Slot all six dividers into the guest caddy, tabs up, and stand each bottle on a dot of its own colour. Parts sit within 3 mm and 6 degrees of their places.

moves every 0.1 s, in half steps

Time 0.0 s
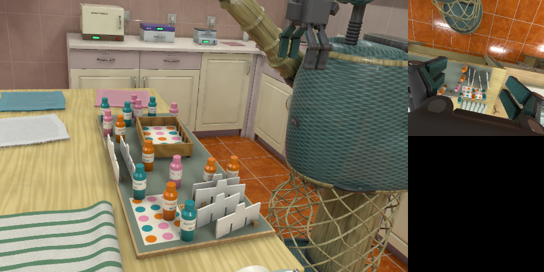C524 R559543459500600500525500403112e513502569

hold
B503500506
B509500520
R499502497 B514500536
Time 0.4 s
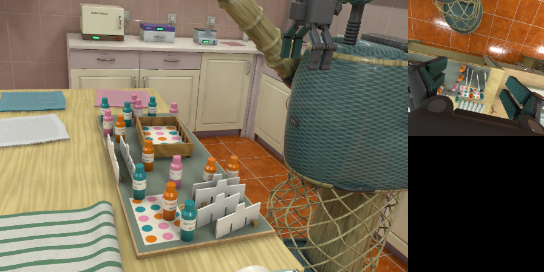C524 R561542456500600500529500404112e511502565

B517501542
R502500496 B515501535
B508500518
R501498505
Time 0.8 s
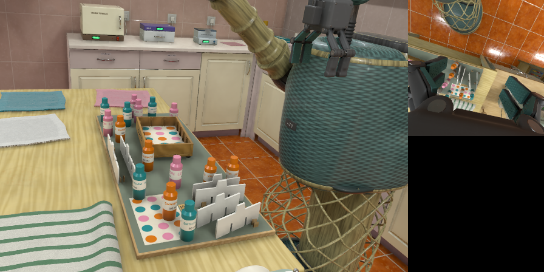C524 R565543447500600501537501407112e507502551

hold
hold
hold
hold
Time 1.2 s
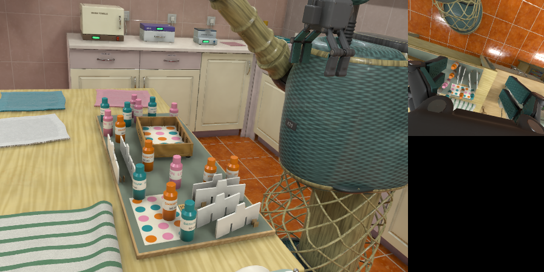C524 R565543448500600500537500407112e506502551

hold
R480510507500508500500
R458522512500518500460
R437530520500526500460
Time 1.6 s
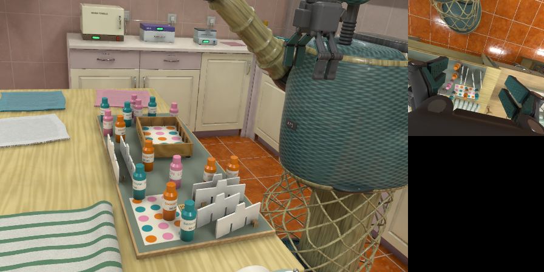C524 R559546450500600500528500404102e504503554

R423536524500532500460
R417540525500534500460
R416540524500536500460
R416540527500536500465
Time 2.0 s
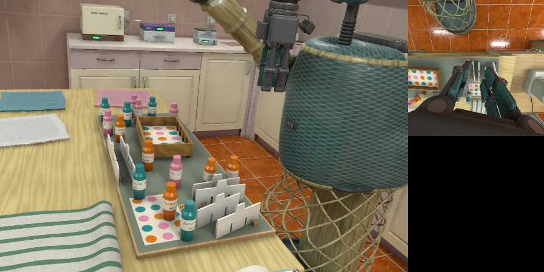C524 R541555455500600500502500400021e496506565

R416540527500534500500
R417540525500534500500
R417540525500536500500
R417540525499536502500
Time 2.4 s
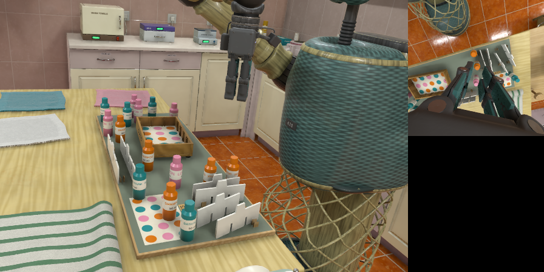C524 R523564461501600500476500403022e490510575

R417540525501534503500
R417540525502534501500
R417540525500536500500
R417540525500536500500
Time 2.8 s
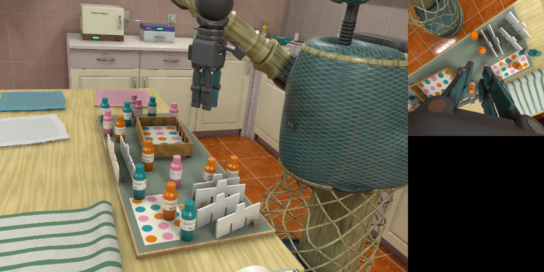C524 R504573467501600500451501413022e486514584

R416540527499534502500
R417540525499534502500
R417540525500536500500
R417542525500536500500
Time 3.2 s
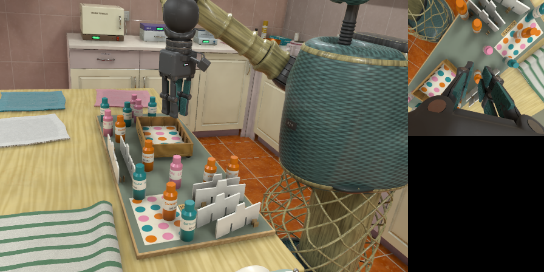C524 R486582472501600500429501429022e482518592

R416542524499534502500
R417540525499534502500
R420538525502534501500
R423538524502532501500
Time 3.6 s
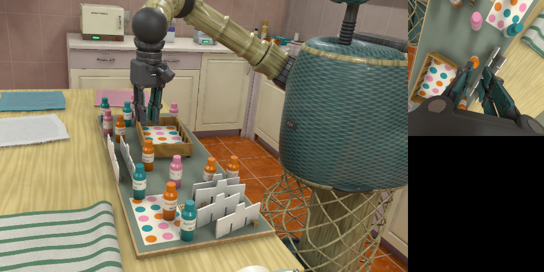C524 R468591478501600500414501450022e479522597

R430534519499530502500
R449526516499524502500
R465516512500516500500
R484508504
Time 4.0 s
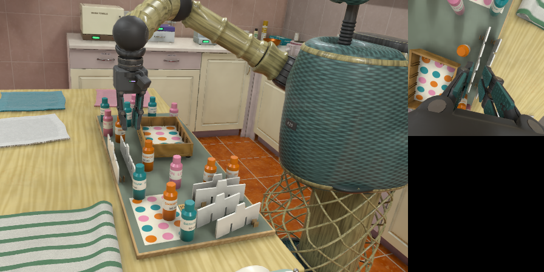C524 R457596481501600500407501464022e477526599

hold
R500498500
hold
hold
hold
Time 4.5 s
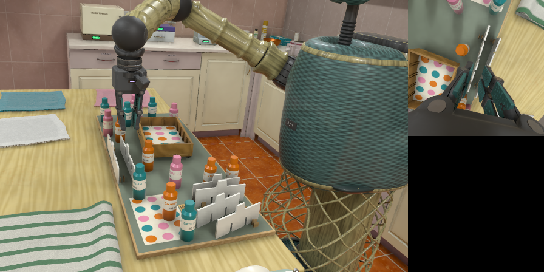C524 R457596481500600500407500464022e477526599

R499518497
R499540495
R499556495
R501562498
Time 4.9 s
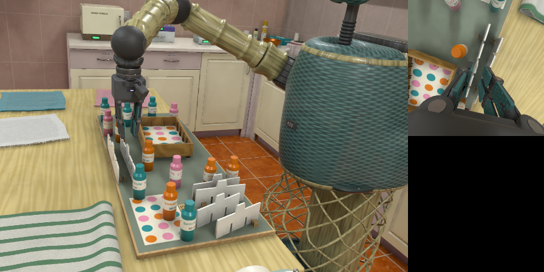C524 R457604480500600500407500464022e476529598

R502558501
R500550500
R500536500
R500524500
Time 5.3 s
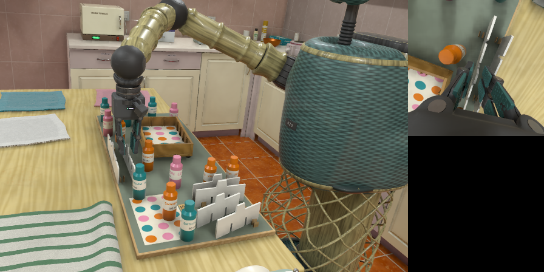C524 R457615480501600500407500463022e474533597

hold
hold
R501500498500502500478
hold
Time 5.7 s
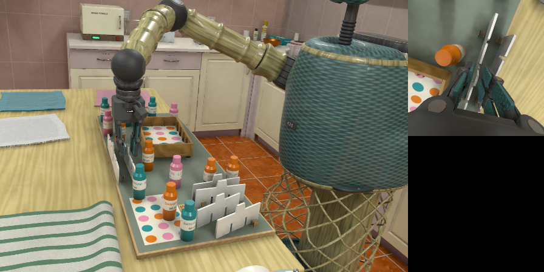C524 R457616480500600500407500464021e474534597

hold
hold
R500496500
R502474501
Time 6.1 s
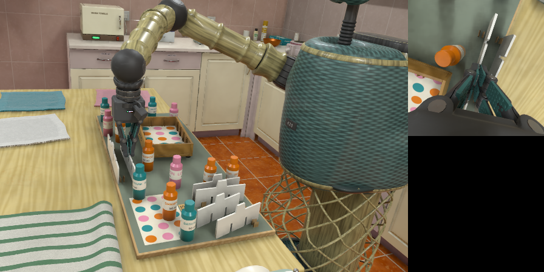C524 R457616480500600500407500464003e474534597

R501446503
R504424509
R508414519
R512422531
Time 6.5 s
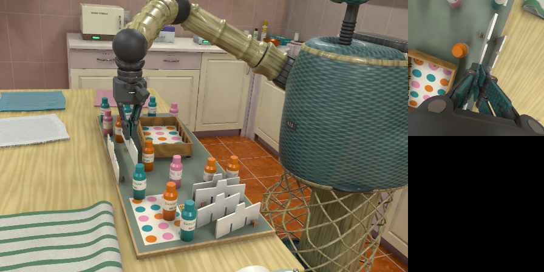C524 R458602483500600500407500464003e477527601

R516438540500502500500
R519460551502504501500
R521474559501504498500
R526488574501504498500
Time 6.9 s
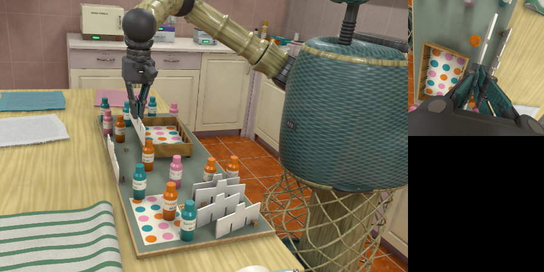C524 R461592493500600500406500466003e479522612

R529500587501506498500
R532510594500506500500
R532518594500506500500
R529528585501506498500
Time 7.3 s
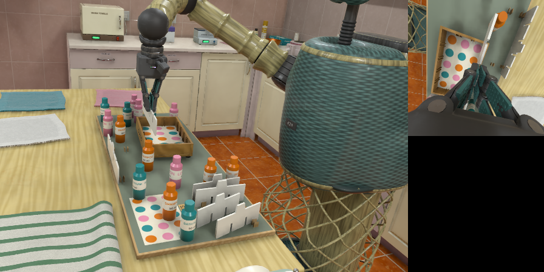C524 R467593511499600499405499470003e482522632

R523534567
R515538541503502499500
R508536519
R504522505
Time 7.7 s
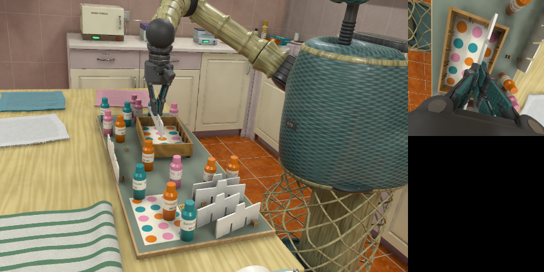C524 R472601523500600500404500472003e483525642

R502506501
hold
hold
hold
hold
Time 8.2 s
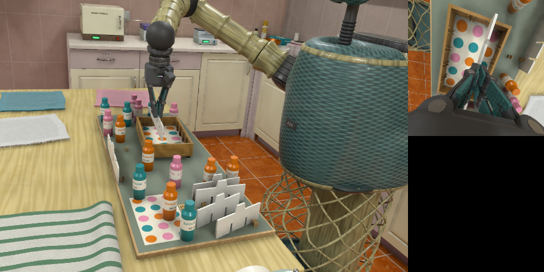C524 R472602524500600500404500472003e483525642

hold
hold
R501500498
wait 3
R500510500498502499500
R498522499499502497500
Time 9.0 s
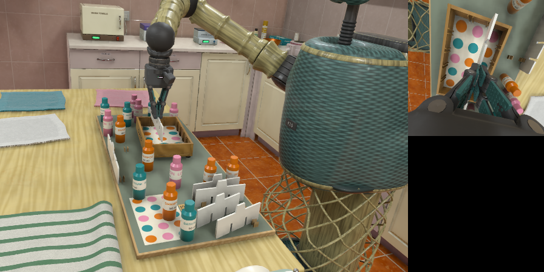C524 R472604524501600500404500473003e483525642

R498526499
R501526498
R503526499
R501524498
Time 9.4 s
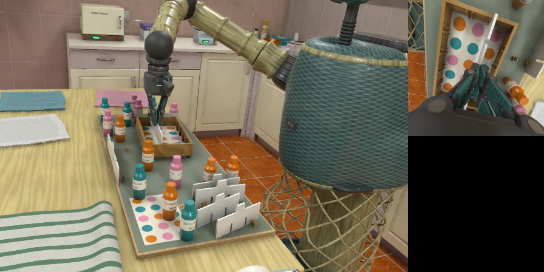C524 R472609523501600500404501473003e482528641

R500522500e493516500
R500516500
R500508500
hold
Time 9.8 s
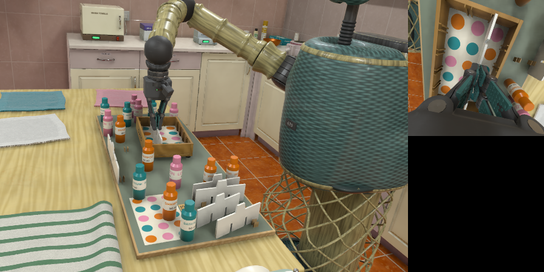C524 R472612523501600500404501473003e481530641

R501500498
hold
R500500500500500500510
R500500500500500500508
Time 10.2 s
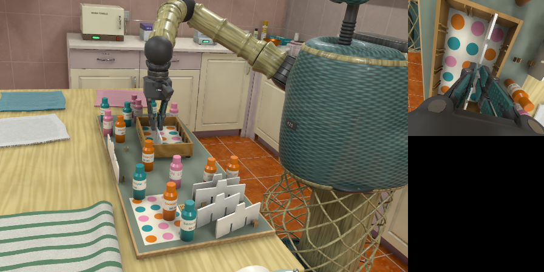C524 R472613523501600500404501473016e481530641

hold
hold
R501494498
R501472498
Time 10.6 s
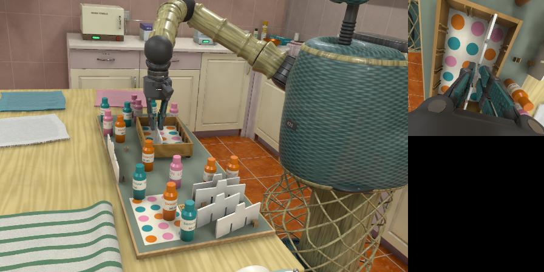C524 R472612523501600500404501473014e481530641

R499450497
R496436491
R489438479500498500508
R476462458
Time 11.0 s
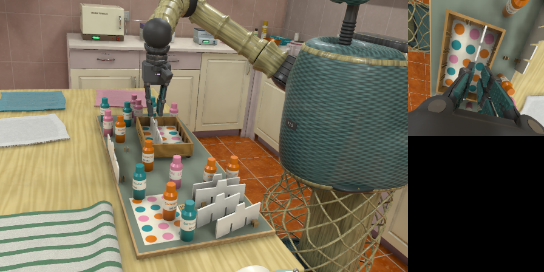C524 R470599520501600500404501472022e483525640

R464490439500498500500
R456512422500496500500
R449520414499494502500
R447524410
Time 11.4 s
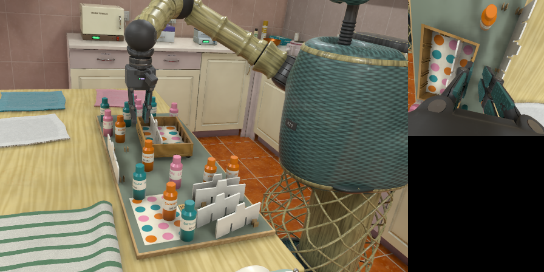C524 R459601503501600500405501470022e479525623

R448524408499496502500
R448524411501496503500
R452522420501496503500
R464516439499496502500
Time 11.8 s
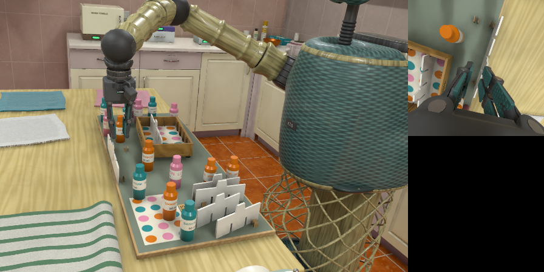C524 R449606485501600501406501467022e475530602

R475510460
R488506481
hold
hold
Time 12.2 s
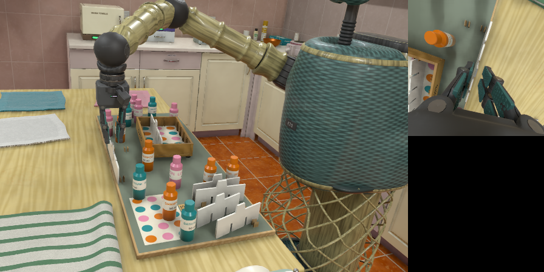C524 R446607481501600500406501466022e475532597

hold
R500516500
R500534500
R500538500
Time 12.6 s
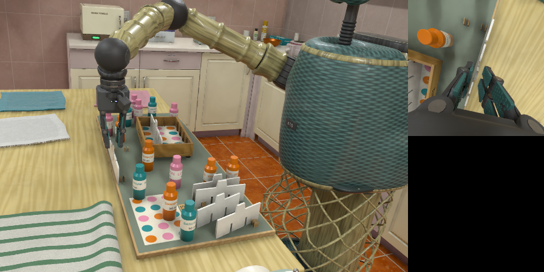C524 R446612481500600500406500466022e474533597

R500528500
R503520499
R503516499
hold
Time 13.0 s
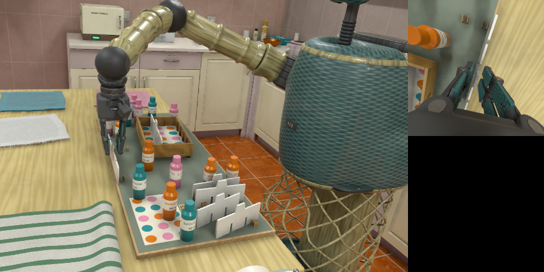C524 R447616481500600500406501466022e473535596

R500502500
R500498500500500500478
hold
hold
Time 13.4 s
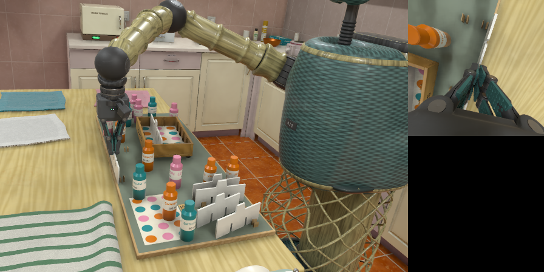C524 R447616481500600500406501466003e473536596

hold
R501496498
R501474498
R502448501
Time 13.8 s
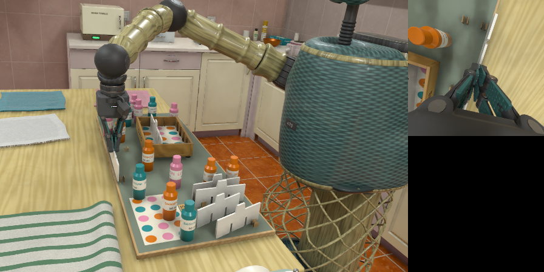C524 R446612481500600500406500466004e474535596

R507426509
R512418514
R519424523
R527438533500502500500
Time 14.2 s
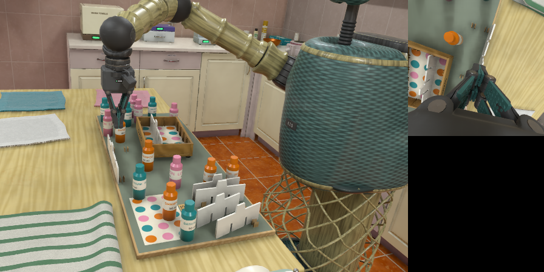C524 R450596485500600500406500467000e477527601

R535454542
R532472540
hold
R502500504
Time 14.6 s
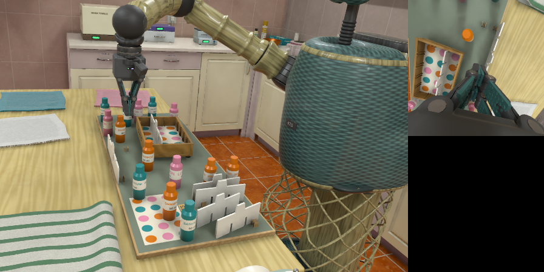C524 R455591492500600499406500467000e479523609

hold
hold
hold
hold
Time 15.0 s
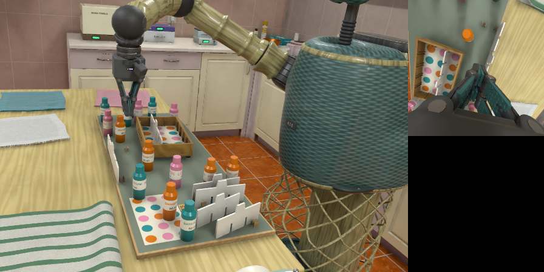C524 R455591492500600500406500467000e479523609

hold
hold
hold
R491518488
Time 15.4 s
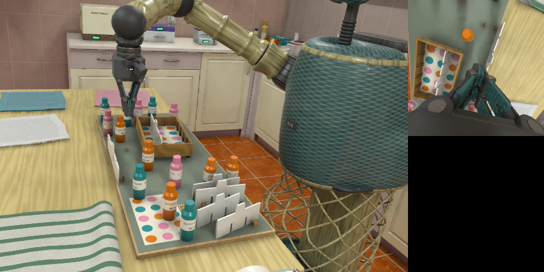C524 R454591491500600500406500467000e479523609

R480540474500500500522
R471558462500498500500
R466562459
R474550466
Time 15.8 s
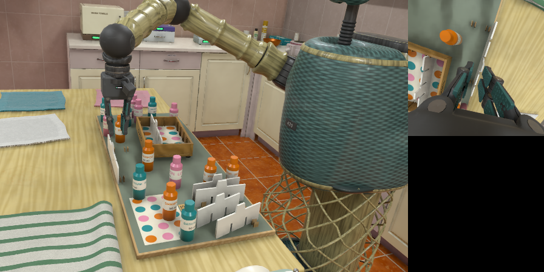C524 R448604484501600500406501466022e476529601

R484534476
R493516489
hold
hold
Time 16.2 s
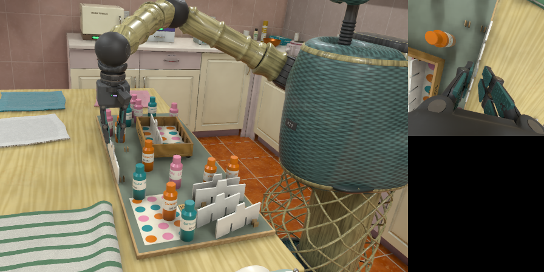C524 R447607481500600500406500466022e475532597

hold
R501518498
R501534498
R500536500
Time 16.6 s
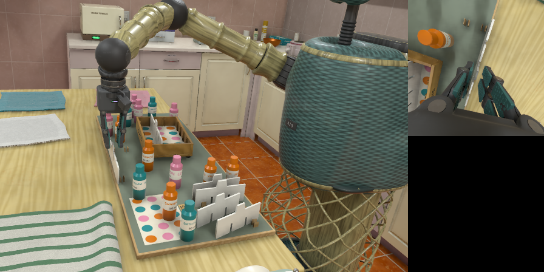C524 R447612481500600500406500466022e474533597

R500528500
R501522498
R501516498
R500508500
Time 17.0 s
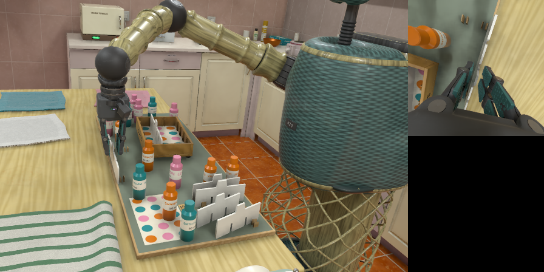C524 R447616481500600500406500466022e473535596

hold
R502498501500500500478
hold
R501500498
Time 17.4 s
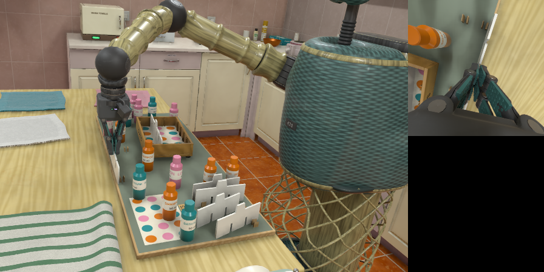C524 R447616481500600500406500466003e473535597

hold
R500496500
R500474500
R502448501
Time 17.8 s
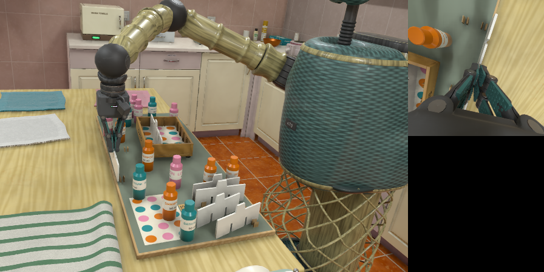C524 R447612481500600500406500466003e474535597

R508426507
R512418514
R519422523
R527438533503502499500
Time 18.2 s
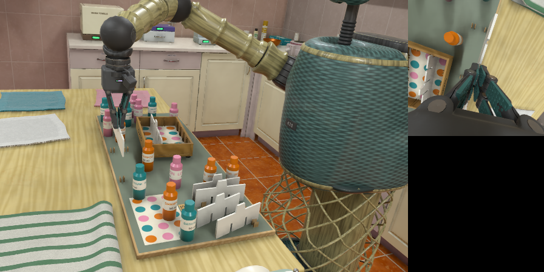C524 R450596485500600500406500467003e477527601

R534456541
R540470550501502498500
R552486566
R559496577500504500500
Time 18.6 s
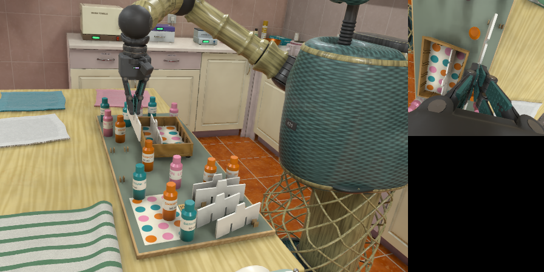C524 R460591498500600500405500468003e480521613

R566504581
R567506582501504498500
R565512583502504497500
R564516580502504497500
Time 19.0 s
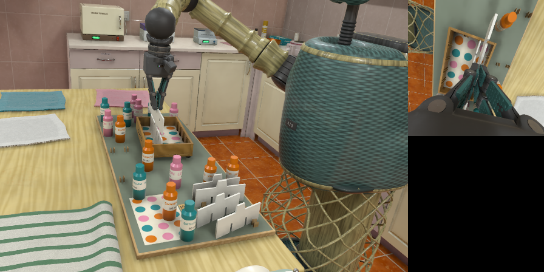C524 R474593516500600500404500471003e484519632

R556526571501504498500
R545534557
R528540535
R514536515
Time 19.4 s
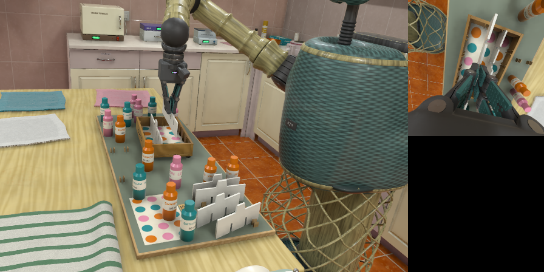C524 R482600526500600500404500472003e486521644

R506522506
hold
hold
hold
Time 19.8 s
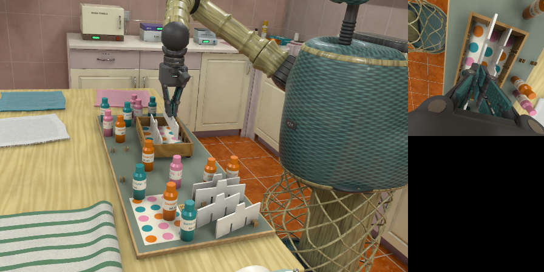C524 R483602527501600500404501472003e486522645

R499510497499502497500e494512499
R501522498e490518501
R500528500
R500526500
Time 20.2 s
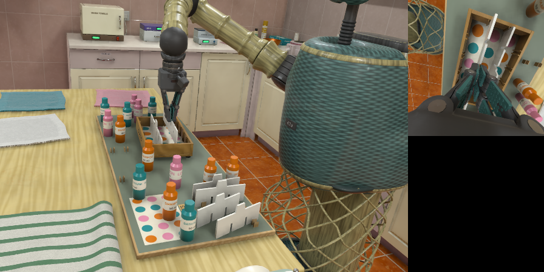C524 R483606527502600500404502473003e484525645

R503526499
R501526498
R500522500
R500516500
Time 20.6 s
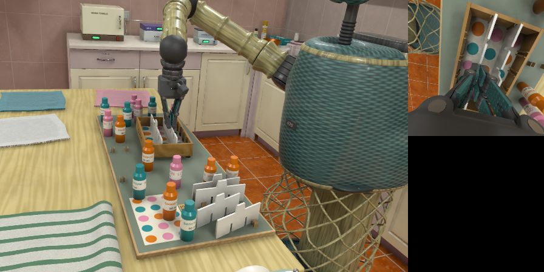C524 R483612527502600500404502473003e483527644

R500508500
hold
hold
hold
R500502500500500500510
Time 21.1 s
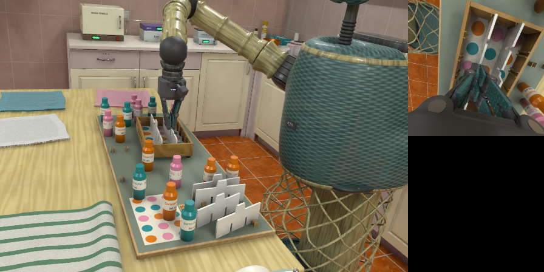C524 R483612527502600500404502473003e483527644

R501502498500500500508
hold
hold
R500484500
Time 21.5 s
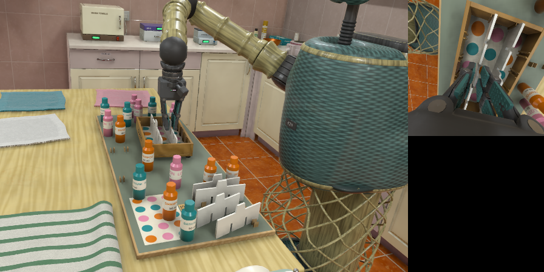C524 R483612527502600500404502473014e483528644

R500460500
R504436493500502500500
R510420483500508500500
R519432465500518500500
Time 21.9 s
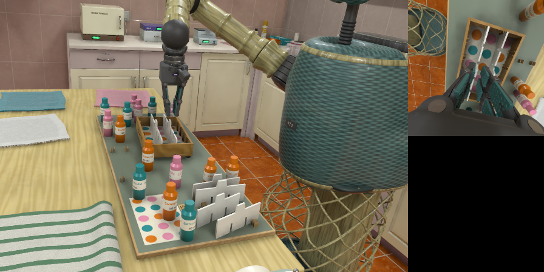C524 R484598524502600500403501478014e486522644

R527462444500528500500
R530490430500534500500
R533502424500536500500
R535506426500536500500e497476419
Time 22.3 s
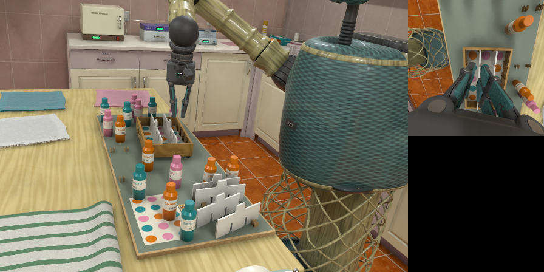C524 R491596509501600500400501503014e486514629

R534506427500536500500
R534508427500536500500
R535506425500538500500
R535506425500538500500
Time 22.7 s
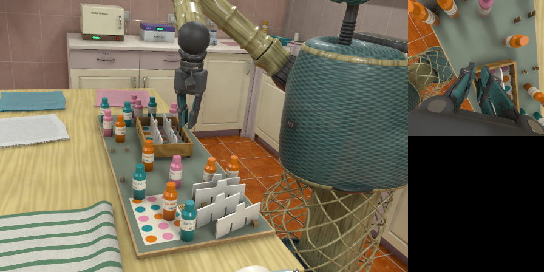C524 R498597493501600500405501531014e487508611

R533506424500536500500
R534506427500536500500
R534506427498538499500
R535506425497538501500
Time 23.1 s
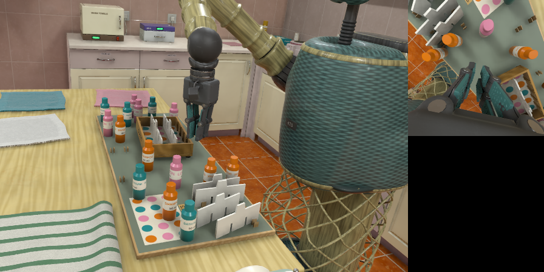C524 R505599477502600500418501557014e491503592

R535506425499536502500
R535506426500536500500
R534506427500536500500
R534506427500536500500
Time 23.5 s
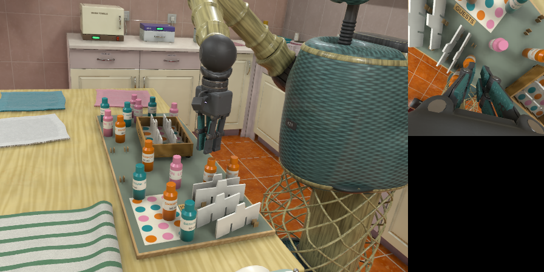C524 R513600461501600501436500577014e498500574

R535508426499538502500
R534514427499536502500
R531518432500534500500
R525522447498528499500
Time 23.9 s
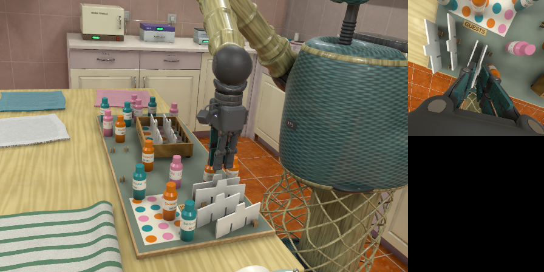C524 R520603445501600501459499591014e506499557

R516526465497518501500
R510522483499510502500
R504512493
hold
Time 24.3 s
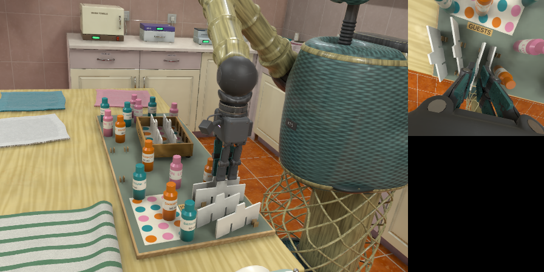C524 R522607441500600501465499594014e509500550

hold
hold
hold
R500516500
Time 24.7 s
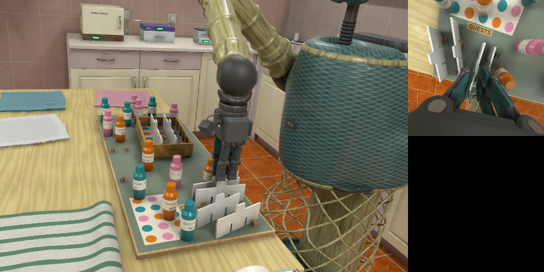C524 R521607442500600500465500594014e508500551

R497530501
R497532501
R500522500
R502510501
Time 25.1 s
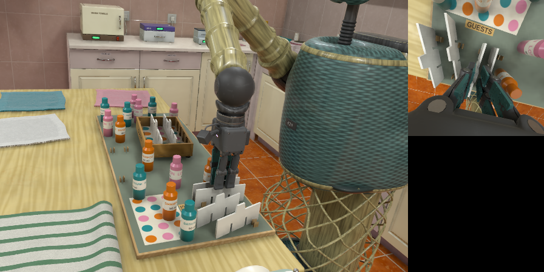C524 R521613442500600500465500594014e507503549

hold
R500500500
R500500500500500500486
hold
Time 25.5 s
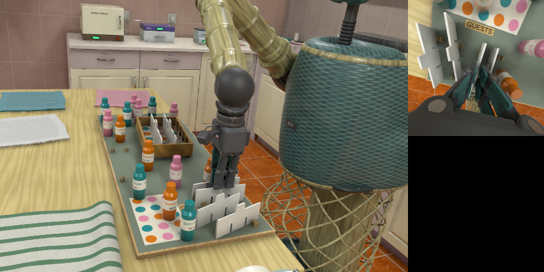C524 R521614442500600500465500594003e507503549

hold
hold
R500486500
R500462500
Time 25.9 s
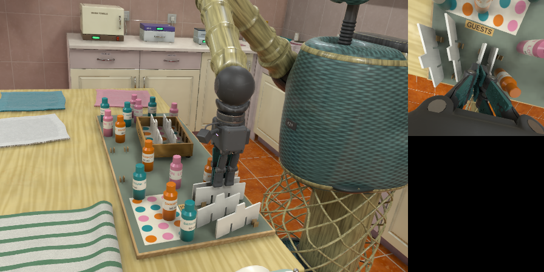C524 R521611442500600500465500594003e507502549

R498436503
R495416513
R485414526
R477426538
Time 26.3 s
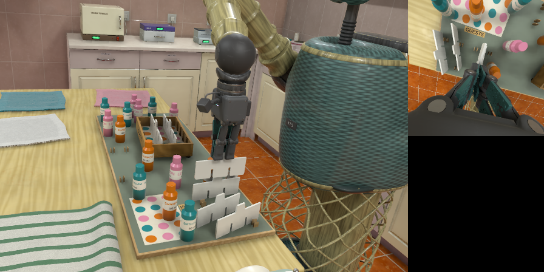C524 R519594446500600500465500594003e509496557

R469446552500502500500
R461468565
R456486578501504498500
R449498586e481490582
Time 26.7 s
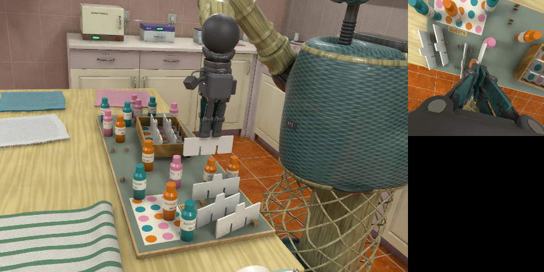C524 R510588461501600499467501594003e505492573

R447506589502504501500
R448508590502504501500
R447508589
R445508588500504500500
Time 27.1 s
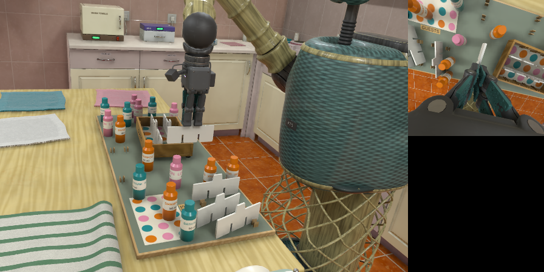C524 R498590481500600500469500595003e501492592

R447508589
R448508590502504501500
R450510587
R452514581503502499500
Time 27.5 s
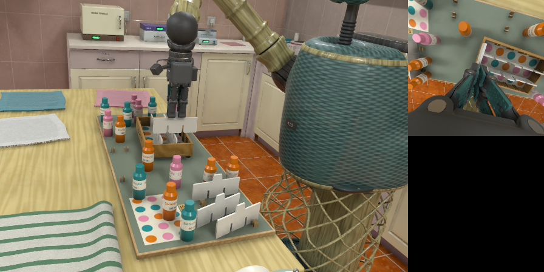C524 R487592500500600500472500596003e499494611

R461518565501502498500
R474520543
R487514522
R496506507
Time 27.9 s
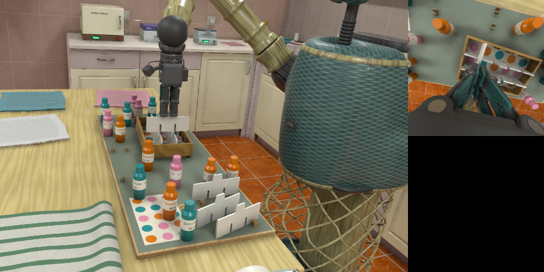C524 R482596509501600500472501596003e497497621

hold
hold
R500512500502502501500
R500522500502502504500
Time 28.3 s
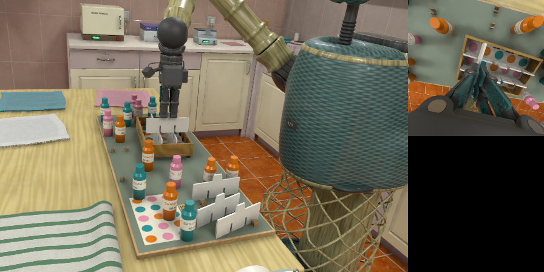C524 R482598509500600501473499596003e497497620

R500528500
R501526498
R500528500
R500528500
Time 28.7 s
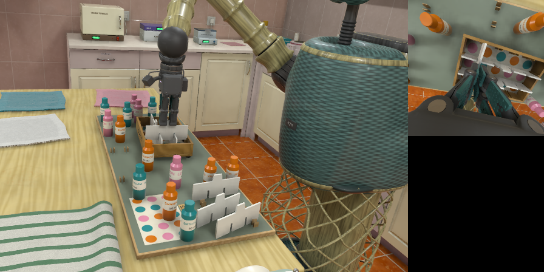C524 R482604509499600501473499596003e496498618

R500528500
R503526499
R501522498
R500518500
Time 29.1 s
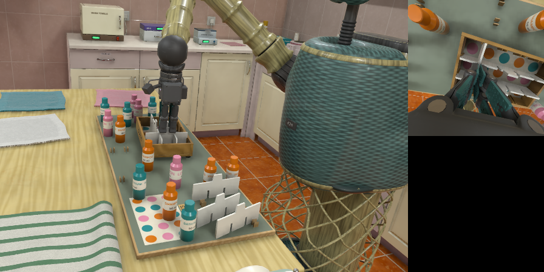C524 R482609509499600501473499596003e494500616

R500510500
hold
hold
R500502500500500500510
R500502500500500500508
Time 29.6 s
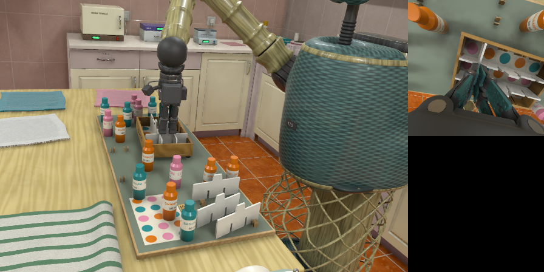C524 R482610509500600501473499596004e494500616

hold
hold
R501486498
R501464498
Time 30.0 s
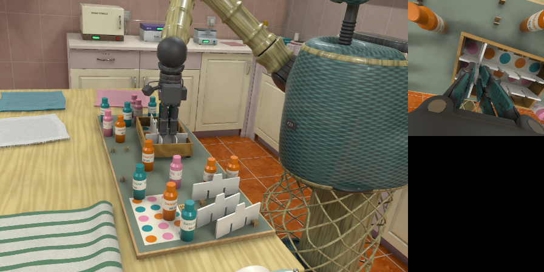C524 R482609509500600501473499596014e494500616

R510456487
R523466465500496500500
R536482440500494500500
R548494419500494500500
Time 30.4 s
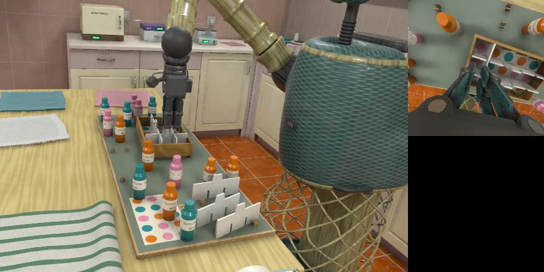C524 R486602501499600501471499596014e496497611

R559498409500494500500
R561498406498492499500
R558498407498492499500
R557498408498492499500
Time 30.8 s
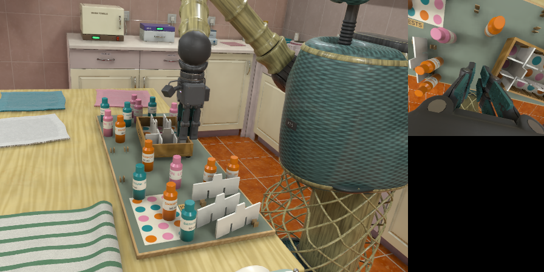C524 R499602481500600501466499594014e498496591

R558498407498492499500
R558498407498494499500
R557500408498494499500
R553498415498494499500
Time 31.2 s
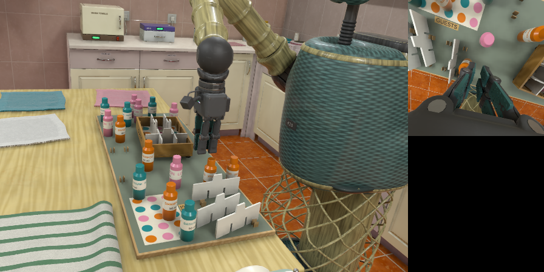C524 R511601461500600501461499592014e502497571

R545498429497494501500
R532500450499496502500
R520498470
R507498488498498499500
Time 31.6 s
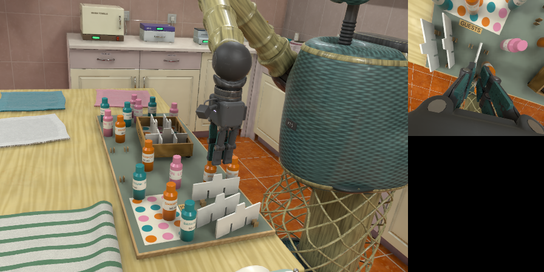C524 R519601449500600501458499591014e505498560

hold
hold
hold
R500524500
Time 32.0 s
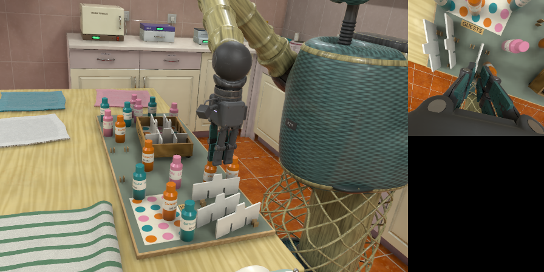C524 R519601449500600500457500591014e505499560

R500546500
R500550500
R500542500
R502532501
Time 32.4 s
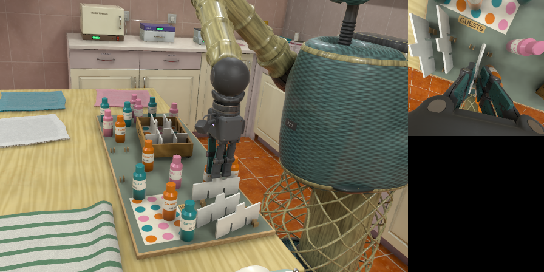C524 R519611449500600500457500590014e503502557

R500522500
R500510500
hold
hold
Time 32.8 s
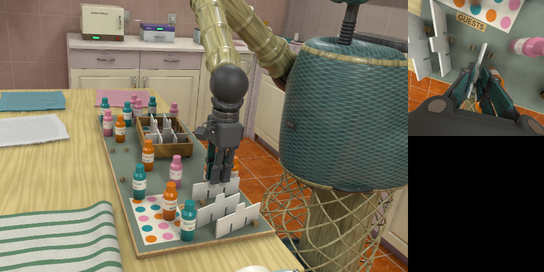C524 R519614449500600500458500591014e503503556

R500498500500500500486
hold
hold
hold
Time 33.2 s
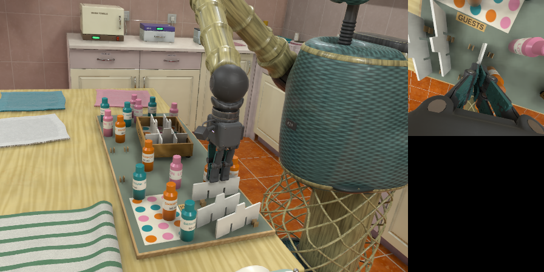C524 R519614449500600500458500591003e503503556

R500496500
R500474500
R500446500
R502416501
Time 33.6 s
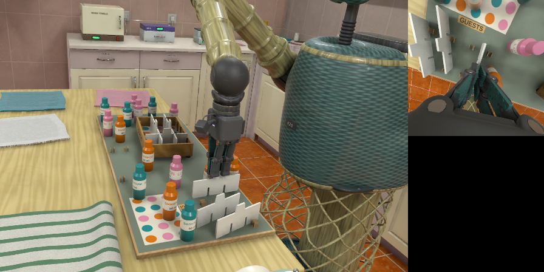C524 R519608449500600500457500591004e504501558

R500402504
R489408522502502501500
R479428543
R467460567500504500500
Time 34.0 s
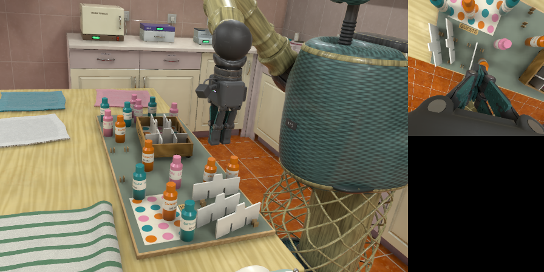C524 R517589454499600500458500591000e506494568

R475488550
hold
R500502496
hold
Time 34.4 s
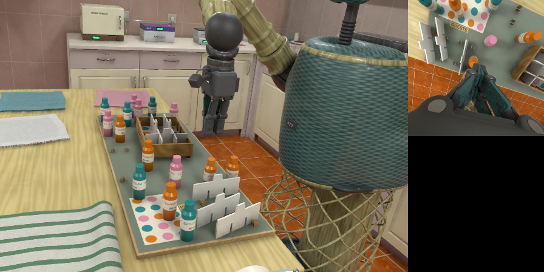C524 R513587460500600500460500591000e504493574

R499500502
R499500502
hold
R513512489
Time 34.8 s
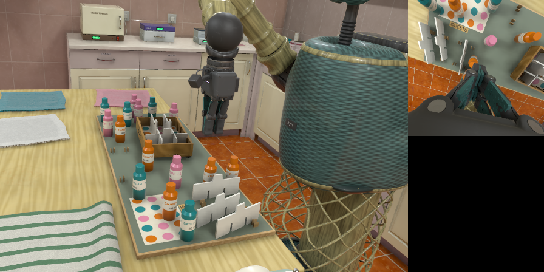C524 R513587460500600500460500592000e504493574

R525530482500498500514
R535548472
R542556465500498500500
R537548469500496500500
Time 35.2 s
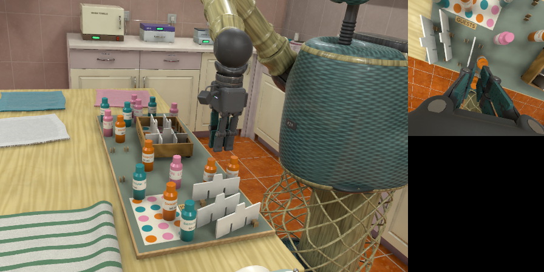C524 R520597454500600500458500591014e505495565

R527534479
R515516490
hold
R502500501
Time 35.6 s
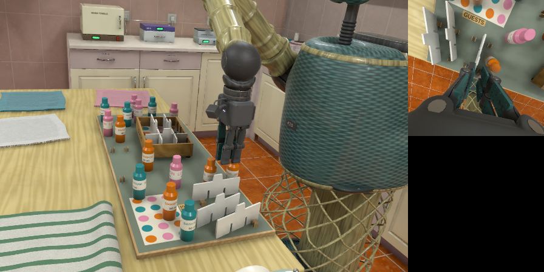C524 R524601451500600500457500590014e506497561

hold
hold
hold
R500522500
R501544498
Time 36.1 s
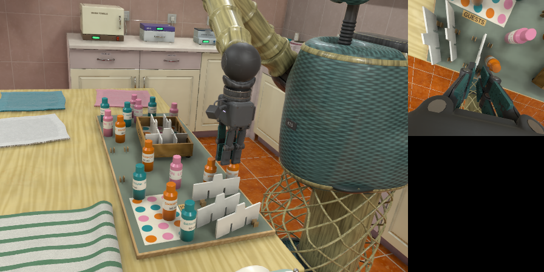C524 R524603452500600500457500590014e506498560

R501550498
R500542500
R500530500
R500520500
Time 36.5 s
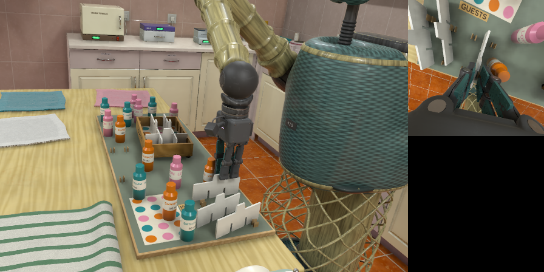C524 R524612451500600500457500590014e504501557

R500510500
hold
hold
R500500500500500500486
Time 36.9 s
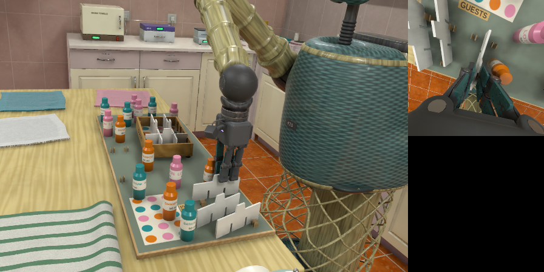C524 R524614451500600500457500590014e504501557

hold
hold
hold
hold
hold
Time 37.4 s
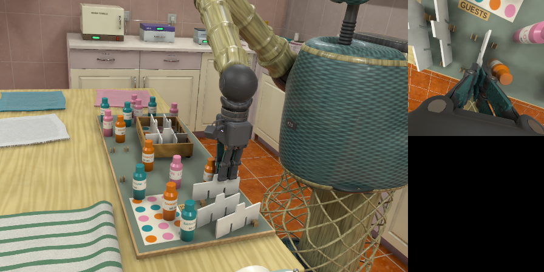C524 R524614451500600500457500590002e504501557

R500486500
R500460500
R500432500
R500410500
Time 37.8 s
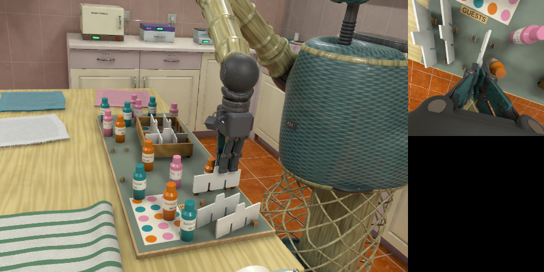C524 R524606451500600500457500590002e505499560

R497404510
R487412525500502500500
R471434548500504500500
R459464573501504498500
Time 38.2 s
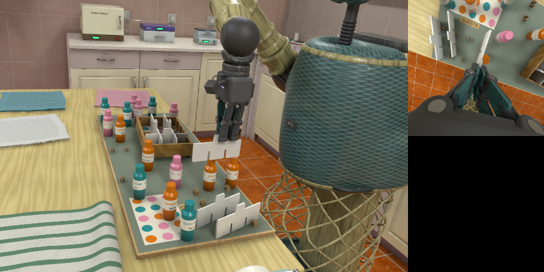C524 R521587457499600500459500591002e506492571

R450486587501506498500
R446494591500506500500
R447494592502506501500
R447494592503506499500
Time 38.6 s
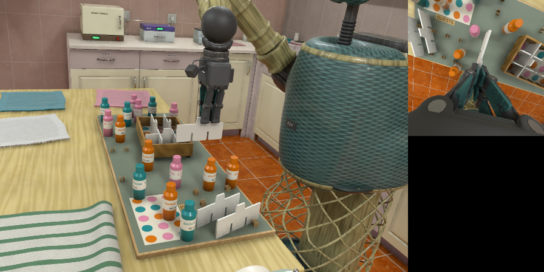C524 R509585476500600499463501593002e502491591

R447494592503506499500
R447494592502508501500
R447494592500508500500
R447494592500506500500
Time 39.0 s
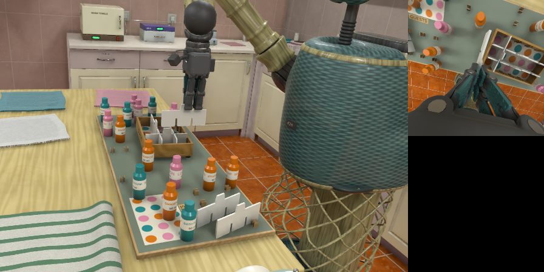C524 R498584497501600499468501595002e500492613

R446500591502506501500
R450510587502506501500
R458526575502504501500
R465544558502504501500
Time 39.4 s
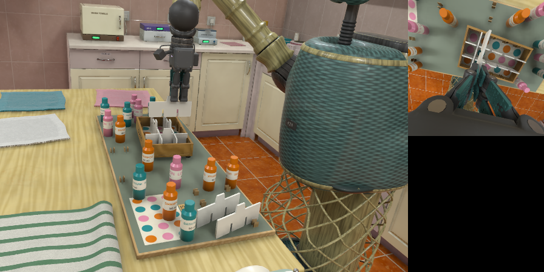C524 R487586516500600499471501596002e499496631

R476552539
R489548519
R497532505
hold
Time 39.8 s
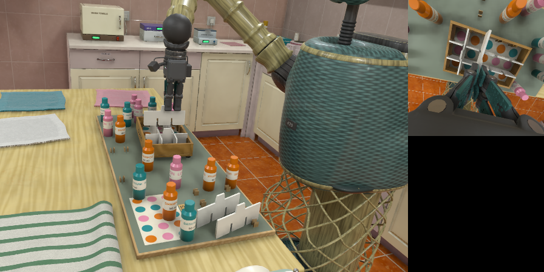C524 R484596521500600500473500596002e497500635

R501500498500502500500
hold
hold
R501512498
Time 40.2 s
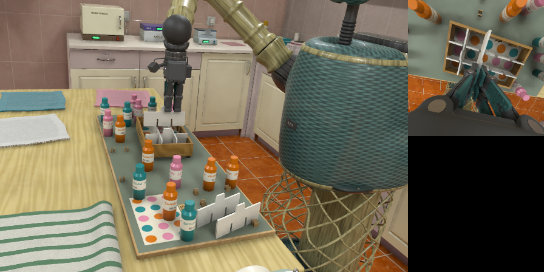C524 R484596521500600500473500596002e497500635

R502524501502500501500
R502528501
R501526498
R501526498
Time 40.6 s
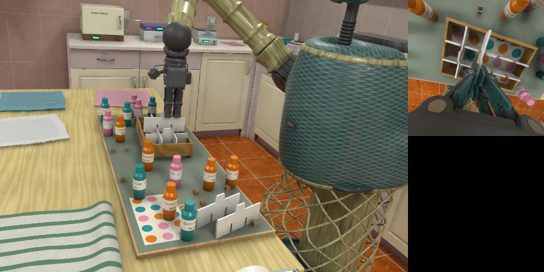C524 R484602521500600501473499596002e496501633

R500526500
R500526500
R500526500
R500522500
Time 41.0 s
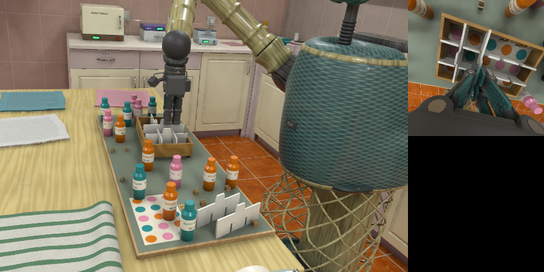C524 R484608521500600501473499596002e494503631

R500518500
hold
hold
hold
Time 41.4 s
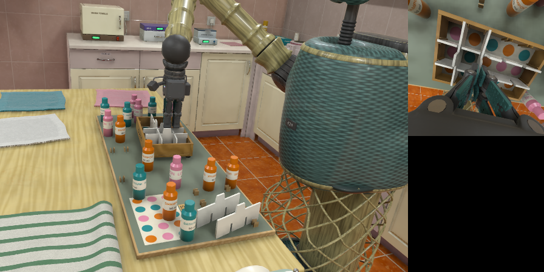C524 R484610521500600501473499596002e493504631

R500500500500500500510
R500500500500500500508
hold
hold
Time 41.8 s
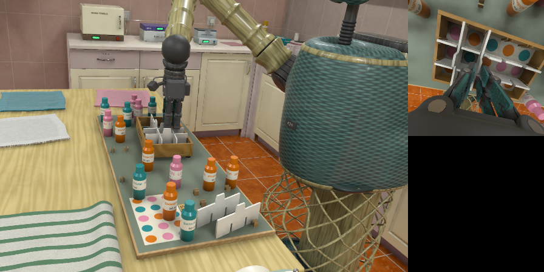C524 R484610521500600500473500596014e493504631

R503486499
R501460498
R504438489500498500508
R511428474500496500500
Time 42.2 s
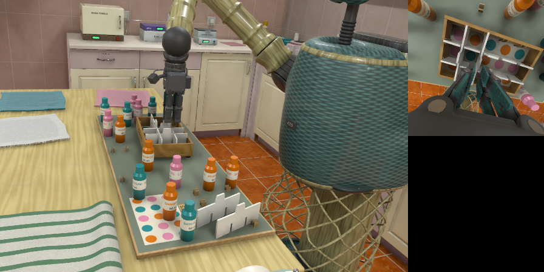C524 R484602520500600500473500596015e496501632

R519444449500494500500
R529476420500490500500
R535500402501488498500
R538510397501488498500
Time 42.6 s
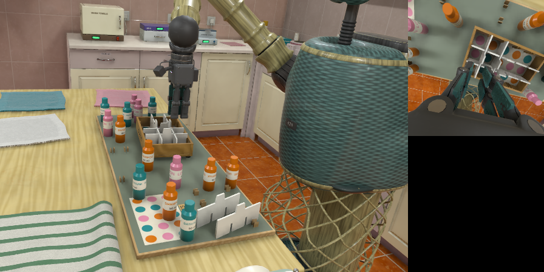C524 R490595505500600501466499594022e496497618

R538510397500486500500
R540510398499486502500
R538510397497486501500
R538510397498486499500
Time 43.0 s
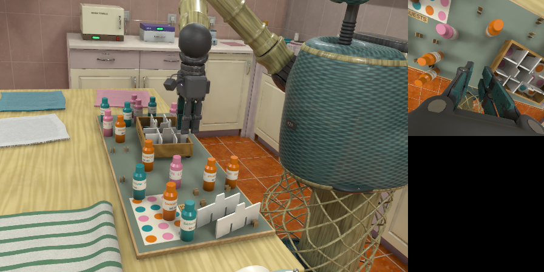C524 R498597483500600501457499590022e495498595

R538510397498488499500
R538510397497488501500
R538510397497486501500
R538508397498486499500
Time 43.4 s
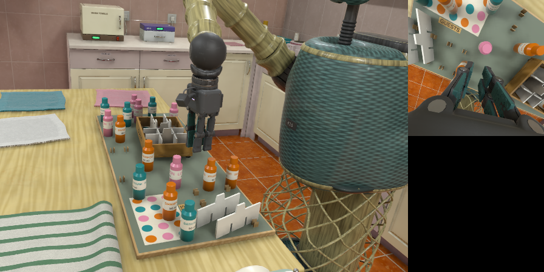C524 R506599460500600501448500585022e497501573

R537510399500486500500
R538510397499486502500
R538512401497488501500
R534516408497488501500
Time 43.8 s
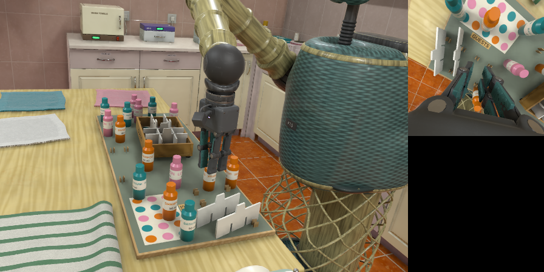C524 R515602438500600501440499580022e502508551

R526522425497490501500
R518524450497494501500
R508520475
hold
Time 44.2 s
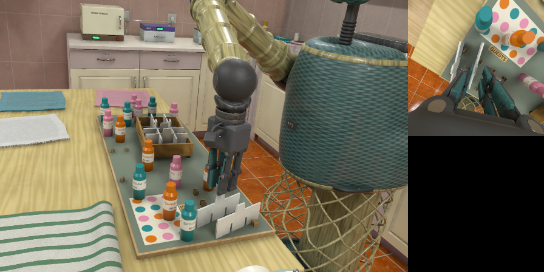C524 R519606426500600500435500576022e505514540

hold
hold
R502500501500498500500
hold
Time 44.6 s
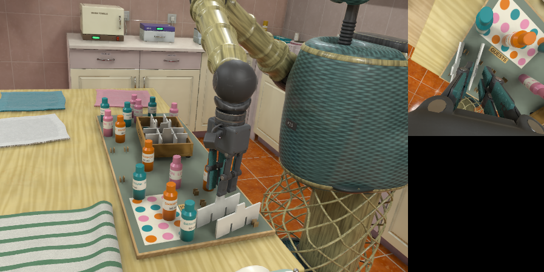C524 R519607426500600500435500576022e504514540

R500500500
R500510500
R500528500
R500536500
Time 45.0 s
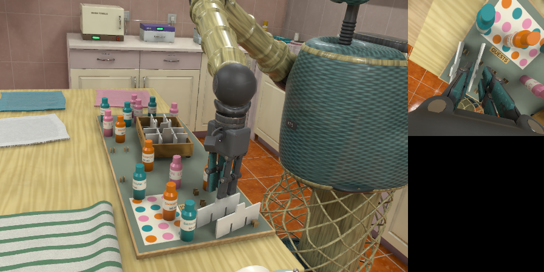C524 R519609426500600500435500576022e504515539

R500530500
R502516501
R502506501
hold
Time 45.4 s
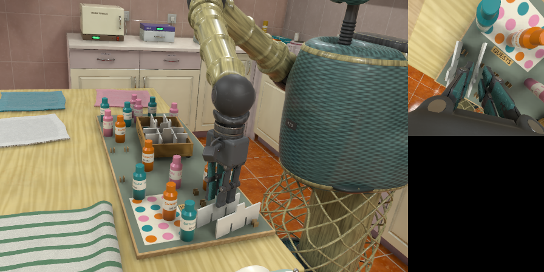C524 R519614426500600500435500576022e503517539

R500500500500500500478
hold
hold
hold
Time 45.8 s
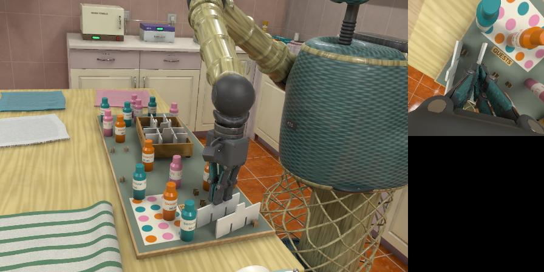C524 R519614426500600500435500576003e503517539

R500496500
R500474500
R499448502
R497422510500502500500
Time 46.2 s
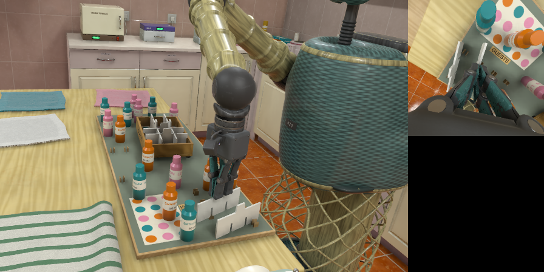C524 R519608426500600500435500576003e504514540

R492410521
R484414539500504500500
R477430558500506500500
R469454575500508500500
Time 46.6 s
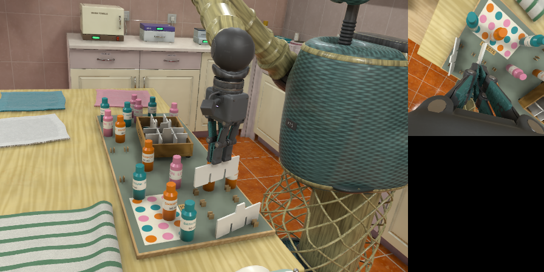C524 R516590434500600499437500578003e504505551

R464476588503510499500
R462492594503510499500
R460502597501510498500
R460504597501510498500
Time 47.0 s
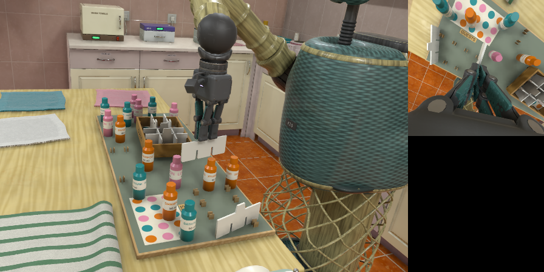C524 R508588454500600499443501582003e498501571

R460504597503512499500e486484590
R461506596502512501500e492486588
R461504596502510501500e491492593
R460504597501510498500e491496593
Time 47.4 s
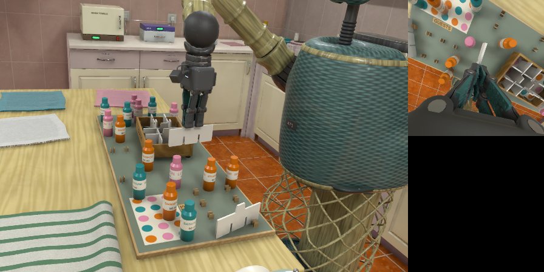C524 R499589475500600500450500587003e496498592

R459504596501510498500e493498594
R460504595502510501500e496502593
R462502594502510501500
R461502596502510501500
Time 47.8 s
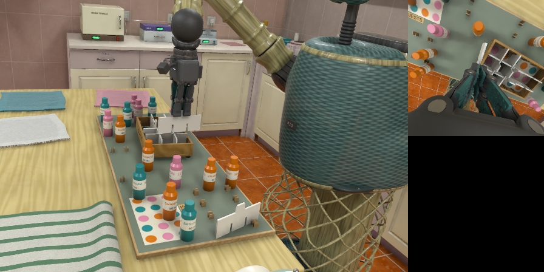C524 R491590497500600499457501590003e495499613

R460504597502510501500
R461504596501512498500
R461504596501512498500
R461504596502510501500
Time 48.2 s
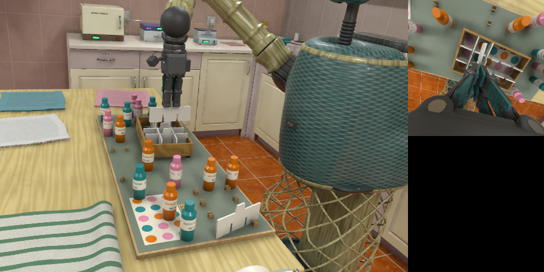C524 R482590518501600499465501594003e496501634

R462506594502510501500
R464510588502510501500
R466514577502508501500
R477520554503506499500
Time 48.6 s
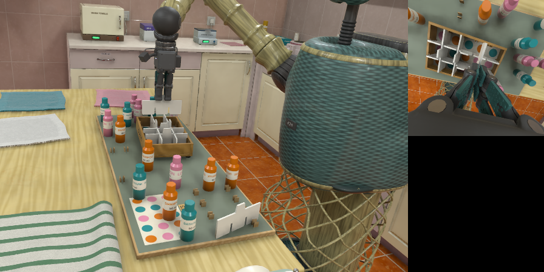C524 R474593537500600499472501596003e499506652

R489522531
R496516511
hold
hold
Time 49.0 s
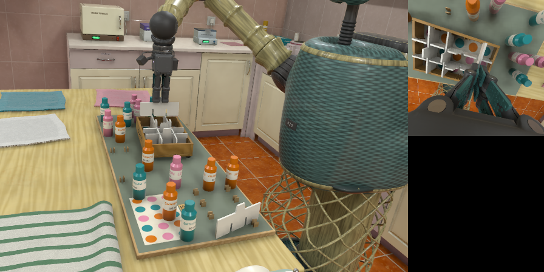C524 R472596542501600500473500596003e499508655

hold
R501510498
R501522498e491512499
R500528500e489514498
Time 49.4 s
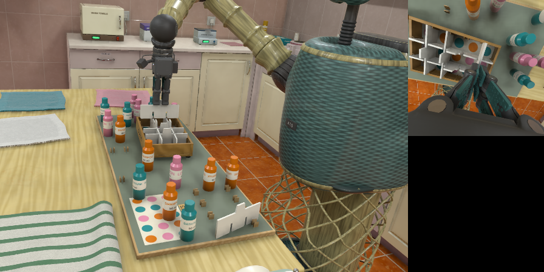C524 R473599542501600501473500596003e498509654

R500528500e490510497
R501526498e492508498
R501528498
R500528500
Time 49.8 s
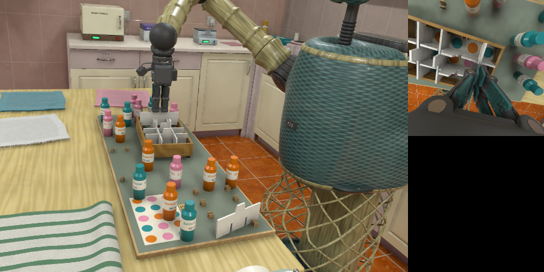C524 R472606542501600501473500596003e496511654

R500526500
R501520498
R501516498
R500510500
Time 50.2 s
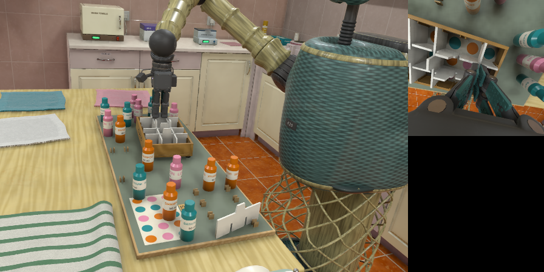C524 R473610542501600500473500596003e495513653

hold
hold
hold
R501500498500500500510
R501500498500500500508
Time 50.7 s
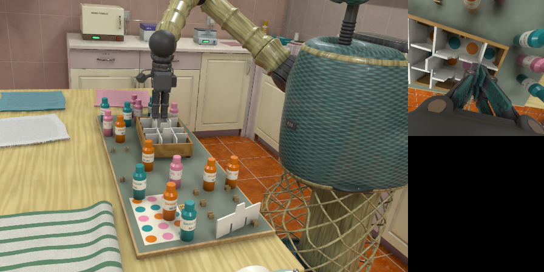C524 R472610542501600500473500596003e495513653

hold
hold
R500484500
R500460500
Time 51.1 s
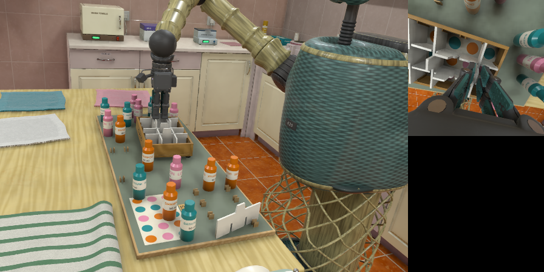C524 R472609542501600500473500596014e495512653

R506438490502500501508
R515428474502498501500
R527442451500494500500
R540472426500492500500
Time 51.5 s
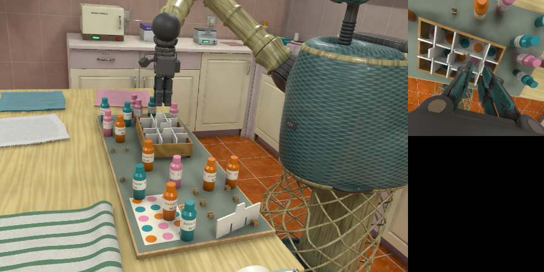C524 R475596536500600500471500596022e498506650

R547498409500492500500
R549506403500492500500e480484409
R550506404500492500500
R550508404498492499500
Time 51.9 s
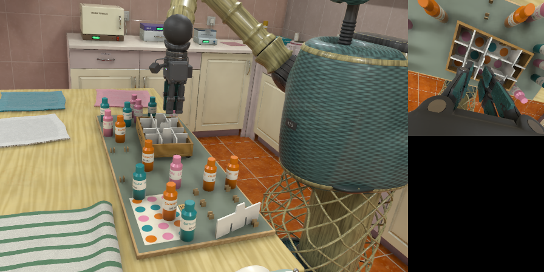C524 R486596516500600501465499594022e495501629

R549508403498490499500
R550508404498490499500
R550508404498492499500
R549506406498492499500
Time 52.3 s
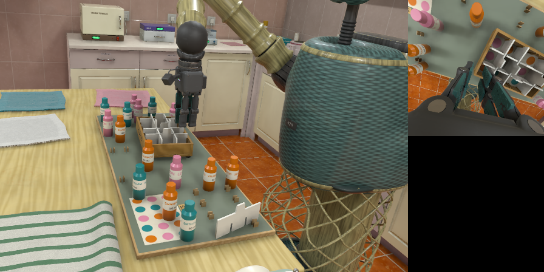C524 R497597495500600501459499591022e494499608

R550506404498490499500
R550508404497490501500
R549506403499490502500
R547506405500492500500
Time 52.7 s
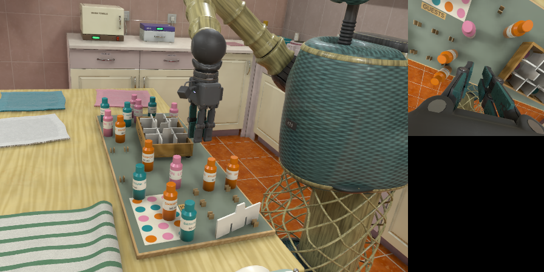C524 R507599474500600501452499588022e496499585

R550506404498492499500
R549508406497490501500
R549506406497490501500
R550506404498492499500
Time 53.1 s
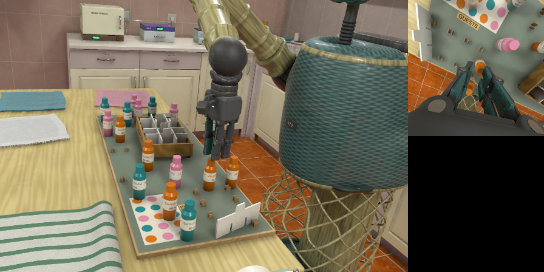C524 R518600453500600501446499584022e500502564

R550506404498492499500
R547508405499490502500
R547512409499490502500
R544514415498492499500
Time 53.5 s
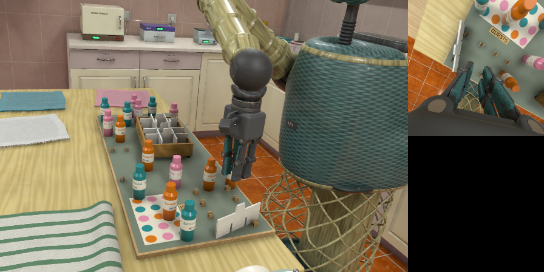C524 R529602432500600501440499580022e507507544

R534520432498494499500
R521524457497496501500
R512518477
hold
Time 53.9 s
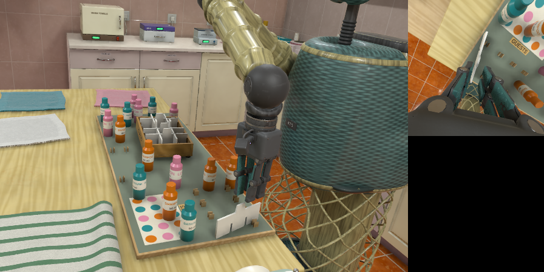C524 R535607421500600500438500578022e510513533

hold
hold
hold
R500500500
R500504500
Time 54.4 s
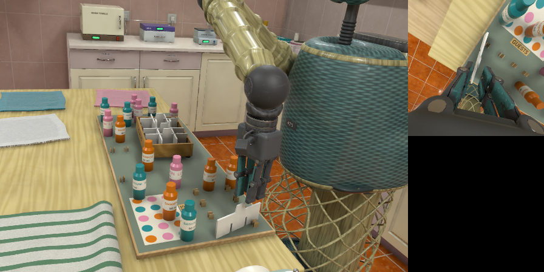C524 R535607421500600500438500578022e510513533

R500518500
R500532500
R500536500
R500530500
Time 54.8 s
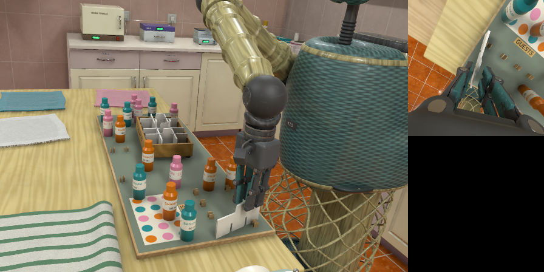C524 R534613421500600500438500578022e510515532

R502522501
R500516500
R500510500
hold
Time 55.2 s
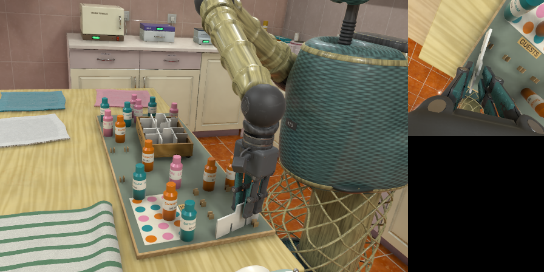C524 R534616421500600500438500578022e509517531

hold
R500498500500500500478
hold
hold
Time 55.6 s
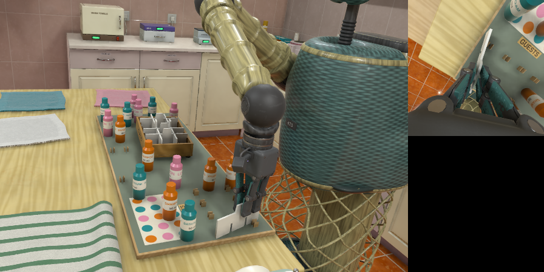C524 R534616421500600500438500578003e509517531

hold
R502496501
R501476503
R497450505
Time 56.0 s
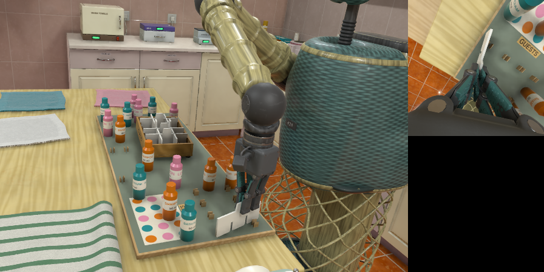C524 R534614421500600500438500578003e509516532

R492424516
R486412531500504500500
R476420551500506500500
R466438568502506501500
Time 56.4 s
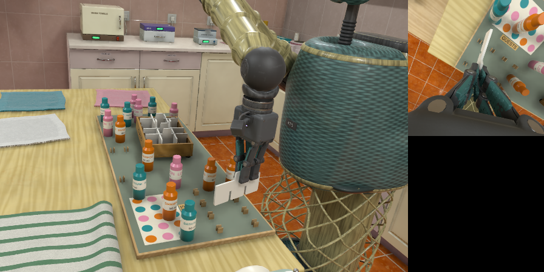C524 R531597428500600499440500580003e508507542

R458462582503508499500
R455478592501510498500
R453488595501510498500e475472592
R453490595502510501500e481476591
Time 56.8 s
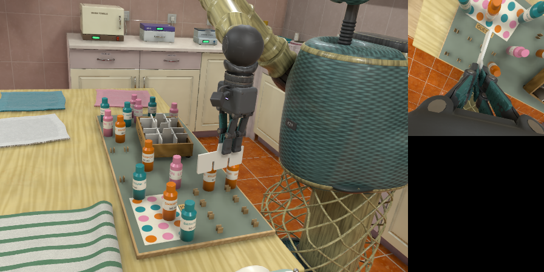C524 R522591447500600499445501584003e503500562

R456492593502510501500e480482593
R455494594503510499500e480486593
R452492595501510498500
R452494595501510498500
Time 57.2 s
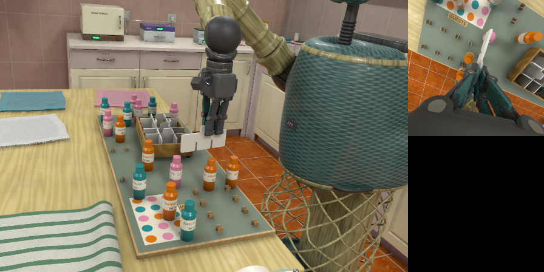C524 R512589468500600499452501588003e498497583

R454494593502510501500
R454492593502510501500
R455492594502510501500
R455492594503510499500
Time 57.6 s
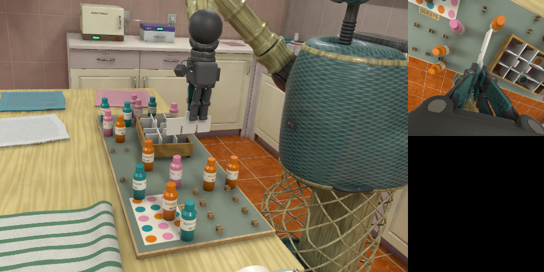C524 R502588489500600499458501591003e496496604

R454492593503510499500
R454492593500510500500
R454492593500510500500
R455492594502510501500
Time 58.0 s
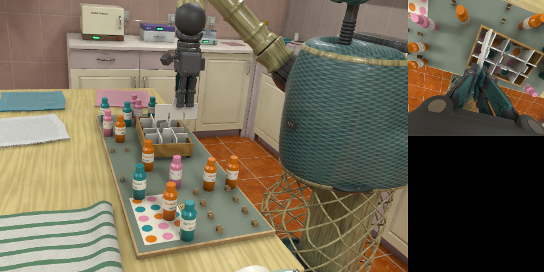C524 R492586509501600499465501594003e497498626

R455502592502508501500
R458514587502508501500
R463534573502508501500
R473550554503506499500e490534543
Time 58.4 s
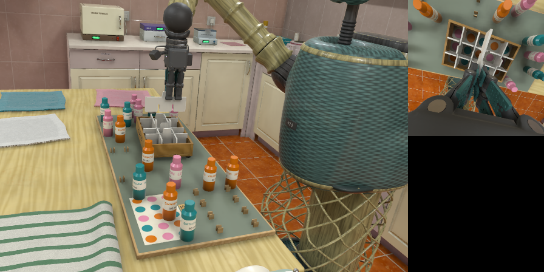C524 R483590528500600499472501596003e498503644

R485550528
R494540510
R500522500
hold
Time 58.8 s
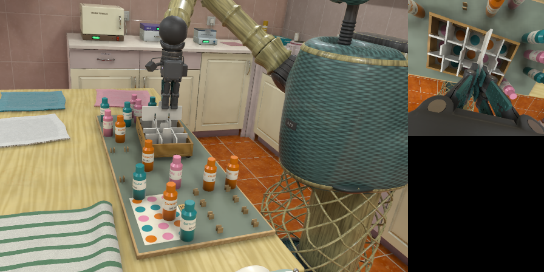C524 R481598532501600500473500596003e496507646

hold
hold
R500510500
R500522500501500503500
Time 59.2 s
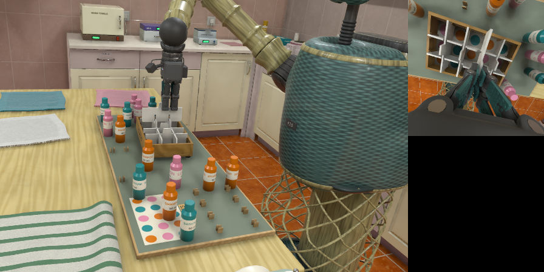C524 R481600532500600500473500596003e496507646

R500528500
R500528500
R502526501
R502526501
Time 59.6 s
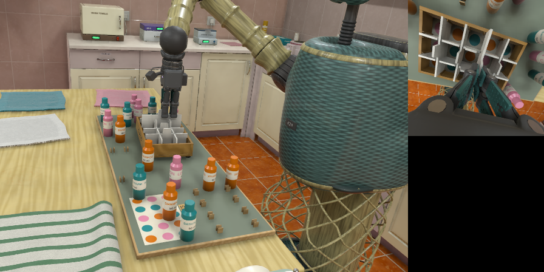C524 R481606532500600500473500596003e494509645

R500528500
R501528498
R501522498
R500516500
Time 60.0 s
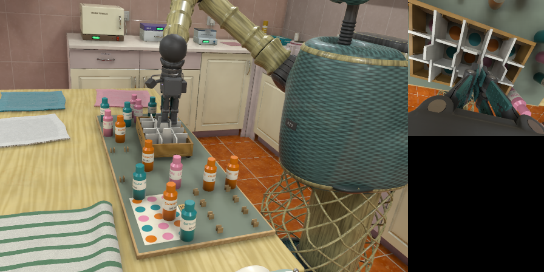C524 R481612532500600501473499596003e493510644

R500508500
hold
hold
R500500500500500500510
R500500500500500500508
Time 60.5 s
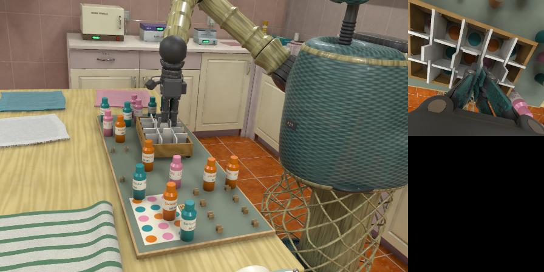C524 R481612532500600500473500596003e492511644

hold
hold
R501496498
R501476498
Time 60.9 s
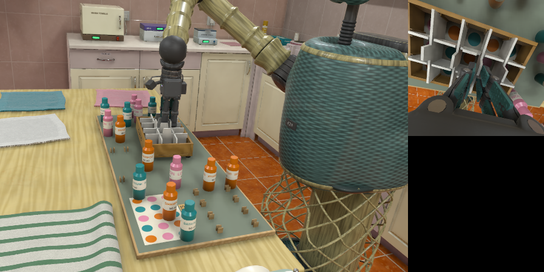C524 R481612532500600500473499596014e492511644

R500452500
R497434498
R492430498501500498522
R476444493
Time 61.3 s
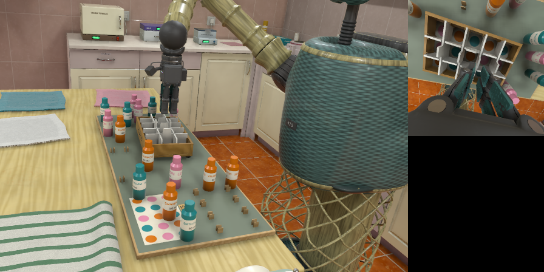C524 R480600532500600500473500596018e496507646

R461466488
R441492481
R426508476e474520470
R413518474
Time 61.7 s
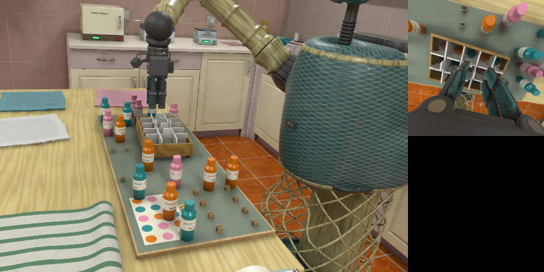C524 R468596528501600501473499596036e493508642

R409520473
R413518474499500502500
R422516474
R440514480
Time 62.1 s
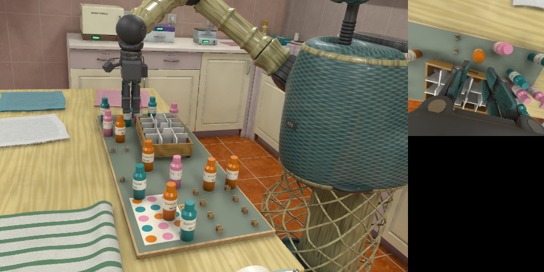C524 R449600523501600501473500596036e487513633

R459510487
R480502495
hold
R501500498
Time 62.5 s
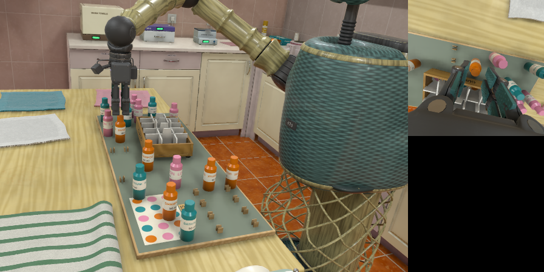C524 R443601521500600500473500596036e486515630

hold
hold
hold
hold
R500502500498500499500
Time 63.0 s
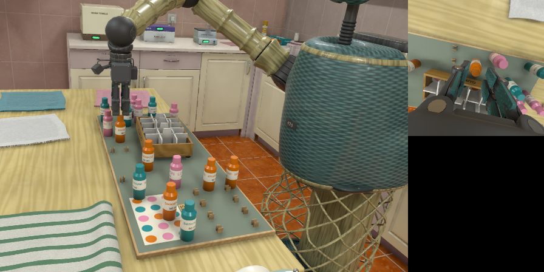C524 R443601521500600500473500596036e486515630

R500516500
R500530500
R500530500
R500520500
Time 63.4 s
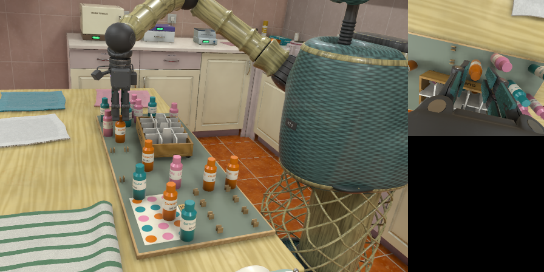C524 R443606521501600500473500596036e484517630

R501510498
hold
hold
R502498501500500500478
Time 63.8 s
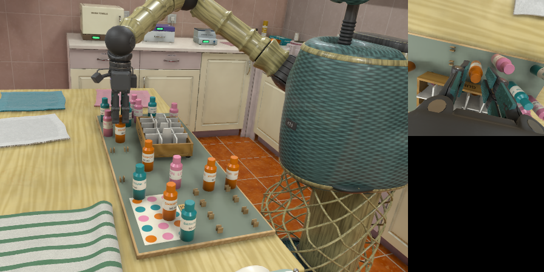C524 R443608521501600500473500596036e484517630

hold
hold
hold
R501496498
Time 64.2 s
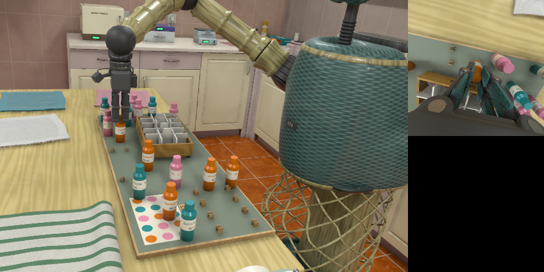C524 R443608521501600500473500596016e484517630

R503478499
R503458502
R509444505
R514442508
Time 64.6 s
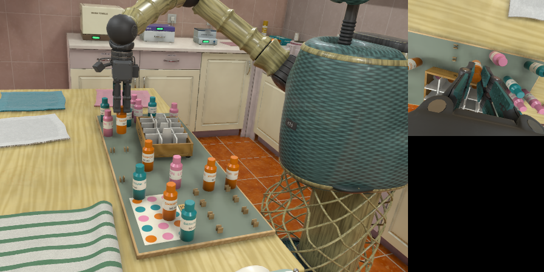C524 R445598522500600500473501596016e486514631

R519450511
R526458515
R534466521
R544472524
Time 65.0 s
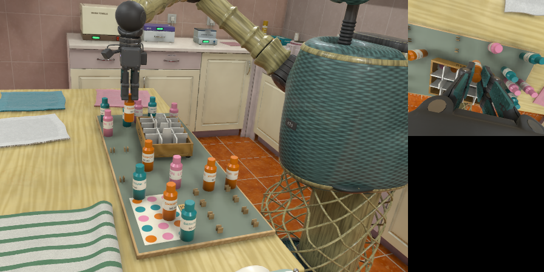C524 R451590526500600499473501596016e490510636

R553478529
R557482534
R548486529e517496538
R533490519e511500525
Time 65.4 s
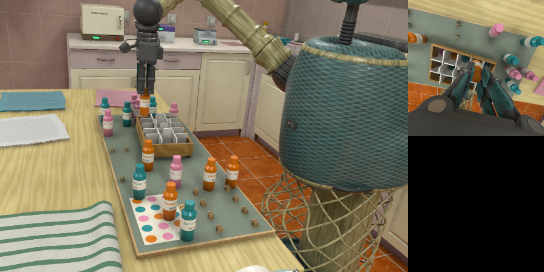C524 R462586532500600499473501596016e495508646

R515496509e506500510
Re501500503
hold
hold
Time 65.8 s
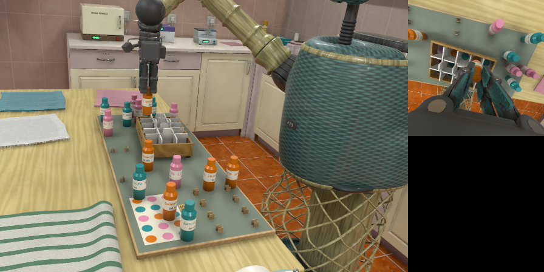C524 R463586533501600500473501596016e496507647

R501520498502500501500
R503542499
R503556499
R500556500
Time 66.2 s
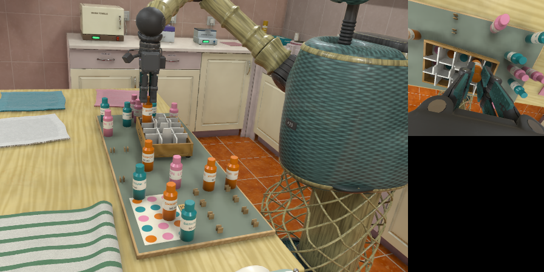C524 R463595533500600500473500596016e494509646

R500550500
R501542498
R501530498
R502520501
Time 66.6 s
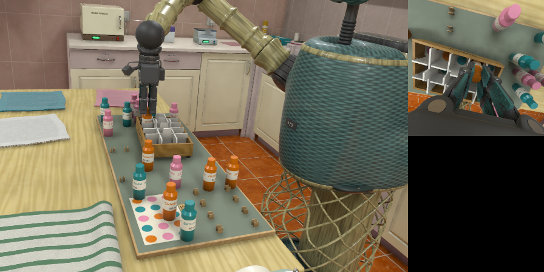C524 R463604533500600500473500596016e492512645

hold
R500504500
hold
hold
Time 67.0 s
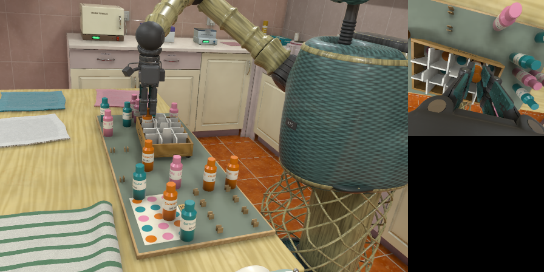C524 R463604533500600500473500596016e492512645

R500504500500500500512
hold
hold
hold
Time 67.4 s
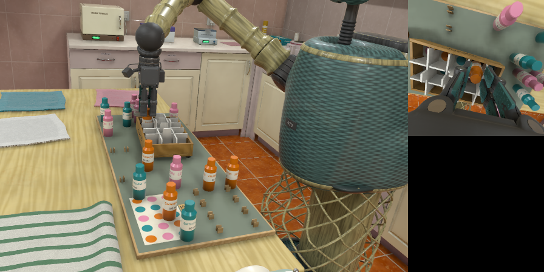C524 R463605533500600500473500596029e491513645

R500486500
R500466500
R505454503
R508450510
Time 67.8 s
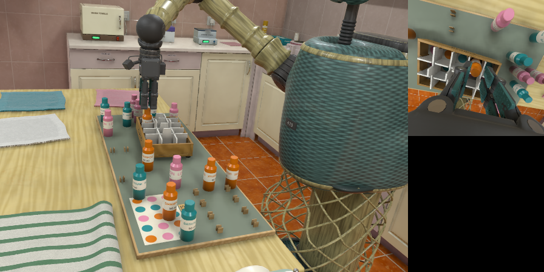C524 R464597534500600500473500596029e493510646

R514458520500500500507
R521476531
R529494545e518510548
R535510558
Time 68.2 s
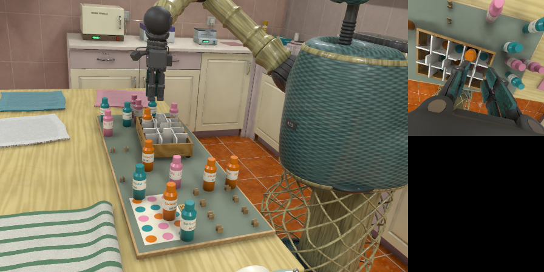C524 R469593542500600500473500596036e498510654

R541520569
R546524574
R547524573
R542522567
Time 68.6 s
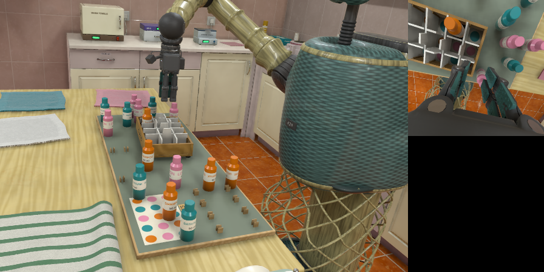C524 R478598558500600500473500596036e504515671

R534518555
R524512538
R515508521
hold
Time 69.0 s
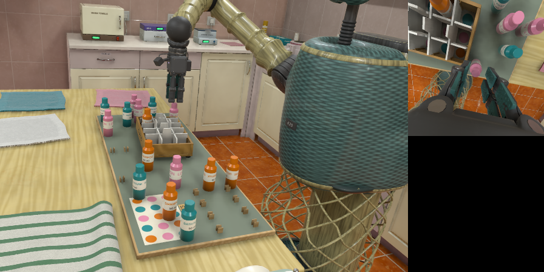C524 R483601565500600500473500596036e508520680

R502498501
R500498500
hold
R500510500
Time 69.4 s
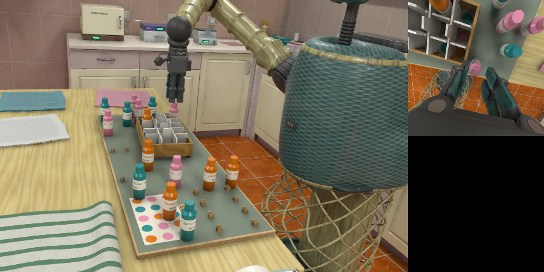C524 R483601565500600500473500596036e508520681

R501526498
R501532498
R500526500
R500516500e492514505
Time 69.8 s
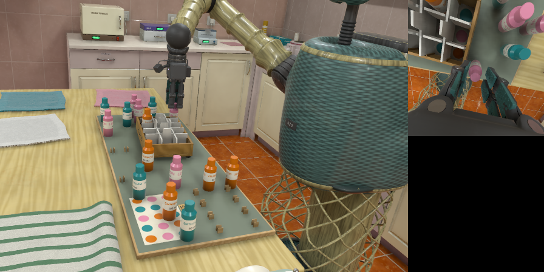C524 R483607565500600500473500596036e507521680

Re495510504
hold
R501498498500500500478
hold
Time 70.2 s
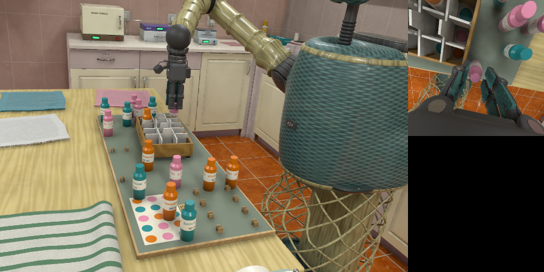C524 R483607565500600500473500596026e506522680

hold
hold
R500496500
R501474498
R499448497
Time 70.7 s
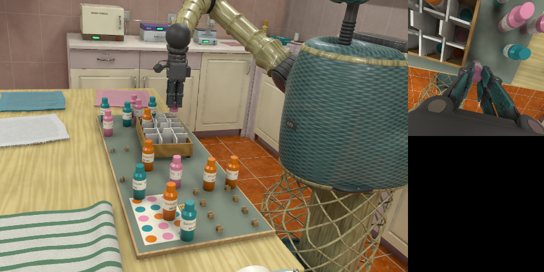C524 R483605565500600500473500596017e507522680

R499428495
R494422490
R490430482
R485444475
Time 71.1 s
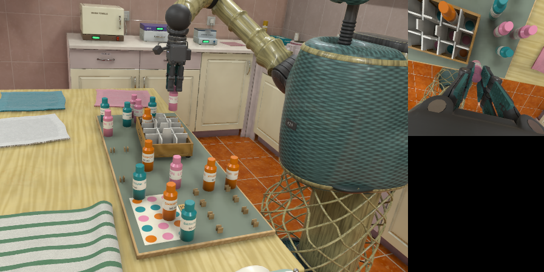C524 R482590563500600500473500596017e510516679

R481460470
R478476463
R469492451
R462504442
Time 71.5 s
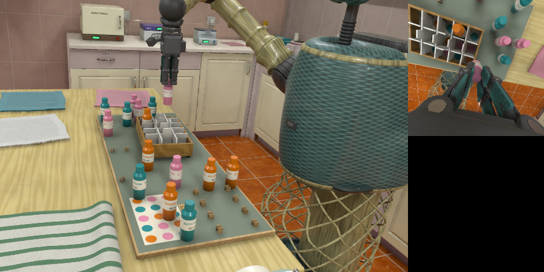C524 R477584557501600500473500596017e507510670

R468510448
R478512463e477500465
R489506484
R496502495
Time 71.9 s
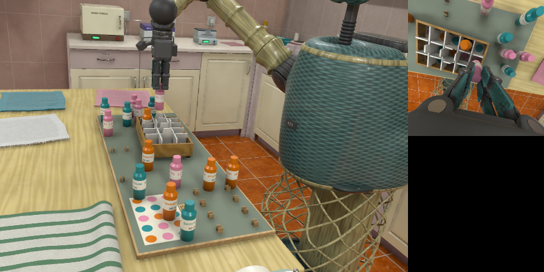C524 R471586547501600500473500596017e502509661

hold
hold
R503520499
R503542499502500501500
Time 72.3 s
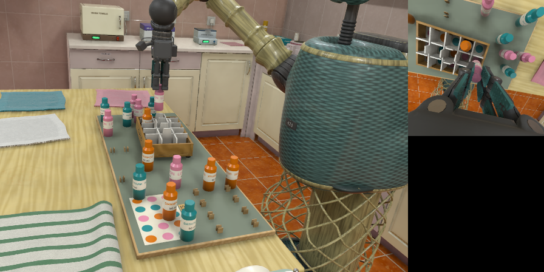C524 R471588547500600500473500596017e502509661

R500554500
R500556500
R500550500
R501540498
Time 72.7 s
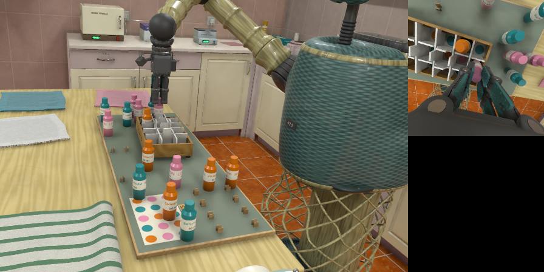C524 R471599547500600501473499596017e499512660

R501528498
R503520499
R502510501
hold
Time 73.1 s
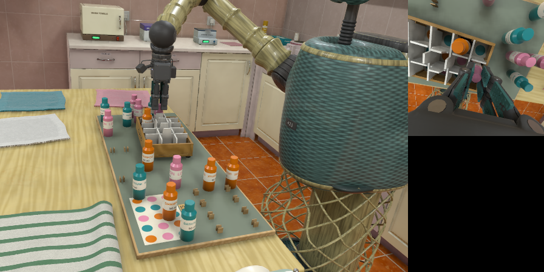C524 R471604547500600501473499596017e498513659

hold
R500504500500500500512
hold
hold
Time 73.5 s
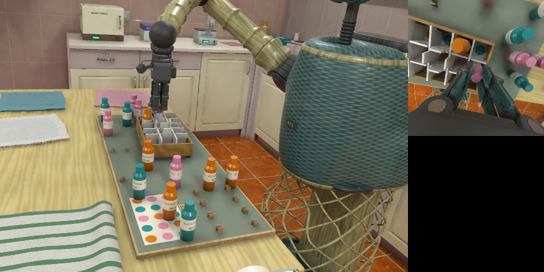C524 R471604547500600501473499596029e498514659

hold
R501494498
R499476497
R498458499
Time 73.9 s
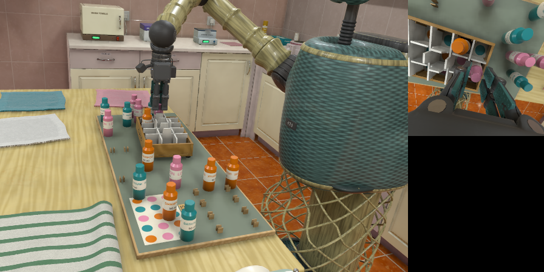C524 R471602547500600501473499596029e498513660

R492450502
R483454506500500500507
R469472509
R454492514
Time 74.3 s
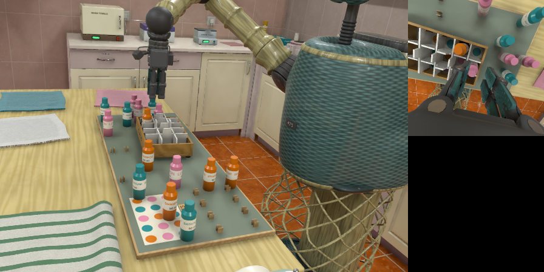C524 R467593548500600500473500596036e500511661

R435512519e485526505
R421526523
R419530526
R427526524500500500500
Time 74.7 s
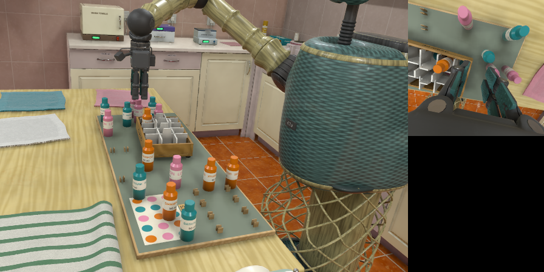C524 R451598553500600500473500596036e497517662

R448520518
R464514509
R482506503
hold
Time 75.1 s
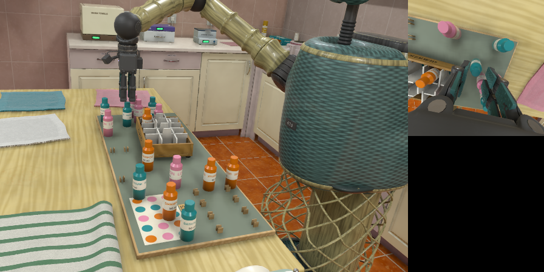C524 R442601556501600500473500596036e495520661

hold
hold
hold
R500516500
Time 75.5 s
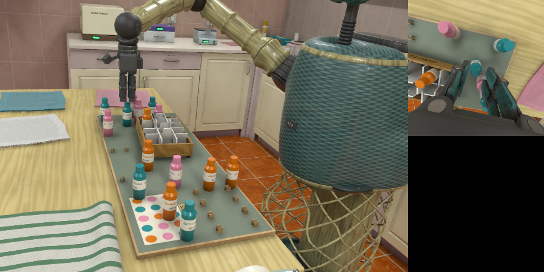C524 R442601556500600500473500596036e495520661

R500530500
R501532498
R503522499
R503510499
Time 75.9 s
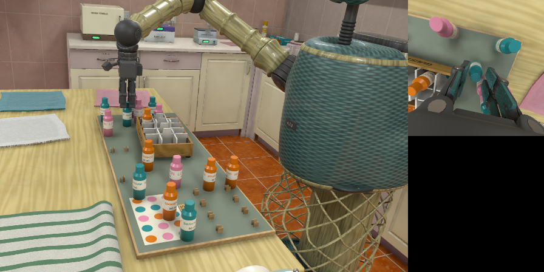C524 R442607556500600500473500596036e494522661

hold
hold
R500500500499498502478
hold
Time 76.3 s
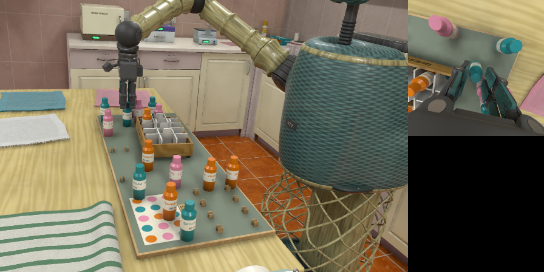C524 R442608556500600500472500596026e494522661

R500498500500500500500
hold
R501488498
R504468498
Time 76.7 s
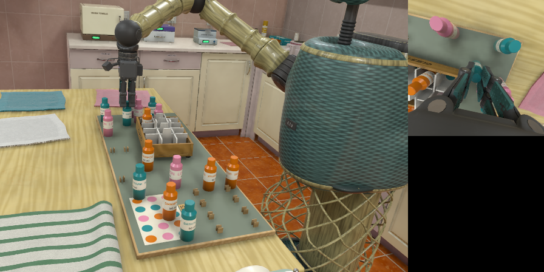C524 R442606556500600500472500596017e494522661

R508450495
R511444493
R514446488
R521452485
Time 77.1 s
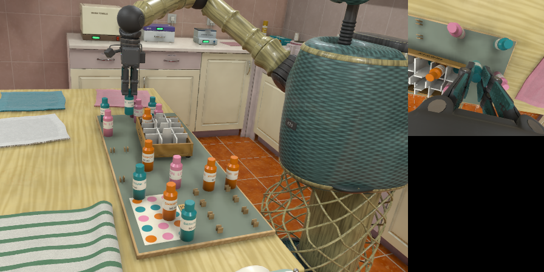C524 R445594554500600500472500596017e496517661

R527460481
R534468478
R542476472
R549482464
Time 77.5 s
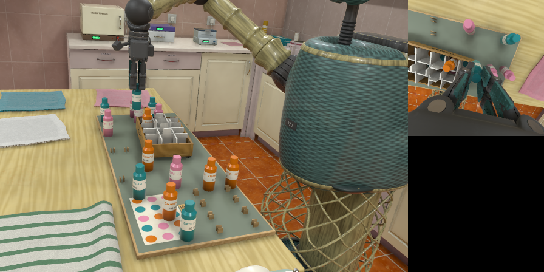C524 R453588549500600500472500596017e498513659

R548484466
R540486472
R524492484
R509498493
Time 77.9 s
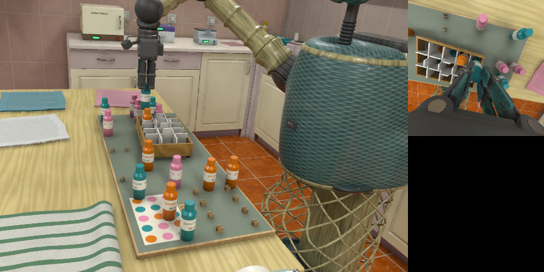C524 R460586544500600500472500596017e499509656

hold
hold
R501522498e491512499
R501544498502502501500e486518496
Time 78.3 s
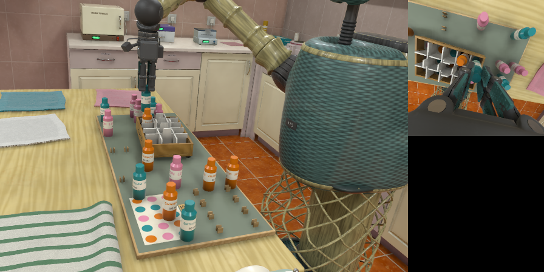C524 R460589544500600500473500596017e499510656

R500556500
R500556500
R503550499
R501540498
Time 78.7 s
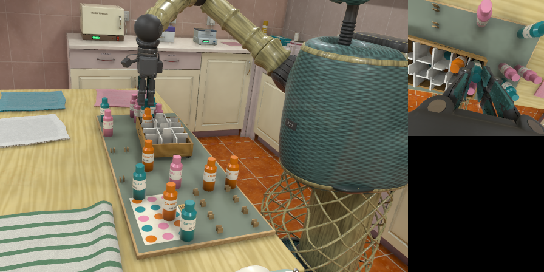C524 R460601544500600501473499596017e495513655

R500528500
R502520501
R502510501
hold
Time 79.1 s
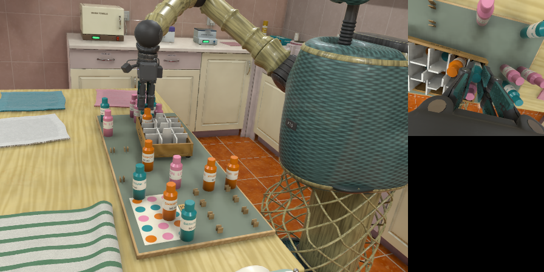C524 R460604544499600501473499596017e494515655

hold
R500504500500500500512
hold
hold
hold
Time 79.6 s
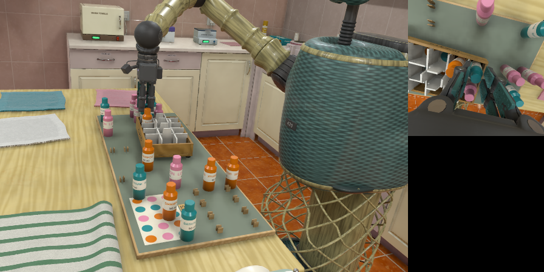C524 R460605544499600501473499596029e494515655

R501484498
R502458497
R503442488500500500507
R506442471
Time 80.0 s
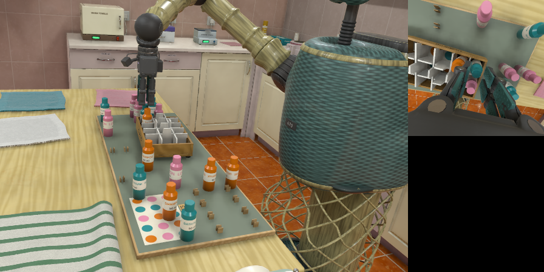C524 R460597543499600501473499596031e496512654

R509460445
R515488420
R517508401
R520516393
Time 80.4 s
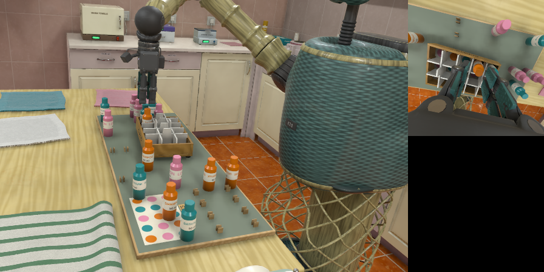C524 R463593527499600501473499596036e494507639

R520518393498500499500
R520518393e477502402
R520518393
R518518392
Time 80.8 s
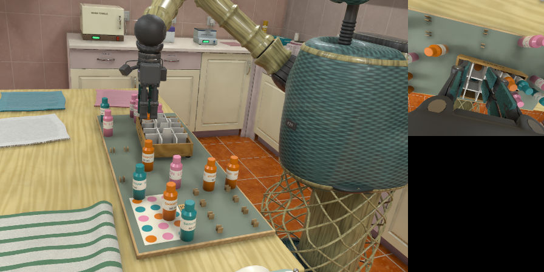C524 R467597504500600501473499596036e489506617

R519516395
R520516400498500499500
R514514418
R510510441
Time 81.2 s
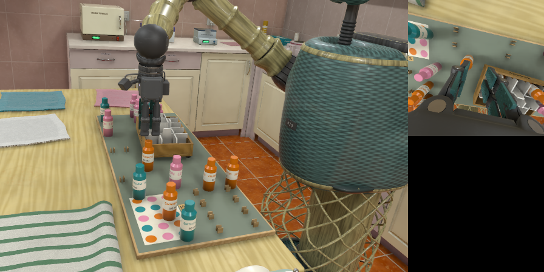C524 R471601483501600501473499596036e488508596

R507506465
hold
R501500498
hold
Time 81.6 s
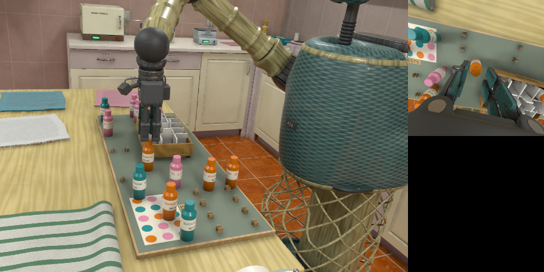C524 R472601478500600500473500596036e488508592

hold
R500516500
R498530499499498502500
R498532499
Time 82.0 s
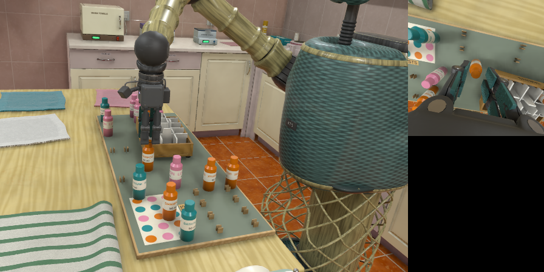C524 R471605478500600500473500596036e487510591

R500522500
R502510501
hold
hold
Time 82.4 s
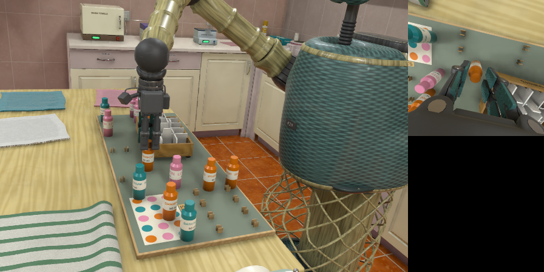C524 R471608478500600500472500596036e486511591

R501498498500500500478
hold
R500500500
hold
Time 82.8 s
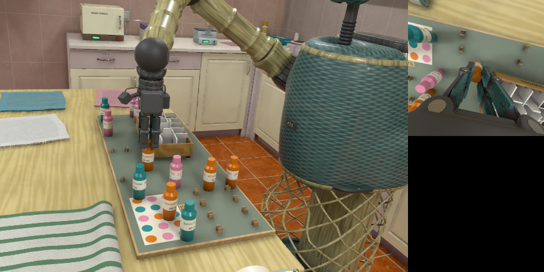C524 R471608478500600500472500596017e486511591

R500496500
R501476503
R500454507
R500442516
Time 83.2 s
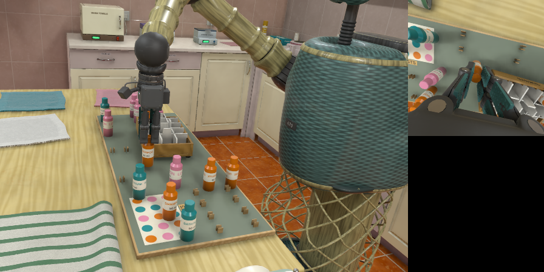C524 R471603479500600500472500596017e487509593

R499442525
R496448537
R496456554
R497466568
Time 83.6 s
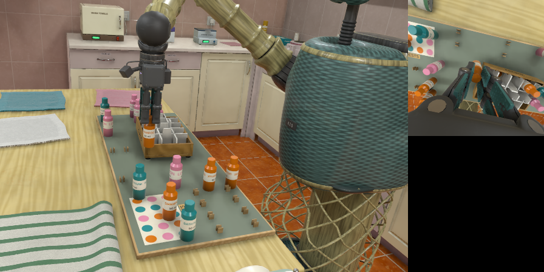C524 R471591487500600500472500596017e490504603

R495476579
R494482585
R494486585
R495488567
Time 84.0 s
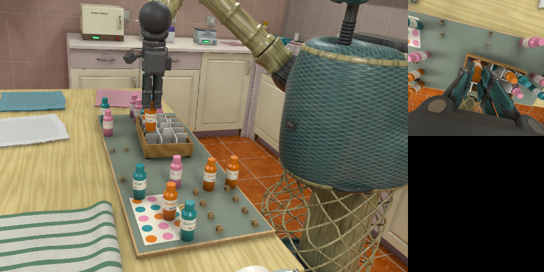C524 R469587505500600499472501596017e492503621

R497492545
R499496521
hold
hold
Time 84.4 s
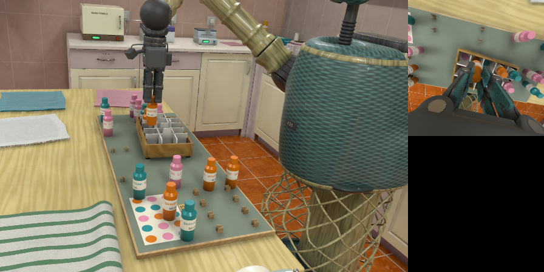C524 R469586511500600500472500596017e493503626

hold
R500522500
R500544500501502498500
R501556498
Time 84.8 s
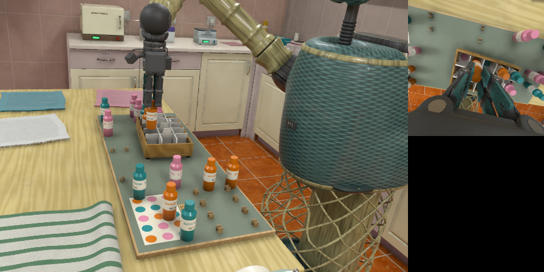C524 R469591511500600500473500596017e492504626

R501556498500500500500
R503548499
R500538500
R500530500
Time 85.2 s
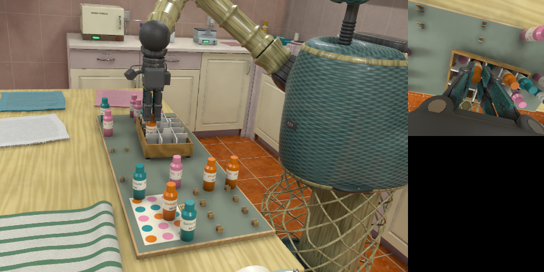C524 R469601511500600500473500596017e489507624

R500520500e491512499
R501508498e495508501
hold
hold
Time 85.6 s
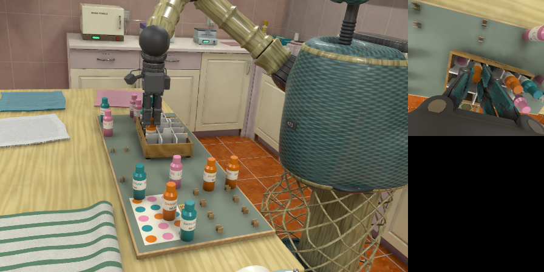C524 R469604511500600500473500596017e488509624

R500504500500500500511
hold
hold
hold
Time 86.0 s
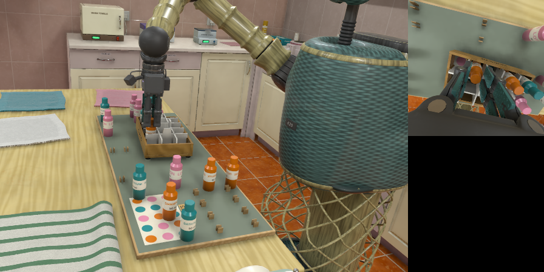C524 R469605511500600500473500596028e488509623

R503486499
R500464500
R493450503
R486446508
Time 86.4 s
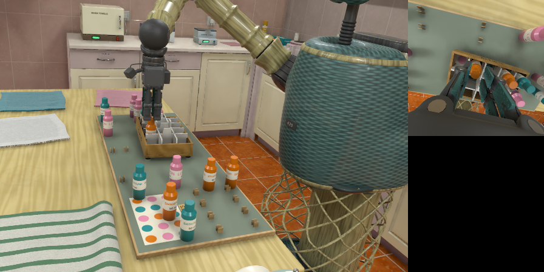C524 R468598511500600500473500596028e490507625

R473460514500500500507
R460480520
R445500530
R429514537
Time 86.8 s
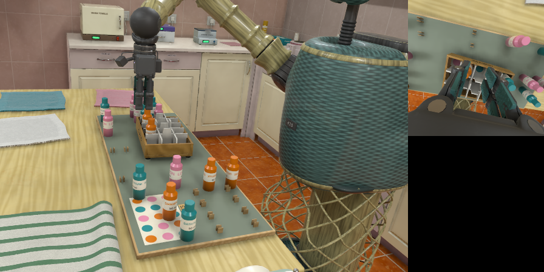C524 R460593516500600500473500596035e490508629

R419524542
R415526545
R418522544
R424520541
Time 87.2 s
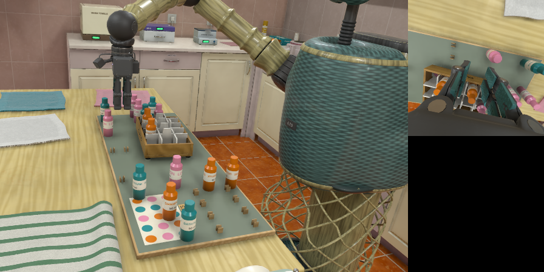C524 R442598526500600500473500596035e487514634

R438518533
R453512523
R473506514
hold
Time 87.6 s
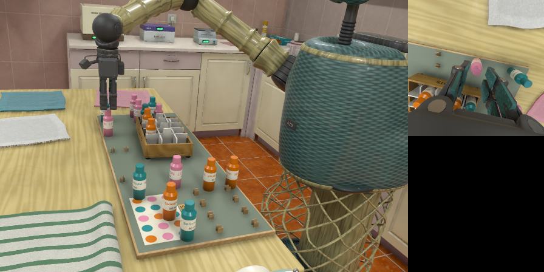C524 R431601531500600500473500596035e485518636

R500500500
hold
hold
R501516498
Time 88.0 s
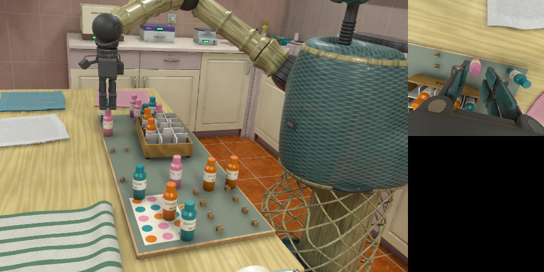C524 R431601531500600500473500596035e485518636

R501532498500498500500
R501534498
R500522500
R500510500
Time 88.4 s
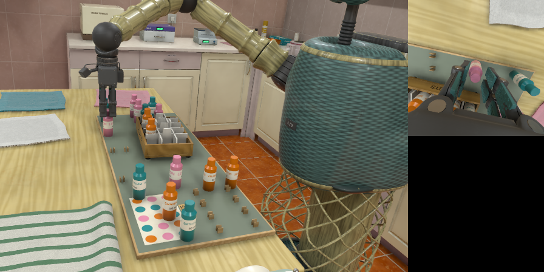C524 R431608531500600500472500596035e484520635

hold
R501500498
R503500499500500500479
hold
hold
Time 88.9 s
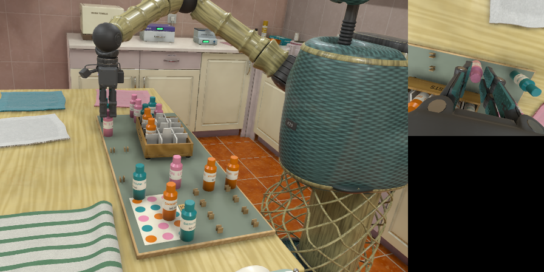C524 R431608531500600500472500596017e484520635

hold
R500486500
R503462499
R512438500
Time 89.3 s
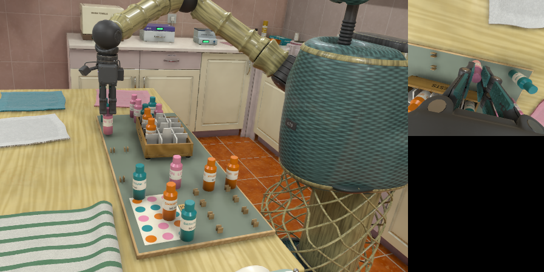C524 R431604531500600500472500596017e485519636

R522424502
R533422503
R545430503
R558440504e524476526
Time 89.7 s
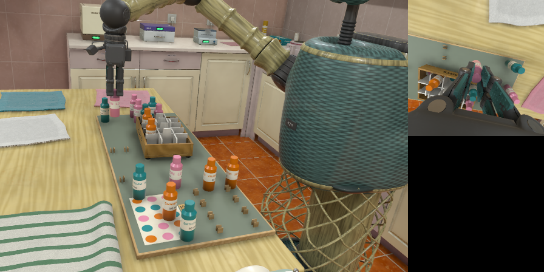C524 R438589532500600500472500596017e490512639

R572448508
R583458510
R593464509
R593474509
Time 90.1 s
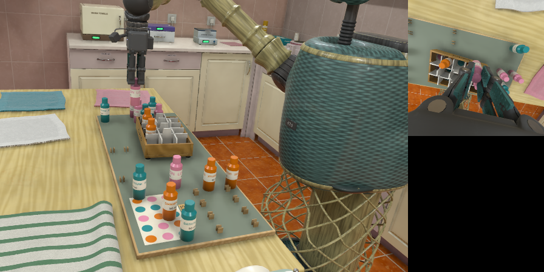C524 R455579534499600500472500596017e496506646

R585486509501502498500
R572506508
R557528506
R537540504
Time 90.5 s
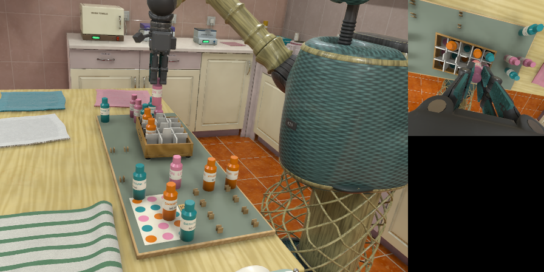C524 R471580536499600500473500596017e501504651

R520542502
R507530500
R501512498
hold
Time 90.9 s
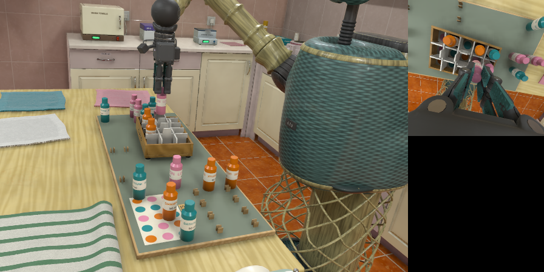C524 R474586536500600500473500596017e500505651

hold
R501520498
R501544498
R501556498
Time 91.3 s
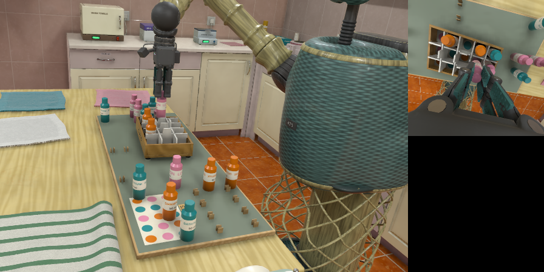C524 R474591536500600500473500596017e499506650

R500556500
R502548501e484520495
R502540501e486518496
R500530500500498500500e489512496
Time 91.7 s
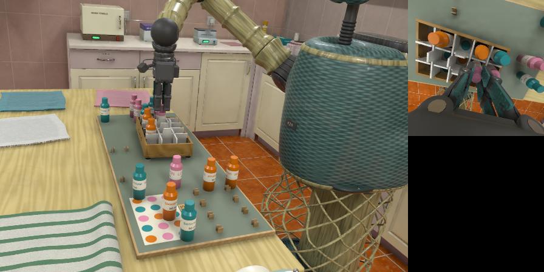C524 R474602536500600500473500596017e495510649

R501520498e493506496
R501510498e498504496
Re500502500
hold
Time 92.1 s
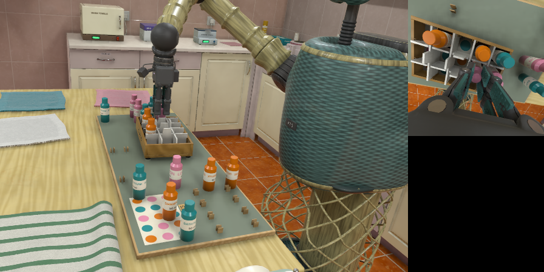C524 R474604536500600500472500596017e494511649

hold
R500502500500500500512
hold
hold
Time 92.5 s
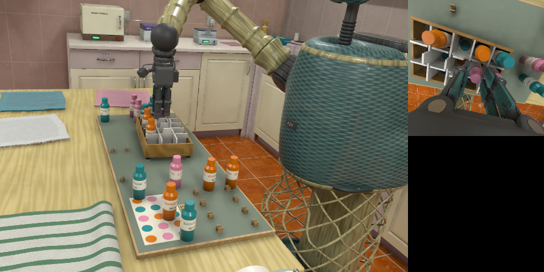C524 R474604536500600500472500596029e494511649

hold
R500488500
R500468500
R498452503
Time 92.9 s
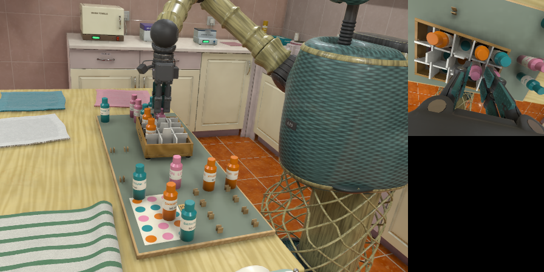C524 R474600536500600500472500596029e495510649

R495448509
R486458520500500500507
R477476531
R465494542
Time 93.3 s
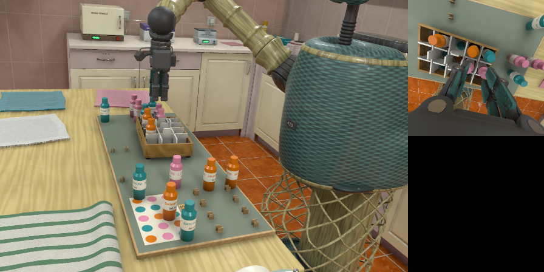C524 R470593541500600500472500596036e498509654

R454512557
R448522567
R445526572
R449524570e506540552
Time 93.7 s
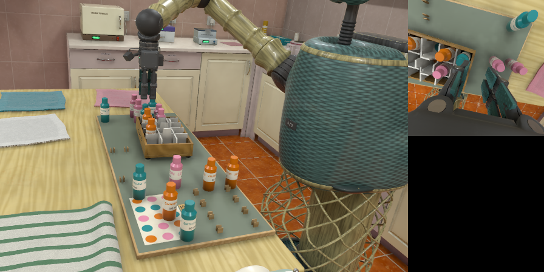C524 R458597556501600500472500596036e500516665

R453520563e505538547
R460516551
R472512535
R486508520
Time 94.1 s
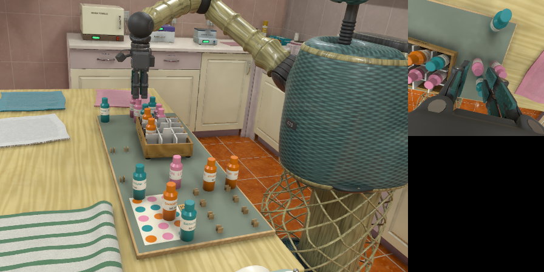C524 R451601566501600500472500596036e501522673

R493502508
hold
R501500498
hold
hold
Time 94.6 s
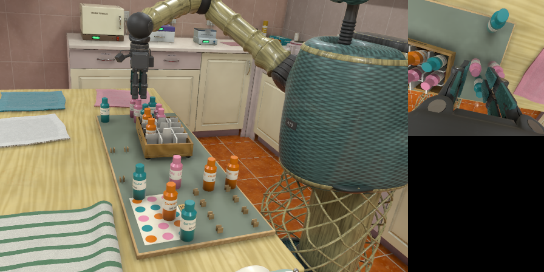C524 R450601567501600500472500596036e501523674

R501516498499502502500
R501532498
R501532498
R500520500
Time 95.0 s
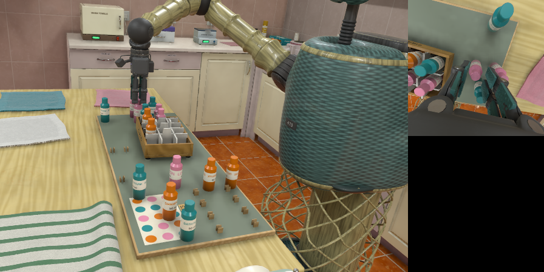C524 R450606567500600500473500596036e500524674

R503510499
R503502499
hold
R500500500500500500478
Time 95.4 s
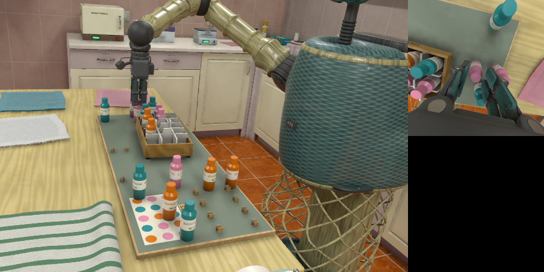C524 R451608567500600500473500596036e500525674

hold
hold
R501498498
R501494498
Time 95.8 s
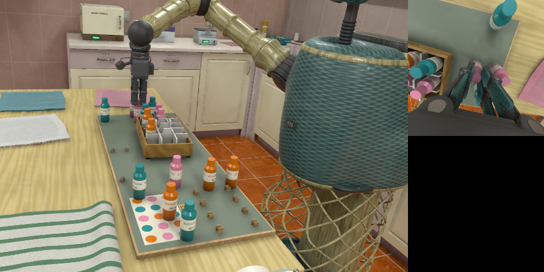C524 R451608567500600500473500596017e500525674

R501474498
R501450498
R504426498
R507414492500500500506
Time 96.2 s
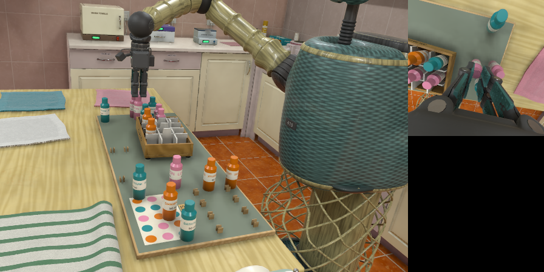C524 R451598567500600500473500596018e502521674

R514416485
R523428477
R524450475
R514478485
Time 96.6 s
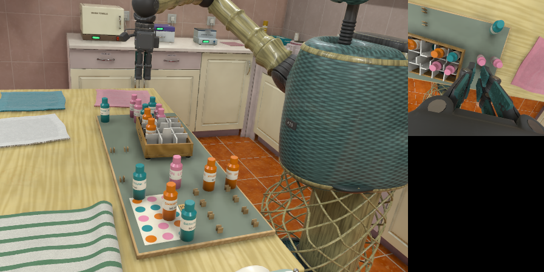C524 R455582563499600499473500596014e505515672

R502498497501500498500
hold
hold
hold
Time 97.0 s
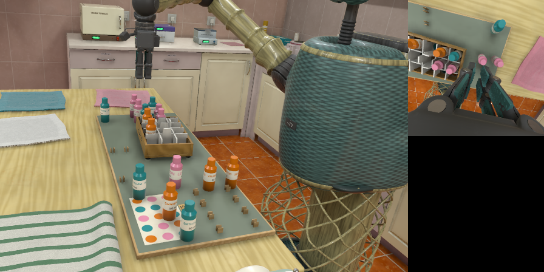C524 R455582562500600500473500596014e505514671

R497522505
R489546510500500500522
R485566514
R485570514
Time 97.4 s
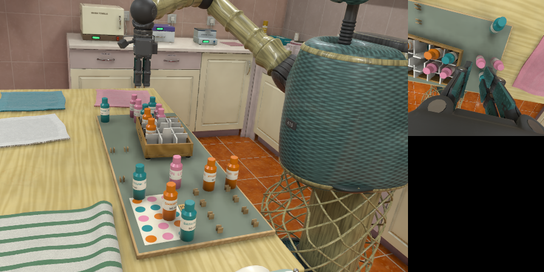C524 R453591564500600500473500596036e503518672

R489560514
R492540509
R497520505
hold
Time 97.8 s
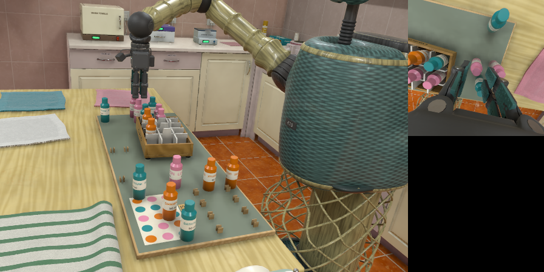C524 R451601567500600500473500596036e502521674

R501498498
hold
R501502498
R498518499
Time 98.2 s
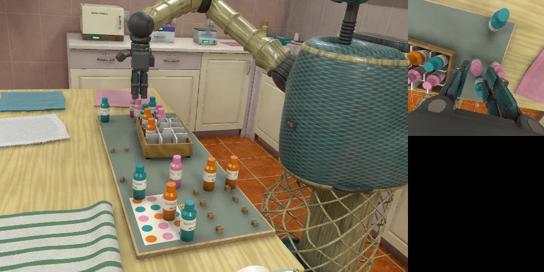C524 R451601567500600500473500596036e502521674

R498532499
R500532500
R500522500
R501510498
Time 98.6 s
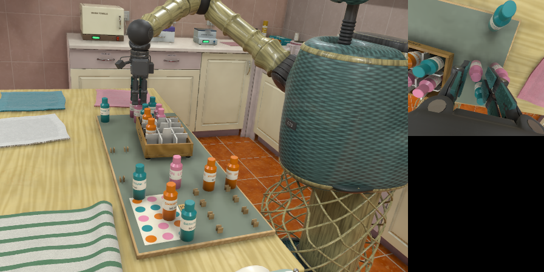C524 R450607567500600500473500596036e500523673

hold
hold
R502498501502500501478
hold
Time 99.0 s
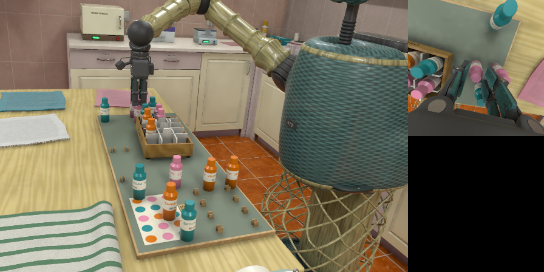C524 R451607567500600501473499596032e500523673

R501500498
hold
R501496498
R501476498
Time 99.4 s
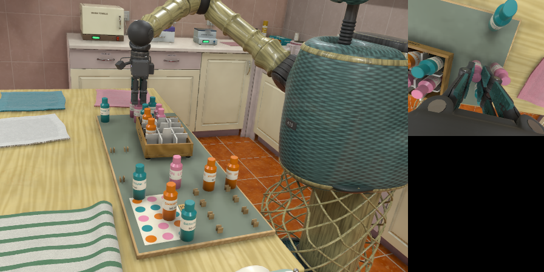C524 R451607567500600501473499596017e500523673

R501450498
R505426496
R507414492e515478502
R514416485500500500500
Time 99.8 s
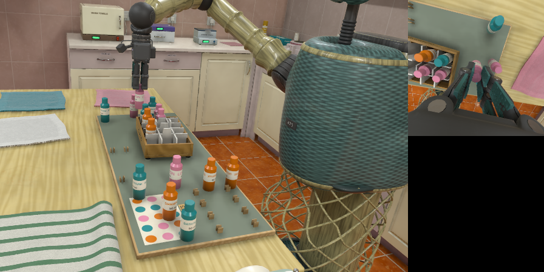C524 R452591565500600500473500596017e503519673

R522426476
R535438465
R547450453
R554468444
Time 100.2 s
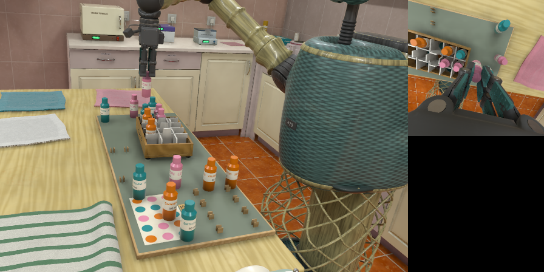C524 R460578557499600500473499596017e505511669

R561486436
R567496431
R570500425
R573506425
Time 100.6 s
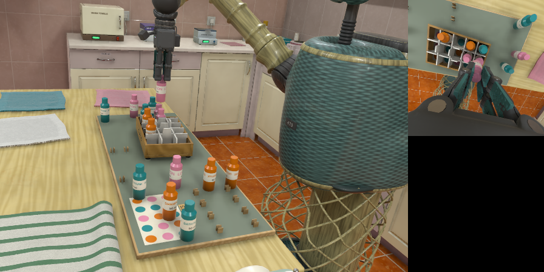C524 R474577542499600501473499596017e505503658

R572510426
R563520437e488484446
R551526446e485492454
R532534466e488498469
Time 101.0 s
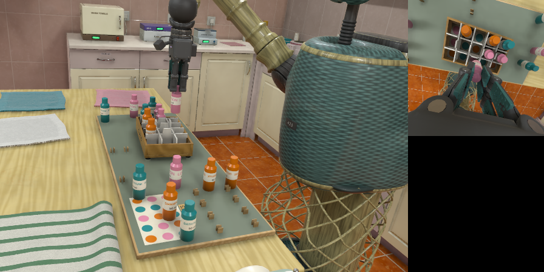C524 R487582529499600501473499596017e503498646

R517532482e490502482
R506518494e493504496
R501506498e497502501
R500500500e499502502
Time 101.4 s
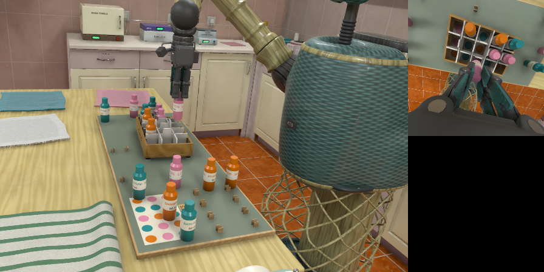C524 R488586528500600500473500596017e502499643

Re502500501
hold
hold
R500520500
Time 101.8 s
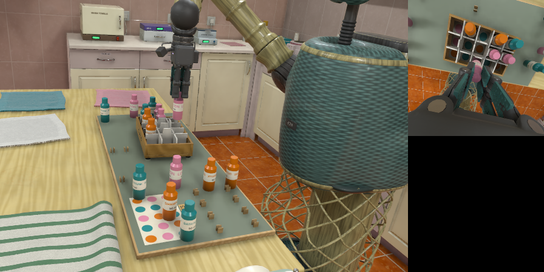C524 R488586528500600500473500596017e502499644

R500542500
R500556500
R500556500
R503548499
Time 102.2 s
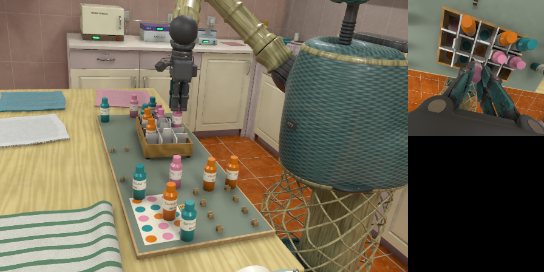C524 R488598528500600500473499596017e499501642

R503540499
R500530500
R500518500
R500508500
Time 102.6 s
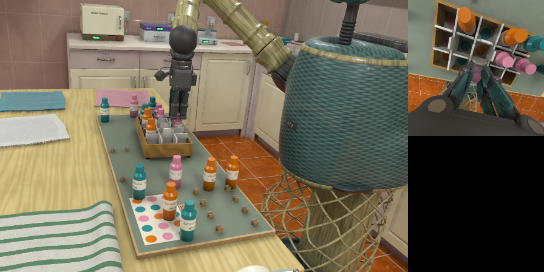C524 R488604528500600500473500596017e497503640

hold
hold
R501502498500500500512
hold
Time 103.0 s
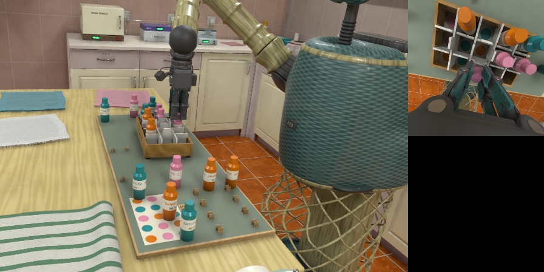C524 R488604528500600500473500596020e496503640

hold
hold
R502486501
R499466502
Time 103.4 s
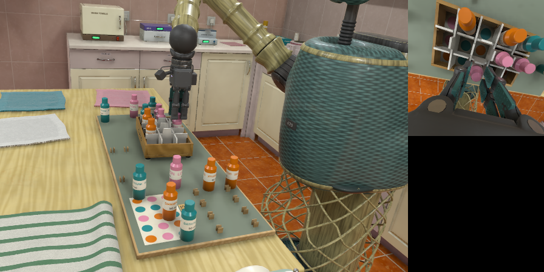C524 R488602528500600500473500596029e497503640

R496450507500500500507
R491444518
R481458535
R473482554
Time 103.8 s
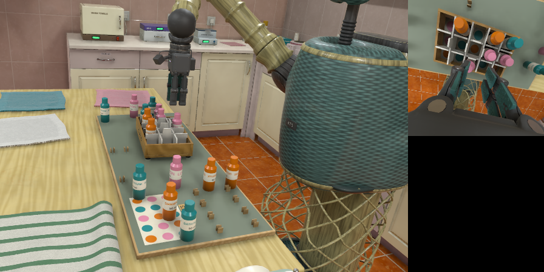C524 R485592534500600500473500596036e501501647

R464504567
R459514576
R456516581e509544578
R454516584
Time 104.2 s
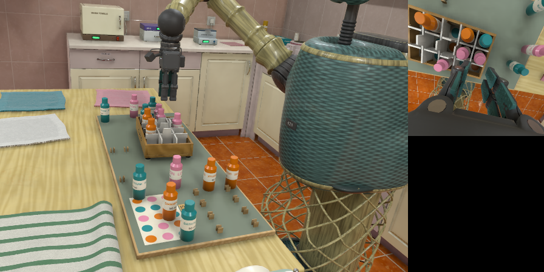C524 R476595551500600500473500596036e503509663

R454518584
R457518584
R459516580
R460514574
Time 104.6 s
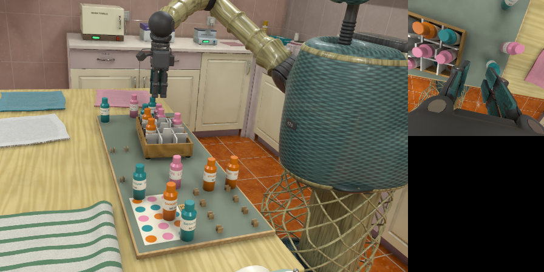C524 R467599569500600500473500596036e507519679

R466512561
R477510542
R488504523
R495500509
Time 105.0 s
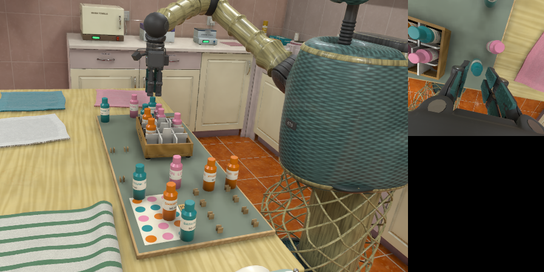C524 R462601577500600500473500596036e510524686

hold
hold
R501500498
R501510498
R501526498
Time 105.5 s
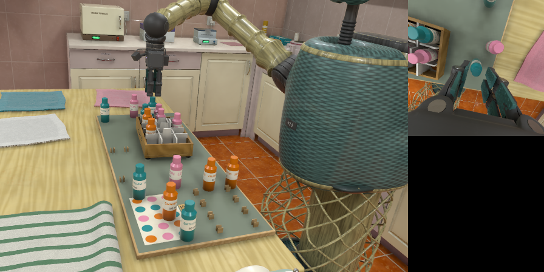C524 R462602577500600500473500596036e510525686

R500534500
R500528500e492516502
R501516498
hold
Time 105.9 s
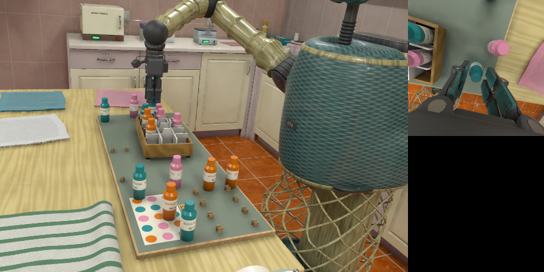C524 R462608577500600500473500596036e508527686

hold
R503500499500500500478
R502500501
hold
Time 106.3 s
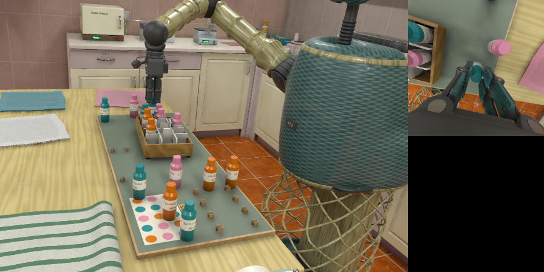C524 R462608577500600500473500596017e508527686

hold
R501494498
R501472498
R502448497
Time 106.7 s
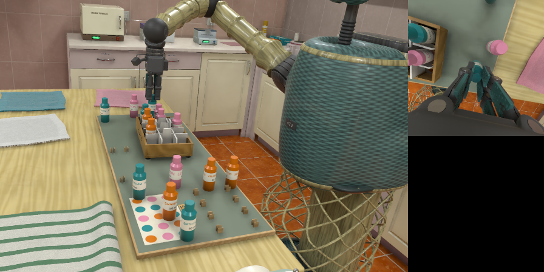C524 R462604577500600500473500596017e509527686

R506428490
R511420481
R517424471
R523434462
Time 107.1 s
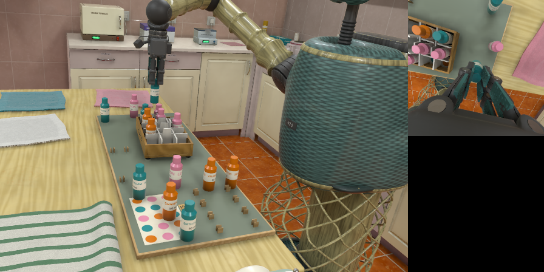C524 R465588573500600500473500596017e511520684

R529446452
R535458442
R541472431
R546482423e484462444
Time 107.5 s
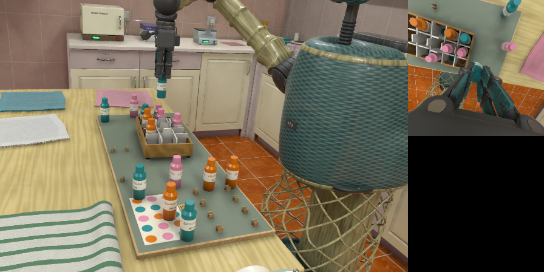C524 R473580560500600501473499596017e511510674

R550490416
R551498414
R545512424
R536524440
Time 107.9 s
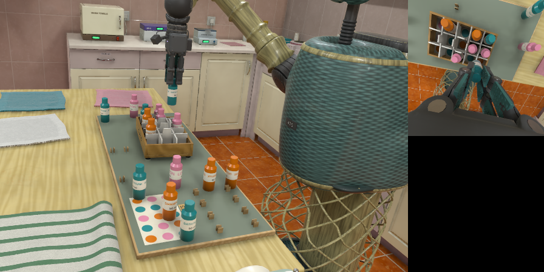C524 R483580542500600501473499596017e507501659

R522532464
R510532483
R503520495
R501508498
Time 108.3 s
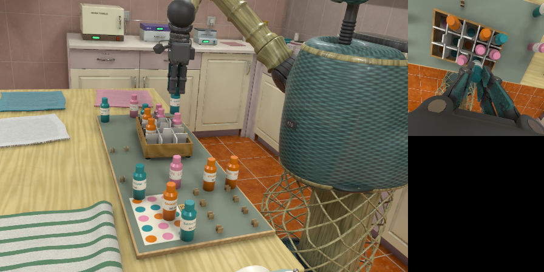C524 R485586539500600500473500596017e505500654

hold
hold
R500520500
R500542500
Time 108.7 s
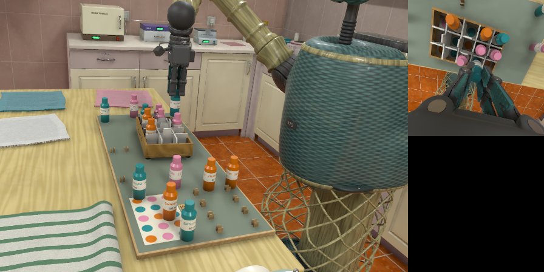C524 R485589539500600500473500596017e504501654

R500554500
R500556500
R503550499
R501540498498500499500e483520497
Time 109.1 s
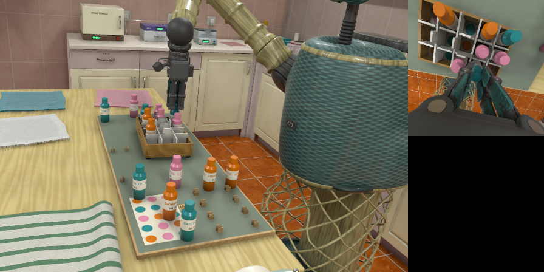C524 R485600539500600500473500596016e501504652

R500530500
R500520500
R502508501
hold
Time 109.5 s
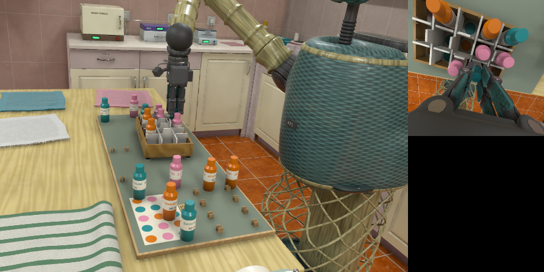C524 R485603539500600500473500596017e499506652

hold
hold
R500506500500500500512
hold
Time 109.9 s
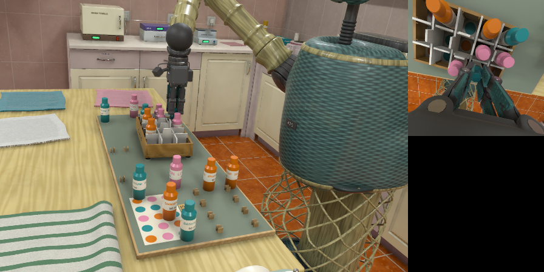C524 R485604539500600500473500596023e499506652

hold
hold
R503484499
R501464498
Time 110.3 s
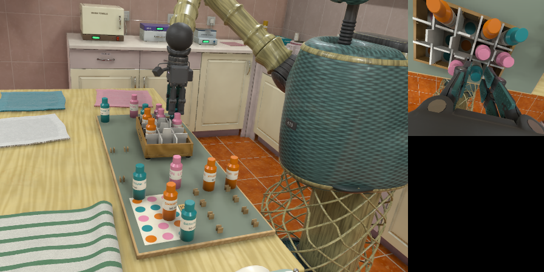C524 R485602539500600500473500596029e499506652

R492448502
R480442507
R461456514503500499507
R441480521
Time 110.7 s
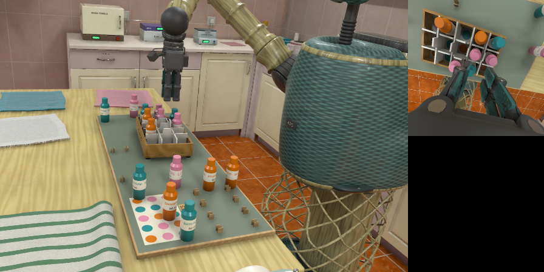C524 R479592541501600500473500596036e502504655

R425500525500500500500
R415512529
R411516533
R409516532
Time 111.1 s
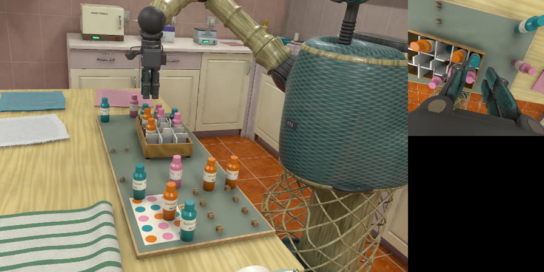C524 R460594548501600500473500596036e500510658

R409514532
R408516533501500503500
R406516532
R407514531
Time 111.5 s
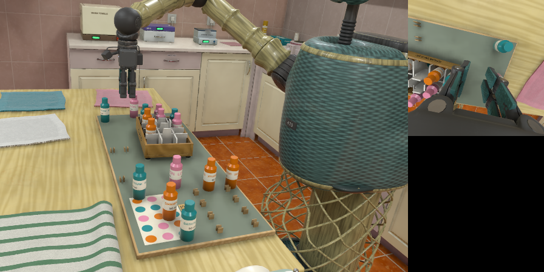C524 R440598555501600500473500596036e496515659

R413514529e480528498
R421514527
R435512524
R451508515
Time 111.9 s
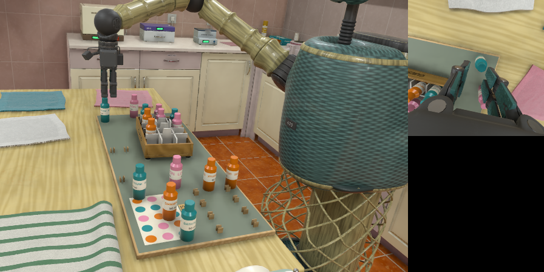C524 R424601561501600500473500596036e492520658

R473502507
hold
hold
hold
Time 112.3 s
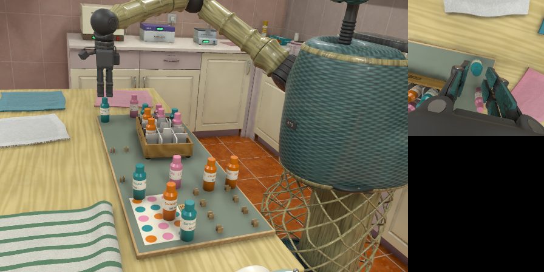C524 R422601562500600500473500596036e492521657

hold
R500518500
R499534502
R499534502
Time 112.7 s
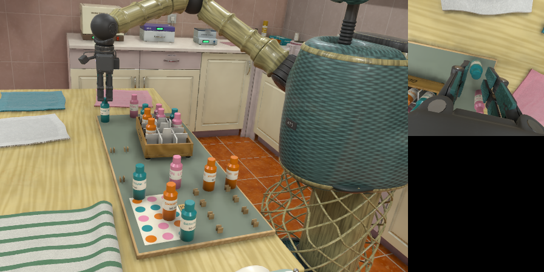C524 R421606562500600500473500596036e491522657

R500522500
R501510498
hold
hold
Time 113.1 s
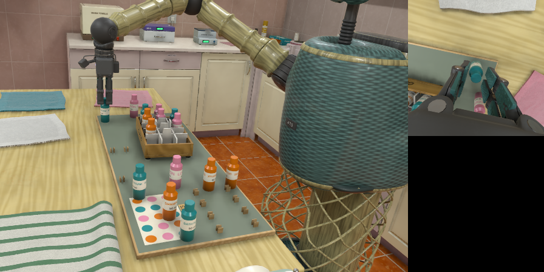C524 R421608562500600500473500596036e490523657

R501500498500500500478
hold
hold
hold
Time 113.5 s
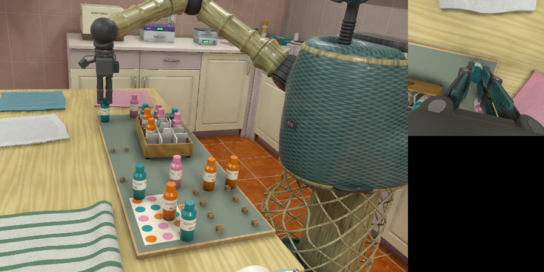C524 R421608562500600500473500596017e490523657

R503494499
R503474499
R505452496
R512434488
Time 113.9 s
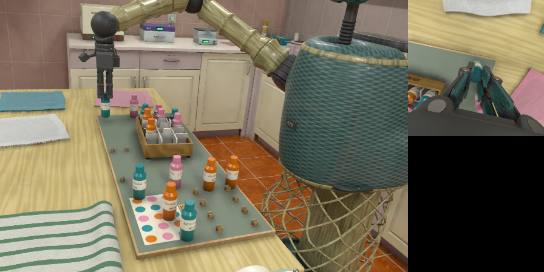C524 R422601561500600500473500596017e491522657

R521426480
R535428469
R545438459
R556454449
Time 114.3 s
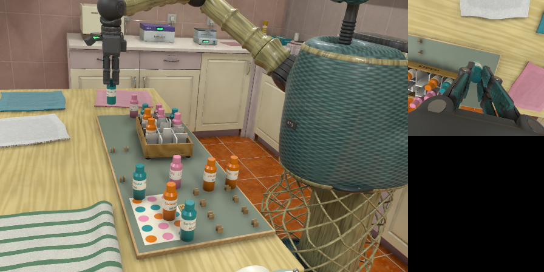C524 R430587554500600500473500596017e495514655

R565466441
R571474435
R576478431
R579482431
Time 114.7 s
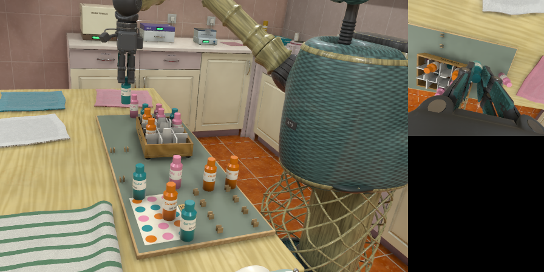C524 R446581540500600500473499596017e497507648

R576482431
R575482433
R573488436
R560506447e497488466
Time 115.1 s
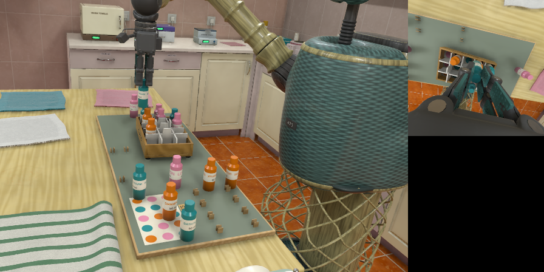C524 R462578526499600500473499596017e499500639

R545526459
R525538478
R510534492
R503518499
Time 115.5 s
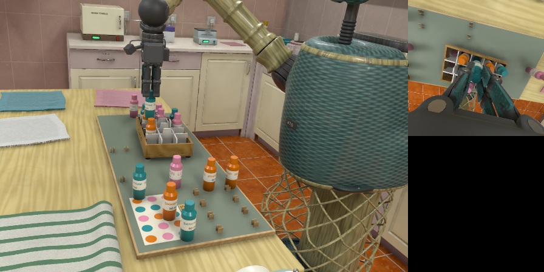C524 R466585522500600500473500596017e497501635

R500506500
hold
hold
R500520500
R498544499
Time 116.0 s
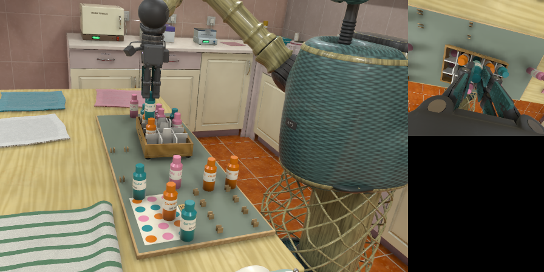C524 R466587522500600500473500596017e496501635

R498556499
R501556498
R503548499
R500542500
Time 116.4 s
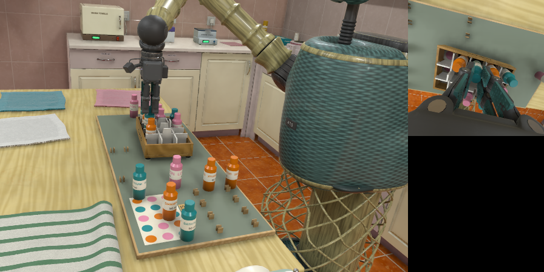C524 R466599521500600500473500596017e493505633

R500530500
R501518498
R503508499
hold
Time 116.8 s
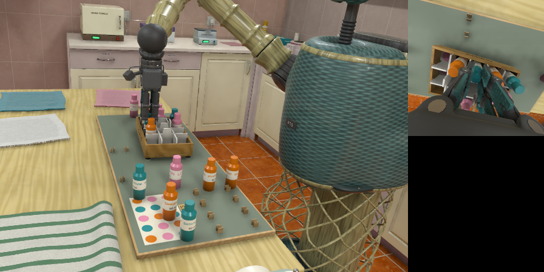C524 R466604521500600500473500596017e492506632

R500502500
hold
R500502500500500500512
hold
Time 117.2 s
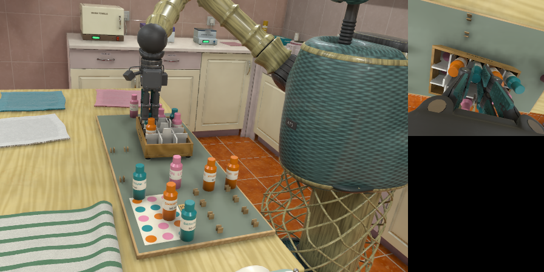C524 R466604522500600500473500596021e492506632

hold
hold
R501494498
R501476498
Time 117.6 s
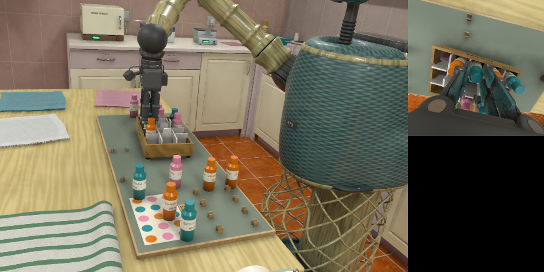C524 R466604522500600500473500596029e492506632

R502456497
R506444485
R513446470500500500507
R520468447
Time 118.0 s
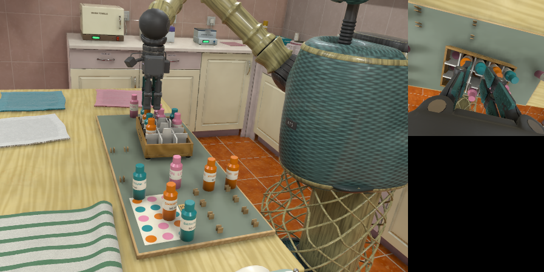C524 R468592517500600500473500596033e494502631

R530492427
R535510414
R538514409
R538514409
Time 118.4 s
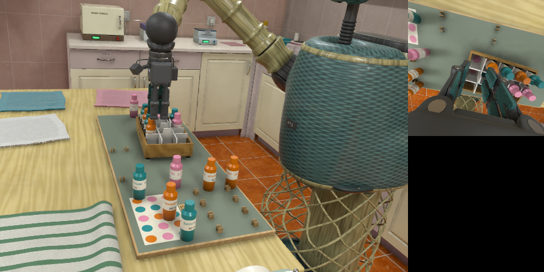C524 R476594498500600500473500596036e493500614

R538514409
R538516409
R538516409
R538516409
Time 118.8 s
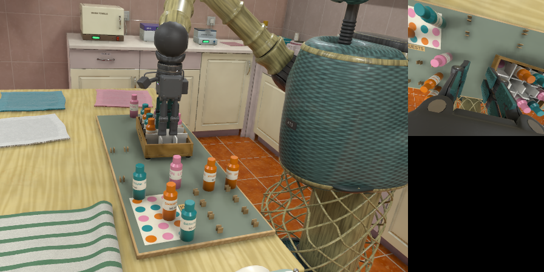C524 R484598478500600500473500596036e494500594

R537514410
R535514414
R532512423
R524510444
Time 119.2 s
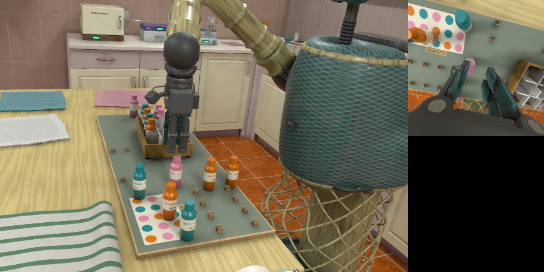C524 R491601460500600500473500596036e496502575

R515506463
R509502482
hold
hold
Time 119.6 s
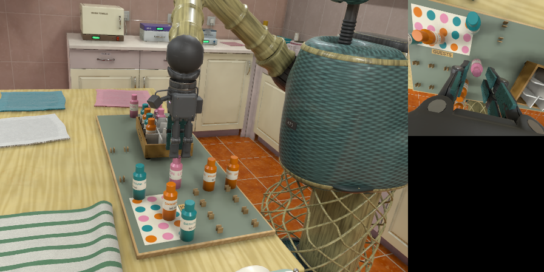C524 R492601457500600500473500596036e497503570

hold
hold
hold
R500516500
R499532502
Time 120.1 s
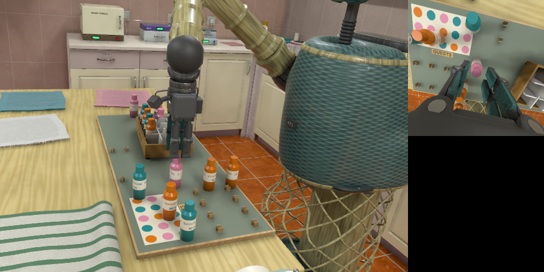C524 R492602457500600500473500596036e496503570

R499532502
R500522500
R502510501
hold
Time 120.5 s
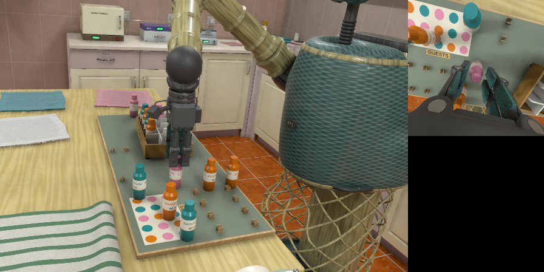C524 R492608457500600500473500596036e495505569

hold
R500500500500500500478
hold
hold
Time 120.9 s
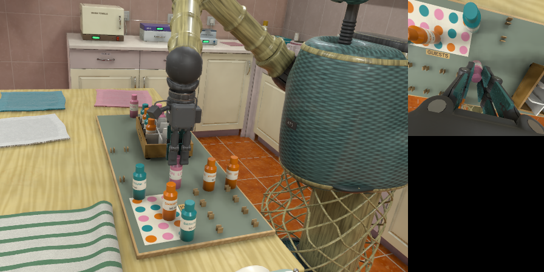C524 R492608457500600500473500596017e495505569

hold
R500496500
R500476500
R500454504
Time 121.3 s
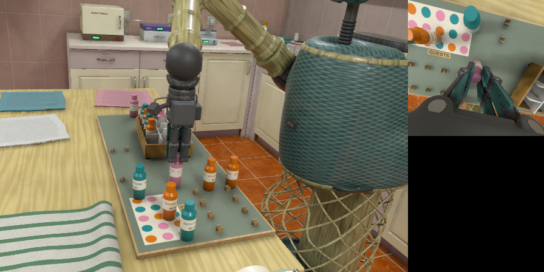C524 R492604457500600500473500596016e495504570

R497440517
R495440532
R491452550
R488468567
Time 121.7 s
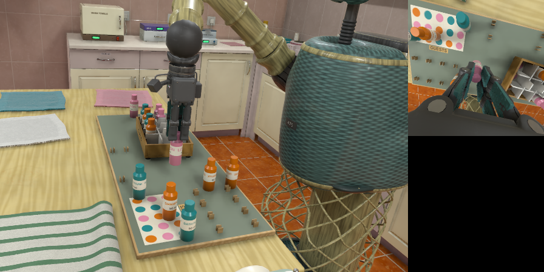C524 R491593466500600500473500596016e497499579

R483474583
R481476591
R480476595
R483476595503500499500
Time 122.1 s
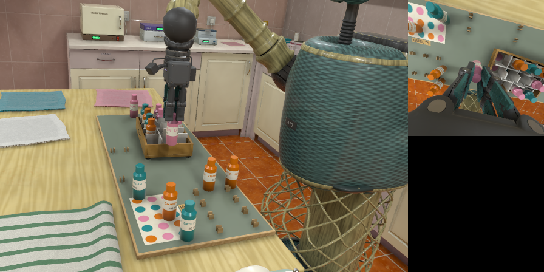C524 R487588486500600499473501596016e496496599

R483480590
R484486581
R487494560
R491500539
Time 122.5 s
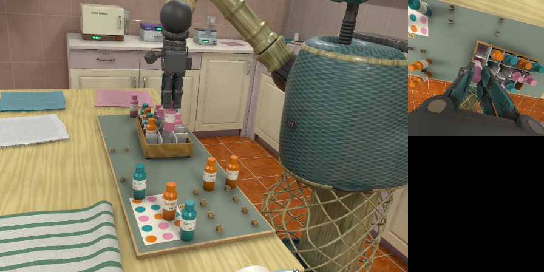C524 R484585502500600500473500596016e497495616

R497502517
R500502504
hold
hold
R501522498
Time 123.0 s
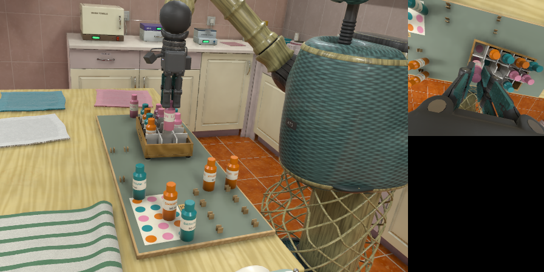C524 R483586503500600500473500596016e497495618

R501544498
R501556498
R500556500
R502550501
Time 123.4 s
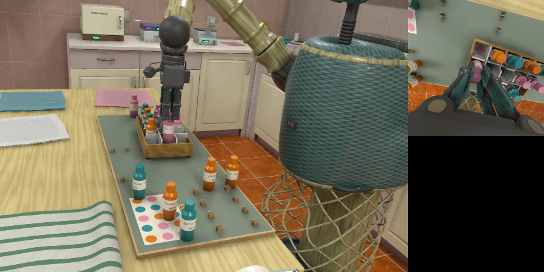C524 R483597503500600501473500596016e494499615

R502540501498500499500
R500528500
R500518500
R501510498
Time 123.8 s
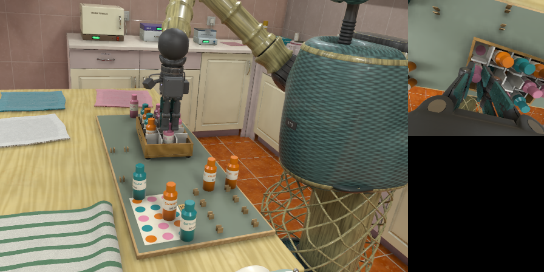C524 R483604503500600500473500596017e492501614

hold
hold
R500504500500500500512
hold
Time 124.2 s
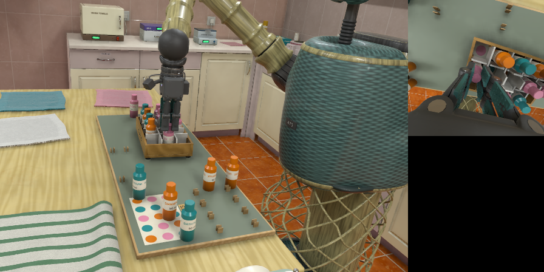C524 R483604503500600500473500596017e492501614

hold
hold
R503494499
R502474501
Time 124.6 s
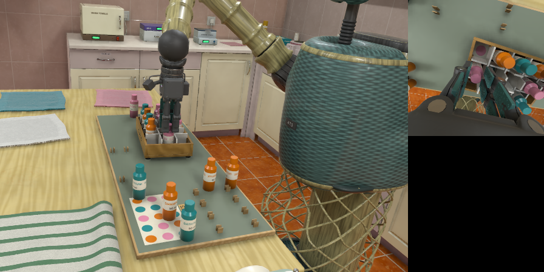C524 R483604503500600500473500596029e492501614

R498452503500500500507
R492440516
R482444534
R470468559
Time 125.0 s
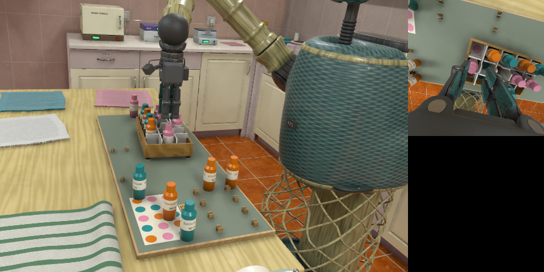C524 R481593507500600500473500596036e495498621

R461494577
R455508587
R455512592e503530585
R455512592e504534584
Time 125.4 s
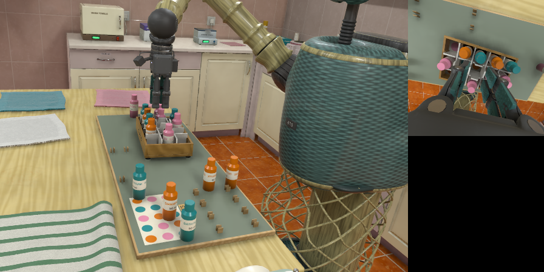C524 R472593525501600499473501596036e496503639

R453512591
R453512591502500501500
R455512592
R455512592
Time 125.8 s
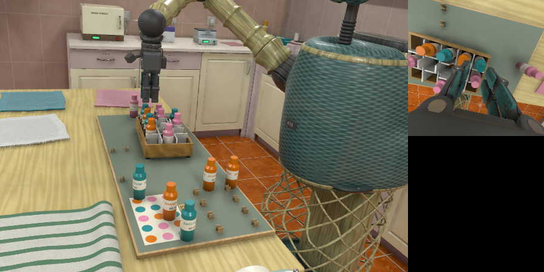C524 R462596545500600499473501596036e499510657

R455512592
R453512591
R453512591
R456510585
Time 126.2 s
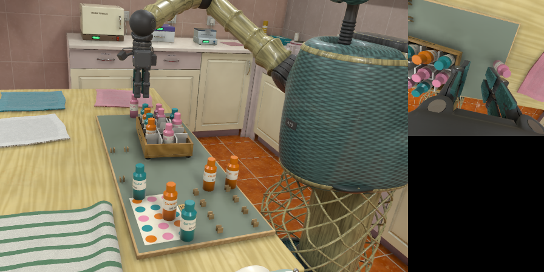C524 R452599566501600499473501596036e503518672

R461510577
R471508557e511530539
R480506537
R489502519
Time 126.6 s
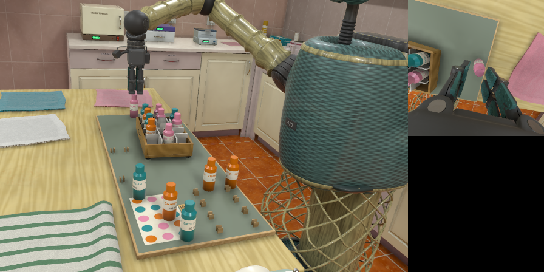C524 R445601579501600499473501596036e506524681

hold
hold
hold
R501518498
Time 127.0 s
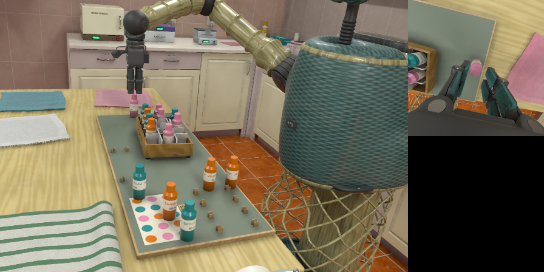C524 R444601580500600500473500596036e506525682

R501534498502500501500
R500532500
R501520498
hold
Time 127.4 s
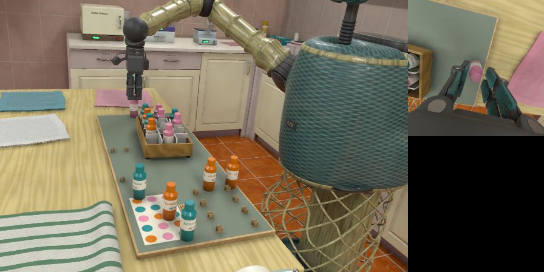C524 R444607580500600501473499596036e505526681

R501502498
R500500500500500500478
hold
hold
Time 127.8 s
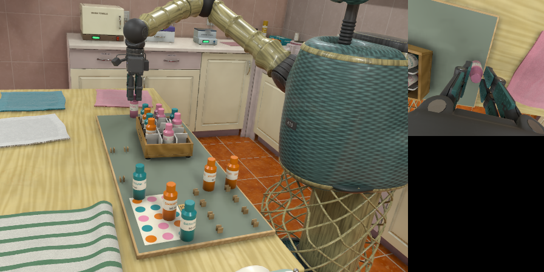C524 R444608580500600501473499596018e505526681

hold
R501496498
R502474497
R503446495
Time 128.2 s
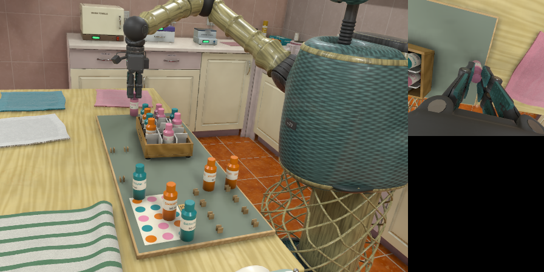C524 R444604580500600500473500596017e505525681

R505420487
R510408476
R514414457
R520428442
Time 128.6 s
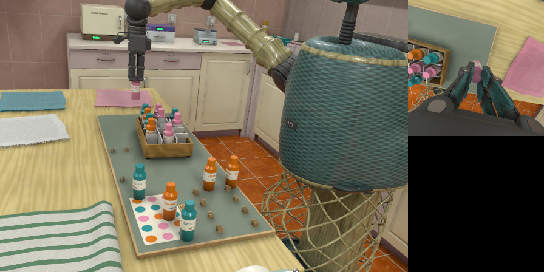C524 R447586573500600500473500596017e507518677

R526446425
R532464412
R534478404
R536484400e479470429
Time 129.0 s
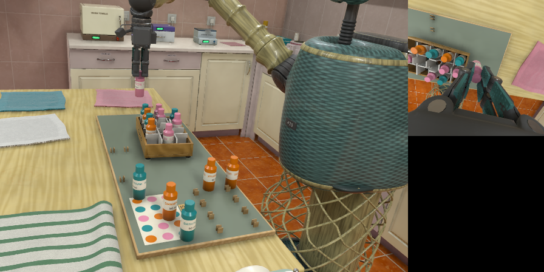C524 R454579554500600501473499596017e505507664

R536488400e480474428
R533490401
R534488399
R534486399
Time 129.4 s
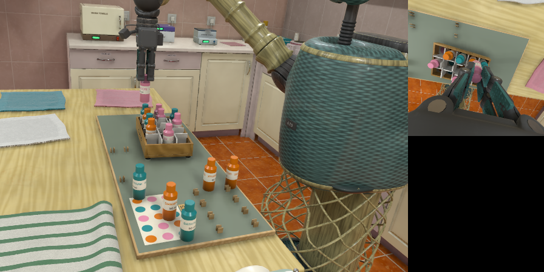C524 R461576532500600501473499596017e501501646

R536488400
R535490402
R534498404
R532510407
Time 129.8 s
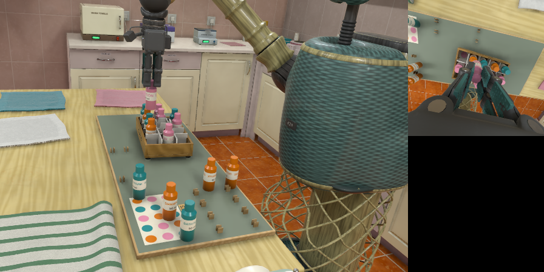C524 R469575510500600501473499596017e499495627

R527530423
R519548444
R510548468
R504540489
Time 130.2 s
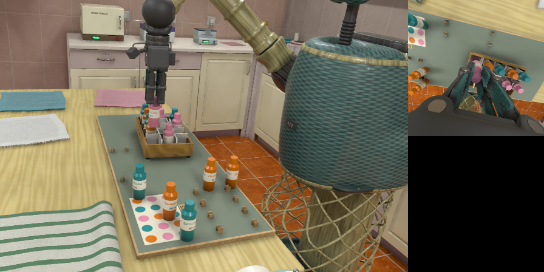C524 R472584500500600501473499596017e497496614

R504522498
hold
R500500500
hold
hold
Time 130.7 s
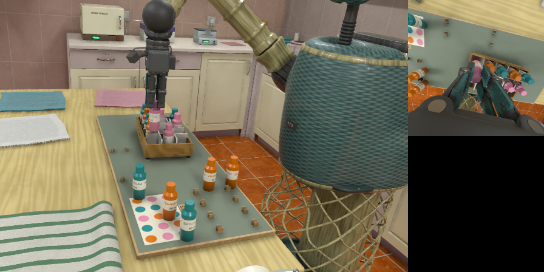C524 R472586500500600501473499596017e496497613

hold
hold
R501500503
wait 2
R501498498
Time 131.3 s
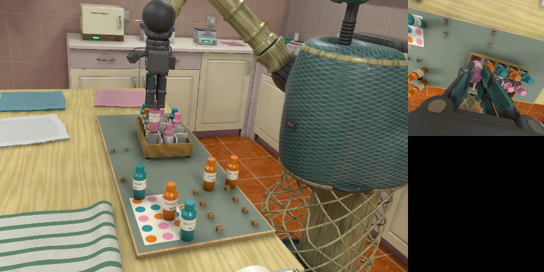C524 R472586500500600501473499596017e496497614

hold
R501510498
R498532499
R498550499
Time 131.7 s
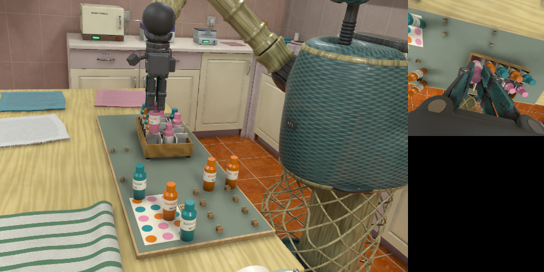C524 R472589500500600501473499596017e495498613

R498556499
R501552498
R503544499
R502536501
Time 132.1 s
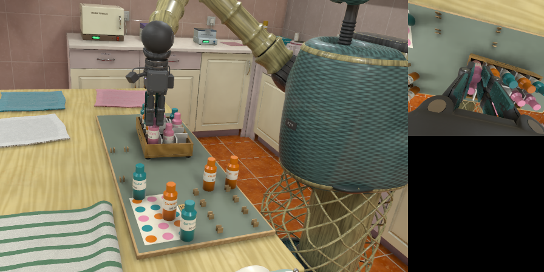C524 R472601500500600501473499596017e492501611

R500524500
R500514500
hold
hold
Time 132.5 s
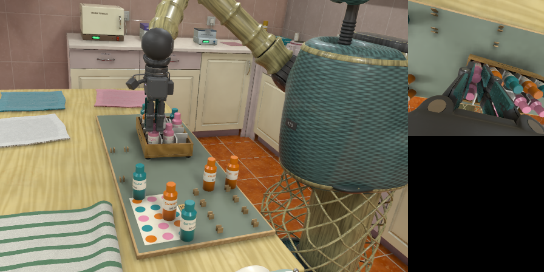C524 R472604500500600500473499596017e491502610

R500502500501500498512
hold
hold
hold
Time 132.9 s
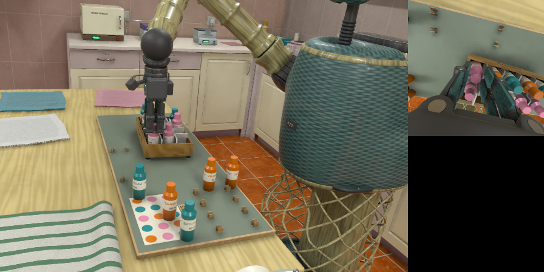C524 R472604500500600501473499596029e491503610

R501486498
R501462498
R506446494500500500507
R515444486
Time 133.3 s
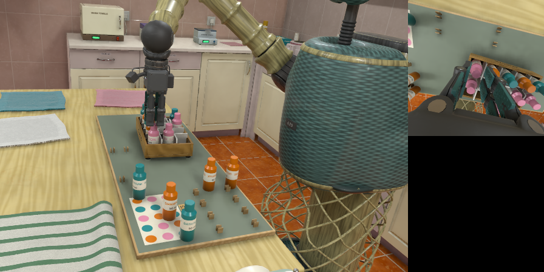C524 R473597499500600501473500596030e493500611

R532460470
R547484453
R559502440
R568514433
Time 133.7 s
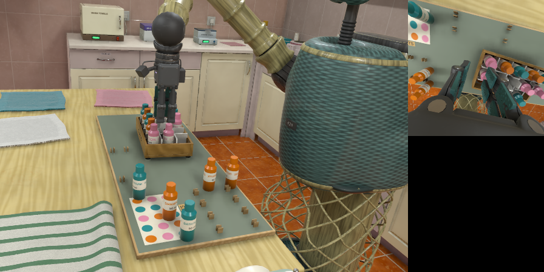C524 R482593490500600501473499596036e496497603

R573518429
R573518429
R573518429
R574518427497500501500
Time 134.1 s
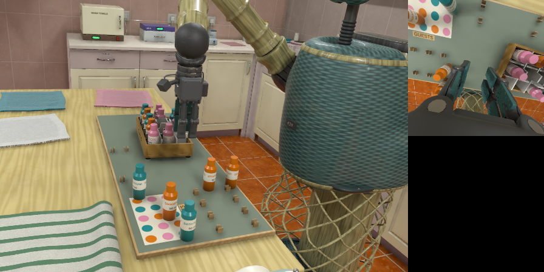C524 R498597475500600501473499596036e499495586

R570518430
R566516437
R554514448
R539510463
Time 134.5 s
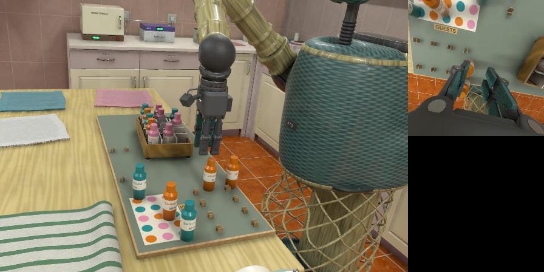C524 R512600461500600501473499596036e504495571

R522506478
R510502492
hold
hold
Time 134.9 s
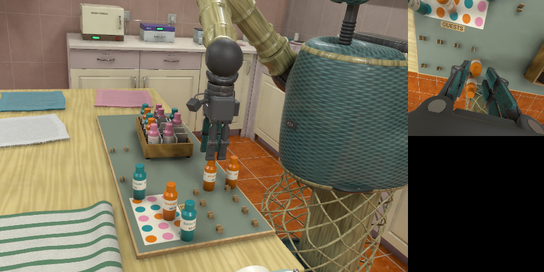C524 R515601458500600500473500596036e505495568

R500516500
R500530500
R498532499
R500522500
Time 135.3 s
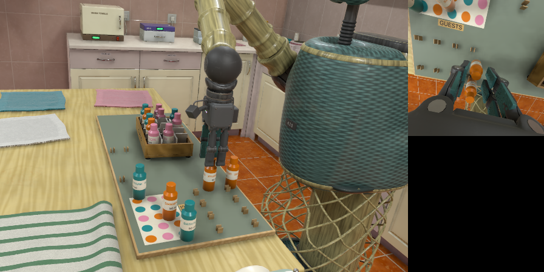C524 R514606458500600500473500596036e504497566

R502510501
hold
hold
R500500500500500500478
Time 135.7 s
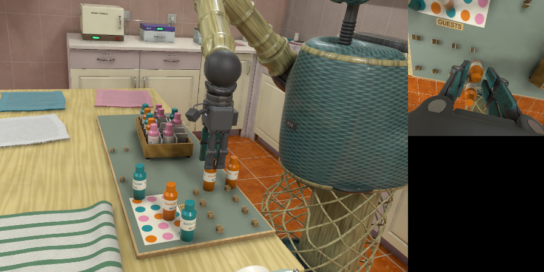C524 R515607458500600500473500596036e504497566

hold
R500500500
hold
R499486502
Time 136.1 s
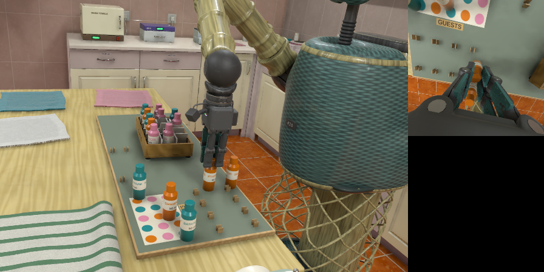C524 R515607458500600500473500596017e503497566

R498462503
R496444511
R491440527
R481450547
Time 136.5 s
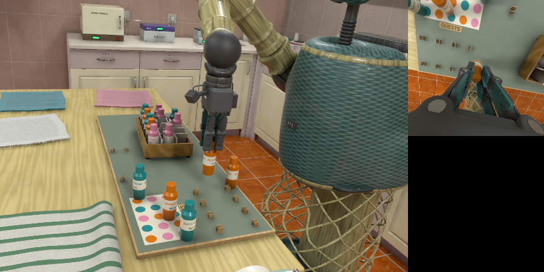C524 R513596462500600500473500596017e505493572

R471466569
R464476583
R462480591
R460482595
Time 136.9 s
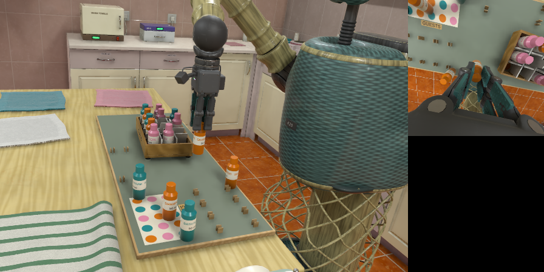C524 R505591481500600499473500596017e502491591

R459482596
R461482593
R464482588
R470486573
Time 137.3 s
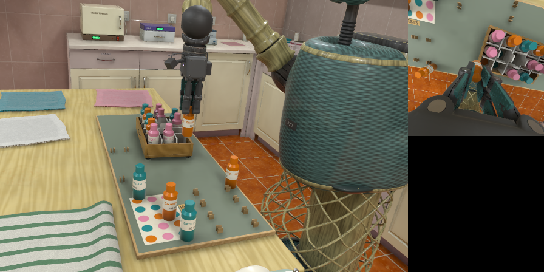C524 R497587501500600499473501596017e501491613

R478490552
R487494530
R494496510
hold
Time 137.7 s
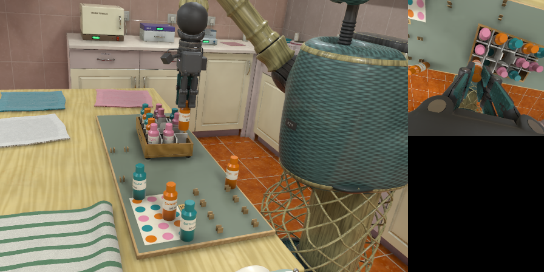C524 R494586506500600500473500596017e502492621

hold
hold
R503522499
R503544499501500498500
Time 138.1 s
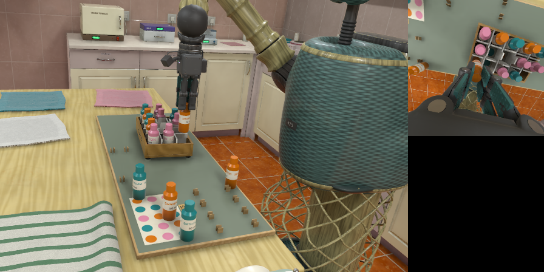C524 R495589506500600500473500596017e501492620

R501556498
R500556500
R502550501
R500540500
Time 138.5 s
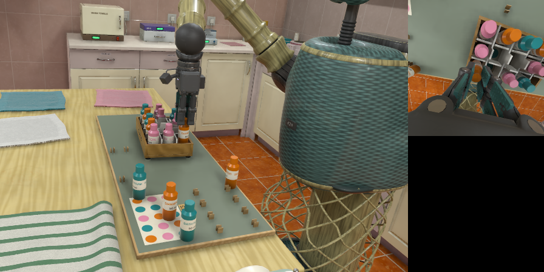C524 R494601506501600501473500596017e498495617

R501528498
R503518499
R502508501
R500504500
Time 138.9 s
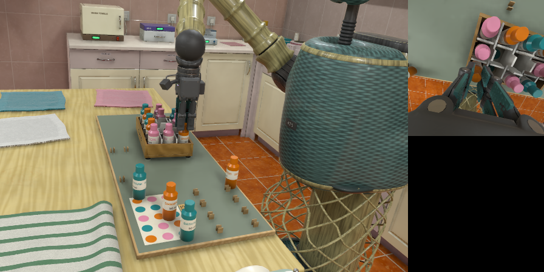C524 R495604506501600500473500596017e497496616

hold
hold
R500504500500500500512
hold
hold
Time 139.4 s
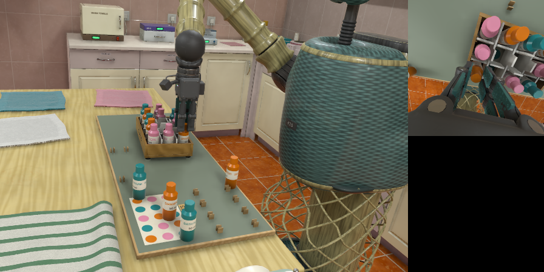C524 R495604506501600500473500596030e496497616

hold
R501486498
R501464498
R498448492
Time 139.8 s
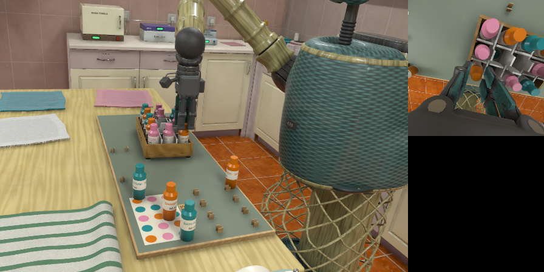C524 R494601506501600500473500596029e497496616

R492442479
R483456457500500500507
R480482437
R473502421
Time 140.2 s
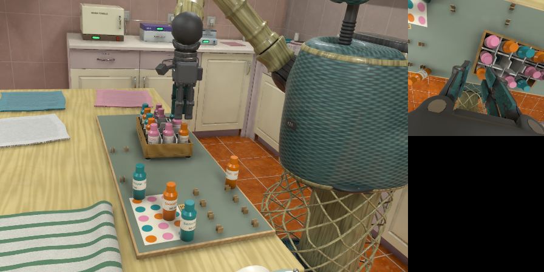C524 R491592498501600500473500596036e498494611

R469512412
R468516409
R469518407499500502500
R468516406
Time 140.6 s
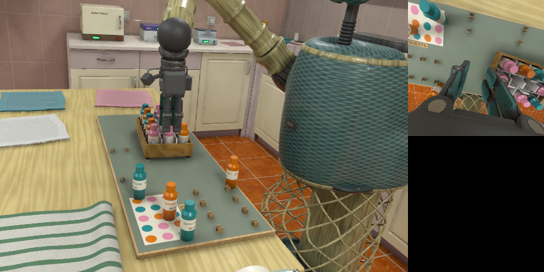C524 R484595478501600501473499596036e495499591

R468516406
R467516408
R467516408
R469516412
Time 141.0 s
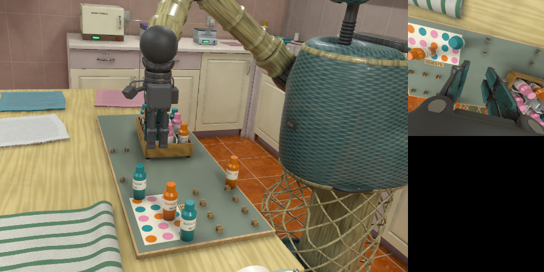C524 R477598458501600501473500596036e494506572

R472514418
R477512433
R483508450
R490506471
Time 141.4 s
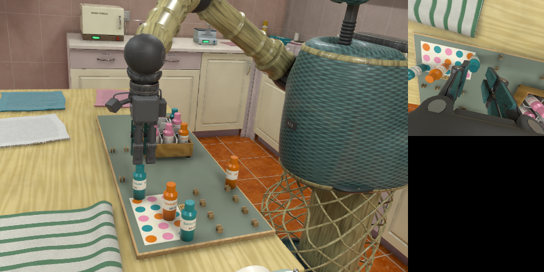C524 R472601443501600501473499596036e494514557

hold
hold
hold
R500500500
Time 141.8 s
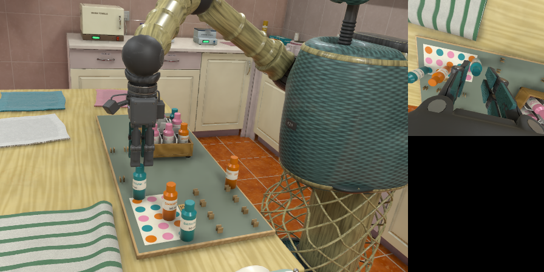C524 R471601442500600500473500596036e494515556

R500508500
R500524500
R500532500499498502500
R498528499
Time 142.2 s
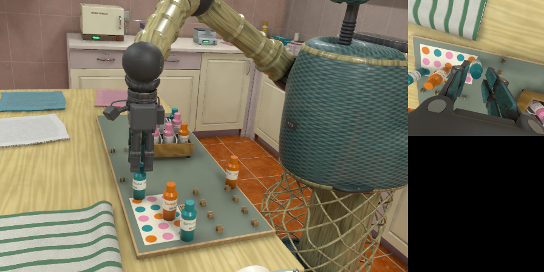C524 R471606442500600500472500596036e493516556

R500516500
hold
hold
R500498500500500500478
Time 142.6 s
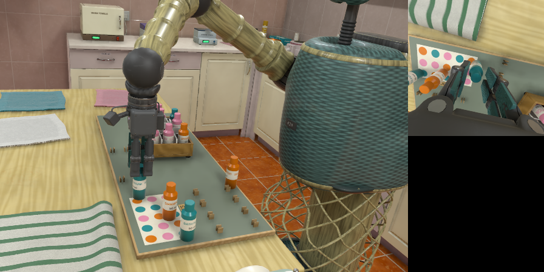C524 R471608442499600500472500596036e493517556

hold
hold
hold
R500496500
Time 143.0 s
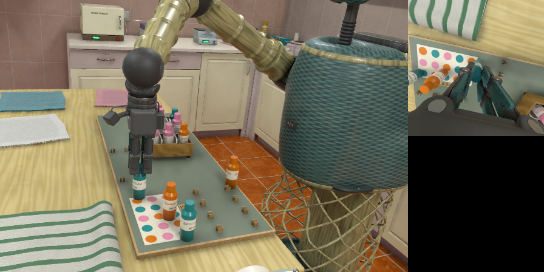C524 R471608442500600500472500596017e493517556

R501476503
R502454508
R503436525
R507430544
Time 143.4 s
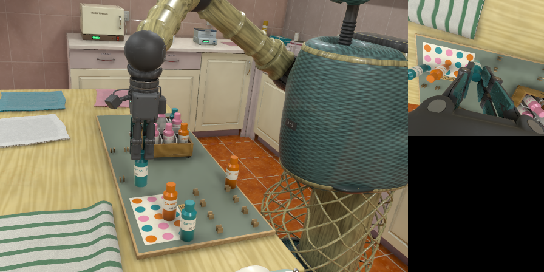C524 R472597445499600500472500596018e494513559

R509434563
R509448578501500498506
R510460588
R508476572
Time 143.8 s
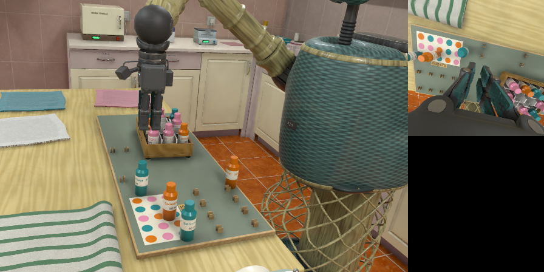C524 R474586462499600499472501596014e495503576

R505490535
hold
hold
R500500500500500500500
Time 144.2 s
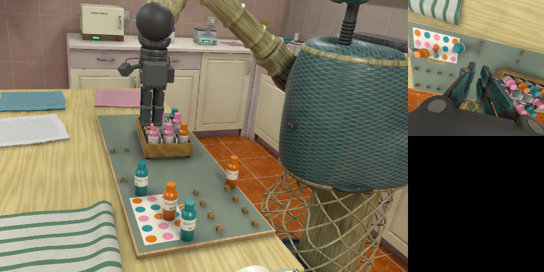C524 R474586464500600500472500596014e494502580

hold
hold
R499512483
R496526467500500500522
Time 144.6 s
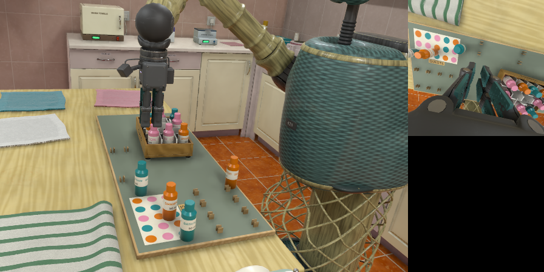C524 R474587463500600499472501596014e494502579

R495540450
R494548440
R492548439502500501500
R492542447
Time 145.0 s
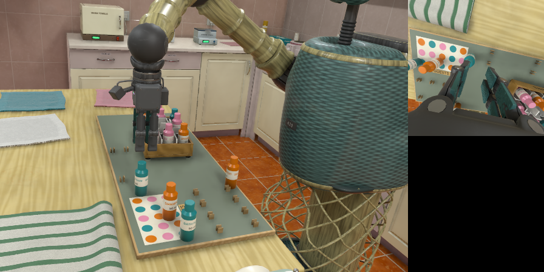C524 R472597450500600501472499596036e493509567

R496532460
R498522473
R498510487
hold
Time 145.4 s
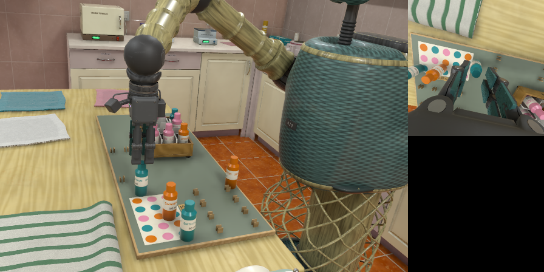C524 R471602445500600500472499596036e493514560

hold
hold
hold
R502514501
R503530502500502500500
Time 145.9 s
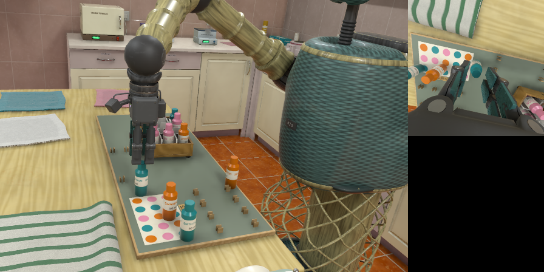C524 R472602445499600500472500596036e493514560

R502532501
R500522500
R500510500
hold
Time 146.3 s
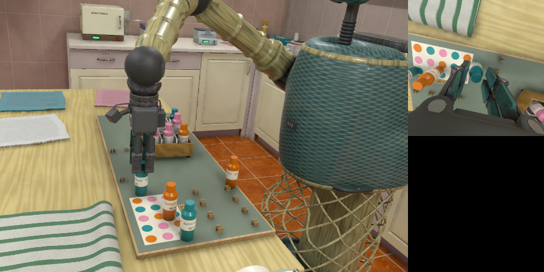C524 R472608446500600500473500596036e492516559

R502500501500500500478
hold
hold
hold
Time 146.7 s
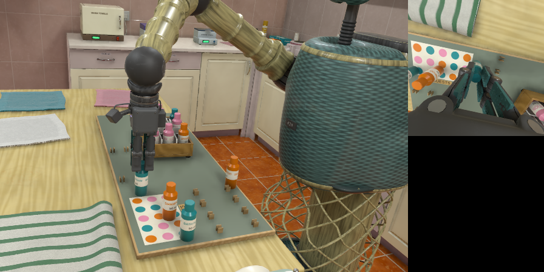C524 R472608446500600500473500596017e492516559

R500494500
R501472503
R501448510
R504434528
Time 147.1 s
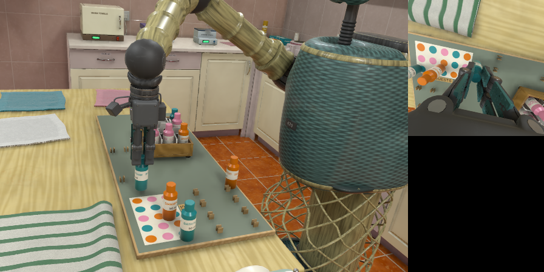C524 R472602447499600500473500596016e493513561

R507430546
R508434568
R510444585
R512458598
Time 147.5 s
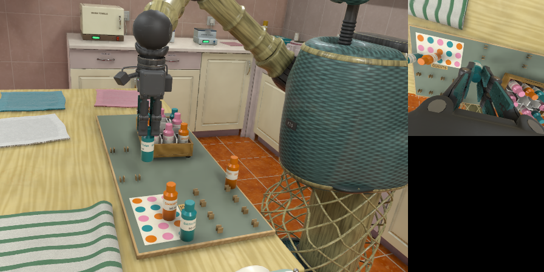C524 R474588460499600500473500596016e494504576

R511466602
R513470603
R513470603
R512470605
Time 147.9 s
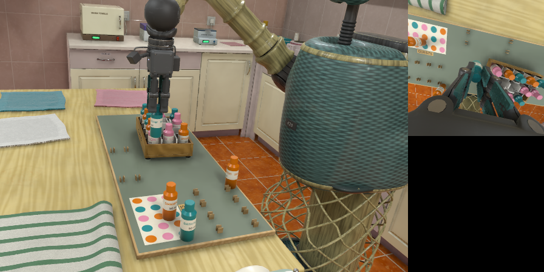C524 R476581483499600500473500596016e495497599

R512472605
R511480602
R512492598
R510514581
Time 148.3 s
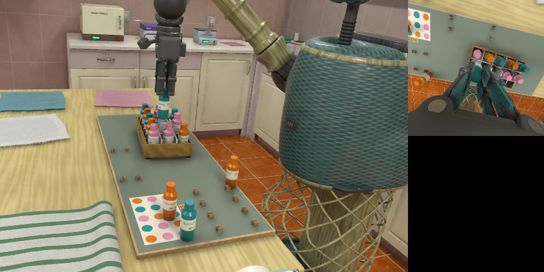C524 R479577505499600499473500596016e499495621

R507534558
R502544532
R502540513
R502524504
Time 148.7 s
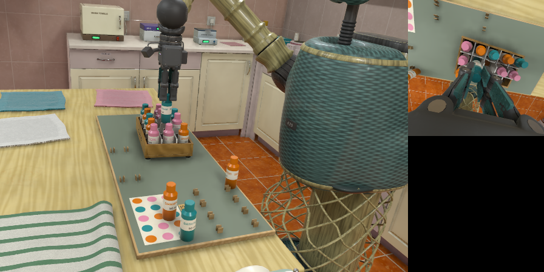C524 R480585513500600500473500596016e498497629

hold
hold
hold
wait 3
R499498497
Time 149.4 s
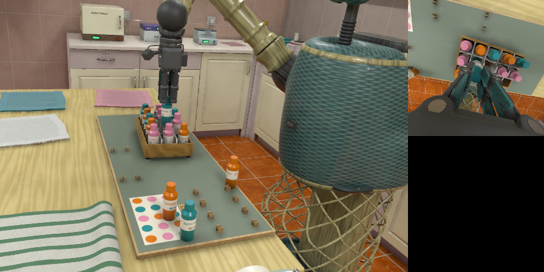C524 R480586514500600500473500596016e498498629

hold
hold
hold
R502520501
R503540502
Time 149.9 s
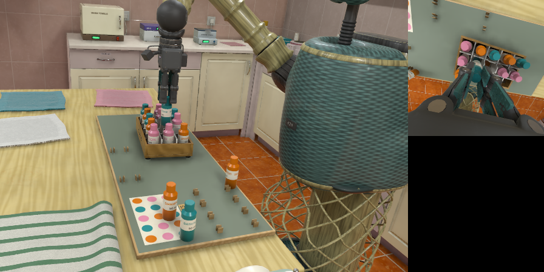C524 R480587513500600500473500596016e497498628

R502554501
R502556501
R500552500
R500542500
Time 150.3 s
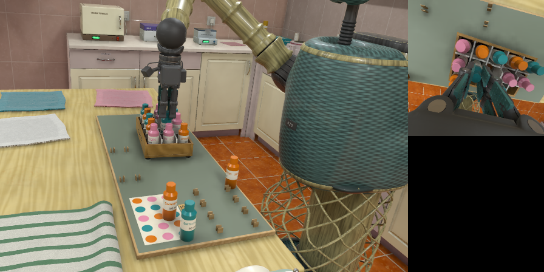C524 R480599514500600500473500596016e494501626

R500532500
R502520501
R503510499
R501502498
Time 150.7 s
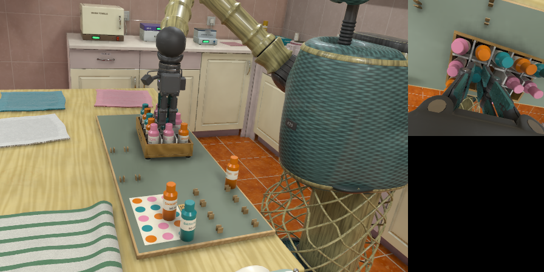C524 R480604514500600500473500596017e493503625

hold
hold
R500502500500500500512
hold
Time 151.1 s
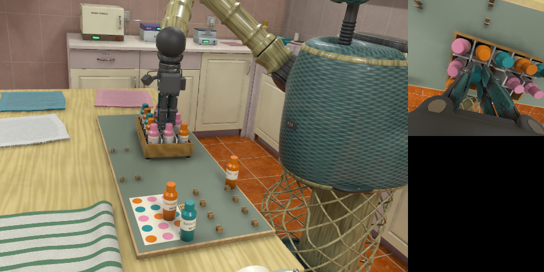C524 R480604514500600500473500596019e493503625

R500502500
hold
R501486498
R501464498
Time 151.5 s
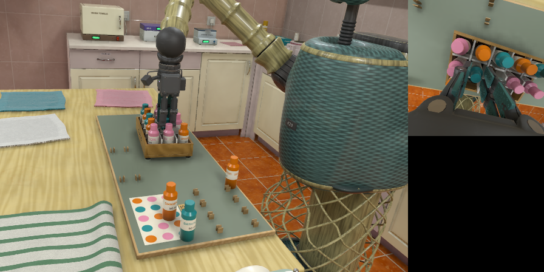C524 R480603514500600500473500596029e493503625

R507446492500500500507
R516442484
R531458467
R549482450
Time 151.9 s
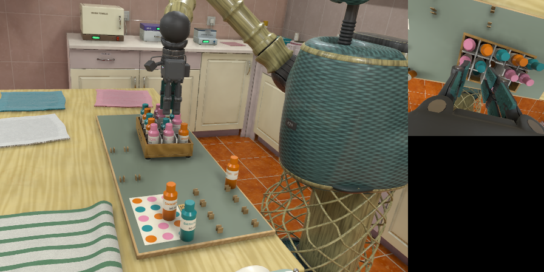C524 R484592510500600500473500596036e497498624

R560502438
R565512430
R569516427
R571516428
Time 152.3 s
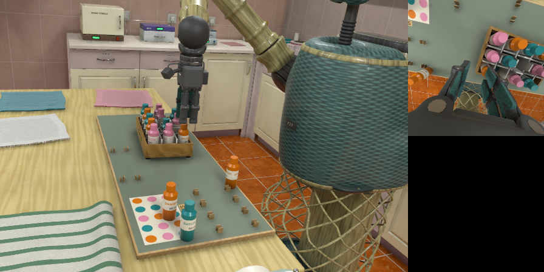C524 R498594496500600501473499596036e498494608

R571514428
R569514427
R570516425
R571516428
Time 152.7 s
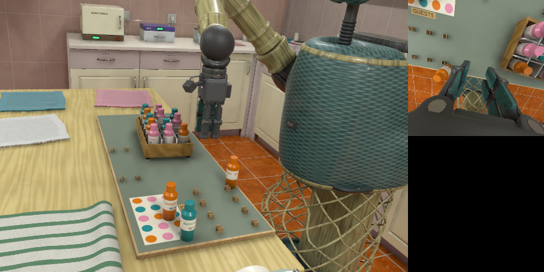C524 R513598479499600501473499596036e502491589

R569514432
R564512436
R552512447
R537508462
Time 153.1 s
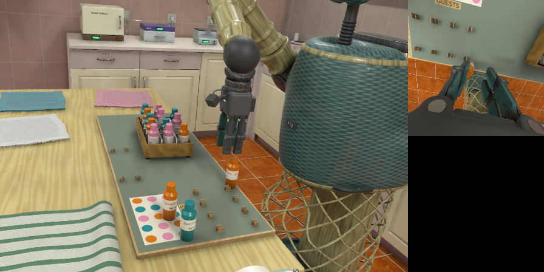C524 R527601466499600501473499596036e507491572

R521504477
R510502492
hold
hold
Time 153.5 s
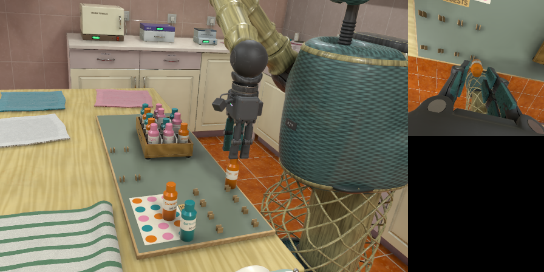C524 R530601463500600500473499596036e508491569

hold
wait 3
R499500502
hold
R500500500
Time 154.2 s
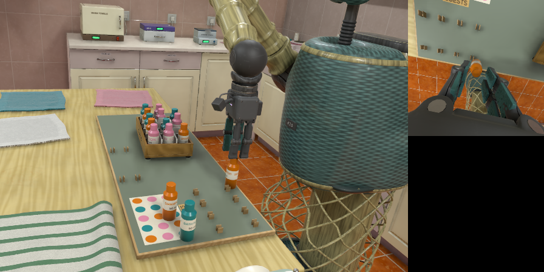C524 R529601463500600500473500596036e508491569

hold
R501502498
R500516500
R501530503
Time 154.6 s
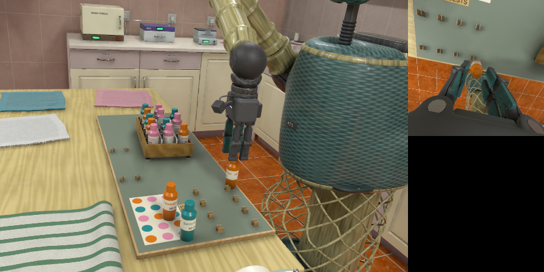C524 R529604463500600500473500596036e507492568

R502530501
R500520500
R500510500
hold
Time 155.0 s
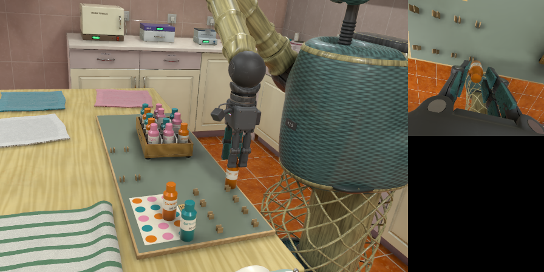C524 R529608463500600500473500596036e507493567

hold
R500498500500500500478
hold
hold
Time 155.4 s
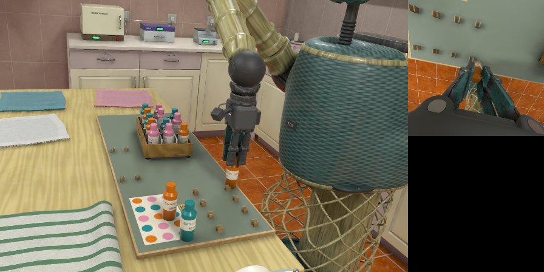C524 R529607463500600500473500596017e507493567

hold
R501496498
R500476500
R497454505
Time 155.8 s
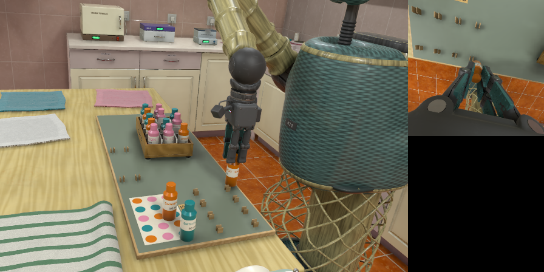C524 R529604463500600500473500596017e507493568

R489432514
R479422523
R470426535
R460438548
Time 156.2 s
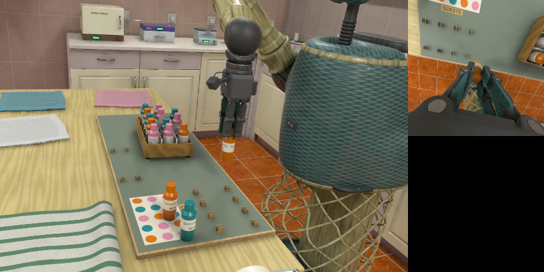C524 R524588469500600500473500596017e507488579

R447456562
R439468571
R437476574
R437480574
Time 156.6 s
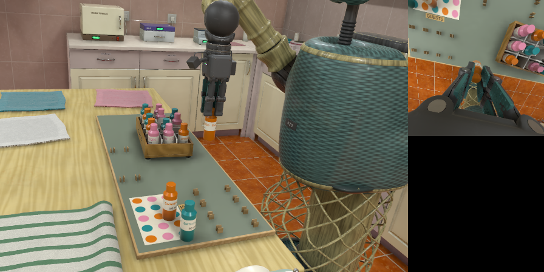C524 R511582485500600500473500596017e504488597

R437484574
R434484575
R434482575
R436482576
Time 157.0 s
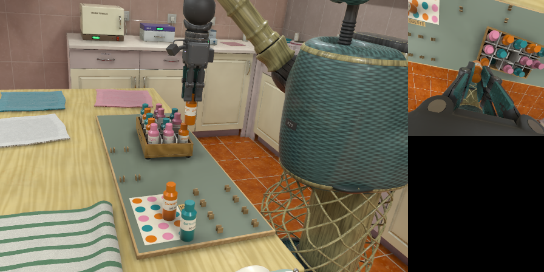C524 R496578501500600500473500596017e502491616

R437482574
R437484574
R439494571
R445508565
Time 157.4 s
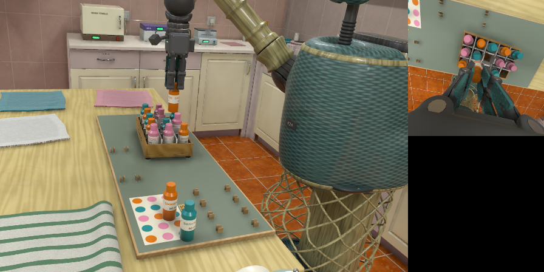C524 R483576517500600500473500596017e501495633

R456528551
R470542535
R484542519
R493534508
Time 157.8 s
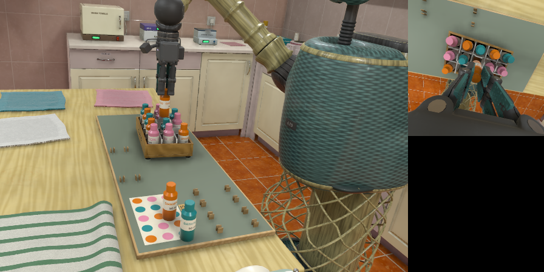C524 R477584524500600500473500596017e499500640

R499520502
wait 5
R501498498
hold
hold
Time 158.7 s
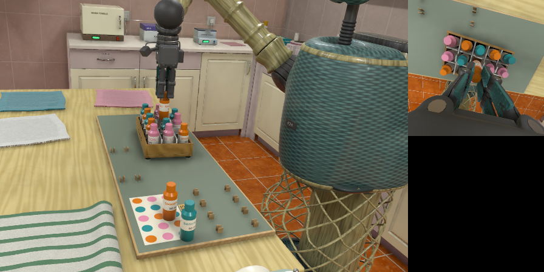C524 R477586524500600500473500596017e498501640

hold
R500520500
R500542500e482520499
R498556499e480524498
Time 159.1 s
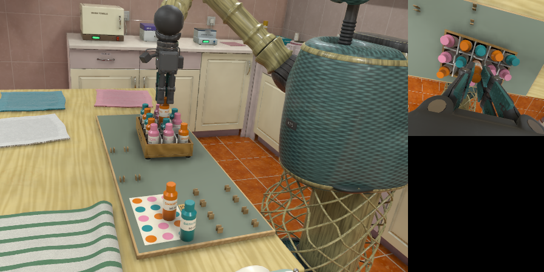C524 R477592524500600500473500596017e497503639

R497556501
R502550501
R503538499
R501530498
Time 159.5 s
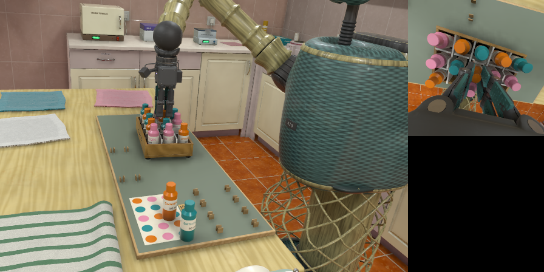C524 R477602525500600500473500596017e494506638

R500520500
R500508500
hold
R501502498
hold
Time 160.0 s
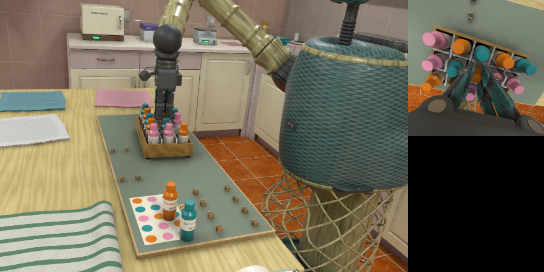C524 R477604525500600500473500596017e493507637

R501502498500500500512
hold
hold
hold
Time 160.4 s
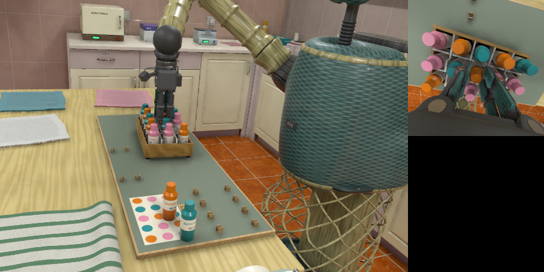C524 R477604525500600500473500596029e493507637

R500494500
R500474500
R501450494500500500507
R505440475
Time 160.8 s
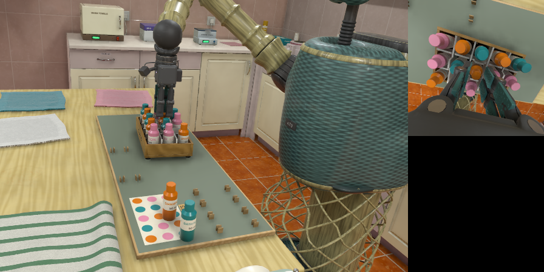C524 R477599524500600500473500596030e494505638

R508446451
R510472420
R515498402
R515510393
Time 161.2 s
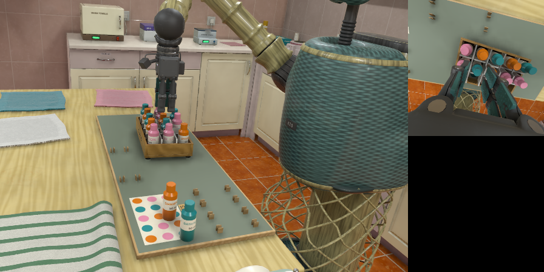C524 R479592509500600500473500596036e494501623

R515512393
R516512395
R517512394
R515512393
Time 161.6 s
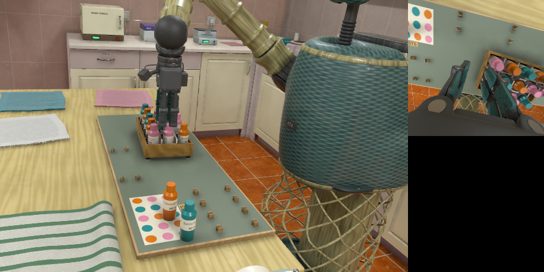C524 R482594486500600501473499596036e493501600

R515512393
R515512393
R515512393
R514512394
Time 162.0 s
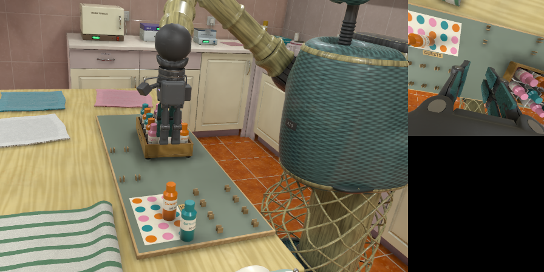C524 R486597462500600501473499596036e494504577

R514512394
R515512393
R516512395
R516514400
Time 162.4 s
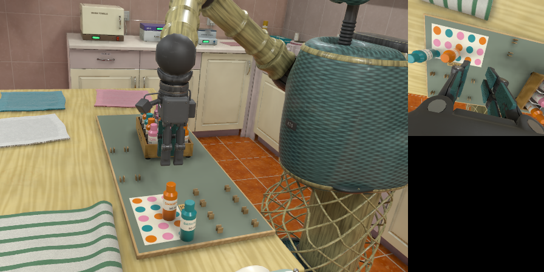C524 R489599439500600501473499596036e498511555

R512512409
R509508431
R505506452
R502502478
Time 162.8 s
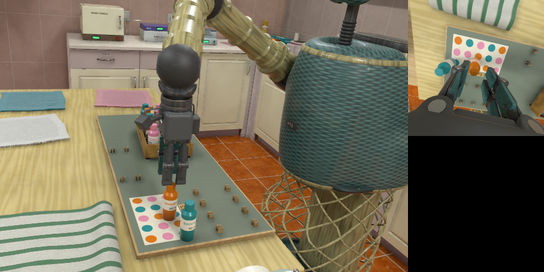C524 R491601423500600501473499596036e502518540

hold
hold
hold
R500500500
hold
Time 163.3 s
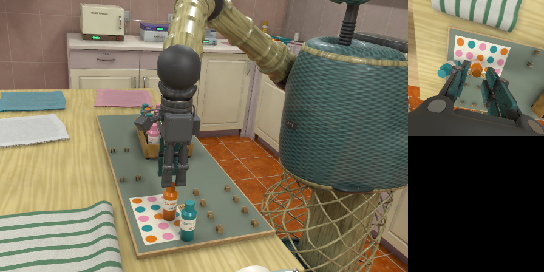C524 R491601423500600500473500596036e502518540

R500508500
R500524500
R500532500
R502526501
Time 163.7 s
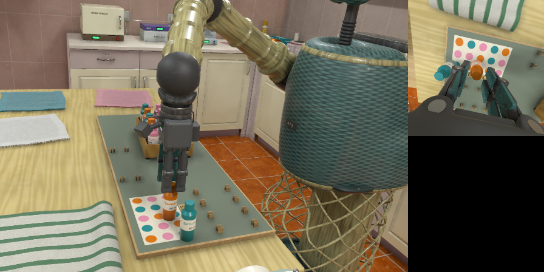C524 R491605422500600500473500596036e501519539

R502516501
hold
hold
R500500500500498500478
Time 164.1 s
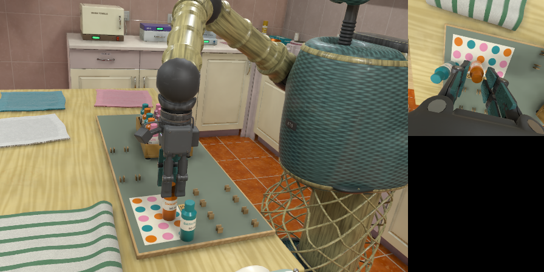C524 R491608423500600500473500596036e501520539

hold
hold
hold
R499494502
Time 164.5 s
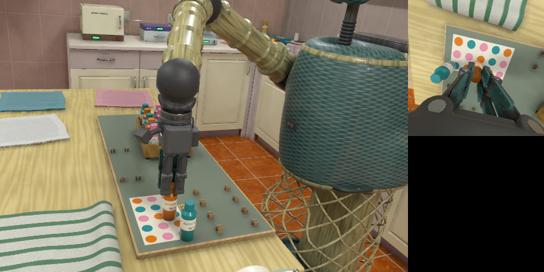C524 R491608423500600500472500596017e501520539

R501474503
R500448507
R500424523
R499414541
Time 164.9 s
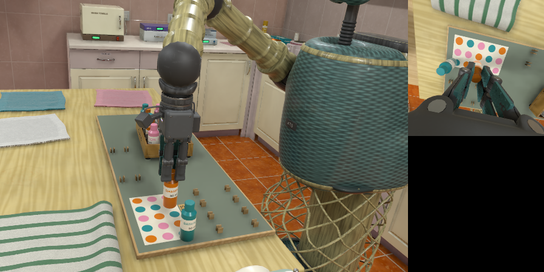C524 R491598425500600500472500596017e502516542

R493424566
R492444584
R494466596
R492478603
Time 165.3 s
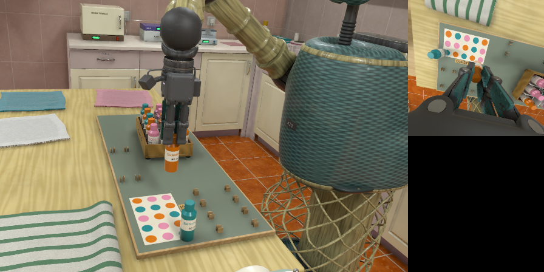C524 R490585442499600500472500596017e499505560

R493486605
R492488607
R492488607
R492488607
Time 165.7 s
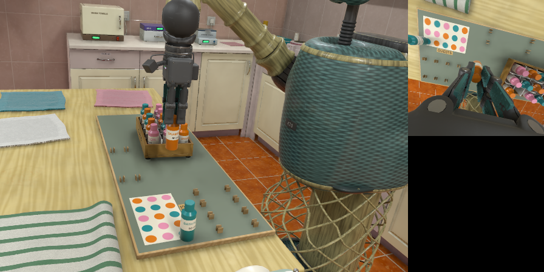C524 R488582465499600499472500596017e496499583

R490488606
R490488606
R492488607
R493488605
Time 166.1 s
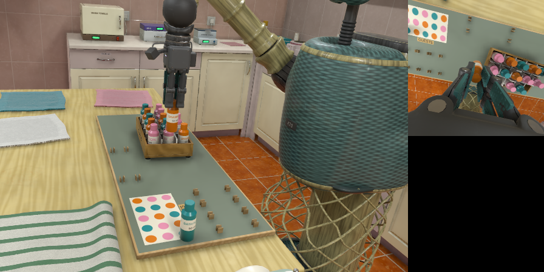C524 R486579488500600499472500596017e496497606

R493488605
R492488607
R492488607
R492488607
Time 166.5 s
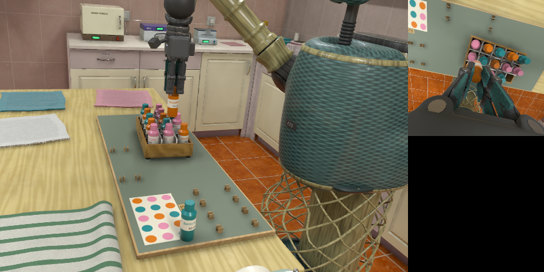C524 R485577511500600499472500596017e498497629

R492488607
R492490607503502499500
R491496604
R491506602
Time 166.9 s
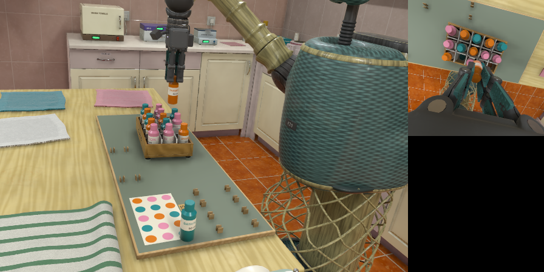C524 R483575534500600500473500596017e503501652

R494528585
R496548565
R496552537
R498540515
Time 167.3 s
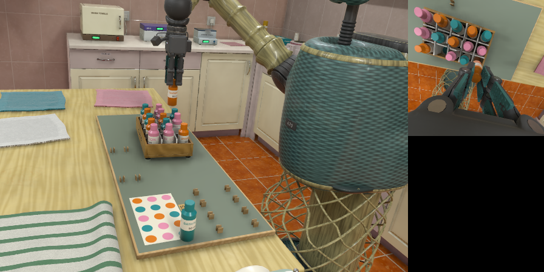C524 R482583549500600500473500596017e505509666

R501522503
hold
hold
hold
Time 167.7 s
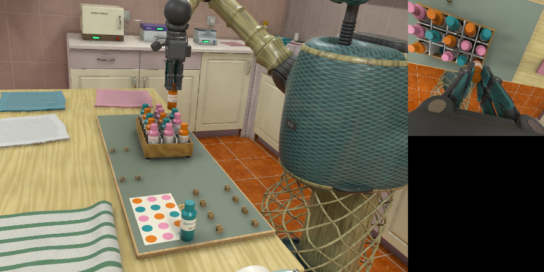C524 R482586550500600500473500596017e505509666

R500520500498500499500
R500542500e485522505
R500556500
R501556498
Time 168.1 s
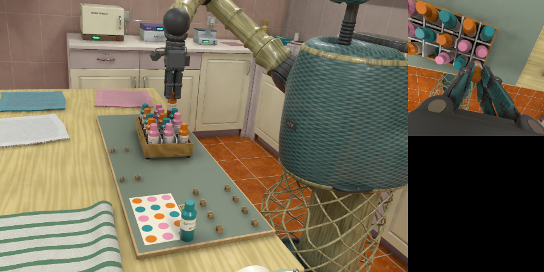C524 R482595550501600500473500596017e502513666

R501550498499500502500
R501540498
R500528500
R500520500
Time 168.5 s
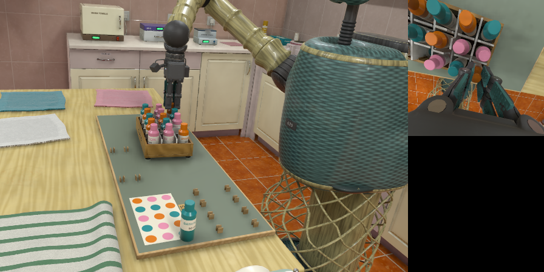C524 R482603549500600499473501596017e500515665

hold
hold
hold
R500500500500500500512
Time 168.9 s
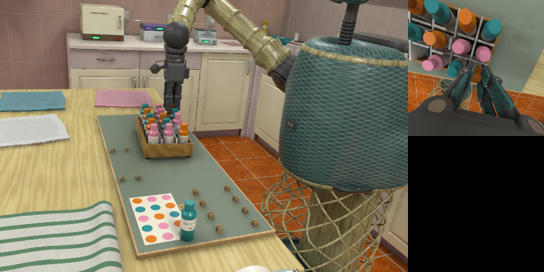C524 R482604550500600499473501596018e500516665

hold
R501500498
R501500498
R501496498
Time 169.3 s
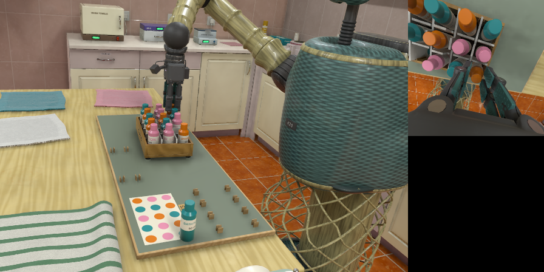C524 R482604549500600499473501596029e500516665

R501474498
R500452496500500500507
R504440477
R507442453
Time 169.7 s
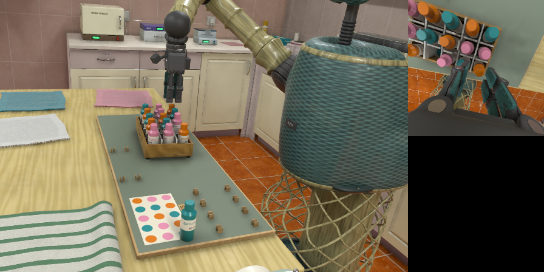C524 R482594546500600499473501596036e502512664

R510466425
R514494406e473472409
R515508397
R515510397
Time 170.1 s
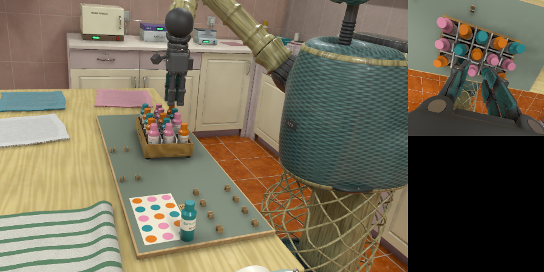C524 R485592526500600500473500596036e497505645

R516508395
R516508395
R516508395
R515510397
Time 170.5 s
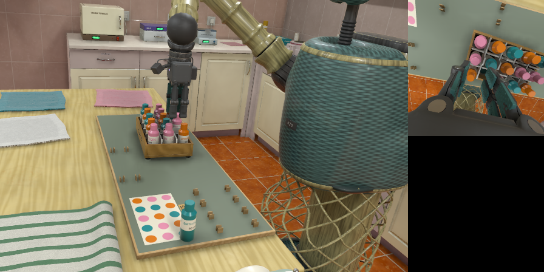C524 R488594503500600500473500596036e494501621

R515510397
R516508395
R516508395
R515508397e497514400
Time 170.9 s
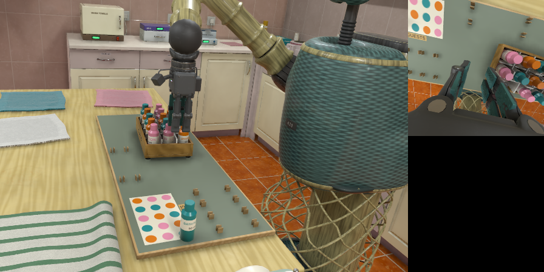C524 R492595481500600500473500596036e493501598

R515508397
R512508398
R513508396
R515508397
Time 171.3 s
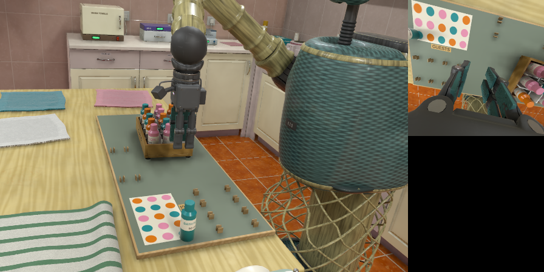C524 R495597458500600500473500596036e494504576

R515508397500500500500
R515508397
R515510397
R515508397
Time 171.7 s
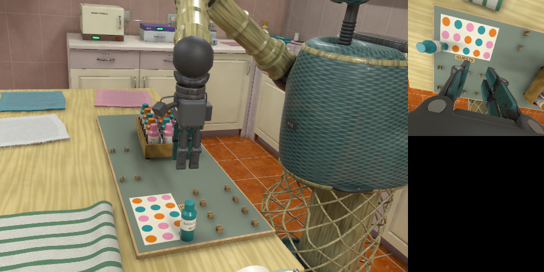C524 R498599436500600501473499596036e498510555

R512508398
R514508399
R514508403
R512508414
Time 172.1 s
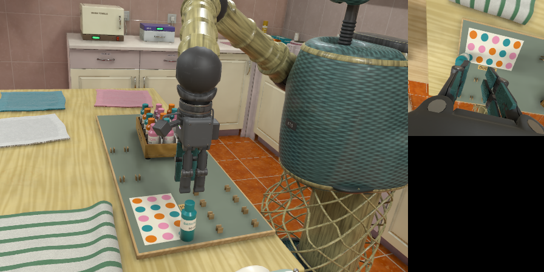C524 R501600414500600501473499596036e505519534

R507506434
R503504455
R501500479
R500500496
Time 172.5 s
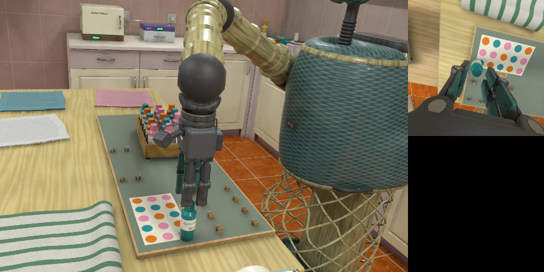C524 R502601406500600500473500596036e510525525

hold
hold
hold
hold
R500516500
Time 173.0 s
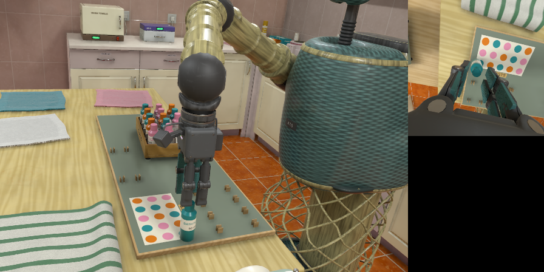C524 R502601406500600500473500596036e510524525

R500532500
R500532500
R500520500
R500510500
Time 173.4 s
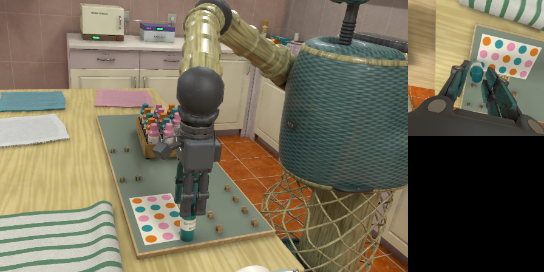C524 R502607406500600500473500596036e509527524

hold
R500500500
R502498501500500500478
hold
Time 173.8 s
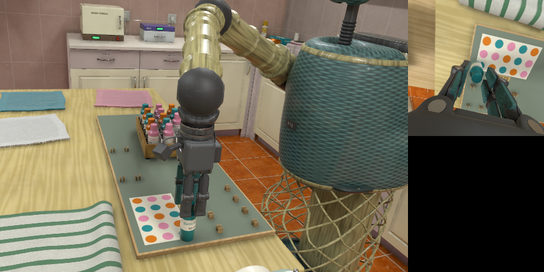C524 R502608406500600500473500596031e508527524

hold
hold
R499496502
R500474504
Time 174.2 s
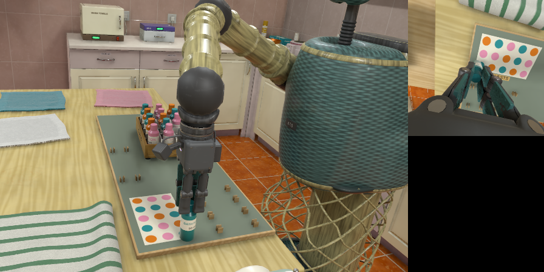C524 R502607406500600500473500596017e508527524

R499448513
R497430536
R495428560
R490442583e481438579
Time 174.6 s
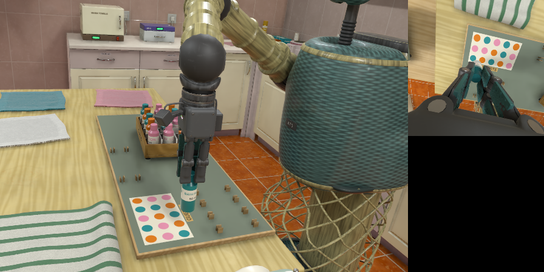C524 R501593416499600499473500596017e507518533

R490462599e473442591
R490476606
R489482608
R489486608
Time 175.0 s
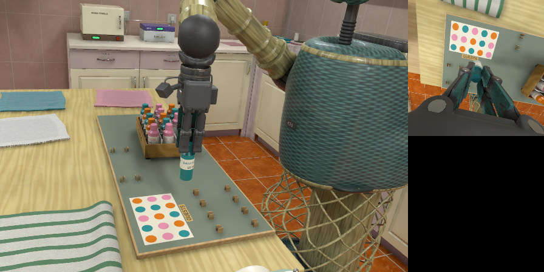C524 R499588438499600499473501596017e501507554

R489486608
R489486608
R489484608
R489484608
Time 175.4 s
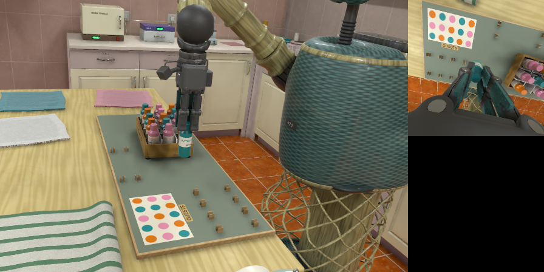C524 R496584462500600499473501596017e497500577

R489486608
R489486608
R489486608
R488486609
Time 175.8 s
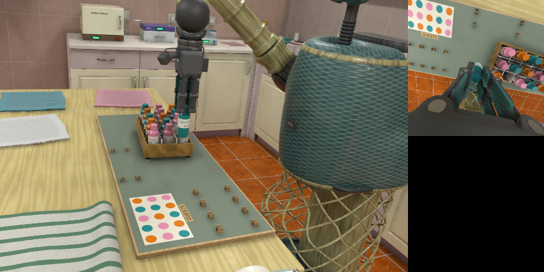C524 R494581485500600499473501596017e496497600

R489484608
R489484608
R490488606
R491506593
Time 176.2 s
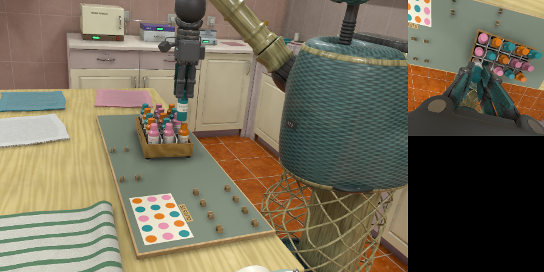C524 R492578508500600499473501596017e497497624

R493524575
R495538544
R497538517
R501522503
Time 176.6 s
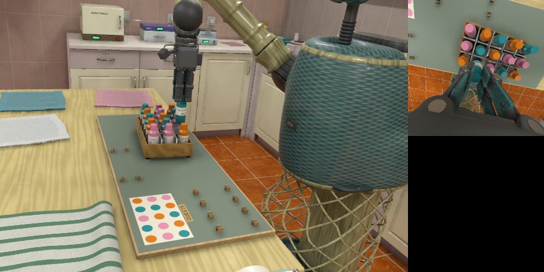C524 R491586516500600500473500596017e497500634

hold
R500500500
hold
hold
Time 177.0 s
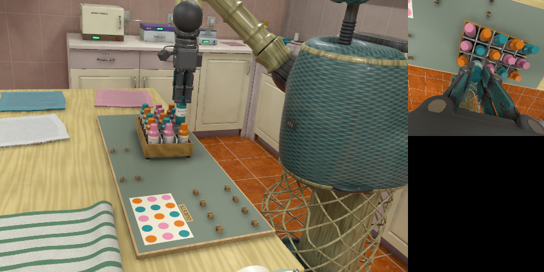C524 R491586517500600500473500596017e497500634

hold
R502520501
R502542501498500499500e484522500
R500556500
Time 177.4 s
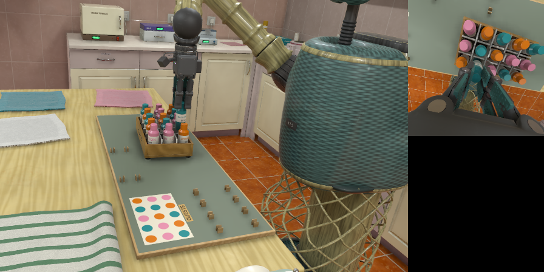C524 R491592517501600500473501596017e495503633

R500556500
R502548501
R503538499500500500500
R500530500
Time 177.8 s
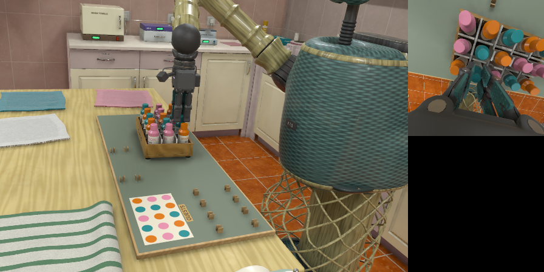C524 R491602517501600500473501596017e492506631

R500520500
R501508498
hold
hold
hold
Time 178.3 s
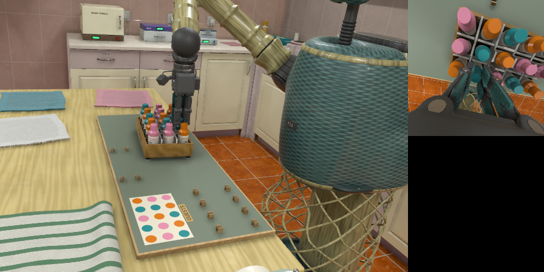C524 R491604517501600499473501596017e491507631

R500502500500500500512
hold
hold
hold
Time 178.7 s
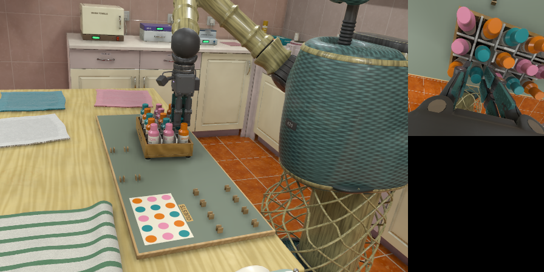C524 R491604517501600499473501596029e491507631

R500488500
R503468499
R506448501
R514436504
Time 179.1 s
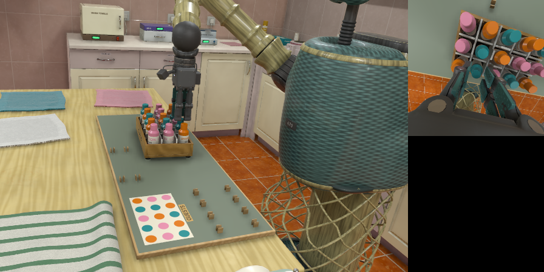C524 R492598517501600499473501596029e493505632

R522434506500500500540
R530440509
R538446511
R544454512
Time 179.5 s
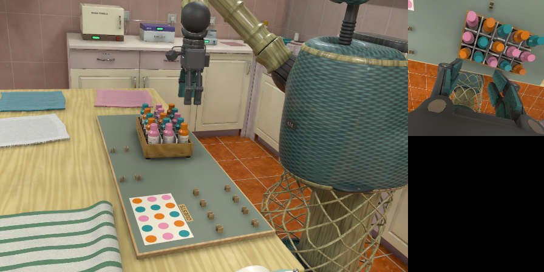C524 R498585519501600499473501596070e499499636

R552458515e522482518
R560460517e521484520
R554466516
R539476512
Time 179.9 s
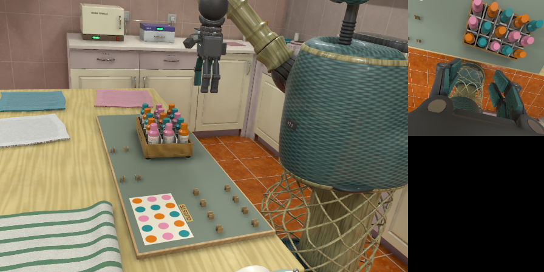C524 R509576522500600499473501596069e504495641

R525486505
hold
hold
R500500500
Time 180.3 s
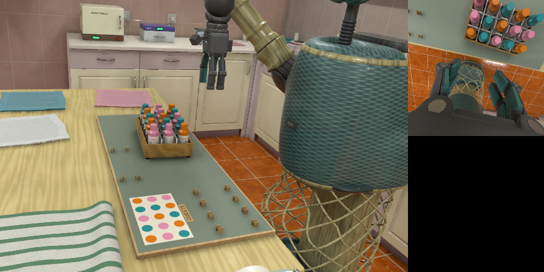C524 R512574523501600499473501596069e505494642

hold
hold
hold
hold
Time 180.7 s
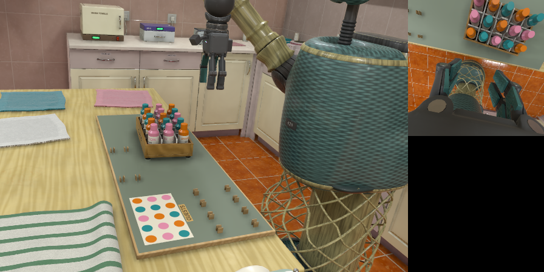C524 R512574523501600499473501596069e505494642

hold
hold
hold
hold
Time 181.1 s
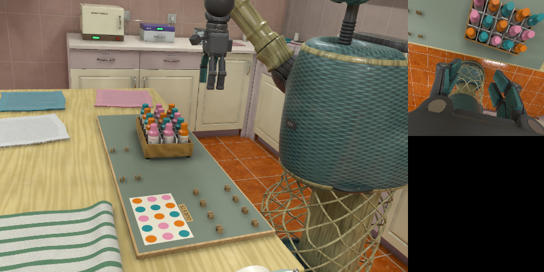C524 R512574523501600499473501596069e505494642

done
